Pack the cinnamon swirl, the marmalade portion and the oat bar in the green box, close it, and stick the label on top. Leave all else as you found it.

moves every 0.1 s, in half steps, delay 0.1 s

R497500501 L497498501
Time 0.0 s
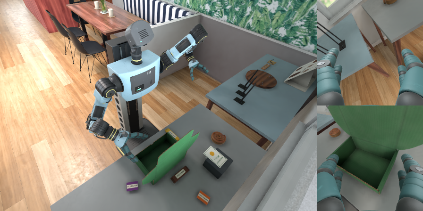C546 R483686351584550480469514406111t519434631i519566631m481566631r481434631e405711407 L593690520548554431414543473112t519566631i519434631m481434631r481566631e568602509

R497494501 L497494501
R497480501e500482500 L497480501e500482500
R498462499e501464498 L497462501e500464500
R498446499e501448496 L500444500e499448497
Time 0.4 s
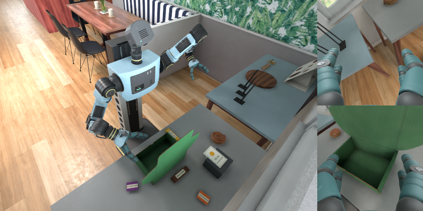C546 R483684351584550480469514406111t519434631i519566631m481566631r481434631e405711406 L593688520548554431414542473112t519566631i519434631m481434631r481566631e568602508

R499436502e501444492 L499436502e497442495
R499436502e500444494 L497438501e497442495
R497444501e500446500 L497444501e500446500
R497460501e500450513 L498460499e505452510
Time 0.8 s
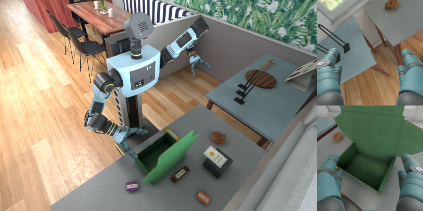C546 R483674351584550480469514406111t519434631i519566631m481566631r481434631e405702405 L593678520548554431414542473112t519566631i519434631m481434631r481566631e568592507

R497478501
hold
hold
hold
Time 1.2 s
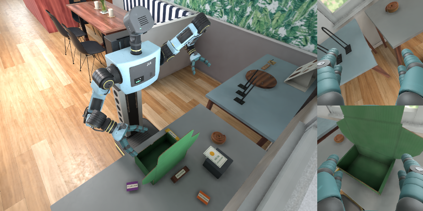C546 R483670351584550480469514406111t519434631i519566631m481566631r481434631e405696407 L593674520548554431414542473112t519566631i519434631m481434631r481566631e568586509

L497496501
L491498508502502501500
L472504527511506506500
L435508559524512516500
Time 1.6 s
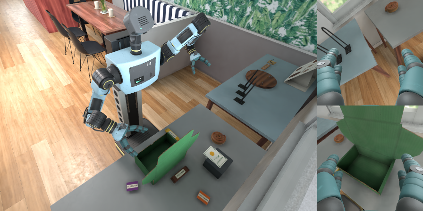C546 R483670351584550480469514406111t519434631i519566631m481566631r481434631e405696407 L592674521548555431413542473112t519566631i519434631m481434631r481566631e568586509

L387504596541522530500
L336482628553530545500
L292442642560536562500e540550480
L258386636559534578500e545560479
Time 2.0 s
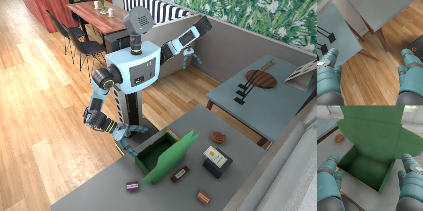C546 R483670351584550480469514406111t519434631i519566631m481566631r481434631e405696407 L572674537528576442405530493112t519566631i519434631m481434631r481566631e572590508

L246324600554528593500e545568477
L260272546545516601500e543568478
L296244480536502602500e538568479
L348246425527488593500e533564481
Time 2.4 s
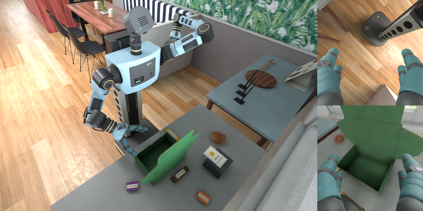C546 R483670351584550480469514406111t519434631i519566631m481566631r481434631e405696407 L530646552477591466403479509112t519566631i519434631m481434631r481566631e579599505

L399278391519480578500e528560486
L442330387512476559500e521550492
L471390408508480540500e515538494
L486442445
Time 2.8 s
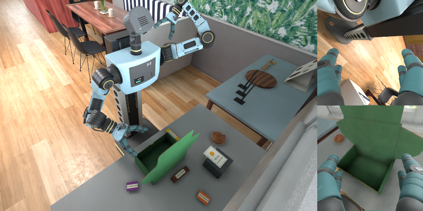C546 R483670351584550480469514406111t519434631i519566631m481566631r481434631e405696407 L513611535445579472419441495112t519566631i519434631m481434631r481566631e583609502

hold
L496490494498498506500
hold
hold
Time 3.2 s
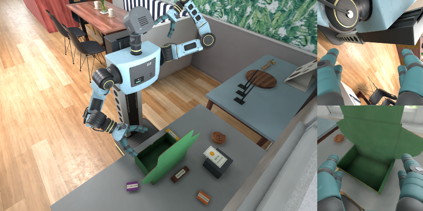C546 R483670351584550480469514406111t519434631i519566631m481566631r481434631e405696407 L512606530441575471424436491112t519566631i519434631m481434631r481566631e584611502

L499500502
hold
L500492500501498503500
L502476494503494509500e506512515
L504452487508488520500e510524528
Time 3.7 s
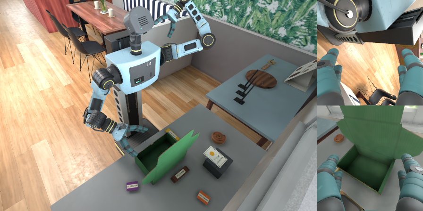C546 R483670351584550480469514406111t519434631i519566631m481566631r481434631e405696407 L512605530440574470424435491112t519566631i519434631m481434631r481566631e584611502

L514430475511482531500e510534545
L527408463516474541500e510542558
L550392445519466550500e507550574
L576382428523454560500e501552589
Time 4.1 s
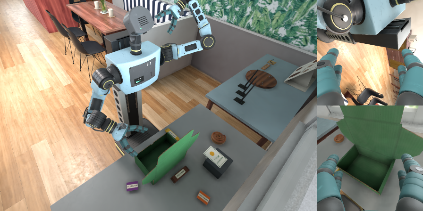C546 R483670351584550480469514406111t519434631i519566631m481566631r481434631e405696407 L514595527432566469436425481112t519566631i519434631m481434631r481566631e586616508

L611384410524444567500e491556606
L652398400529432573500e478552619
L694426397532420576500e462542631
L714466404534418570500e444532633
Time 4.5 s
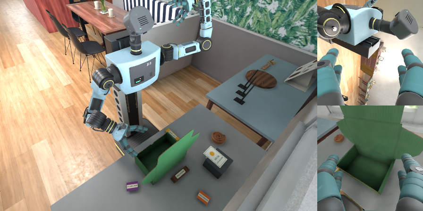C546 R483670351584550480470514406111t519434631i519566631m481566631r481434631e405695407 L531575513422544455476413457112t519566631i519434631m481434631r481566631e584625524

L690504415528434555500e443518616
L640530419520458536500e448504588
L595540415512478523500e456490564
L568546408510488514500e460476546
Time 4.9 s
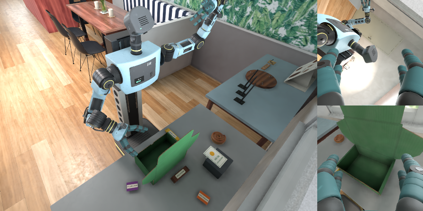C546 R483670351584550480469514406111t519434631i519566631m481566631r481434631e405696407 L563572498430526433525422443112t519566631i519434631m481434631r481566631e576629542

L559552403510492509500e465462535
L555560402510494508500e469448525
L549568400511494506500e477442512
L546576399511496504500e484438499
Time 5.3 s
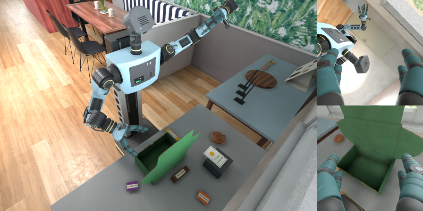C546 R483670351584550480469514406111t519434631i519566631m481566631r481434631e405695407 L575581483432524431534427441112t519566631i519434631m481434631r481566631e570624549

L540582402512496502500e492438487
L535586406513498500500e497440476
L529588413513498500500e502444469
L523588423513500500500e505452466
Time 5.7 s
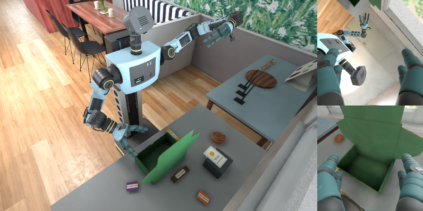C546 R483670351584550480469514406111t519434631i519566631m481566631r481434631e405696407 L582592469432527432536432437112t519566631i519434631m481434631r481566631e568614547

L518584432513500500500e508460463
L512578445511502499500e510468463
L506568456508502501500e511476468
L503554465506502500500e509482473
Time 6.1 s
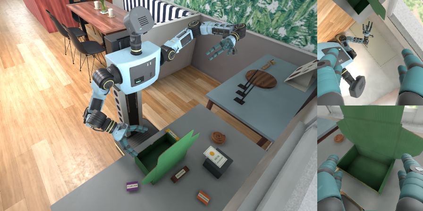C546 R483670351584550480469514406111t519434631i519566631m481566631r481434631e405696407 L587609455431532435536437431112t519566631i519434631m481434631r481566631e569607541

L499538477e506488481
L498522487
hold
hold
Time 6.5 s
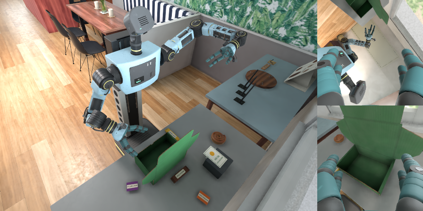C546 R483670351584550480469514406111t519434631i519566631m481566631r481434631e405696407 L588616450430533437536439429112t519566631i519434631m481434631r481566631e571604538

hold
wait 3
L495498503
hold
hold
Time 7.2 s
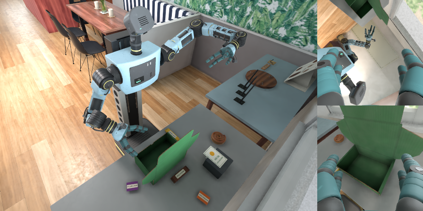C546 R483670351584550480469514406111t519434631i519566631m481566631r481434631e405696407 L588617450431534436536439429112t519566631i519434631m481434631r481566631e571604538

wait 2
L499500502501500498500
L514510509497498491500
L539532523491492476500
L570562542484488459500e498536531
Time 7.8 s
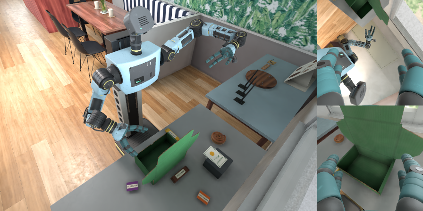C546 R483670351584550480469514406111t519434631i519566631m481566631r481434631e405696407 L588617450431534436535439429112t519566631i519434631m481434631r481566631e571605538

L601598558478488438500
L623636569478492419500e502570539
L635672569483500404500e508592532
L636700561490512394500e515604520
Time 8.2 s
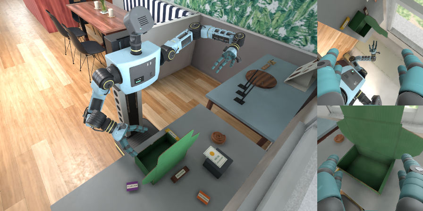C546 R483670351584550480470514406111t519434631i519566631m481566631r481434631e405696407 L601628457445544429522426437112t519566631i519434631m481434631r481566631e571613544

L627714542501530387500e526608498
L613714516511548384500
R498500499e497500501 L596698489519564382500e536590455
L584668468526576387500e538572441
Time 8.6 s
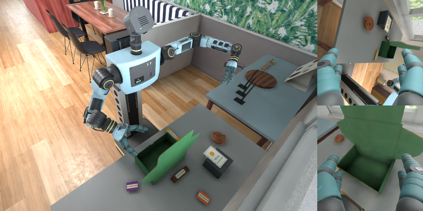C546 R483670351584550480469514406111t519434631i519566631m481566631r481434631e405696407 L626666468475568431462428442112t519566631i519434631m481434631r481566631e574631545

L574626455530580394500e536550434
L563586449532576409500e532530433
L551552454528562427500
L536528466521544448500
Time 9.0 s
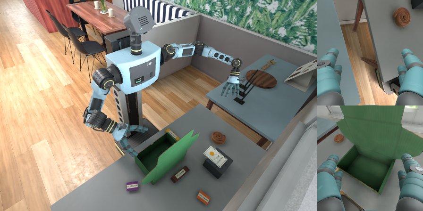C546 R483670351584550480469514406111t519434631i519566631m481566631r481434631e405696407 L639690464493586449414469460112t519566631i519434631m481434631r481566631e580641535

L519512481512526468500
hold
L501498498
hold
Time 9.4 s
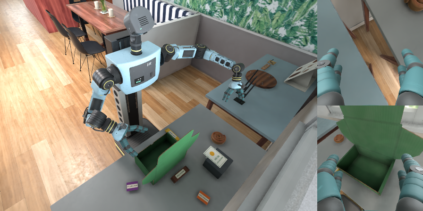C546 R483670351584550480469514406111t519434631i519566631m481566631r481434631e405696407 L645696459506591460402499481112t519566631i519434631m481434631r481566631e582643530

hold
hold
hold
R503492499496498499500
R512478495490496497500e496492480
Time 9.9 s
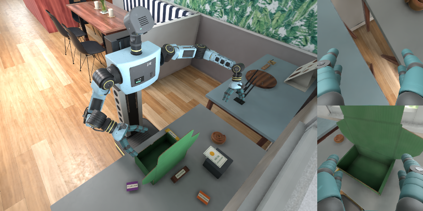C546 R483670351584550480469514406111t519434631i519566631m481566631r481434631e405696407 L645695458507591460402500482112t519566631i519434631m481434631r481566631e582643530

R526456492480494496500e489482463
R541434490471490493500e483470442
R553412492459486489500e480456426
R564396498451482488500e474442412
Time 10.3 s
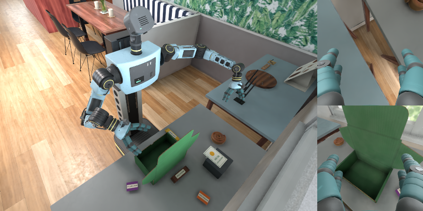C546 R489662350587545478474503404111t519434631i519566631m481566631r481434631e404693401 L645695458507591460402500482112t519566631i519434631m481434631r481566631e582643530

R572382507446478486500e471422402
R574374518439476486500e465400400
R573372528435474485500e461380405
R567378534433476487500e455360418
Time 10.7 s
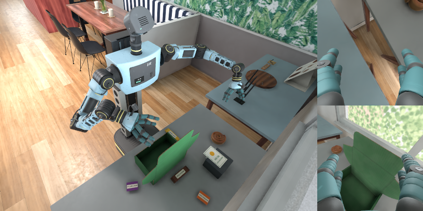C546 R501642351592531477485474405111t519434631i519566631m481566631r481434631e399681385 L646695458507591460402500482112t519566631i519434631m481434631r481566631e582643530

R555386537434478489500e454344435
R542396533434480489500e450332459
R525406525437484492500e444324486
R506414513440490491500e442324517
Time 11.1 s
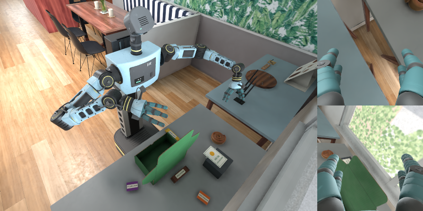C546 R510625356596519479493445417111t519434631i519566631m481566631r481434631e392655372 L645695458507591460402500482112t519566631i519434631m481434631r481566631e582643530

R485420499444496492500e443330545
R468422489448500491500
R450420479451506490500
R435420474456510488500e456386603
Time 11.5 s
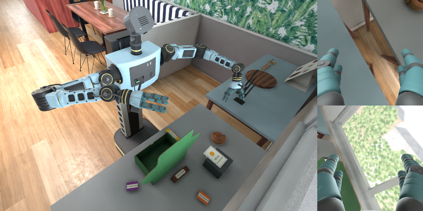C546 R509610356597506478492419442111t519434631i519566631m481566631r481434631e382626377 L645695458507591460402500482112t519566631i519434631m481434631r481566631e582643530

R425420473460512487500
R420424476464512488500e470422610
R420428480470514488500e476446599
R427436487475514488500
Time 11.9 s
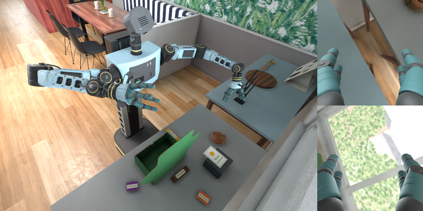C546 R497597352596493472482409463111t519434631i519566631m481566631r481434631e375609395 L645695458507591460402500482112t519566631i519434631m481434631r481566631e582643530

R438448490480512489500
R453462495485508493500
R470478496491504495500
R485488499
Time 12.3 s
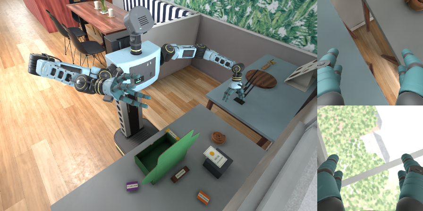C546 R488589350593484468475407474111t519434631i519566631m481566631r481434631e372604407 L645695458507591460402500482112t519566631i519434631m481434631r481566631e583643530

R494496500
hold
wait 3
R495498503
hold
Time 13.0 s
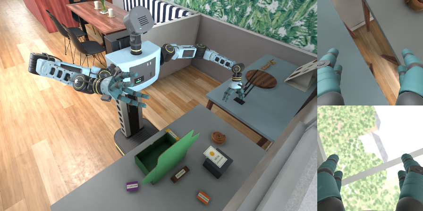C546 R487587349593483467474407476111t519434631i519566631m481566631r481434631e371604409 L645695458507591460402500482112t519566631i519434631m481434631r481566631e582643530

hold
hold
hold
R497500501498500499500
R497500503491498501500
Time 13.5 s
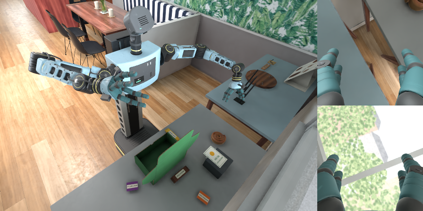C546 R487587350593483467474407476111t519434631i519566631m481566631r481434631e371604409 L645695458507591460402500482112t519566631i519434631m481434631r481566631e582643530

R499498508475496505500
R502500513453494508500e496520480
R506504519429490512500e494538460
R512512527405486513500e495552446
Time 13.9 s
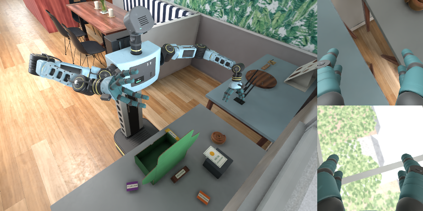C546 R487587351594480473477403492111t519434631i519566631m481566631r481434631e371605408 L645695459507591460402500482112t519566631i519434631m481434631r481566631e582643530

R519526533386484515500e501560433
R529542545369480516500e506570422
R538562557355478514500e515574416
R548584564347474511500e527576410
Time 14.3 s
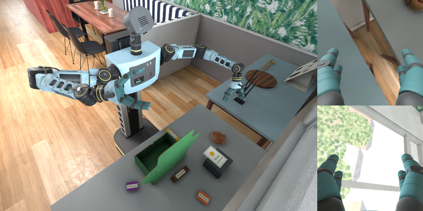C546 R490590356597476493481412544111t519434631i519566631m481566631r481434631e371615398 L645695458507591460402500482112t519566631i519434631m481434631r481566631e583643530

R555604569341470509500e537568411
R557618569342466507500e548562412
R557628565348464503500e554554419
R553628557358462502500
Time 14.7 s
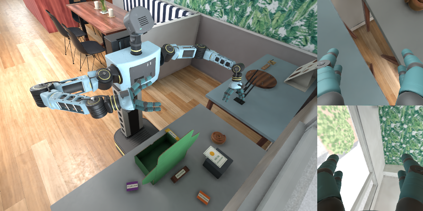C546 R499606368596488527471479593111t519434631i519566631m481566631r481434631e377627383 L645695458507591460402500482112t519566631i519434631m481434631r481566631e582643530

R546622547374462501500
R537606535392466501500
R528586524416470500500e544520462 Le503500499
R518560516439478499500
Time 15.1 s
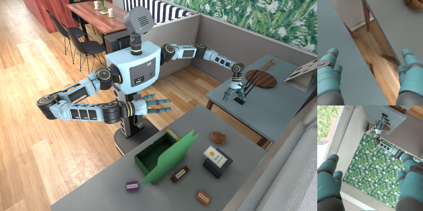C546 R508630378586518547451552570111t519434631i519566631m481566631r481434631e387634373 L645695458507591460402500482112t519566631i519434631m481434631r481566631e582643530

R510534509464488501500
hold
hold
hold
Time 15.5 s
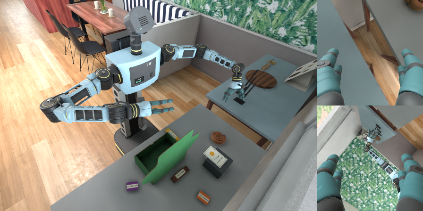C546 R510636379583528549447565554111t519434631i519566631m481566631r481434631e391636369 L645695458507591460402500482112t519566631i519434631m481434631r481566631e582643530

hold
R501508504495498503500t500512500i500488500m500488500r500512500
R506520508485496506500
R516544516473494512500t500511500i500489500m500489500r500511500
R526564523460490519500t500504500i500492501m500492501r500508501
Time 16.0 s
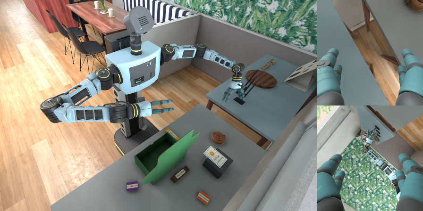C546 R510637380582529549446566552104t519440632i519561632m481561632r481439632e391636369 L645695458507591460402500482112t519566631i519434631m481434631r481566631e582643530

R536588533448486525500t500501500i500498500m500498500r500502500
R543602537438482530500t500506501i500491501m500491501r500509501
R546612540433476533500t500499499i500502499m500502499r500498499
R548614541432472535500t500506500i500492500m500492500r500508500
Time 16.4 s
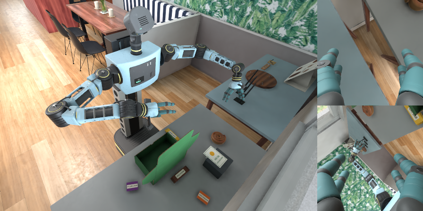C546 R515651385573552543434570528087t519448632i519551632m481551632r481449632e400638364 L645695458507591460402500482112t519566631i519434631m481434631r481566631e582643530

R548614541435470538500t500497499i500504499m500504499r500496499
R548614541437468538500t500498500
R548616541440464541500e654496479
R548616541444460543500
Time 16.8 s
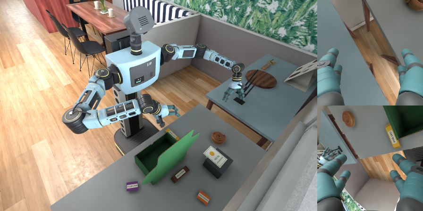C546 R523671391554579529419558490085t519448631i519550632m481550632r481450632e420640357 L646695458507591460402500482112t519566631i519434631m481434631r481566631e582643530

R547618543447458546500
R547616543451458547500 L497498501
R544608540456460545500
R537594535464464539500
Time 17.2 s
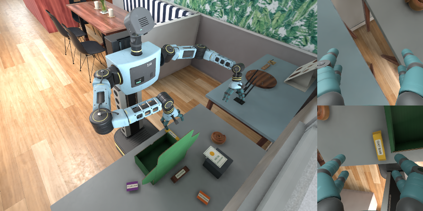C546 R531692398526596511415529456089t519447631i519553631m481553631r481447631e448640358 L646695458507591460402500482112t519566631i519434631m481434631r481566631e582643530

R527572526473472531500
R517548518482480522500
R507526511
hold
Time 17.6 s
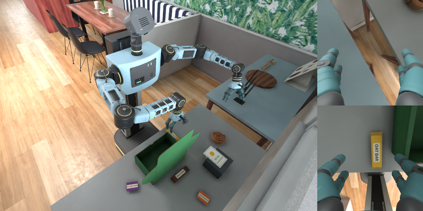C546 R537705403506600496422502438089t519447631i519553631m481553631r481447631e467641366 L646696459507591460402500482112t519566631i519434631m481434631r481566631e582643530

hold
hold
R497500501500500500500
hold
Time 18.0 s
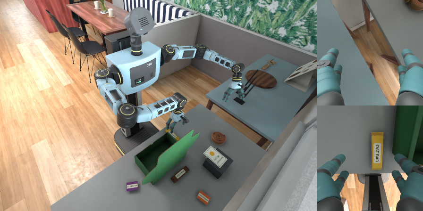C546 R537707403504600495423500436089t519447631i519553631m481553631r481447631e469642368 L646696459507591460402500482112t519566631i519434631m481434631r481566631e582643530

R497506501
R497514501
R497534501500498500500
R499556502
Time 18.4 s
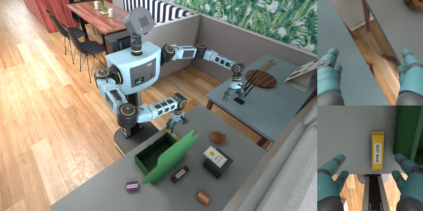C546 R537708403504600495423500436089t519447631i519553631m481553631r481447631e469642368 L646696459507591460402500482112t519566631i519434631m481434631r481566631e582643530

R499572504
R499578504498498499500
R497572503
R497558503
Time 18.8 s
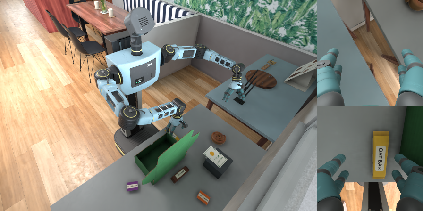C546 R537720404504600495424499435089t519447631i519553631m481553631r481447631e470647369 L646696459507591460402500482112t519566631i519434631m481434631r481566631e582643530

R497540501
R497522501501500498500
R498510499
hold
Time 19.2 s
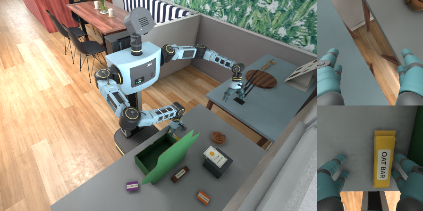C546 R537727404504600494424499435089t519447631i519553631m481553631r481447631e471651371 L646696459507591460402500482112t519566631i519434631m481434631r481566631e582643530

hold
Rt500505500i500495500m500495500r500506500
R498500499t500511500i500489500m500488500r500512500
Rt500511500i500489500
R497498501t500511500i500489500m500488500r500512500
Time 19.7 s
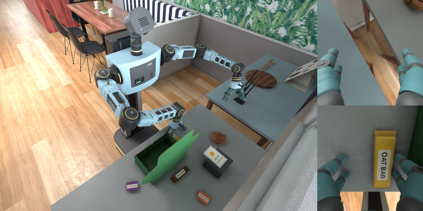C546 R537727404504600495424500435082t519451631i519549631m481551631r481449631e470651371 L646696459507591460402500482112t519566631i519434631m481434631r481566631e582643530

R497500501t500511500i500489500m500488500r500512500
Rt500510500i500489500m500488500r500512500
Rt500505500
Rt500513497i500479495m500477496r500523496
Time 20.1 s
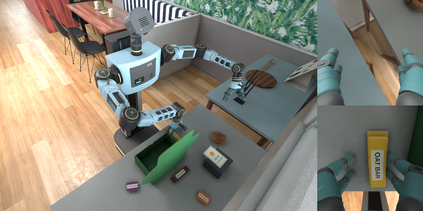C546 R537727404504600495424500435055t519465631i519537631m481539631r481461631e470651371 L646696459507591460402500482112t519566631i519434631m481434631r481566631e582643530

Rt500522494i500468490m500466491r500534491
Rt500520495i500473492m500471492r500529492
Rt500492502i500512502m500510502r500490502
Rt500483504i500522505m500519504r500481504
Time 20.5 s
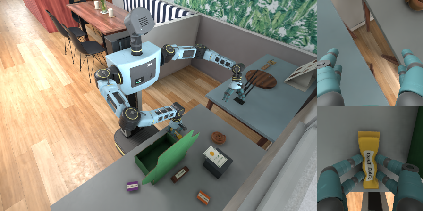C546 R537727404504600495424500435021t519479628i519517627m481518628r481481628e470651371 L646696459507591460402500482112t519566631i519434631m481434631r481566631e582643530

Rt500481503i500526505m500523504r500477504
Rt500492501i500512502m500513502r500487502
Rt500509500i500491500m500495501r500505501
R498500499i500488500m500489500r500511500
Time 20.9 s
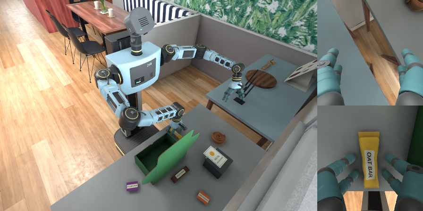C546 R537727404504600495424500435052t519465631i519534631m481532631r481469631e470651371 L646696459507591460402500482112t519566631i519434631m481434631r481566631e582643530

Rt500512500i500488500m500488500r500512500
Rm500492499r500506499
Rt500505500i500494500m500494500r500506500
Rt500503499i500496499m500496499r500504499
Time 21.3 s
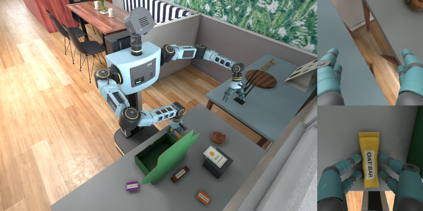C546 R537726404504600495424500435030t519477632i519524632m481525632r481475631e471651371 L646696459507591460402500482112t519566631i519434631m481434631r481566631e582643530

hold
Rt500502499i500497499m500497499r500503499
hold
Rm500498500r500502500
hold
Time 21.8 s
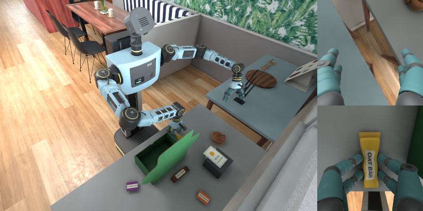C546 R537727404504600495424500435024t519480631i519520631m481521631r481479631e471651371 L646696459507591460402500482112t519566631i519434631m481434631r481566631e582643530

hold
hold
R497498501
hold
hold
Rt500502499i500497499m500497499r500502499
Rr500503499
Rt500502500
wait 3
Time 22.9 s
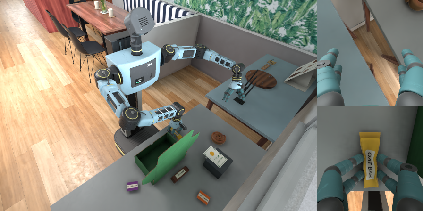C546 R537726404504600495424500435022t519481631i519519631m481520630r481480630e471651371 L646696459507591460402500482112t519566631i519434631m481434631r481566631e582643530

hold
R497498497
hold
hold
R498500499
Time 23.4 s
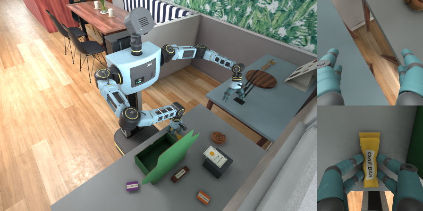C546 R537726404504600495424500435022t519481631i519519631m481520630r481481630e470651371 L646696459507591460402500482112t519566631i519434631m481434631r481566631e582643530

Ri500497500
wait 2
R497492501t500502499
R497480501
R496460501
R495442503i500498499m500498500
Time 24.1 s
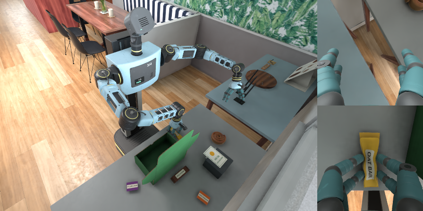C546 R537725404504600494424500435020t519482630i519518631m481520630r481481630e470650370 L646696459507591460402500482112t519566631i519434631m481434631r481566631e582643530

R488420511t500501500
R479404520
R464396526
R453398521r500502500
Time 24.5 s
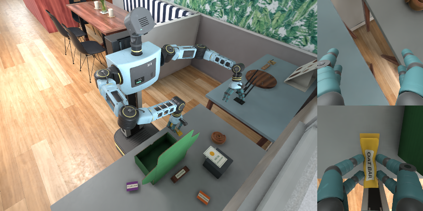C546 R536714405505600494424500435019t519482630i519518631m481519631r481481630e469645368 L646696459507591460402500482112t519566631i519434631m481434631r481566631e582643530

R447414495
R443434462
R439460421
R438480387i500498500
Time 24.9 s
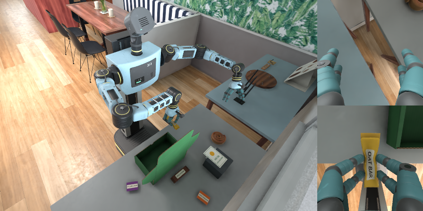C546 R528699405505600494424500435019t519482630i519518630m481519631r481481631e463638364 L646696459507591460402500482112t519566631i519434631m481434631r481566631e582643530

R437494366
R437498357499498502500m500498500
R438498354t500502500e398494484
R438498356e413492490
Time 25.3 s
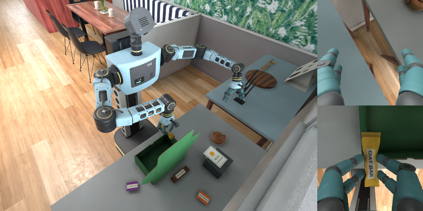C546 R519696385505600495424500435019t519482630i519517631m481519631r481481631e446637358 L646696458507591460402500482112t519566631i519434631m481434631r481566631e582643530

R441500365m500497499r500503499e425494497
R449500380i500498499e439496499
R461498407
R471500436
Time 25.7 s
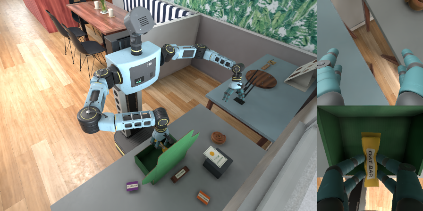C546 R510696361504600495425500434018t519483631i519517631m481519631r481481630e431636356 L646696459507591460402500482112t519566631i519434631m481434631r481566631e582643530

R482500465t500502500
hold
Ri500498500
Rr500503500
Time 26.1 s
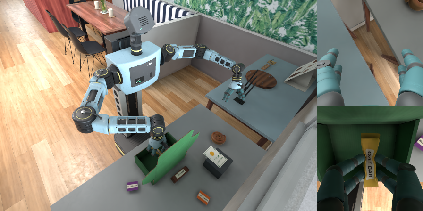C546 R507696353504600495425500434016t519483631i519516630m481518630r481482630e428636356 L646696459507591460402500482112t519566631i519434631m481434631r481566631e582643530

Rm500497500
hold
R497506501t500502499i500497499r500503499
R499518502m500497499r500504499
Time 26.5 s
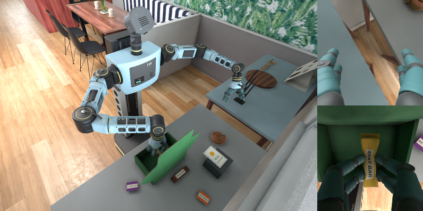C546 R507696353504600494425499434016t519484631i519516631m481518631r481482631e428636356 L646696459507591460402500482112t519566631i519434631m481434631r481566631e582643530

R499542502
R499570502
R499594502501500498500t500501500m500497499
R499606502
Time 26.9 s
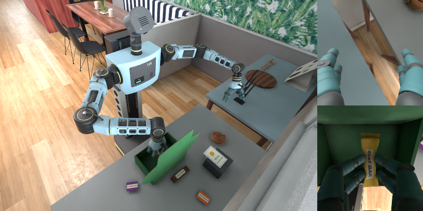C546 R507702353504600495425499434014t519485630i519515630m481518631r481483631e429638356 L646696459507591460402500482112t519566631i519434631m481434631r481566631e582643530

R497604501
R497588501
R497566501
R497542501
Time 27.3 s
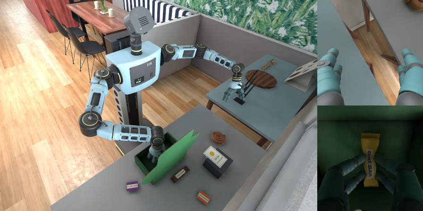C546 R507720353504600495425500434014t519485631i519515630m481518631r481483631e431645357 L646696459507591460402500482112t519566631i519434631m481434631r481566631e582643530

R497524501
hold
hold
hold
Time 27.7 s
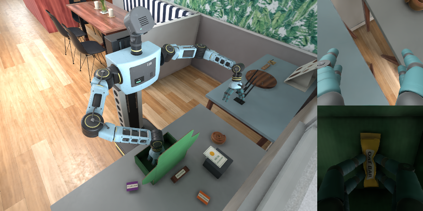C546 R507725353505600495425500434014t519485631i519515630m481518631r481483631e431647357 L646696459507591460402500482112t519566631i519434631m481434631r481566631e582643530

L496496499
R498500499t500497500i500502500m500501500r500499500 L496494499
R498490499t500490501i500510501m500508501r500492501 L496492499
R498474499t500486501i500514501m500512501r500487501 L496492499
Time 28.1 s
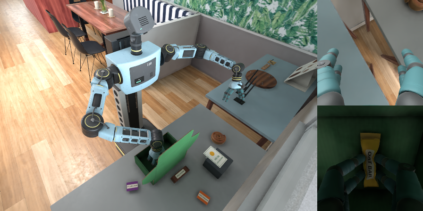C546 R507725353505600495425500434015t519484631i519516630m481518631r481483631e431647357 L645695459507591460402500482112t519566631i519434631m481434631r481566631e582643530

R497444501t500487500i500513500m500512500r500488500 L496492499
R496418501t500493500i500509500m500508500 L494492500
R488398498499498497500i500504500e476456496
R473392493499496497500m500501500r500499500
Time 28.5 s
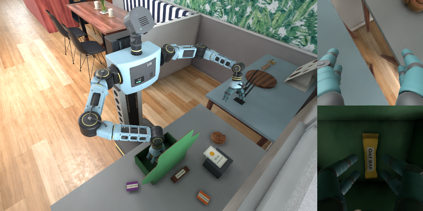C546 R507716353505600494425500434044t519470631i519530631m481530631r481470631e430644357 L645694458507591460402500482112t519566631i519434631m481434631r481566631e582642530

R444400486496490492500
R414416478495484490500
R383434470492478485500
R364448466489474482500
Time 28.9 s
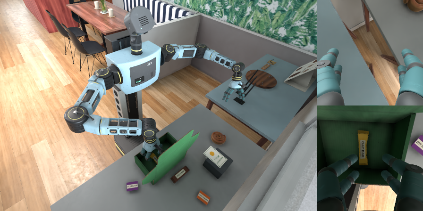C546 R498700350510599492429502430044t519469631i519530631m481531631r481469631e419637357 L645694458507591460402500482112t519566631i519434631m481434631r481566631e582642530

R352454462487470481500
R348456463485470480500
R348458463485470482500
R350458464483472482500
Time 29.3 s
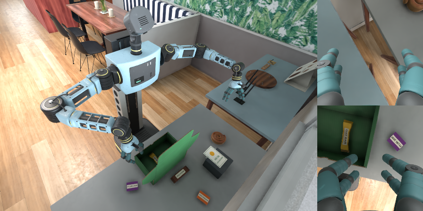C546 R475692343524596488442504419044t519469631i519530631m481531631r481469631e391635369 L645694458507591460402500482112t519566631i519434631m481434631r481566631e582642530

R360462465482474484500e401502621
R374466467484476484500e429508609
R402474477489482488500e456512584
R432480484492488493500 L500498500
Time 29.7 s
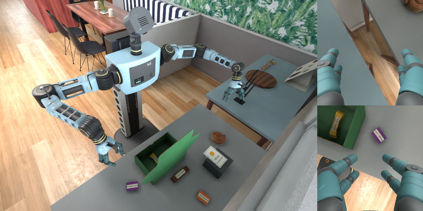C546 R455686337534593484454502411044t519469631i519530631m481531631r481469631e372635389 L645694458507591460402500482112t519566631i519434631m481434631r481566631e582643530

R461490491495494496500
R482496496
hold
hold
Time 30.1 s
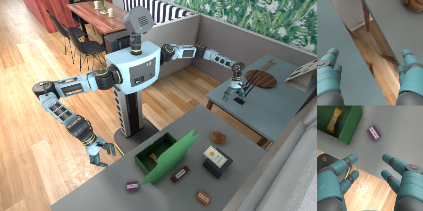C546 R446683335539591483459500409044t519469631i519530631m481531631r481469631e369636396 L645694458507591460402500482112t519566631i519434631m481434631r481566631e582642530

hold
B501500497
B502499490
B504497479
B507496468
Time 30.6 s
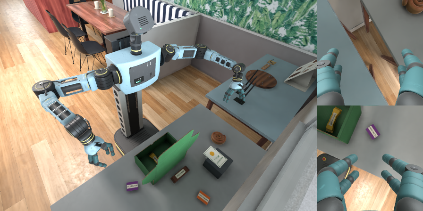C546 R443683335538591482457500410044t519469631i519530631m481531631r481469631e368636397 L645694454507591460401500484112t519566631i519434631m481434631r481566631e583642528

B509494457
B511493448
B512492440
B514491433
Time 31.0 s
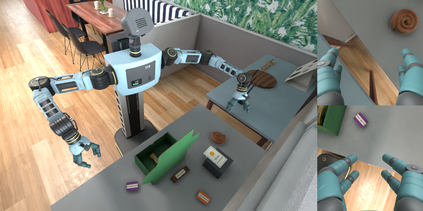C546 R425683334535591477445500416044t519469631i519530631m481531631r481470631e359636405 L641694425501591459400500498112t519566631i519434631m481434631r481566631e589642509

B515490427
B516490423
B516489421
B516489421
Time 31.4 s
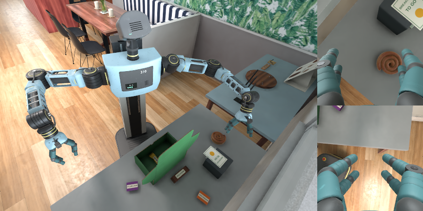C546 R395683338530591470428500430044t519469631i519530631m481531631r481469631e347636421 L626694379492591460402500520112t519566631i519434631m481434631r481566631e594642474

B516489422
L499498504500498500500 B515490424
B514490428
B513491434
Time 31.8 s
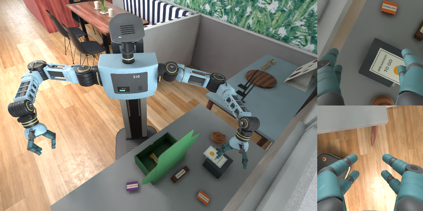C546 R366683350522591464414500449044t519469631i519530631m481531631r481469631e338636442 L599694337483591463409500541112t519566631i519434631m481434631r481566631e590642436

B512492441
L499498502 B511494449
B509495459
B507496470
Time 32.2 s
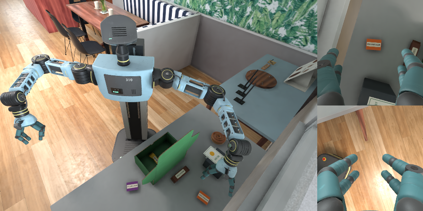C546 R346683362516591461407500464044t519469631i519530631m481531631r481470631e335636459 L574694310477591466417500556112t519566631i519434631m481434631r481566631e581642407

B504497481
B502499491
hold
hold
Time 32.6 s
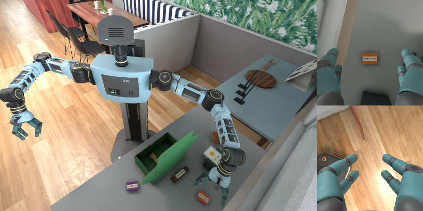C546 R341683366514591460405500469044t519469631i519530631m481531631r481470631e334636465 L566694303476591468420500560112t519566631i519434631m481434631r481566631e577642398

hold
hold
hold
hold
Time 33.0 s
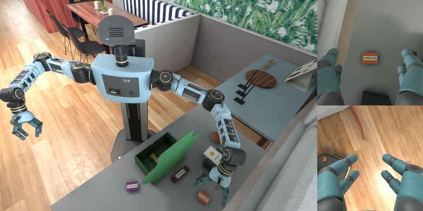C546 R341683366513591460405500469044t519469631i519530631m481531631r481469631e334636465 L566694303476591467420500560112t519566631i519434631m481434631r481566631e577642398

hold
L499508502t500495500i500505500m500505500r500495500
L500520500t500488500i500512500m500512500r500488500
L498542499t500488500i500512500m500512500r500488500
L497562497t500489500i500511500m500511500r500489500
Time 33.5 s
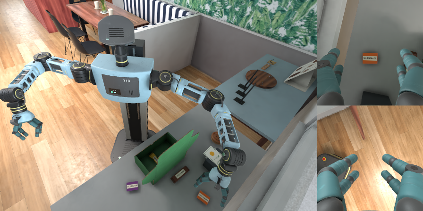C546 R341683366513591460405500469044t519469631i519530631m481531631r481470631e334636465 L566695303476591468420500560107t519561631i519438631m481438631r481562631e577643397

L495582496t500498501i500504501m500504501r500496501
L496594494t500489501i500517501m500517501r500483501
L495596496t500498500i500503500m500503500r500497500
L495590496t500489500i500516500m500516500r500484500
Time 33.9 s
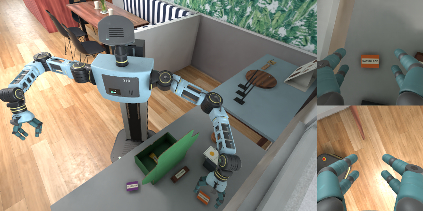C546 R341683366514591460405500469044t519469631i519530631m481531631r481469631e334636465 L566708302475591468420500560086t519551632i519449632m481449632r481551632e575646396

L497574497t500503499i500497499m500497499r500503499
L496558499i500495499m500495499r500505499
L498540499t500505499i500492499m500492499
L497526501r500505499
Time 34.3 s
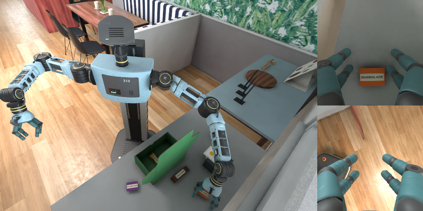C546 R341683366513591460405500469044t519469631i519530631m481531631r481469631e334636465 L565721301475591468420500560076t519548632i519455632m481455632r481545632e573651393

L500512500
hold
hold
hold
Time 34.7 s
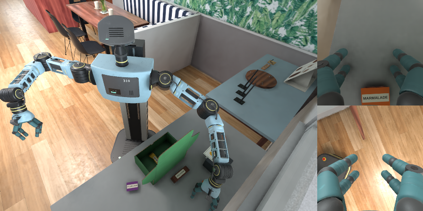C546 R341683366513591460405500469044t519469631i519530631m481531631r481469631e334636465 L565725301476591467420500560083t519550631i519451631m481451631r481550631e572653392

L501488504
L503474509
L513450523500498500500
L522428541500496500500
L533414561500494500500
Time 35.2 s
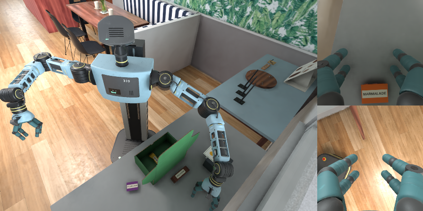C546 R341683366514591460405500469044t519469631i519530631m481531631r481470631e334636465 L565721302476591467420500559083t519550631i519451631m481451631r481550631e573651394

L539412574500494500500
L535428568500494500500
L528448551
L513470530
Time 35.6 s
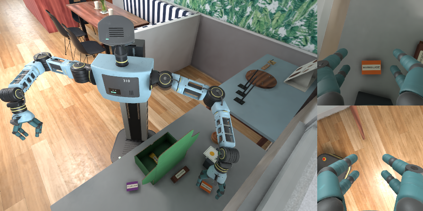C546 R341683366514591460405500469044t519469631i519530631m481531631r481470631e334636465 L571708313478591466417501556083t519550631i519451631m481451631r481550631e580641406

hold
hold
hold
L501498503
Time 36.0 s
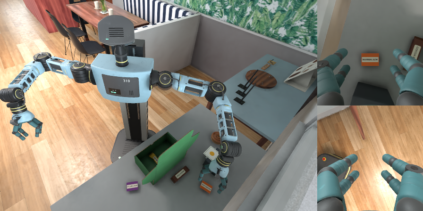C546 R341683366514591460405500469044t519469631i519530631m481531631r481469631e334636465 L573704316478591466417500556083t519550631i519451631m481451631r481550631e581638410

hold
L501500503500498500500
hold
L499508502
L498518499
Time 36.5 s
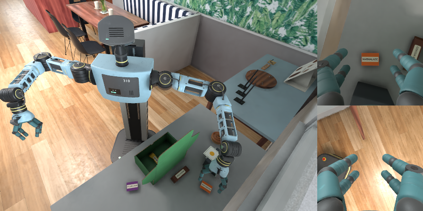C546 R341683366513591460405500469044t519469631i519530631m481531631r481469631e334636465 L573704316478591466417500555083t519550631i519451631m481451631r481550631e582638410

L497538497
L496556494
L494572492
L494576492499498502500
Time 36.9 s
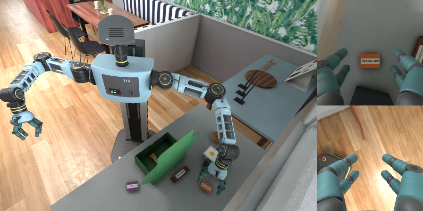C546 R341683366514591460405500469044t519469631i519530631m481531631r481469631e334636465 L572711315478591466417500555083t519550631i519451631m481451631r481550631e581640408

L496570494
L497556497
L498538499
L498524499
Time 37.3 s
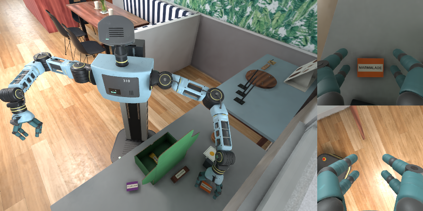C546 R341683366513591460405500469044t519469631i519530631m481531631r481470631e334636465 L571723314477591466416499555083t519550631i519451631m481451631r481550631e579645405

hold
hold
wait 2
Lt500494500i500505500m500505500r500494500
Lt500488500i500511500m500511500r500488500
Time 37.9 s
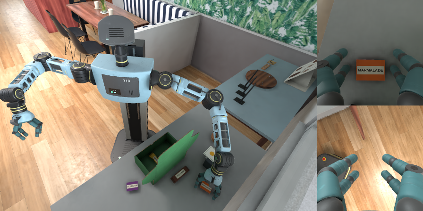C546 R341683366513591460405500469044t519469631i519530631m481531631r481469631e334636465 L571725314477591466416500554083t519550631i519451631m481451631r481550631e579646404

Lt500488500i500511500m500511500r500488500
Lt500488500i500511500m500511500r500488500
Lt500494500i500511500m500511500r500489500
Lt500495500i500505500m500505500r500495500
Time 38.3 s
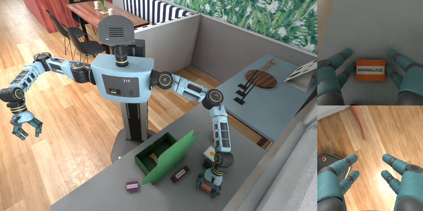C546 R341683366513591460405500469044t519469631i519530631m481531631r481469631e334636465 L571725314477591466416500554060t519537631i519461631m481461631r481538631e579646404

Lt500496500i500505500m500505500r500495500
Lt500498500r500497500
Lt500498499i500504499m500505499r500495499
hold
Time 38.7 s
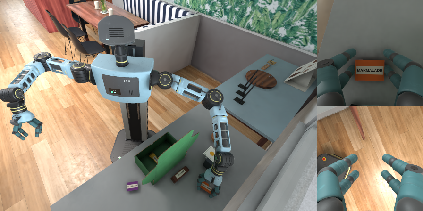C546 R341683366513591460405500469044t519469631i519530631m481531631r481469631e334636465 L571725314477591466416500554048t519532631i519467631m481465631r481534631e579646404

hold
hold
Lr500497500
hold
hold
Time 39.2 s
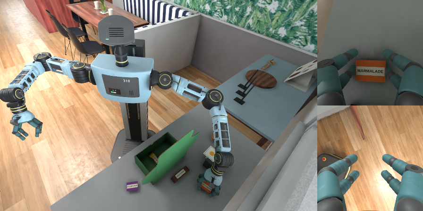C546 R341683366513591460405500469044t519469631i519530631m481531631r481469631e334636465 L571725314477591466416500554044t519531630i519470630m481467631r481533631e579646404

R511500499 L499492502
R525498495 L499482502
R549498491 L499464504
R570498485500498500500 L497446503500502500500
R584498481 L488426498
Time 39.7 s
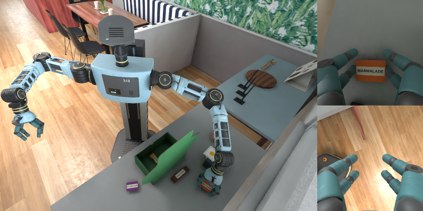C546 R345683365513591460405500469044t519469631i519530631m481531631r481470631e334636464 L571722314477591466416500554044t519531630i519470630m481467631r481533631e579645404

R586498482 L475412494500506500500
R572498486 L452404484500508500500
R552498490 L435400479500512500500
R529500495 L426406474500512500500
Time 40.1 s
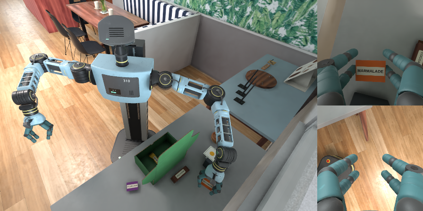C546 R358683362513591460405500468044t519469631i519530631m481531631r481469631e332635458 L568709313477591466418500557044t519531630i519470630m481467631r481533631e580642406

L430416477501512498500
R504500501 L444434479500510500500
L460454487
L477474493
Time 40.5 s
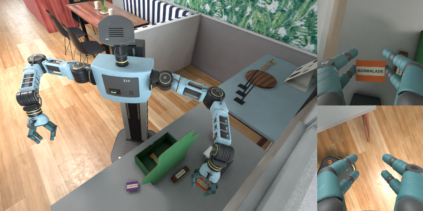C546 R362683362514591460405500468044t519469631i519530631m481531631r481469631e331634456 L556695308475592468422500562044t519531630i519470630m481467631r481533631e579642402

L490488499500502500500
hold
hold
hold
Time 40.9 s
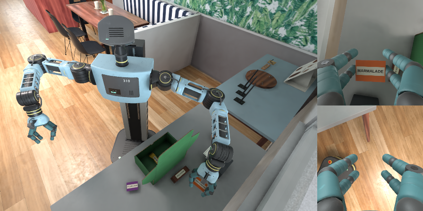C546 R362683362514591460405500468044t519469631i519530631m481531631r481469631e331634456 L553692307474591469423500563044t519531630i519470630m481467631r481533631e578642400

B500499503
B499498510
B498496521
B497493533
B496490544
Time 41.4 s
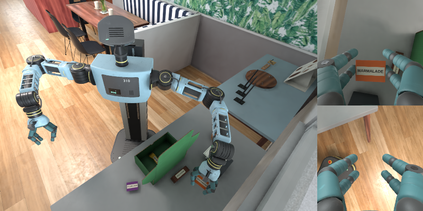C546 R363683360515591461406500466044t519469631i519530631m481531631r481469631e330634453 L556692309475591468421500562044t519531630i519470630m481467631r481533631e579642404

B495488553
B495486561
B494485567
B494484573
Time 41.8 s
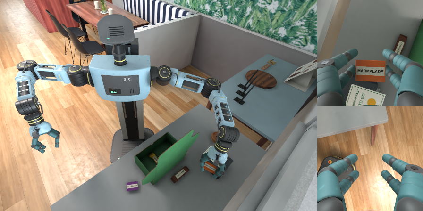C546 R374683348521591463413500451044t519469631i519530631m481531631r481469631e326634436 L572692329481591465412500548044t519531630i519470630m481467631r481533631e579642426

B494483577
B494482579
B493482579
B493482578
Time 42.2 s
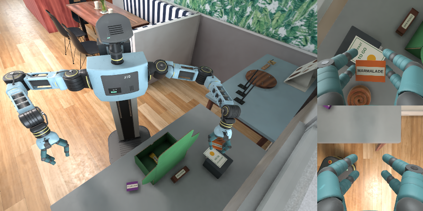C546 R392683335528591469426500433044t519469631i519530631m481531631r481469631e326634410 L589692361489591461404500527044t519531630i519470630m481467631r481533631e575642457

B494483575
B495484571
B495486564
B495488556
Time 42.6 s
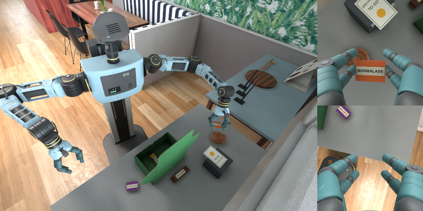C546 R412683326535591476443500418044t519469631i519530631m481531631r481469631e331634384 L598692396498591459400500505044t519531630i519470630m481467631r481533631e563642486

B496490547
B497491538
B497494527
B498497515
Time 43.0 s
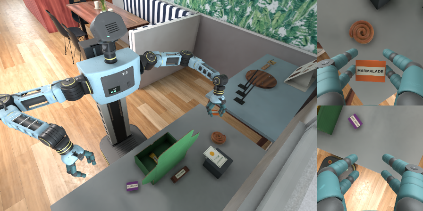C546 R426683323538591482456500410044t519469631i519530631m481531631r481469631e337634368 L600692419504591460400500490044t519531630i519470630m481467631r481533631e552642503

hold
hold
hold
hold
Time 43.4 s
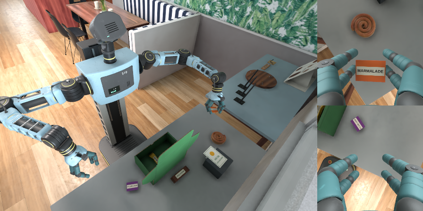C546 R429683323538591483458500409044t519469631i519530631m481531631r481469631e339634366 L600692424505591460401500488044t519531630i519470630m481467631r481533631e550642506

hold
L485498493
L472500482
L447502464
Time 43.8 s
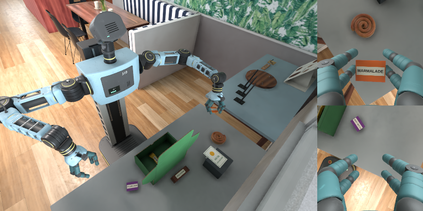C546 R429683323538591483458500409044t519469631i519530631m481531631r481469631e339634366 L600692423505591460401500488044t519531630i519470630m481467631r481533631e550642506

L423502445
L397502429
L382502417
L373504412
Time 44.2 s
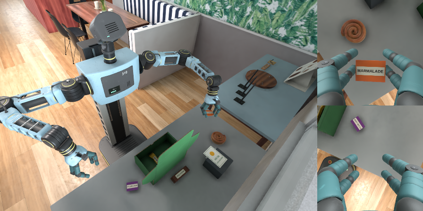C546 R429683323538591482458500409044t519469631i519530631m481531631r481469631e339634366 L589692415505592460401500487044t519531630i519470630m481467631r481533631e550643505

L370504409
L370502409500506500500
L370502409500512500500
L372502410502524501500
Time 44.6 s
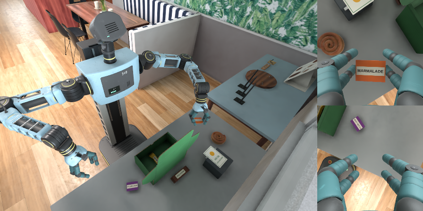C546 R429683323538591482458500409044t519469631i519530631m481531631r481469631e339634366 L568693399505592460401501488044t519531630i519470630m481467631r481533631e552648496

L374504410504534501500
L373502412504544501500e497524392
L375502413504550499500e490520387
L375502413502554501500e483514385
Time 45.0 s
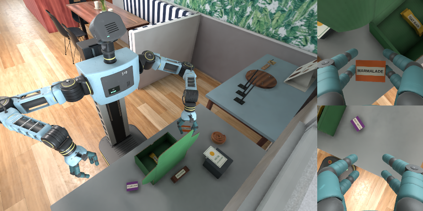C546 R429683323538591482458500409044t519469631i519530631m481531631r481469631e339634366 L547694383498593462400500505044t519531630i519470630m481467631r481533631e553654480

L375502411502556501500
L375504411499556502500
L375504411497556501500
L375504413497556503500
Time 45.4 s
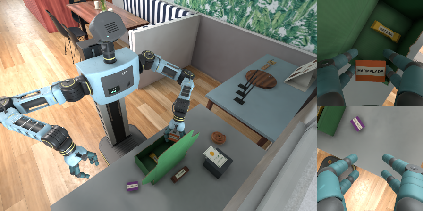C546 R429683323538591482458500409044t519469631i519530631m481531631r481469631e339634366 L526695367487593466407500536044t519531630i519470630m481467631r481533631e550656460

L377502413495554503500
L385502420494550504500
L399502429492544504500
L423502447494534504500
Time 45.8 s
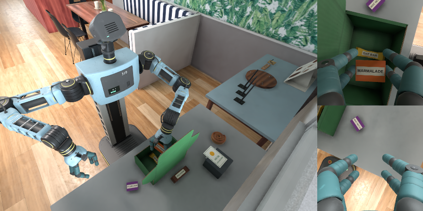C546 R428683323538591483458500409044t519469631i519530631m481531631r481469631e338634366 L506696352476593471423499563044t519531630i519470630m481467631r481533631e541656440

L447500464495524503500
L473498481
hold
hold
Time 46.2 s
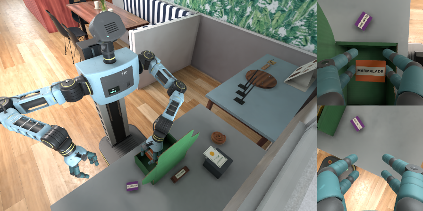C546 R428683323538591483458500409044t519469631i519530631m481531631r481469631e339634366 L495696344469592474434500575044t519531630i519470630m481467631r481533631e534655431

hold
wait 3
L503500503
hold
hold
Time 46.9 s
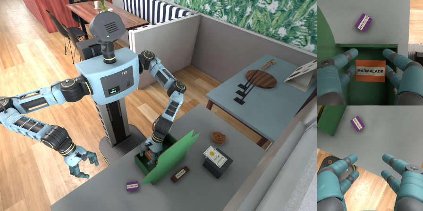C546 R428683323538591483458500409044t519469631i519530631m481531631r481469631e338634366 L495696343469591473435500576044t519531630i519470630m481467631r481533631e533655431

hold
L501510504
L501526504500502500500
L501554504
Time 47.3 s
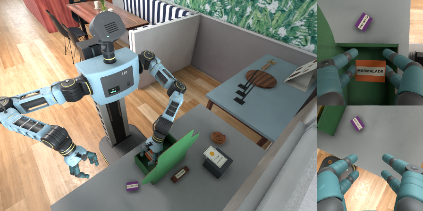C546 R428683323538591483458500409044t519469631i519530631m481531631r481469631e338634366 L495697343469591473435500576044t519531630i519470630m481467631r481533631e533655431

L501580503
L499598502
L499604502
L499594504
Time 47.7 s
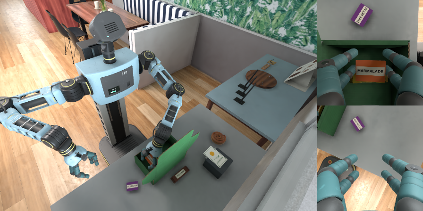C546 R428683323538591483458500409044t519469631i519530631m481531631r481469631e339634366 L495710343469591474435499576044t519531630i519470630m481467631r481533631e532660432

L501574504
L501550504
L501530503
L499514502
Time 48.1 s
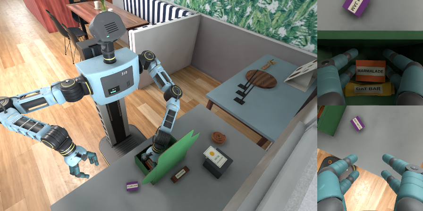C546 R428683323538591483458500409044t519469631i519530631m481531631r481469631e338634366 L495723343469591474435500576044t519531630i519470630m481467631r481533631e529665432

hold
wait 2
Lt500501501
Lt500504501i500496501m500499500r500501500
Lt500509501i500491501m500494500r500506500
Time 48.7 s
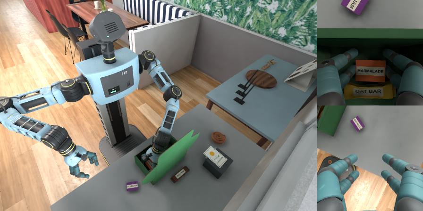C546 R428683323538591483458500409044t519469631i519530631m481531631r481469631e339634366 L495724343469591474435500576045t519531631i519470630m481467631r481533631e529666432

Lt500511500i500487500m500490500r500510500
Lt500509500i500489500m500491500r500510500
hold
hold
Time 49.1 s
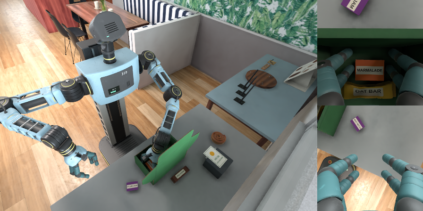C546 R428683323538591483458500409044t519469631i519530631m481531631r481469631e339634366 L495724343469591474435500576067t519542631i519459631m481458631r481541631e529666432

Lt500501500
L501496503
L501488503
L501474504
L501446504
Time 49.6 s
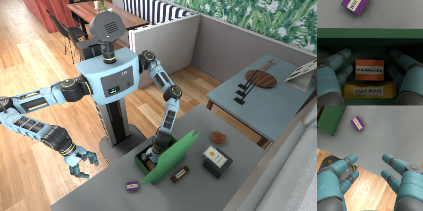C546 R428683323538591483458500409044t519469631i519530631m481531631r481469631e339634366 L495723343469591474435500576070t519543631i519457631m481457631r481544631e529665432

L499422502
L501406503e515470494
L499404502e511470493
L499418502
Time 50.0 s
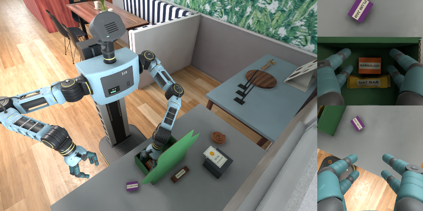C546 R428683323538591483458500409044t519469631i519530631m481531631r481469631e339634366 L495713343469591474435500576070t519543631i519457631m481457631r481544631e531662432

L499440502
L499466502
hold
hold
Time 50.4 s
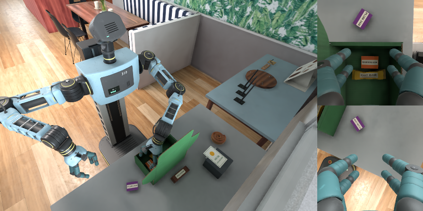C546 R428683323538591483458500409044t519469631i519530631m481531631r481469631e339634366 L495702343469591474435500576070t519543631i519457631m481457631r481544631e533658432

hold
hold
L509496511500496500500t500512500i500488500m500488500r500512500
L522490524501490498500t500520501i500480501m500480501r500519501
L543482543503480497500m500482501
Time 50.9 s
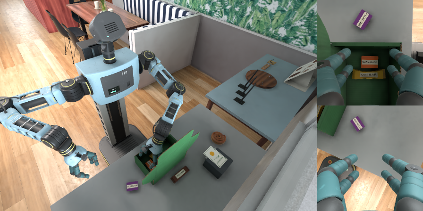C546 R428683323538591483458500409044t519469631i519530631m481531631r481469631e339634366 L495701344469591474435500576074t519545631i519455631m481455631r481545631e533658432

L562474562505472497500t500512499i500486499m500486499r500514499
L581466581508464496500t500505499i500493499m500493499
L595462594509458497500t500503499r500504499
L603458603509454497500
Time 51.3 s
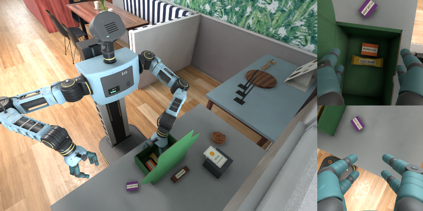C546 R428683323538591483458500409044t519469631i519530631m481531631r481469631e338634366 L504697352475592472425500566112t519564631i519436632m481436631r481564631e541657441

L604458606509450497500
L606456606508450496500
L606458606506450496500
L609458605506450496500
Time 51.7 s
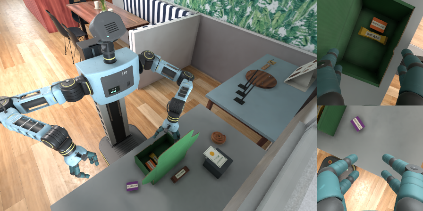C546 R428683323538591483458500409044t519469631i519530631m481531631r481469631e338634366 L521690370485594470409499542112t519566631i519434631m481434631r481566631e551654458

L609460603506450496500
L613468594503450497500
L615480580501450496500
L622502557499450497500
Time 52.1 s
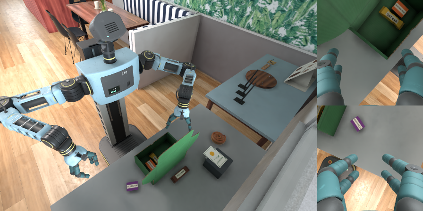C546 R429683323538591483458500409044t519469631i519530631m481531631r481469631e338634366 L539684387496595469401500515112t519566631i519434631m481434631r481566631e555649477

L629520538499450497500
L635536519497450497500
L640544510495450496500
L642550504495450496500
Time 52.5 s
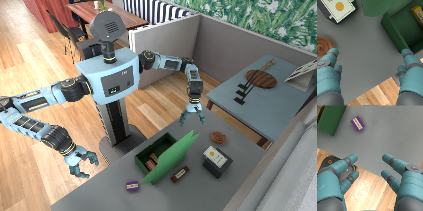C546 R429683323538591483458500409044t519469631i519530631m481531631r481469631e339634366 L560686395506595468401501486112t519566631i519434631m481434631r481566631e554647488

L642552502493450496500
L642552502491450495500
L640554502489450494500
L630548500489454494500
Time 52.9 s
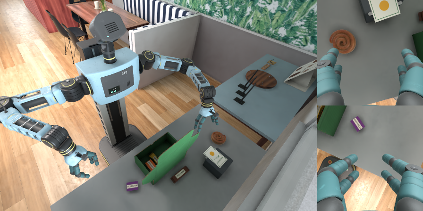C546 R429683323538591483458500409044t519469631i519530631m481531631r481469631e339634366 L584694396516593468409501458112t519566631i519434631m481434631r481566631e554649486

L615542502489460494500
L588532501491470495500
L561522501495478496500
L534512500497488497500
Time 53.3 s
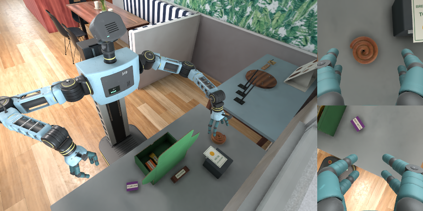C546 R429683323538591482458500409044t519469631i519530631m481531631r481469631e338634366 L603701396524592468420500439112t519566631i519434631m481434631r481566631e554652481

hold
hold
hold
hold
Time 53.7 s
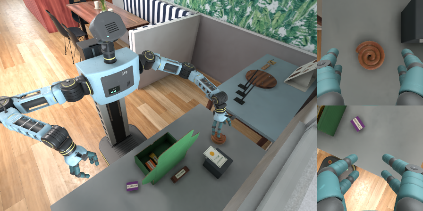C546 R429683323538591483458500409044t519469631i519530631m481531631r481469631e338634366 L609704396528591468425500434112t519566631i519434631m481434631r481566631e554652479

hold
hold
L496498499
hold
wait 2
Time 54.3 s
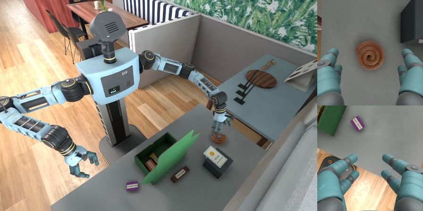C546 R429683323538591483458500409044t519469631i519530631m481531631r481469631e338634366 L609704396528591468425500434112t519566631i519434631m481434631r481566631e554653479

hold
L499508502
L502520501
L503540499
L505556497
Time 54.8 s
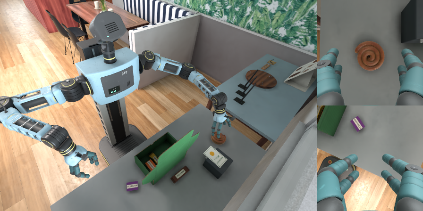C546 R429683323538591483458500409044t519469631i519530631m481531631r481469631e338634366 L609705396528591468425500434112t519566631i519434631m481434631r481566631e554653479

L506570496
L506576496
L505570497
L503556499
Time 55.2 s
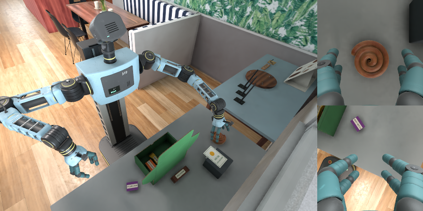C546 R429683323538591483458500409044t519469631i519530631m481531631r481469631e338634366 L610717395528591468425500434112t519566631i519434631m481434631r481566631e552657476

L503538499
L500524500
L500512500
hold
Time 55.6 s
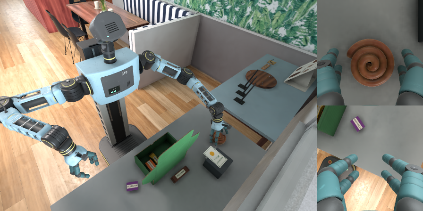C546 R429683323538591483458500409044t519469631i519530631m481531631r481469631e338634366 L611724394528591468425500434112t519566631i519434631m481434631r481566631e551659473

hold
hold
Lt500494500i500506500m500506500r500493500
Lt500488500i500512500m500512500r500487500
Lt500488500m500512500
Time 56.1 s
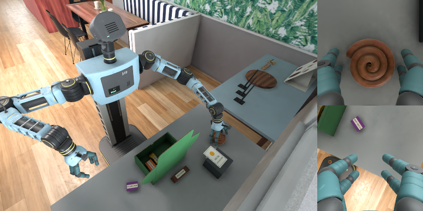C546 R429683323538591483458500409044t519469631i519530631m481531631r481469631e338634366 L611724394528591468425500434110t519563631i519437632m481437631r481563631e551660473

Lt500489500i500511500m500511500r500488500
Lt500489500i500511500m500498500r500502500
Lt500489500i500511500
Lt500489500i500511500
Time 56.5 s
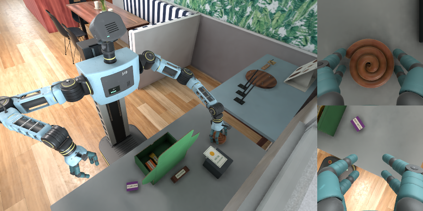C546 R429683323538591483458500409044t519469631i519530631m481531631r481469631e338634366 L611724394528591468425500434085t519550631i519448632m481442631r481557630e551660473

Lt500500499i500501500m500505501r500495501
Lt500499500i500504500m500511501r500489501
hold
hold
Lm500509502r500491502
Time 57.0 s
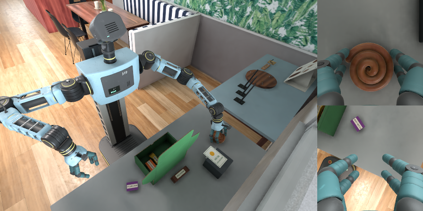C546 R429683323538591483458500409044t519469631i519530631m481531631r481469631e338634366 L611724394528591468425500434072t519544631i519456631m481443631r481556631e551660473

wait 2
R506496500505504497500 L499488504
R515490499512512495500 L497478503
R529482495523522488500 L494456504
R540474492532532485500 L487442506500502500500
R536478493528526486500 L487450506502504501500
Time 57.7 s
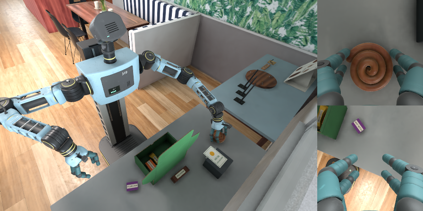C546 R431682322539591486453507412044t519469631i519530631m481531631r481469631e340634363 L610721394528591468425500434072t519544631i519456631m481443631r481556631e552659474

hold
hold
hold
L497498501
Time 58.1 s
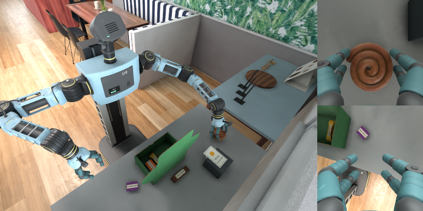C546 R436679322543590492444520420044t519469631i519530631m481531631r481469631e343634359 L609715395527591468424500435072t519544631i519456631m481444631r481556631e552656477

hold
hold
L499498502
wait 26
R504496499505504497500 L487494502
R513490498512510495500 L470488503500502500500
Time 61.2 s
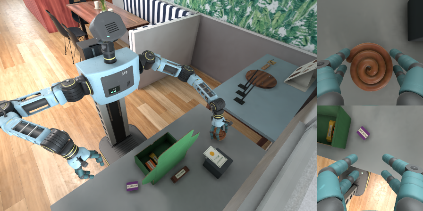C546 R436679322543590492444520419044t519469631i519530631m481531631r481469631e343634359 L609715395527591468424500435071t519544631i519456631m481444631r481556631e552656476

R529482495523522493500 L442478502502508501500r500492501
R543474491535532488500 L417468502504518501500
R556466489547542486500 L392458503508534502500
R565462488556546484500 L373452503511550504500
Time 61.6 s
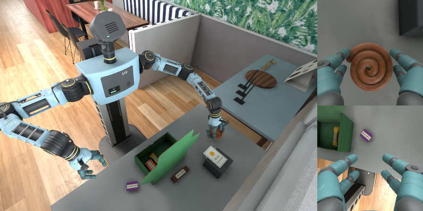C546 R440677321546589498437531429044t519469631i519530631m481531631r481469631e346634356 L601712395526591468421501438071t519544631i519456631m481444631r481556631e553655481

R571458488559550486500 L361450499513562504500
R574458486563550487500 L358450496513570506500
R574458486564550491500 L356452489511574506500
R574458486565548494500 L356454483508578507500
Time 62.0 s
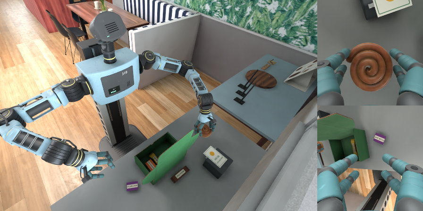C546 R452670319554583514425555463044t519469631i519530631m481531631r481470631e355633347 L579705394515594468406503466071t519544631i519456631m481444631r481555631e553652486

R574458486566546496500 L356458476504578508500
R574458486568544499500 L359462469502578507500
R574460486569542501500 L363472455498576508500
R574460486570540504500 L367482442496576507500
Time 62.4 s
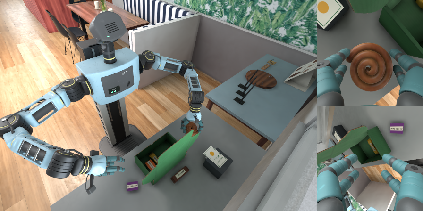C546 R465663317560574529421561508044t519469631i519530631m481531631r481470631e366633340 L556698389498595468400500509071t519544631i519456631m481444631r481555631e554652483

R574460486572538507500e579492469 L374492427493576508500
R574458486571534508500 L382498415491574508500
R574458486572532513500 L396500411489568507500
R572460486571530515500 L412500416487560506500
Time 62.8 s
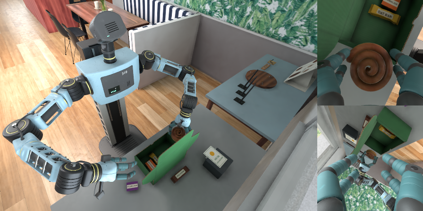C546 R476657315565563542424548544044t519469631i519530631m481531631r481470631e379632335 L537696379482594470411498546071t519544631i519456631m481444631r481555631e552654469

R569462489568526516500 L436498433488546505500
R562466491561522514500 L457498452491532503500
R547474497547516511500 L476498475
R532482498534512507500 L489498490
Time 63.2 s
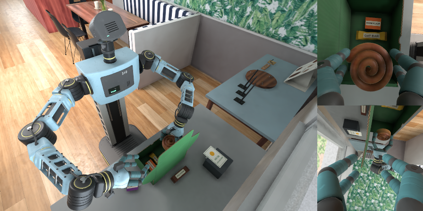C546 R489650313567548556431513571044t519469631i519530631m481531631r481470631e394632332 L522696364469591473433499574071t519544631i519456631m481444631r481555631e548656455

R516488501 L496498499497502501500
hold
R501496503502502501500
L501498503500500500500
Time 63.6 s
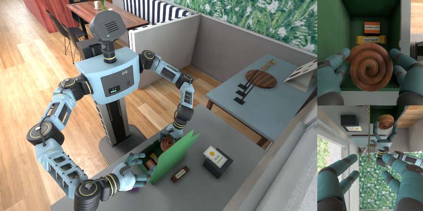C546 R494647312569542559435500576044t519469631i519530631m481531631r481470631e400632332 L521696363468590472435500576071t519544631i519456631m481444631r481555631e548656454

hold
R499500504
hold
hold
hold
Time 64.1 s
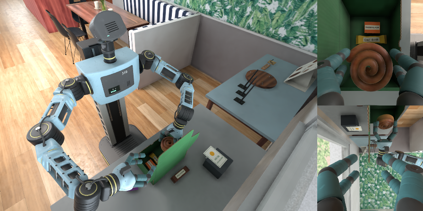C546 R494647312569542559435500576044t519469631i519530631m481531631r481470631e400632332 L521696363468590472435500576071t519544631i519456631m481444631r481555631e548656454

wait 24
L499510502
L499526502
L499554502
L499578504
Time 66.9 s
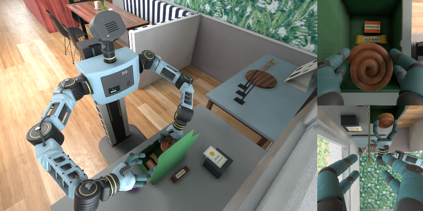C546 R494647312569542559435500576044t519469631i519530631m481531631r481470631e400632332 L521699363467590472435500576071t519544631i519456631m481444631r481555631e547657454

L501596503
L501600504501500498500
L501590503
L499572504
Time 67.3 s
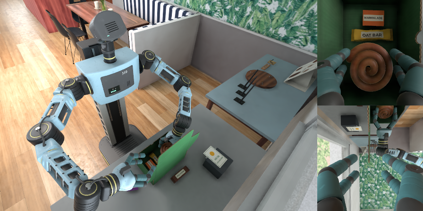C546 R494647312569542559435500576044t519469631i519530631m481531631r481470631e400632332 L521714363468591473435499576071t519544631i519456631m481444631r481555631e545662454

L499548502
L499530504
hold
hold
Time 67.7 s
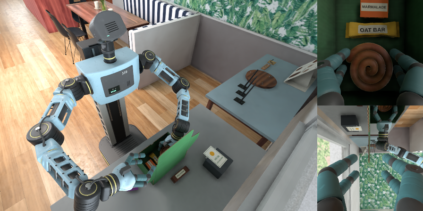C546 R494647312569542559435500576044t519469631i519530631m481531631r481470631e400632332 L521723363468591473435500576071t519544631i519456631m481444631r481555631e543666454

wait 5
Lt500501500i500499500m500506501r500493501
Lt500508501i500493501m500502501r500498501
Lt500515500i500485500m500496500r500505500
Lt500516500i500483500m500494500r500507500
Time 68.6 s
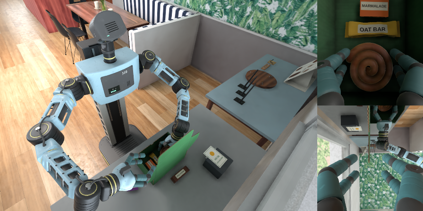C546 R494647312569542559435500576044t519469631i519530631m481531631r481470631e400632332 L521723363468591473435500576074t519545631i519455632m481443631r481556631e543666454

Lt500512499i500487499m500494500r500507500
Lr500504500
Lm500499500
hold
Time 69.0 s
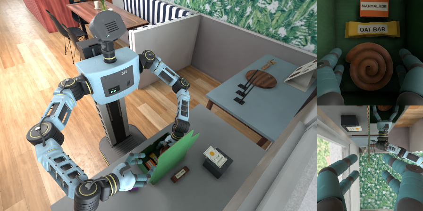C546 R494647312569542559435500576044t519469631i519530631m481531631r481470631e400632332 L521723363468591473435500576106t519561631i519439632m481438631r481562631e543666454

L499494502
L499484502
L499464502
L499440502
L499418502
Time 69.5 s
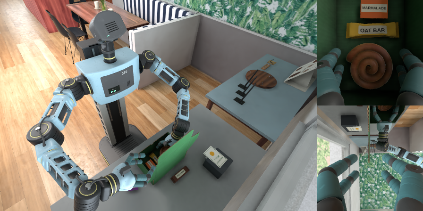C546 R494647312569542559435500576044t519469631i519530631m481531631r481470631e400632332 L521721363468591473435500576108t519562631i519438631m481437631r481563631e544665454

L499406502
L499410502
L499430502
L499454504
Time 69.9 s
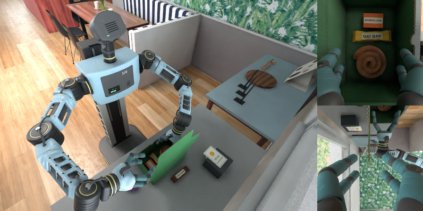C546 R494647312569542559435500576044t519469631i519530631m481531631r481470631e400632332 L521707363468591473435500576108t519562631i519438631m481437631r481563631e546660454

hold
hold
hold
hold
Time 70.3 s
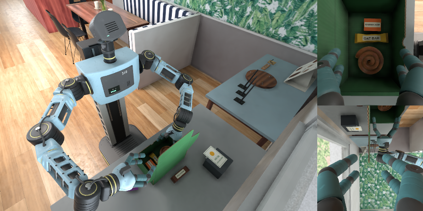C546 R494647312569542559435500576044t519469631i519530631m481531631r481470631e400632332 L521701363468591473435500576108t519562631i519438631m481437631r481563631e547658454

R508502509t500505500i500495500m500495500r500505500 L503494505501494504500t500495500i500504500m500504500r500496500
R516508516t500504500i500497500m500497500r500503500 L507486511504484508500t500488500i500512500m500511500r500488500
R524512523502500501500t500503499i500496499m500495499r500505499 L514476521507470517500t500488500m500511500
R527514526t500505500i500495500m500495500r500505500 L520466530512456523500t500489500i500511500m500511500r500489500
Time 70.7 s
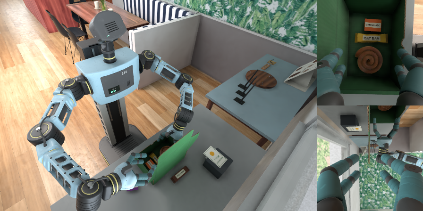C546 R495648313569542559435500576038t519473631i519528631m481528631r481472631e400632332 L522700364467590472431497572094t519555631i519444632m481443632r481557632e547658455

R527514526t500505500i500495500m500495500r500505500 L526456538515442530500t500488500i500511500m500510500r500489500
R524514523m500495500r500505500 L530450543520434536500t500488500i500511500m500510500r500489500
R516508516t500505500i500495500m500495500r500505500 L531446546520430540500t500488500i500511500m500510500r500489500
R508504509499500502500t500502499i500497499m500497499r500503499 L531444548522430541500t500488500i500511500m500510500r500489500
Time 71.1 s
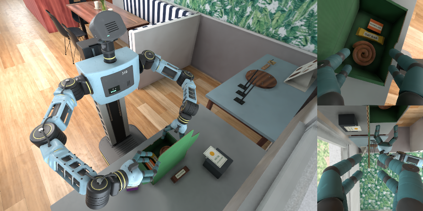C546 R500651317569542560435499576028t519478631i519523631m481523631r481478631e402633332 L526693370461586468413478545068t519541631i519457631m481455632r481544632e550657462

Rt500503499i500496499m500496499r500504499 L531444548524432543500t500488500i500511500m500511500r500489500
Ri500498500 L533444547527434545500t500488500i500512500m500511500r500489500
Rt500502500i500497500m500497500r500503500 L535446541529434545500t500488500i500512500m500511500r500488500
Ri500498500m500498500r500502500 L537446535529434545500t500494500i500512500m500512500r500488500
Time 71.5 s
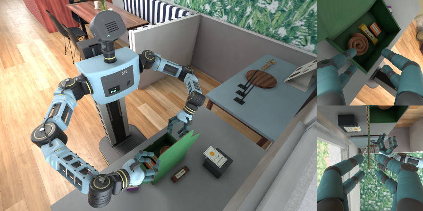C546 R500651318568543559435498576022t519481630i519519630m481519630r481481630e402634332 L530684376455581462411455510045t519528631i519467632m481465632r481534632e552655472

Rt500498501i500501501m500501501r500499501 L543448524531436548500t500494500i500506500m500513500r500488500
Rt500499501i500501501 L549448516533438548500i500506499m500507499r500494499
L554448509534440551500t500499499i500502499
L556448503534440551500t500496499i500508498m500506498r500494498
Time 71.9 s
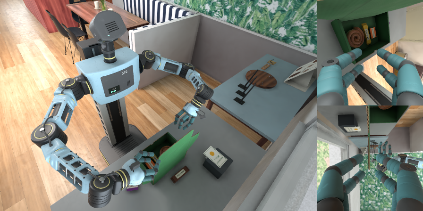C546 R500651318568543559435498576022t519480631i519519631m481519631r481481631e402634332 L539674381448574457435433465025t519519631i519478631m481478631r481521631e554652478

L556450502534442549500t500499500i500503500m500502500r500498500
L556450502536444550500t500500501m500502500
L555452499536446550500i500499501
L550452495538448552500t500501500
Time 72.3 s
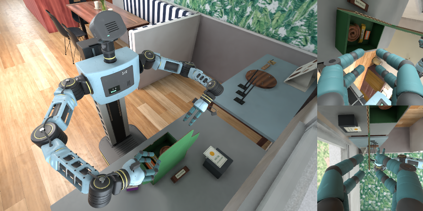C546 R500651318568543559435498576022t519481631i519519631m481519631r481481631e402634332 L548666382442566452474429435021t519518631i519482631m481481631r481519631e554650478

L543454485538450552500
L534454473540452553500
L521458461541454553500
L509460448541456555500
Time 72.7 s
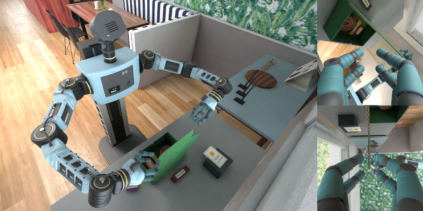C546 R500651318568543559435498576022t519481631i519519631m481519631r481481631e402633332 L556658379437558448516444419022t519519631i519481631m481481631r481519631e555647473

L494468441543458556500
L484474438543458556500
L476484444542462552500
L474488450537466548500
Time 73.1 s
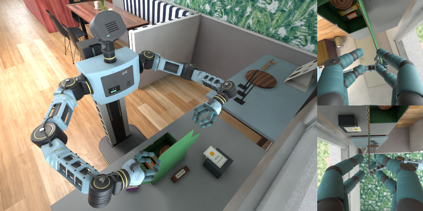C546 R500651318568543559435498576022t519481631i519519631m481519631r481481631e402633332 L555652369432549445550475417022t519519631i519481631m481481631r481519631e554645464

R499498504 L478492463528474537500
L483496475519482525500
L491498489510490514500
hold
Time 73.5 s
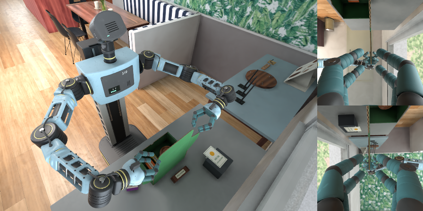C546 R500651318568543559435498576022t519481631i519519631m481519631r481481631e402633332 L552651362431543442564500423022t519519631i519481631m481481631r481519631e553645459

hold
L497498501
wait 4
R499498504
hold
hold
hold
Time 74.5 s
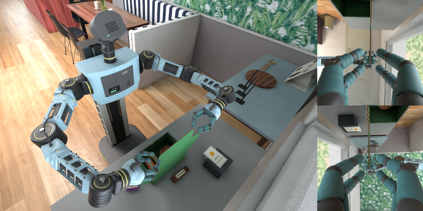C546 R501651318568543559435498576022t519481631i519519631m481519631r481481631e402633332 L552651361431543442565502424022t519519631i519481631m481481631r481519631e552645458

R504502508t500499500i500501500m500501500r500499500 L492502499t500501500i500499500m500499500r500501500
R511506512 L485506493
R520512521501500498500 L475514486
R527518526 L467518479
R531520529 L462520475
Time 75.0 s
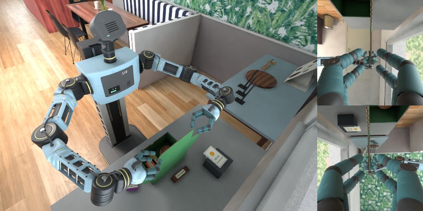C546 R502652319568543560435498576024t519480631i519520631m481520631r481480631e403634332 L550652360431543442565502424024t519520631i519480631m481480631r481520631e552645458

R531520529 L463518477
R524514525 L470514482
R517510518 L478510489
hold
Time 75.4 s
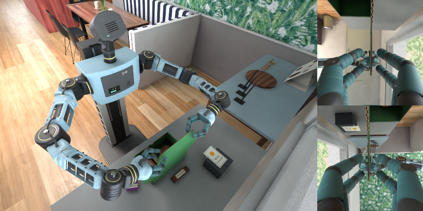C546 R507655323568542560435498576024t519480631i519520631m481520631r481480631e405636333 L545655356431543442565502424024t519520631i519480631m481480631r481520631e551647456

hold
L497500501
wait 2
Rt500506500i500494500m500495500r500505500 Lt500495500i500506500m500504500r500495500
hold
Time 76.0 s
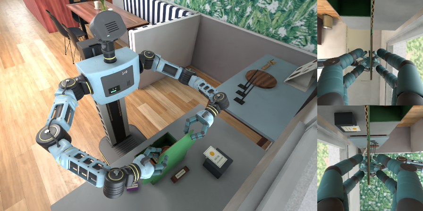C546 R509656325569542560435498576024t519480631i519520631m481520631r481480631e405636333 L543656355431543442565502424024t519520631i519480631m481480631r481520631e551648456

Rt500506500i500494500m500495500r500505500 Lt500495500m500504500r500495500
Rt500506500i500494500m500495500r500505500 Lt500495500i500506500m500504500r500495500
Rt500506500i500494500m500495500r500505500 Lt500495500i500506500m500504500r500495500
Rt500506500i500494500m500495500r500505500 Lt500495500i500506500m500504500r500495500
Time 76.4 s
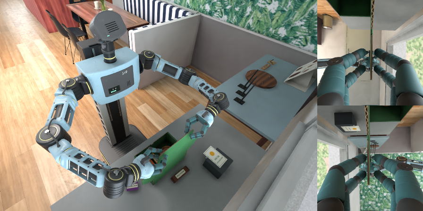C546 R509656325569542560435498576011t519487631i519514631m481515631r481485631e405636333 L543656355431543442565502424012t519514631i519486631m481484631r481515631e551648456

Rt500506500i500494500m500495500r500505500 Lt500495500i500506500m500504500r500495500
Rt500506500i500494500m500495500r500505500 Lt500495500i500506500m500504500r500495500
Rt500501500i500497500m500495500r500505500 Lt500495500i500501500m500504500r500495500
Rt500503499i500497499m500498500r500501500 Lt500499500m500504500r500495500
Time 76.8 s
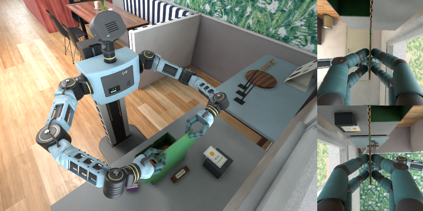C546 R508656325569542560435498576000t519492632i519509632m481510631r481491631e405636333 L543656355431543442565502424001t519508631i519492632m481489631r481509631e551648456

Rt500506497i500493496m500495497r500504498 Li500500499m500504500r500498500
Lt500496499i500507498m500503499r500497499
Lt500495498i500509497m500504498r500495497
Rt500505498
Li500507497m500504498
hold
R496500505499500497500 L496500505496500499500
R494500506494500494500e490496499 L494500506491500495500
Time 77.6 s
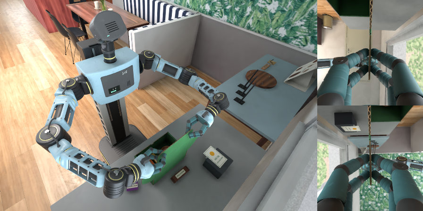C546 R509656325569542560435499576000t519493632i519508631m481509631r481493631e405636333 L544656355431543442565502424000t519507631i519492632m481491631r481507631e551648456

R489500513483500486500 L489500513483500486500
R482502522469500477500 L483502520472500476500
R476504530458500467500 L476504528458500467500
R469508536447500457500 L472508535446500459500
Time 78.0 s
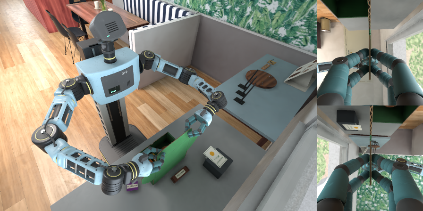C546 R507656326571542556435509576000t519493632i519508631m481508631r481492631e400636332 L542656356434542438565491424000t519507631i519492632m481491631r481507631e552650460

R466512539440500453500 L468512540440502453500
R465516541436500450500 L467516542436502450500
R465520541436500450500m500498500 L467520542437500448500
R466526539437498448500 L465524541437500448500
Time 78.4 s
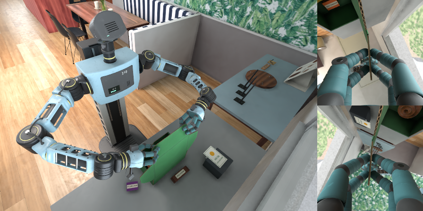C546 R502658332582537543443548567000t518494631i519509632m481507630r481491631e385639334 L537658362444537426557453433000t519506631i519491632m481493630r481509631e553655475

R468528540437498448500 L468526540437500448500m500501500
R469530538437500448500 L468530540435502447500r500492497
R472532535436500450500r500507497 L471532537435502447500t500498499
R476534530436500450500t500503499m500500499 L473534531435502447500
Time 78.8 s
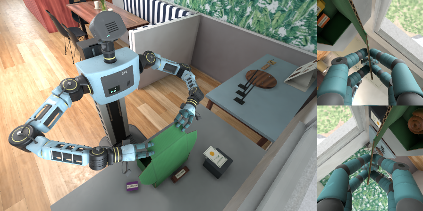C546 R498661337591526534460579547000t519494631i519510632m481506630r481490632e372646338 L533661367453526416540422453000t519505631i519490632m481493630r481509632e549661490

R482536524436500450500 L477536524435500449500
R486538518436500450500 L484538518435500449500
R489538513437500448500e496594543 L489540513435500449500
R492538510437500448500 L492540510437500448500
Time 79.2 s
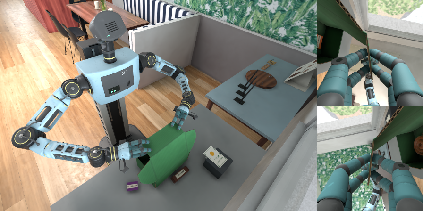C546 R494667342596506528491599510000t519494631i519510632m481507630r481490631e366657344 L529667372458505410508401490000t519505631i519490632m481493630r481509632e541672497

R494538506437500448500 L494540506436500450500
R497538503437502448500 L497538503436500450500
R500538500437502448500 L500538500436500450500
R503536497437502448500 L501536496436500450500
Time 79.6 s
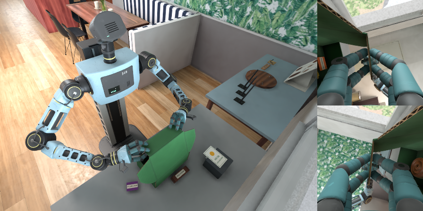C546 R493673343595487529521595475000t519495631i519510632m481507630r481491631e368673352 L528674373456486411479406525000t519506631i519490632m481493630r481509632e526689494

R504532495440500451500 L504532495440498451500
R506528494445500455500 L504528493443498454500
R506522496455500462500 L504522495454498462500
R503516497465500472500 L503514497465500472500
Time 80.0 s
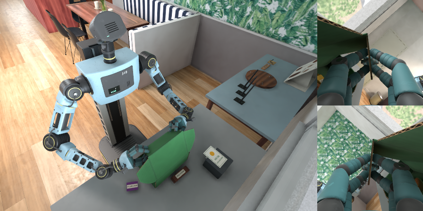C546 R493679342588470536546571447000t519494631i519510632m481507630r481491631e378685359 L528679373450470418454429554000t519506631i519490632m481493630r481509632e516696483

R502508501478500482500 L501508498478500482500
L500502500
R499500502
hold
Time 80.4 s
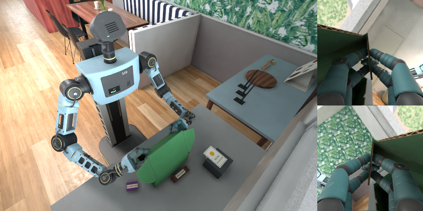C546 R494681342584465541554556437000t519494631i519510632m481507630r481491631e384688361 L529681372446465423446445563000t519506631i519490632m481493630r481509632e515697477

hold
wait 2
Rt500502499i500495499m500499500r500503499 Lt500499500i500505498m500500499r500496498
Rt500501500i500501500m500499500r500499500 Lt500501500i500501500m500501500r500501500
Rt500498500i500502500m500502500r500498500 Lt500502500i500498500m500498500r500502500
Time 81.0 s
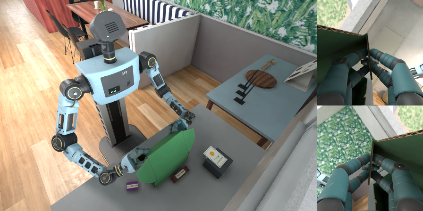C546 R494681342584465541554555437000t519494631i519510632m481507630r481491631e384688361 L529681372446465423446445563000t519506631i519490632m481493630r481509632e515697477

Rt500495500i500504500m500505500r500496500 Lt500504500i500496500m500496501r500504500
Rt500487500i500509499m500512501r500491500 Lt500511500i500491499m500489501r500509499
Rt500481500i500522498m500523501r500477499 Lt500520500i500478498m500477501r500521498
Rt500477500i500524499m500527501r500468497 Lt500526500i500475498m500474500r500530496
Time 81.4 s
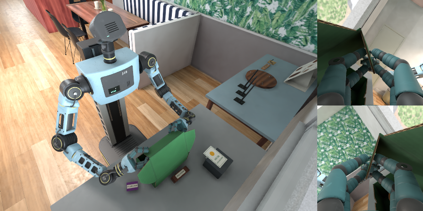C546 R494681342584465541554555437013t519486632i519516632m481514630r481483632e384688361 L529681372446465423446445564013t519513631i519484632m481487631r481517632e515697477

Rt500478499i500518499m500519500r500478498 Lt500520500i500482499r500521498
Rt500483499m500511500r500492500 Lt500515499r500509499
Rt500488498i500503500 Lt500506500r500500501
Rt500496499r500504501
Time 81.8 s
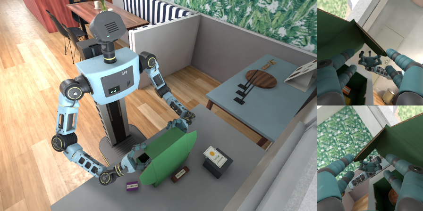C546 R494681342584465541554555437059t519461631i519537631m481536631r481460631e384688361 L529681372446465423446445563058t519538631i519464631m481464631r481539630e515697477

Rt500502500 Lr500498501
R499498502501500503500t500505501 L499498502504500501500
R499494502506500506500 L499496502508500507500t500498500
R499490502518500514500e476486490 L499490502518500514500
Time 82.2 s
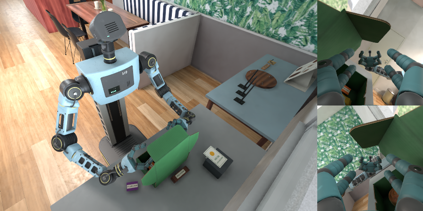C546 R494681342584465541554556437059t519462631i519537631m481537631r481463631e384688361 L529681372446465423446444563060t519539631i519463631m481463631r481537631e515697477

R497484501530500524500 L499484502530500524500
R499478502543500535500 L499476502543500535500
R500472500553500543500 L500472500553500543500e540476553
R503466497560500549500 L503466499558500548500e556462554
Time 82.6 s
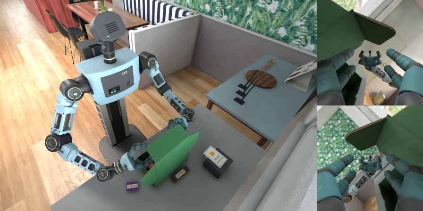C546 R494678342589472535544574449058t519463631i519537631m481537631r481463631e379685359 L529678372451472417456426551058t519537631i519463631m481463631r481537631e517696482

R504462493562500550500 L506462494561500551500
R506460489561500551500 L511460493561500551500
R502460486562500550500 L514460496562500550500
R487460481556502548500 L520460509558500546500
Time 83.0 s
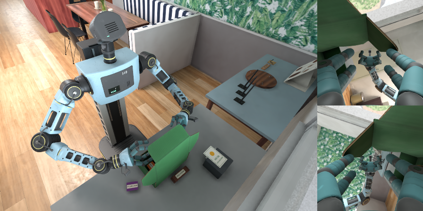C546 R495673340595489529518596479058t519463631i519537631m481537631r481463631e372674351 L530673370457488411482404521058t519537631i519463631m481463631r481537631e527689491

R466464476548500541500 L531462529550500540500
R446468472529496533500 L540468547539502523500
R435476468507490523500 L545476557525508502500
R442482466480482515500 L545484550510518476500
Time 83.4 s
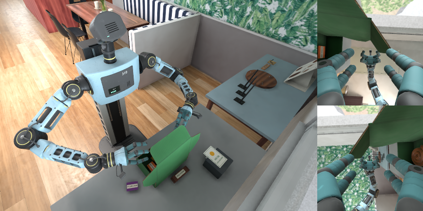C546 R490667336596504528494600503058t519463631i519537631m481537631r481463631e366658345 L535667375457504410502400494058t519537631i519463631m481463631r481537631e539675497

R458490467455476509500 L541490535498526455500
R475494469440468504500 L536494518490532440500
R487498468430466500500 L534496507486536432500
R491498470429464500500 L530496504485538430500
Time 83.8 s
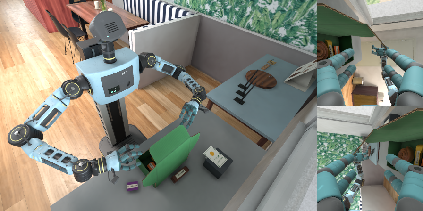C546 R483666330591517539491597477058t519463631i519537631m481537631r481463631e364652344 L542666381447517417476403495058t519537631i519463631m481463631r481537631e543669498

R492498472427462499500 L529496501484538427500
R492496474427462499500 L527496502484536427500
R494496475427462499500e541486478 L527496502484536427500
R494496475426464501500 L527496502484536427500
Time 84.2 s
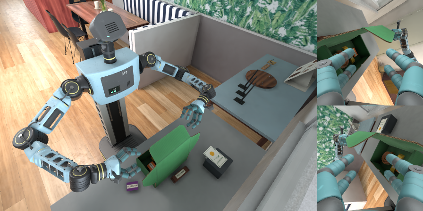C546 R482666325582534547502579439058t519463631i519537631m481537631r481463631e371653340 L547666381441534427439421512058t519537631i519463631m481463631r481537631e547667489

R492496474424464500500 L527496502486536428500
R492496474424464500500 L527496502486536428500
R492496474427464499500 L527496502486536428500
R494496475427464499500 L527496502484538427500
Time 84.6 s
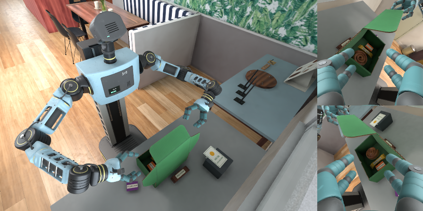C546 R481666320572553544519545413058t519463631i519537631m481537631r481463631e376650337 L552666381445553436417454533058t519537631i519463631m481463631r481537631e550662483

R493496477427464499500 L527496502484538427500
R493496477427464499500 L525496502483536429500
R494498479429464500500 L523498501485536430500
R498504480433466499500 L520504498486532434500
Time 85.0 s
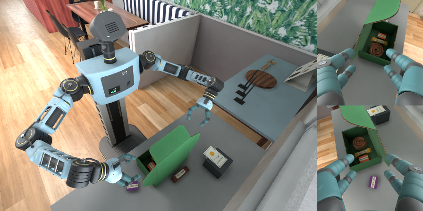C546 R480666316565569532539506408058t519463631i519537631m481537631r481463631e379647336 L557666382458569441416494553058t519537631i519463631m481463631r481537631e552658479

R505512485443472500500 L515512494489528444500
R511518491458480501500 L506518487490520459500
R513520498473488500500 L501520485494514473500
R512516502485492499500 L497518489
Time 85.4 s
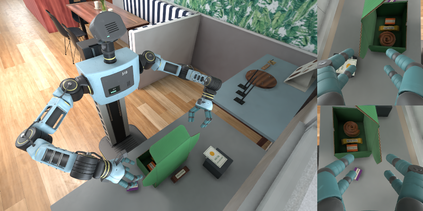C546 R480668313562576520552480417058t519463631i519537631m481537631r481463631e380646336 L559668381470576442426520565058t519537631i519463631m481463631r481537631e552657479

hold
hold
R499500502 L497500501
hold
hold
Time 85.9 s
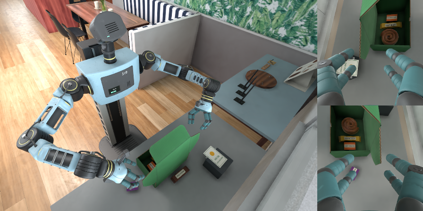C546 R482670313561577518555474421058t519463631i519537631m481537631r481463631e381647335 L559671379473577443430525567058t519537631i519463631m481463631r481537631e552657478

R501498496500502500500t500512500i500488500m500488500r500512500 L503496497t500488500i500512500m500512500r500488500
R506498489t500503500i500496500m500496500r500504500 L506494494500498500500t500497500i500505500m500505500r500495500
R507498484t500504499i500494499m500494499r500506499 L511494487t500497500
R512500483t500505500i500495500m500494500r500506500 L510498482502496501500t500495500i500505500m500505500r500495500
R519508487t500505500i500495500m500495500r500505500 L506508477t500495500
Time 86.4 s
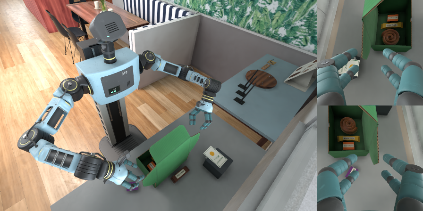C546 R483670311561577517554475420047t519468631i519531631m481531631r481469631e383647335 L560670378474577442429525566047t519532631i519469631m481469631r481531631e552657477

R527522494499500502500t500505500i500495500m500495500r500505500 L496522473t500495500i500505500
R537538504m500496499r500504499 L488540467t500497499i500504499m500503499r500496499
R543550510t500504499i500494499m500494499r500506499 L481552460t500496499i500506499m500506499r500494499
R542554512t500502499i500497499m500497499r500503499 L480556460t500498499i500503499m500503499r500497499
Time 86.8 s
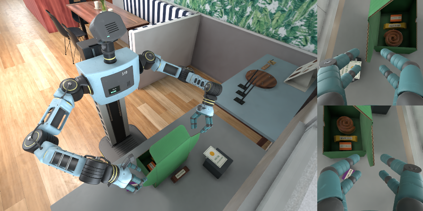C546 R487673310561577518555475420036t519474631i519526631m481525631r481474631e387648334 L561673373474578443429524566037t519526631i519473631m481474631r481526631e552658472

R538550512t500501500i500500501m500501500r500499500 L480550464t500497499i500505499m500505499r500495499
R528536511t500499501i500502501 L483538474t500501501i500498501m500498501r500502501
R518522508r500498501 L489524484t500501501i500498501m500498501r500502501
R509512505
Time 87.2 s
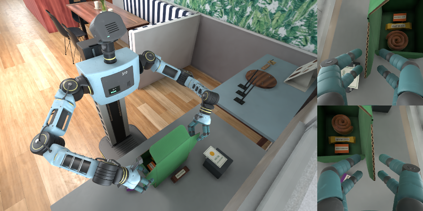C546 R494682311560578518555475420033t519475631i519525631m481524630r481476630e392651335 L558682366474578443429524566030t519523630i519478630m481478630r481522630e550661468

hold
hold
hold
hold
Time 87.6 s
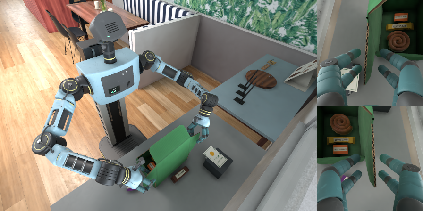C546 R495684312561578517555475420034t519475631i519525631m481525631r481475631e393652335 L557684365474578443428524566034t519525631i519475631m481475631r481525631e550661468

Rt500506500i500494500m500496501r500505500 Lt500495500i500505500m500505500r500495500
hold
Rt500506500i500494500r500505500 Lt500495500i500505500m500505500r500495500
Rt500506500i500494500m500495500r500505500 Lt500495500i500505500m500505500r500495500
Rt500506500i500494500m500494500r500505500 Lt500495500i500505500m500505500r500495500
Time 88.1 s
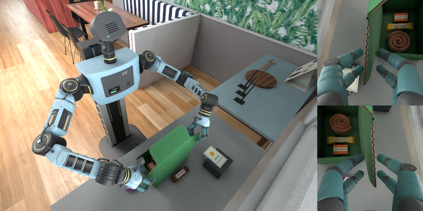C546 R495684312561578517555475420022t519481631i519520631m481521631r481480631e393652335 L557684365474578443428524566024t519520631i519480631m481480631r481520631e550661468

Rt500506500i500494500m500494500r500505500 Lt500495500i500505500m500505500r500495500
Rt500506500i500494500m500494500r500505500 Lt500495500i500505500m500505500r500495500
Rt500506500i500494500m500494500r500505500 Lt500495500i500505500m500505500r500495500
Rt500506500i500494500m500494500r500505500 Lt500495500i500505500m500505500r500495500
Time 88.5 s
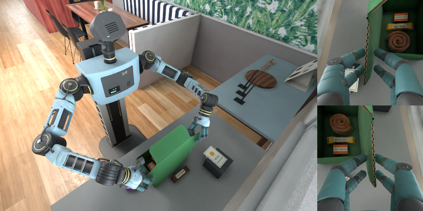C546 R495684312561578517555475420008t519488631i519513631m481515631r481485631e393652335 L557684365474578443428524566012t519514631i519485631m481485631r481515631e550661468

Rt500506500i500494500m500494500r500505500 Lt500495500i500505500m500505500r500495500
Rt500505500i500494500m500494500r500505500 Lt500495500i500505500m500505500r500495500
Rt500501500i500499500m500494500r500505500 Lt500495500i500505500m500505500r500495500
Rt500500499i500499499m500499499r500505500 Lt500499500i500505500m500505500r500495500
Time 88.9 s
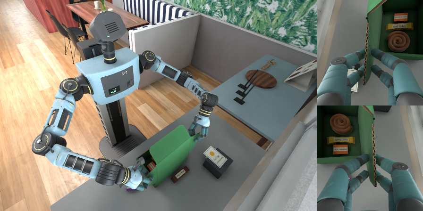C546 R495684312561578517555475420000t519492632i519509632m481509632r481490631e393652335 L557683365474578443428524566003t519509631i519490631m481490631r481510631e550661468

R499498502t500505498i500494498m500496498r500503499 Lt500497498i500504498m500504498r500497498
Rt500507497i500491496m500494497r500504497 Lt500496497i500505497m500505497r500496497
Ri500491497 Lt500496498
Ri500492497 Lr500496498
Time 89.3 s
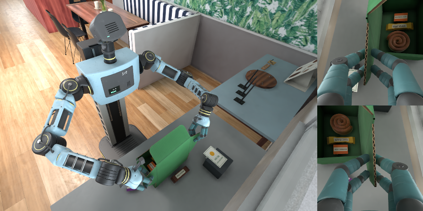C546 R495684312561578517555475420000t519493632i519508632m481508632r481492631e393652335 L557684365474578443429524566000t519508631i519492631m481492631r481508631e550661468

hold
R497498503501504498500r500504499 L497498503499496502500
R496498505503508499500 L497498503499492502500
R492498510506520502500 L492498506503482505500
R491498516511534504500 L488500511505468510500
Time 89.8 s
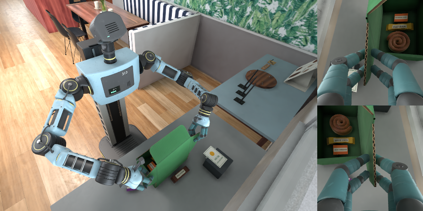C546 R495684312561577517553475419000t519493632i519508632m481508631r481492631e392652335 L557684365474578442427524564000t519508631i519492631m481492631r481508631e550662468

R488500523517550506500 L480500515508452515500
R488500530523562506500 L473500519510436522500
R490500537528572505500 L467502519510428526500
R493502540532576504500t500506498r500502499 L462502515510424533500r500499500
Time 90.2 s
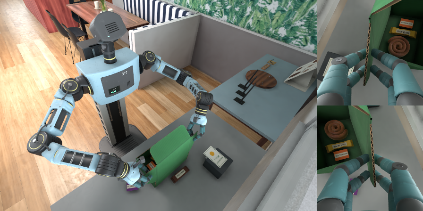C546 R493684315562578508532484407000t519493632i519508632m481509632r481493630e387652335 L555684367483578440412516545000t519508631i519492631m481490631r481507630e550663472

R496502543538578500500 L459502510507424536500
R503502543539578496500 L458504505504422539500
R509502543541578490500 L458504501500422540500e485530499
R514504542540578486500e499508502 L457504496495422541500
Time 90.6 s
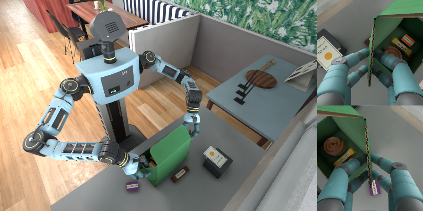C546 R492684321561579496489503401000t518492632i519507632m481510632r481494630e384651336 L549684369495579438400496504000t519508631i519492630m481490631r481507630e549664476

R519504540540578481500 L457504490489422541500
R522502537537578478500 L459504484485422539500i500502499
R525502531531576476500i500495498m500492497r500501500 L464502482483424534500
R527500526525574476500 L469502479484428529500
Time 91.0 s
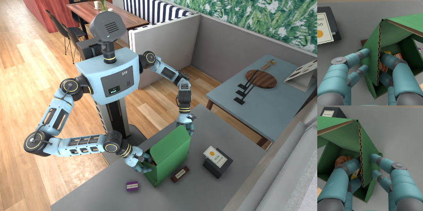C546 R495685327564576485449527418000t518492633i519507631m481510632r481493631e384653336 L542685367506575434412473461000t519508631i519493630m481490631r481507631e546670475

R525500521518562483500 L475500481487440521500
R518500514513548487500 L480500485491454514500
R510500509506530494500i500497499r500503499 L486500491494470506500
R504498506503516497500
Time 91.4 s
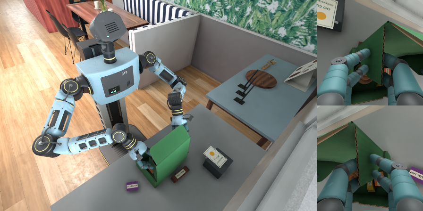C546 R499685330563572469427541446000t518491633i519506631m481510632r481492631e390658337 L539685364521571433435459436000t519509631i519493630m481490631r481507631e542676470

L496500499
hold
Lt500495498i500501501
hold
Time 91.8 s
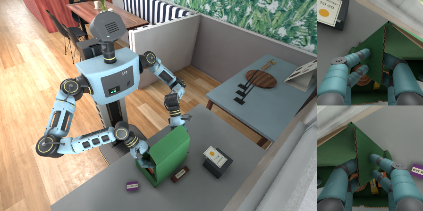C546 R500685331561571466424543452000t518491633i519506631m481510632r481492631e392659337 L538685363525571434440457432001t519509631i519492631m481490631r481508631e541677468

Rt500506497i500498499m500493497r500502499 Lt500496498i500501500m500505498
Rt500502499i500499500m500498499r500501500 Lt500499499i500501499m500502499r500499499
Rt500499500i500501500m500501500r500499500 Lt500501500i500500499m500499500r500501500
Rt500497500i500503500m500503500r500496500 Lt500503500i500497499m500497500r500503500
Rt500495500i500505500m500505500r500494500 Lt500505500i500495500m500495500r500506500
R499500502t500484498i500517499m500515498r500484499 Lt500517499i500481500m500483499r500517500
Rt500477498i500529499m500529497r500474500 Lt500523500i500471500m500469498r500527500
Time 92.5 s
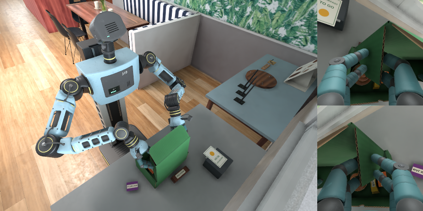C546 R500684331561571466424543452007t518487633i519510631m481515633r481488631e392659337 L538685363525571434440457432008t519513631i519489630m481485631r481511631e541677468

Rt500478499m500532496r500477500 Lt500522500i500477501m500468497
Ri500517499m500527495 Lt500513500m500474496
Rt500494500i500507500m500517496 L499498502m500484497
Ri500502500 Lm500492498
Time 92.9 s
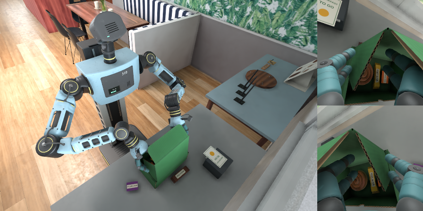C546 R500685331561571466424543452056t518463632i519536631m481547629r481465631e392659337 L538685363524571434440457432056t519536631i519465631m481452629r481535631e541677468

Rm500502500 Lm500499500
Rm500497501 Lm500503501
R496498501497494501500m500493502 L501498504503506499500m500507502
R492498498497486503500m500491503 L504498508503514497500m500509503
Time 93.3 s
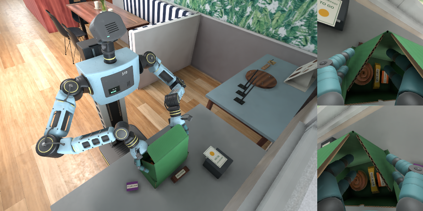C546 R500685331562571466424543452058t518462631i519537631m481552628r481464631e392659337 L538685363524571434440457432057t519537631i519464631m481449628r481537631e541677468

R483494494494470506500m500489503 L510494514506530494500m500510503
R474488489490456511500m500490502 L518490523508544488500m500510502
R459474484487444515500m500491502 L526474538511556485500m500509501
R447458481487440515500m500494501 L530458550511560485500m500505500
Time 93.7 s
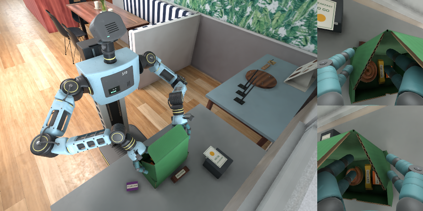C546 R498684330563572473430539440058t518462631i519537631m481543630r481464631e388657337 L539684365517572433430462440057t519537631i519464631m481457631r481537631e543674471

R442444473497448510500m500497500 L540444553510552495500e529454539
R447436464510464503500 L548436545506538508500m500502500
R462438450532486493500m500499500 L558436527500516532500m500501500
R477444440551504487500 L563444508498496552500
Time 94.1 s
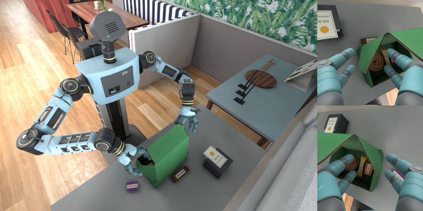C546 R488675325565576492450534420058t518462631i519537631m481537631r481464631e379649337 L546675374498576435413466463057t519537631i519464631m481462631r481537631e548666479

R493458437564516483500t500501500 L561456493497482566500
R507470441571522481500 L556470483497476573500
R519486454575524484500 L540486473500476576500
R530500468575524489500 L528500467502476577500
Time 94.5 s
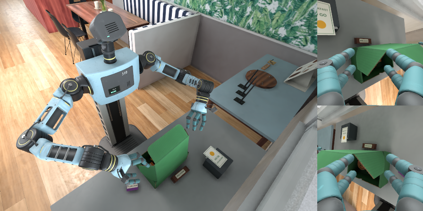C546 R488668315571569513448564443058t518463631i519537631m481537631r481463631e379649336 L556668373476569432435436458057t519537631i519464631m481463631r481537631e549665476

R533512481570522491500 L512514462506480571500
R535520490563518493500 L504520463509482564500
R528518497548512495500 L497518472508488547500
R521512501535508497500 L496512480504490533500
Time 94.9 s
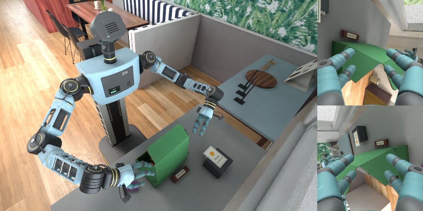C546 R494670312576558530446582479057t518463631i519537631m481537631r481463631e387653336 L558670366458557430471418450057t519537631i519464631m481463631r481537631e547667469

R510506501
hold
hold
L499500502500500500500
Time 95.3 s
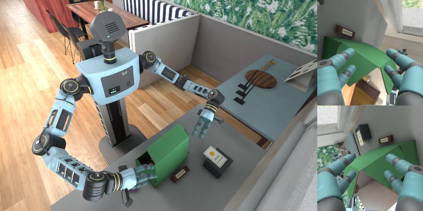C546 R496671311577553535447584490057t518463631i519537631m481537631r481463631e391655336 L558671364454553429482416449057t519537631i519464631m481463631r481537631e546668466

hold
hold
hold
R506498508t500494500i500506500m500506500r500493500 L491498501t500506500i500493500m500494500r500506500
R510498514497500497500 L482498498497498497500
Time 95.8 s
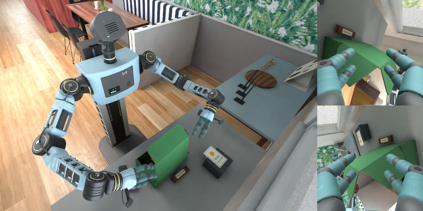C546 R496671311577553535447584490058t518463631i519537631m481537631r481463631e391655336 L558671364454553429482416449058t519537631i519464631m481462631r481537631e546668466

R519500527495498496500r500494500 L466500495495498496500m500495500
R524502537494496494500 L452502493493496496500
R527504547 L442504492
R528506551496496494500 L440506489495498496500
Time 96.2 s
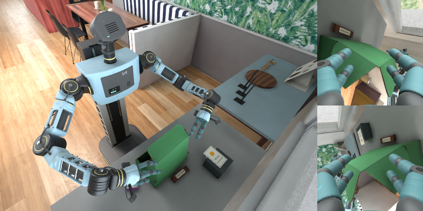C546 R499671316578552534449585487069t518457631i519543631m481542631r481457631e391655336 L552672363456552427481415451070t519543631i519457631m481457631r481542631e546670467

R523506545497498497500 L448506491
R516506541497498497500 L458506495497500497500e487518500
R505506535494500494500 L465508503491500495500
R493512534487500489500 L468512515485500489500
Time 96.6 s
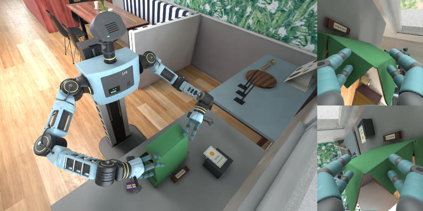C546 R503673323578552534450585484069t518457631i519543631m481544631r481457631e391657336 L544673361458552426479415452070t519543631i519457631m481456631r481542631e544673469

R477518537477500480500 L465520531473500479500
R467524544469500471500 L460526544465500472500
R458526545466500468500 L463526549464500469500
R457526541466500470500 L469526549467500472500m500501501
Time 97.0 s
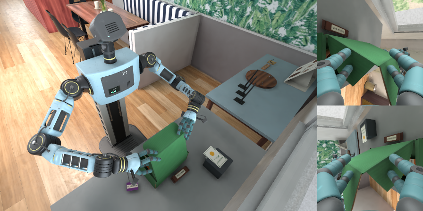C546 R499676329584546528461588473069t518457631i519543631m481544631r481457631e383659339 L539676365464546418468412465070t519543631i519457631m481456631r481543631e541678478

R459524529475500479500m500498500 L479526544479500481500m500502501
R462524519486500491500 L488526542492500491500
R463526517500500506500 L488528542512500502500
R461530523512502523500 L481534544530498512500m500501500
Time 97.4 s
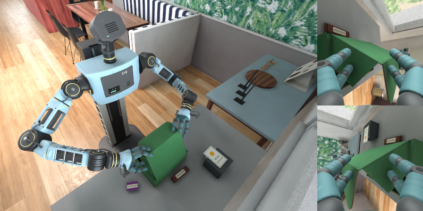C546 R493679333589539522471587461069t518457631i519543631m481543631r481456631e371660343 L535679372469540414459413474070t519543631i519457631m481457632r481545631e536681491

R460538533524502537500m500500501r500502500 L472540548544498519500r500497501
R458542539529502547500m500501500r500503500 L467546550552498521500m500499500r500496501
R460546539527502547500r500504500 L469542544547498517500r500494501
R465544535521502538500 L475534538538498512500
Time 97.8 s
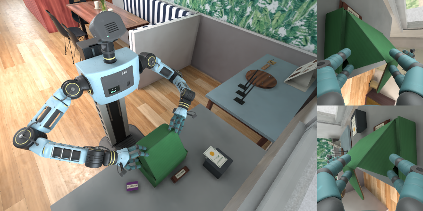C546 R486685338582552525456585470069t518457631i519543631m481543631r481455631e367656343 L531686379466554423467416456070t519543631i519457631m481458632r481547631e538678495

R475536525511500525500 L483512526527496509500r500493500
R482526517r500505500 L491486516522492509500r500494500
R491514510 L496458507526484517500r500498500
L496440501534476524500r500501500
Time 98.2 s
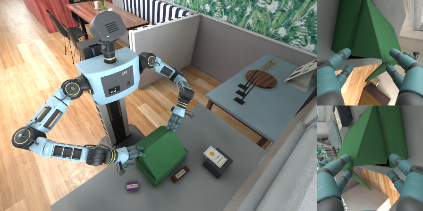C546 R481692342572563530441578478069t518457631i519543631m481543631r481455631e367655343 L527689385463565434476424439070t519543631i519457631m481457632r481540631e540675495

Rr500505500 L489432490545468529500r500503500
Rr500506500 L480436479552462534500
L465446465556456533500e516484381
L454456453559452532500
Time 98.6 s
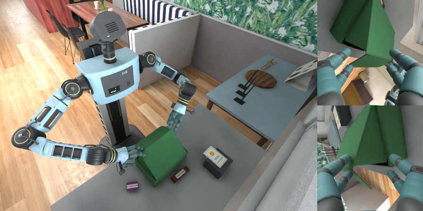C546 R481693343571563530441577477069t518457631i519543631m481543631r481456631e367655343 L525679383462574444502441420070t519543631i519457631m481457632r481542632e544672484

L446468447558450529500
L445478444556448527500
L444492446558448523500
L447502449556448521500
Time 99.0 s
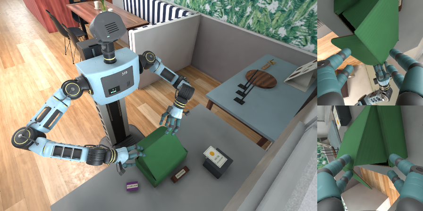C546 R481693343571563530441577477069t518457631i519543631m481543631r481457631e367655343 L517674374461583460535473410070t519543631i519457631m481457632r481543631e545669463

Rr500505500 L452510453554450515500
L459512459546454513500e479466428
L469510471537464510500e485468449
R499500502r500505500 L481508481525474506500
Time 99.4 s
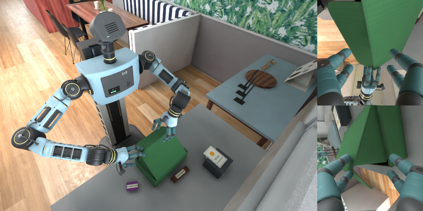C546 R480693342571563530441577477069t518457631i519543631m481543631r481457631e367655343 L510676366462589476560504420070t519543631i519457631m481457632r481543631e541664447

L490504492
L494502498
hold
hold
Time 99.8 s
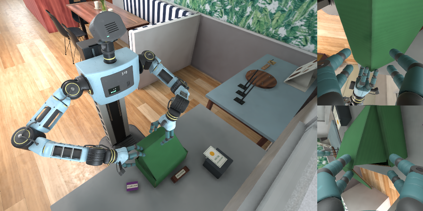C546 R480693342571563530441577477069t518457631i519543631m481543631r481457631e366655343 L508677364461590480567512426070t519543631i519457631m481457632r481543631e540661443

hold
L499504504496500499500t500495500i500504500m500503500r500496500
Rr500504501 L498512506491498495500
L497526510485498489500i500504500
L494536511476498482500t500497500i500504500m500504500r500496500
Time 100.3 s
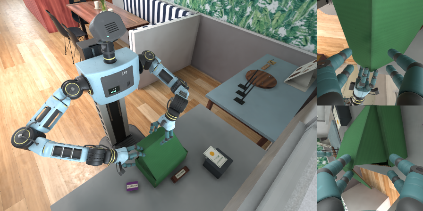C546 R480693342571563530441578477069t518457631i519543631m481543631r481457631e366655343 L508678364463590478567509426063t519539631i519460631m481459632r481540631e540662444

L494542511474498477500t500499500i500500499m500500499r500500499
R499498502 L495542509472500476500t500496499i500505499m500505499r500495499
R502490501 L498534506477500480500t500499500i500501500m500502500r500499500
R503482499r500503500 L499522504482500486500t500496500i500506500m500505500r500494500
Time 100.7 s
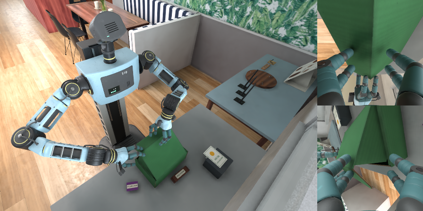C546 R480693342571563530441578477069t518457631i519543631m481543631r481458632e366655343 L507685365475590464568489427058t519536631i519462631m481462631r481537631e542666450

R513470487r500499500 L501512503t500501500i500500501m500501500r500501500
R524466472497500501500r500497500 L501506503495500496500r500501500
R544474449494496506500 Lm500499500
R562490432486492512500 Li500499500
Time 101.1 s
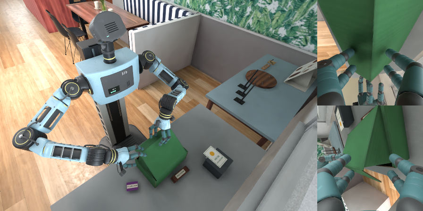C546 R483688339571564530441577477069t518457631i519543631m481543631r481459632e368655342 L507687365480589459567482428057t519536631i519463631m481464631r481536631e542668454

R582512417477488520500e628512462
R594528411466484527500r500499499
R601542409459480535500
R606548415454478538500
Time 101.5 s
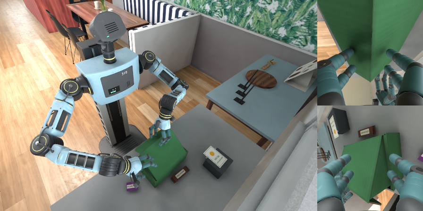C546 R496691325561575526435566462069t518457631i519543631m481543631r481458631e387658337 L507687365480589459567482428058t519537631i519462631m481464631r481537631e542668454

R607552430457478536500
R608554453460482531500 Li500501500
R606554490469486524500
R603554525478492516500
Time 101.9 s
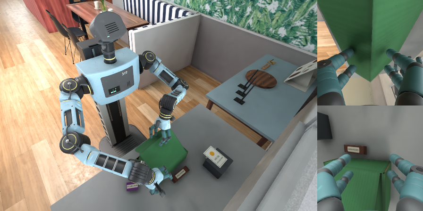C546 R514701314543589514431542441069t518457631i519543631m481543631r481457631e418653338 L507687365480589459567482428058t519537631i519462631m481464631r481537631e542668454

R595552556 L500502500
R581548573 L503504497498500499500
R558538574 L510508489i500502500
R535528562496500499500 L514512482
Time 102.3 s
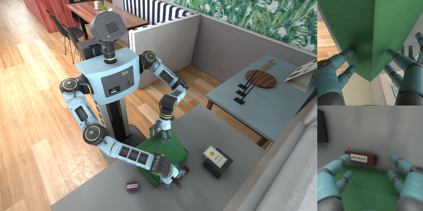C546 R530709323537592509431534437069t518457631i519543631m481543631r481457631e438652348 L508687365480589459567482428058t519537631i519462631m481464631r481537631e542668454

R514516542 L519518475502500501500
R500508525 L521520473503500503500
Rm500499500 L518522478
L510522489497500497500i500505500
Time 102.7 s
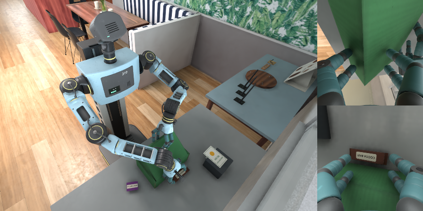C546 R532712330538592508431534436069t518457631i519543631m481545631r481457631e439654350 L511690361479589460567484428061t519537631i519459631m481464631r481537631e542668452

Rm500497500 L497524503489500490500
L487526513480500483500i500507500
Rm500497501 L481524521475500479500i500508500
Rr500500501 L480522523473500479500i500509500
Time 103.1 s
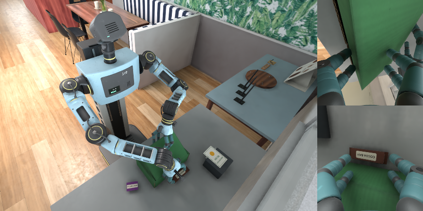C546 R532712330537592508431533436069t518457631i519543631m481544631r481457631e439654350 L511694361484588455566475429061t519537631i519460631m481463631r481537631e542670454

R499502504 L481516519478500482500
L485510514485500487500i500507500
Lt500499501
L494502504t500498501
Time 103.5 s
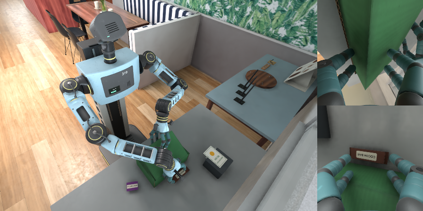C546 R532712330538592508431534436069t518457631i519543631m481543631r481457632e439654350 L509696364493583445563461432058t519538631i519464631m481463631r481537631e542673461

L497502503498500499500
Lt500497500i500503500
Rr500500499
Lt500496500i500502500
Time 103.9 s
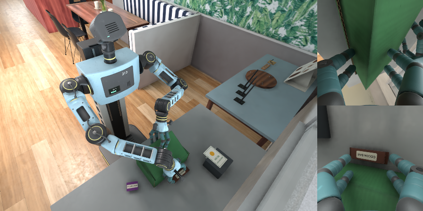C546 R532712330538592508431534436069t518457631i519543631m481542631r481457632e439654350 L508697364493583444562460433058t519539632i519465631m481463631r481537631e542673461

L500500500501502503500t500498500i500499500m500498500r500502500
Rm500500499 L502500501506504506500
L501502503515506511500t500499499i500498500
Rm500501499 L503506505524508518500
Rm500501500 L502514507530508524500i500498500
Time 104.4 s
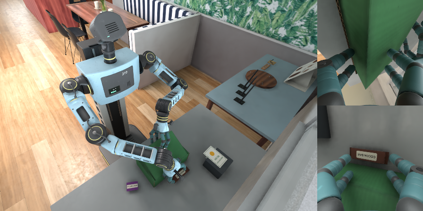C546 R532712330538592508431534436069t518457631i519543631m481542631r481457631e439654350 L509697364490584447562464431059t518538631i519464631m481462631r481538631e542672461

L499522508533506528500i500498500
Rm500501500 L498528508530504524500
L496530507524502518500
L496526505515502511500t500499501i500499500
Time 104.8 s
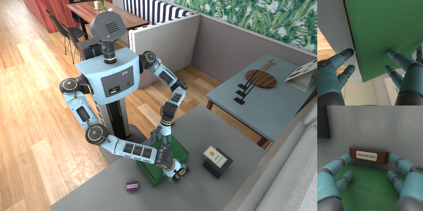C546 R532712330538592508431534436069t518457631i519543631m481543631r481457631e439654350 L509700365476589463563485424061t518539631i519462631m481461631r481539631e542672457

L496520505510500508500
L497512503
hold
Lt501499500
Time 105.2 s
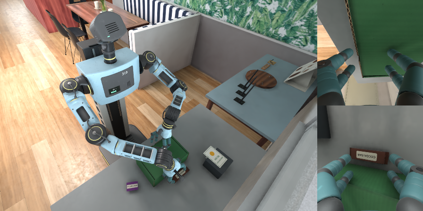C546 R532712330538592508431534436069t518457631i519543631m481543631r481457631e439654350 L508704366470590469563495423062t518539631i519461631m481461631r481539631e541672456

hold
Lt501498500
hold
Rt500505499i500494500m500493500r500507500 L499500502t500494500i500506500m500506500r500494500
R501494498t500511499i500488500m500487500r500513500 L499490502t500488500i500512500m500512500r500488500
R504488495t500512500i500488500 L499478502500500500500i500512500m500512500r500488500
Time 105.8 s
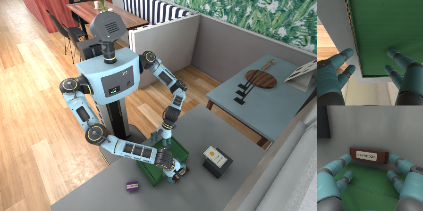C546 R532712330538592508431534436065t518460631i519541631m481541631r481460631e439654350 L508704366470590469563495423058t519538631i519463631m481463631r481537631e541672456

R505468491t500512500i500488500m500488500r500512500 L508458501497500497500t500488500i500504500m500512500r500488500
R504450489501500498500t500512500i500488500m500488500r500512500 L523442501494500492500t500497499i500506499m500506499r500495499
R489430490506500496500t500512500i500488500m500488500r500512500 L554444501489498484500t500496499i500507499m500506499r500494499
R468420494511498491500t500511500i500488500m500488500r500512500 L586456501481496473500t500498500i500505500m500502500r500498500
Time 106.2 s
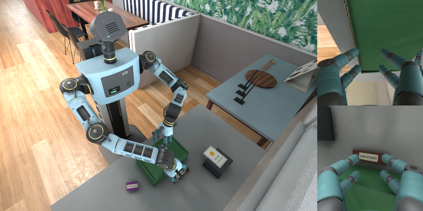C546 R534708329538592508431534436039t518473631i519529631m481528631r481472631e440652350 L510698366472591468563493423038t519526631i519471631m481475631r481525631e542670455

R436426504520498485500t500502499i500496499m500496499r500504499 L616480500476494463500t500499500i500501500r500499500
R403438513528496480500t500503499i500494499m500495499r500505499 L639500501471494455500t500497499i500503499m500505499r500496499
R375456522535494476500t500501500i500498500m500499500r500501500 L651516503470494450500t500498500i500503500m500503500r500498500
R360470530540494473500t500504500i500495499m500495499r500504499 L656526505469492446500t500497500i500505499m500505499r500496499
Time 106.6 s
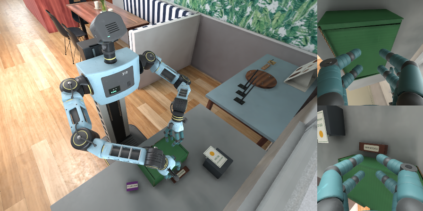C546 R523695329546587519435547440021t518481630i519518630m481518630r481482630e428652342 L531694366493589455561468427031t519523630i519476630m481478631r481522630e546666462

R360482534542494474500 L660530506470492444500t500502501i500499501m500498501r500502501
R373490534540492475500t500499500i500499500m500499500r500501500 L660532506471490442500t500501501i500499501r500502501
R400496528532494481500t500501500i500497500m500497500r500503500 L654532506474490445500i500498501
R430498521523494487500t500500501i500500501m500501500r500499500 L639530505476492450500m500498500
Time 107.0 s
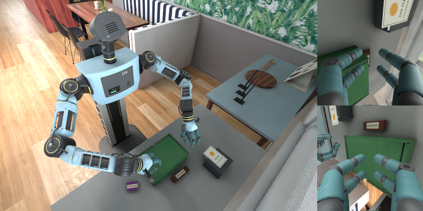C546 R501692334557573538446568451015t518483630i519515630m481515630r481484630e400659337 L558699367522578442550440438030t519523631i519478631m481478631r481522631e549665474

R460500512t500503500i500497500m500498500r500502500 L608524506481494460500
Rt500499501i500501501m500502501r500498501 L574518505487496470500
Rt500499500r500499501 L541510503
R497500503t500499500
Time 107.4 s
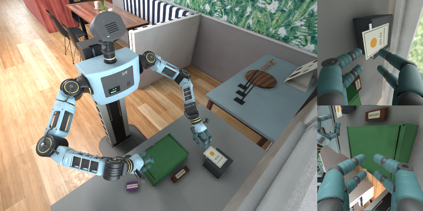C546 R495691336559567545449574456013t518484631i519514631m481515630r481485630e391661338 L576702368540566436537425445030t519523632i519477631m481477631r481523631e548666480

Ri500502500
hold
Ri500501500
hold
L500502500
L501508498500498500500
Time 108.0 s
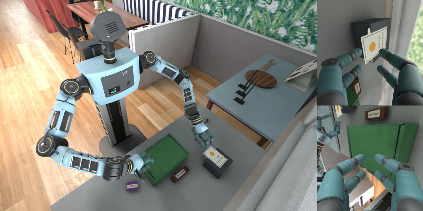C546 R494692336559567545449574456016t518484631i519516631m481516631r481484631e391661338 L578703368541564436535424446030t519523632i519477631m481477631r481523631e548667480

L504518495
L510528489
L516532484
L519530479499498497500
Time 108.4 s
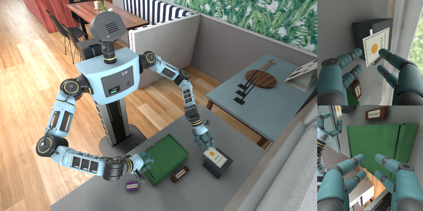C546 R494692336559567545449574456016t518484631i519516631m481516631r481484631e391661338 L579705367542565436536424446030t519523632i519477631m481477631r481523631e547668478

L518522478
L514514483
L509506490500500500500
hold
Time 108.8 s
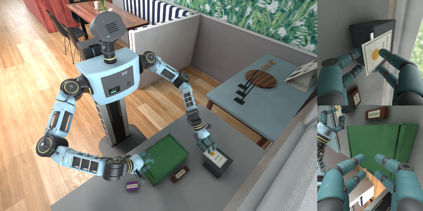C546 R495692336559567545449574456016t518484631i519516631m481516631r481484631e391661338 L582710363543564436536423447030t519523632i519477631m481477631r481523631e546670474

hold
hold
Lt500494500i500505500m500505500r500495500
hold
Lt500494500i500505500m500505500r500495500
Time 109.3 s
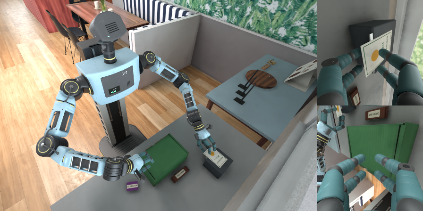C546 R494692336559567545449574456016t518484631i519516631m481516631r481484631e391661338 L583710363543564436536423447028t519522632i519478631m481478631r481522631e546670474

Lt500494500i500505500m500505500r500495500
Lt500494500i500505500m500505500r500495500
Lt500494500i500505500m500505500r500495500
Lt500494500i500505500m500505500r500495500
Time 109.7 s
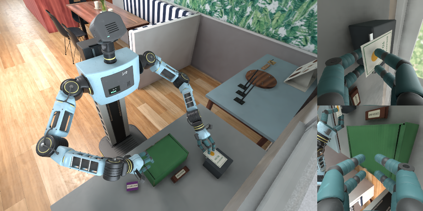C546 R495692336559567545449574456016t518484631i519516631m481516631r481484631e391661338 L583710363543564436536423447014t519514632i519484631m481484631r481516631e546670474

Lt500494500i500505500m500505500r500495500
Lt500494500i500505500m500505500r500495500
Lt500495499i500505500m500505500r500495500
Lt500499499i500501500m500505500r500495500
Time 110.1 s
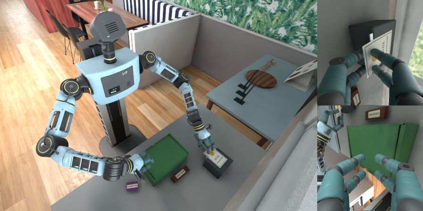C546 R495692336559567545449574456016t518484631i519516631m481516631r481484631e391661338 L583710363543564436536423447003t519508632i519489631m481489631r481511631e546670474

Lt500497499i500502499m500501500
L500500500t500494497i500506497m500505497r500495497
Lt500491496i500511495m500510495r500491495
hold
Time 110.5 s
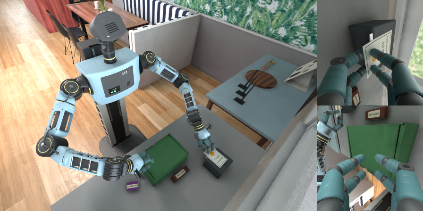C546 R494692336559567545449574456016t518484631i519516631m481516631r481484631e391661338 L583710363543564436536423447001t519507632i519490631m481491632r481508632e546670474

hold
Lt500493497r500493497
hold
L497500501
L497496501
L497492501
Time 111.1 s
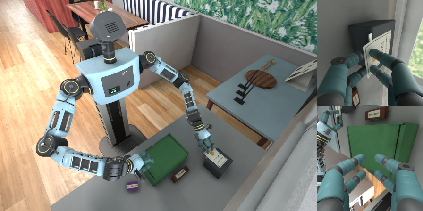C546 R494692336559567545449574456016t518484631i519516631m481516631r481484631e391661338 L583710363543564436536423447000t519506631i519491631m481492631r481507630e546670473

L499480502
L500468500
L501450498
L501436498
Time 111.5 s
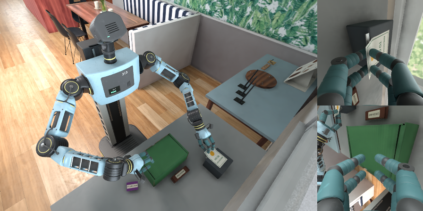C546 R495692336559567545449574456016t518484631i519516631m481516631r481484631e391661338 L583708362543564436536423447000t519505631i519492630m481494630r481507630e547669473

L503420497
L501412498
L490410499502508501500
L474414502506516500500
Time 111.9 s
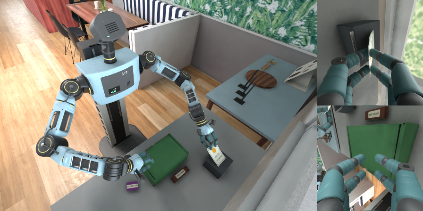C546 R494692336559567545449574456016t518484631i519516631m481516631r481484631e391661338 L583696362543564436536423447000t519504630i519492630m481494630r481507630e549665473

L451428501510532501500
L429444500516546501500
L413462497518560502500
L401474495520570502500
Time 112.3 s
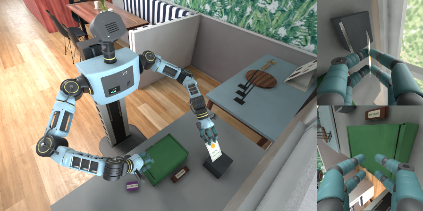C546 R495692336559567545449574456016t518484631i519516631m481516631r481484631e391661338 L577683361533568434528426438000t519504630i519492630m481494630r481507630e551660473

L394480495516576503500
L391482494513578504500
L389482493509580505500
L389486493504582506500t500495498r500492496
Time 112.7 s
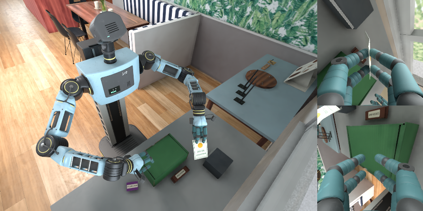C546 R495692336559567545449574456016t518484631i519516631m481516631r481484631e391661338 L559680360504575434500434425000t519504630i519492630m481494630r481507630e552657471

L387492492500582506500
L387502491495582509500
L390514489491582510500
L392524488486580512500
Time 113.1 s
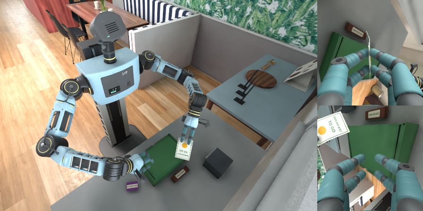C546 R495692336559567545449574456016t518484631i519516631m481516631r481484631e391661338 L540678358472576441468434432000t519505631i519492630m481494630r481506630e551657465

L401528489484574511500
L411526490484564511500
L433520493486548510500
L453514495489532507500
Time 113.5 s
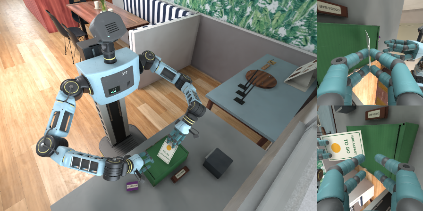C546 R494692336559567545449574456016t518484631i519516631m481516631r481484631e391661338 L523682356444569453447427456000t519505631i519492630m481494630r481506630e547662456

L475508498492518504500
L487502500
hold
hold
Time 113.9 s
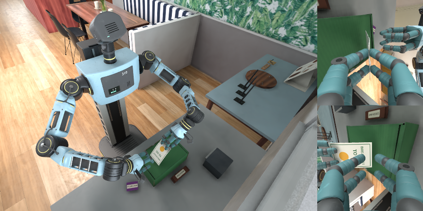C546 R494692336559567545449574456016t518484631i519516631m481516631r481484631e391661338 L516684355436564459444424468000t519505631i519492630m481494630r481506630e544664452

hold
L501504503
L501512504
L504522508502500501500
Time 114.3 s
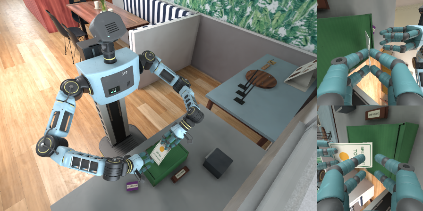C546 R494692336559567545449574456016t518484631i519516631m481516631r481484631e391661338 L516684355436564459444423469000t519505631i519492630m481494630r481506630e544664452

R501498504 L507532511
R506502508 L514540515
R514504515 L518544516
R529512526 L521546519
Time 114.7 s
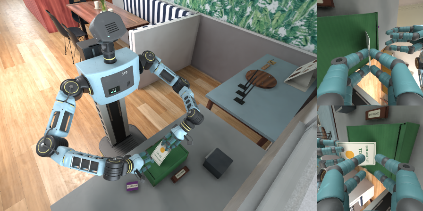C546 R495692336559567545449574456016t518484631i519516631m481516631r481484631e391661338 L518690356435564459444424468000t519505631i519492630m481494630r481506630e544665454

R542518539 L521548519
R553524549 L519546519
R558528555 L516542516
R551532550 L511530512
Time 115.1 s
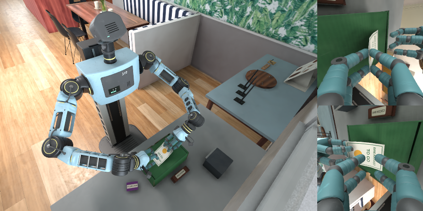C546 R502695342559567545449574456016t518484631i519516631m481516631r481484631e395663339 L521698359435564459444423468000t519505631i519492630m481494630r481506630e544668457

R541534541 L508520509
R527534528 L503510505
R514532515501500498500
R506524508
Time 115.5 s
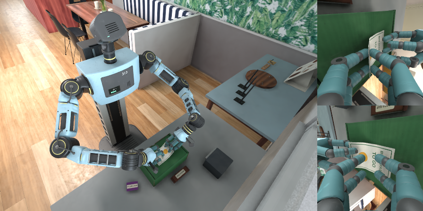C546 R509701349559567545449574456016t518484631i519516631m481516631r481484631e401666340 L523702360435564459444423468000t519505631i519492630m481494630r481506630e543669458

R501516504
R499510502
hold
R499504502i500503501m500502501
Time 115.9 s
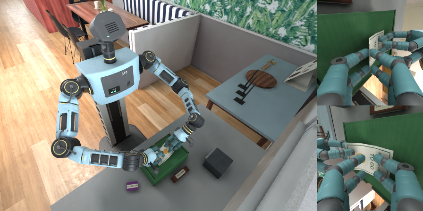C546 R509703349559566546450575456013t518484631i519513630m481514630r481484631e402668341 L523702360435564459444424468000t519505631i519492630m481494630r481506630e543669458

hold
Ri500505502m500504502
hold
Ri500506502m500505502 Lt500497499i500504498m500503498r500496498
Ri500506502 Lt500499500i500500501m500499500r500501500
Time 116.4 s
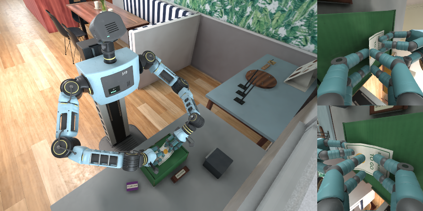C546 R509703349559567546450575456013t518484631i519513630m481514630r481484631e402668341 L523702360435564459444424468000t519505631i519492630m481494630r481506630e543669458

Ri500507502m500506502 Lt500502500i500498500m500498500r500502500
Lt500504500i500496500m500496500r500504500
Ri500508502m500507502 Lt500511500i500491500m500491500r500509500
Li500489500m500492501r500507501
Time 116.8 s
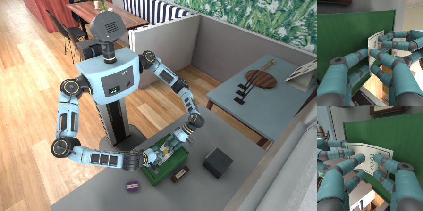C546 R509703349559567546450575456013t518484631i519514630m481514631r481484631e402668341 L523702360435564459444424468001t519507631i519490631m481491630r481509630e543669458

Ri500509502m500507502 Li500490500m500495501
Rm500507502 Li500492500
Ri500509503 Lm500499500r500501500
Rm500508502 L502500501r500501500
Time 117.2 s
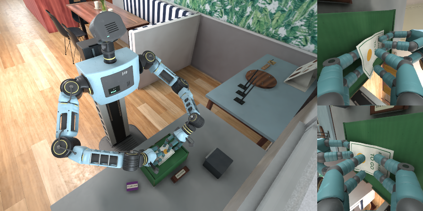C546 R509703349559566546450575456014t518484631i519514630m481515631r481484631e402668341 L522702360435564459444424468020t519516631i519480631m481484631r481515631e543669458

Ri500510503 Li500498500
Rm500508502 Li500499500
Rm500508502 L505498504i500499500
L511494510i500500501
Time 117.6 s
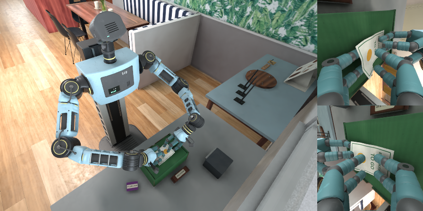C546 R509703349559566546450575456014t518484631i519515631m481515631r481484631e402668341 L522702360435564459444424468021t519516631i519479631m481484631r481516631e543669458

Ri500510503 L525490521501496498500
R497504501i500511503m500509502 L541484535501494498500i500501500
R494500500 L560482549501490498500i500501500
R490498497 L574484562501484496500
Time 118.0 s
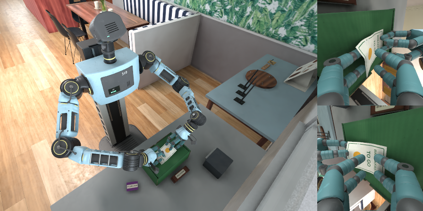C546 R510703349559566546450575456014t518484631i519515631m481515631r481484631e402668341 L527700363436565458444424467020t519516631i519480631m481484631r481516631e544669460

R486496491i500511502 L578494563503482497500i500501500
R481498487 L567512558503482497500i500503500
R479502487 L546526540503486497500
R483508488i500507501m500504501 L521538519
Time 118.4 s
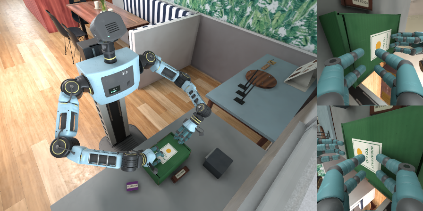C546 R508702348559566546450575456018t518484631i519519632m481519632r481484631e401667341 L539700374442566453447425460018t519516631i519482631m481484631r481516631e548667472

R493510496m500503501 L501538504501496498500
R503510503i500506501m500503501 L493532496
R517510514m500503501 L489524494m500495502
R530510524 L486520491i500491503m500491504
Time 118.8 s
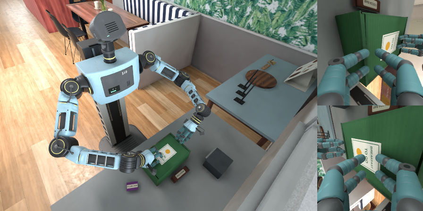C546 R507703348559567545450575456017t518484631i519518631m481518631r481484631e400667341 L541704375444567451447426459009t519516631i519491628m481492627r481516631e547668475

R541510530i500506502 Li500489504m500488505
R544508533 Li500486505m500485506
R545508536 Li500484506m500482507
R547506536 Li500482506m500480507
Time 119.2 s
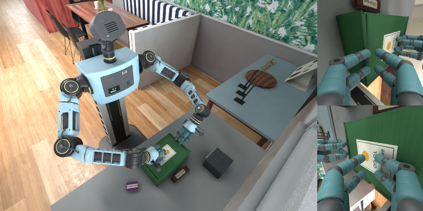C546 R513703353559567545450574456015t518484631i519516631m481516631r481484631e405668341 L540705375444567451447426459007t519516631i519493627m481494627r481516631e547668474

R547506536 Li500480507m500478508
R547506536 Li500478507m500476508
R543506535 Li500476507m500475508
R538506531m500504502 Li500475506m500473507
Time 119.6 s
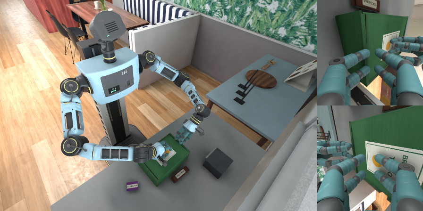C546 R520703359559567545450574456016t518484631i519516631m481516631r481484631e411668343 L540704375444567451447426459008t519516631i519492628m481492628r481516631e547668474

R531500523 L493518496i500474506m500472507
R520494515 L495518496i500473506m500470507
R509482505m500504501 L498516499i500472506m500469507
R497468497i500506502 L503512503i500470506m500468507
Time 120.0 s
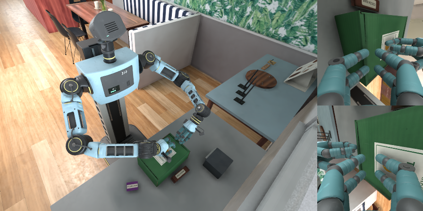C546 R524702362559567546450574456017t518484631i519518631m481517632r481484631e416668344 L540704375444567451447426459010t519516631i519490629m481491628r481516631e547668474

R490462491i500501501m500499499 L508510507i500469505m500466506
R489464490i500496499m500497499 L511510510i500469505m500466506
R492476493i500494498 L511510510i500469504m500466505
Lm500466504
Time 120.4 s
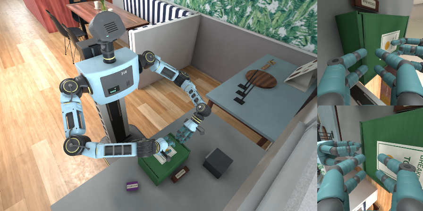C546 R523696361559567546450575456020t518484631i519521633m481518632r481484631e415666343 L541703376444567451447425459014t519516631i519486631m481487631r481516631e548667474

R499496497m500498499 Li500471503m500467503
Ri500498499
R501500498
Ri500499500 Li500474502m500469502
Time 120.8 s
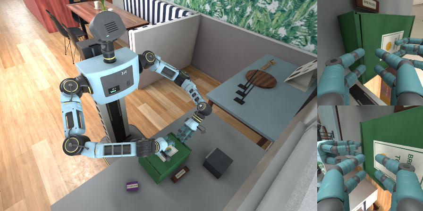C546 R523695361559567546450575456016t518484631i519517631m481516631r481484631e415666342 L542702376444567451447425459018t519516631i519482632m481483632r481516631e548667475

Li500475502
Lm500470502
R503502499 Li500476502
R503502497 Li500477502m500471502
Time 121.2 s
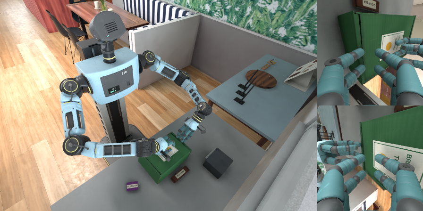C546 R523695361559567546450575456016t518484631i519516631m481516631r481484631e415666342 L542702377444567451447426459019t519516631i519481632m481483632r481516631e548667475

R503502497 Li500478503
R503502497 Lm500472502
Li500479503
hold
Li500480503
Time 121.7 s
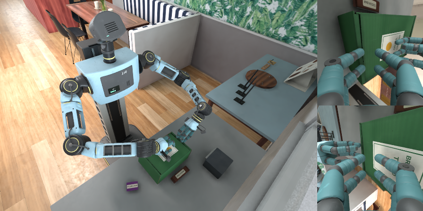C546 R523696361559566546450575456016t518484631i519516631m481516631r481484631e415666342 L542702377444567451447426459019t519516631i519482631m481483631r481516631e548667475

Rt500496500i500504500m500504500r500496500 Lt500504500i500476502m500468501r500504500
R499494497t500484500i500516500m500516500r500484500 L498516499t500516500i500462499m500455497r500516500
R495486496t500474500i500526500m500527500r500474500 L498514499t500526500i500448493m500441490r500527500
R477474486i500523500r500477500 L499508502i500445491m500438488
R457466471i500518500 L501506504i500447489m500442487
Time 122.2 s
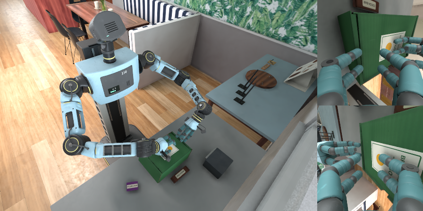C546 R523694360559566546450575456039t518470631i519526631m481527631r481472631e415665342 L542701377444567451447426459039t519530631i519474631m481475631r481528632e548666476

R429462454i500512499m500510500 L504484508i500477495m500481496
R398456444i500504499m500504500 L503462522i500514504m500520506
R374458436m500501500 L504450533i500525507m500527507
R365462429 L507448538i500523505m500524505
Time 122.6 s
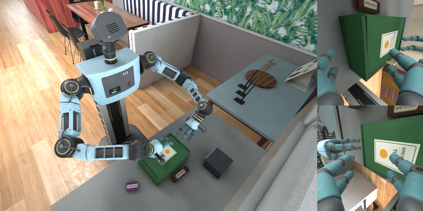C546 R513689353559567545450575456070t518458631i519544631m481543631r481458631e405663339 L543700378444567451447426458093t519543631i519433626m481433626r481543631e549666478

R365468424 L512450540i500514502
R367470423 L514456540
R374470427 L513462538
R384472435 L510468533
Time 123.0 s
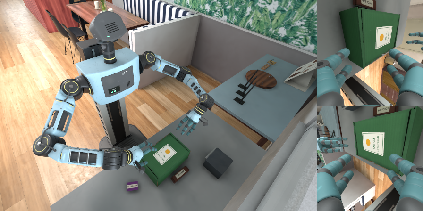C546 R492683340560566545450575456069t518457631i519543631m481543631r481457631e386659338 L545692384444567451447426458071t519543631i519455631m481456631r481543631e550662483

R407478449 L506476525
R434484464 L505486518
R461492479 L503492511
hold
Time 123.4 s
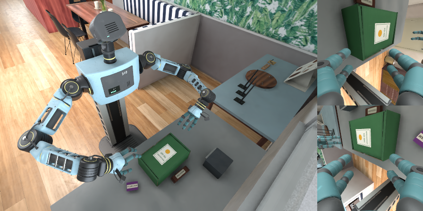C546 R475679330559566545450575456069t518457631i519543631m481543631r481457631e375654339 L546688389444567451447426459070t519543631i519456631m481456631r481543631e551660487

hold
hold
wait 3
R497498503
hold
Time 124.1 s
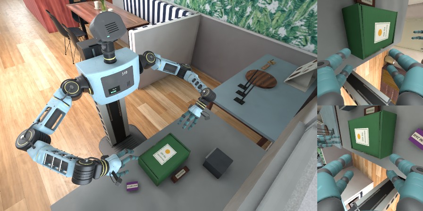C546 R473678329559567546450575456069t518457631i519543631m481543631r481457631e374653339 L546687389444567451447426459070t519543631i519456631m481456631r481543631e551660488

hold
R497498503
hold
hold
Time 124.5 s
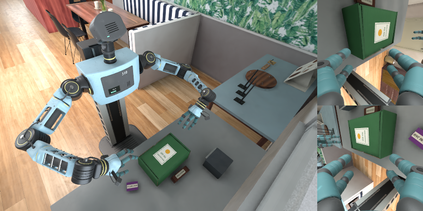C546 R473678329559567546450575456069t518457631i519543631m481543631r481457631e373653339 L546687389444567451447426459070t519543631i519456631m481456631r481543631e551660488

hold
R499500502
hold
hold
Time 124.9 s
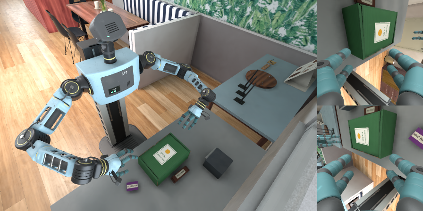C546 R473678329559567546450575456069t518457631i519543631m481543631r481457631e373653339 L546687389444567451447426459070t519543631i519456631m481456631r481543631e551660488

done
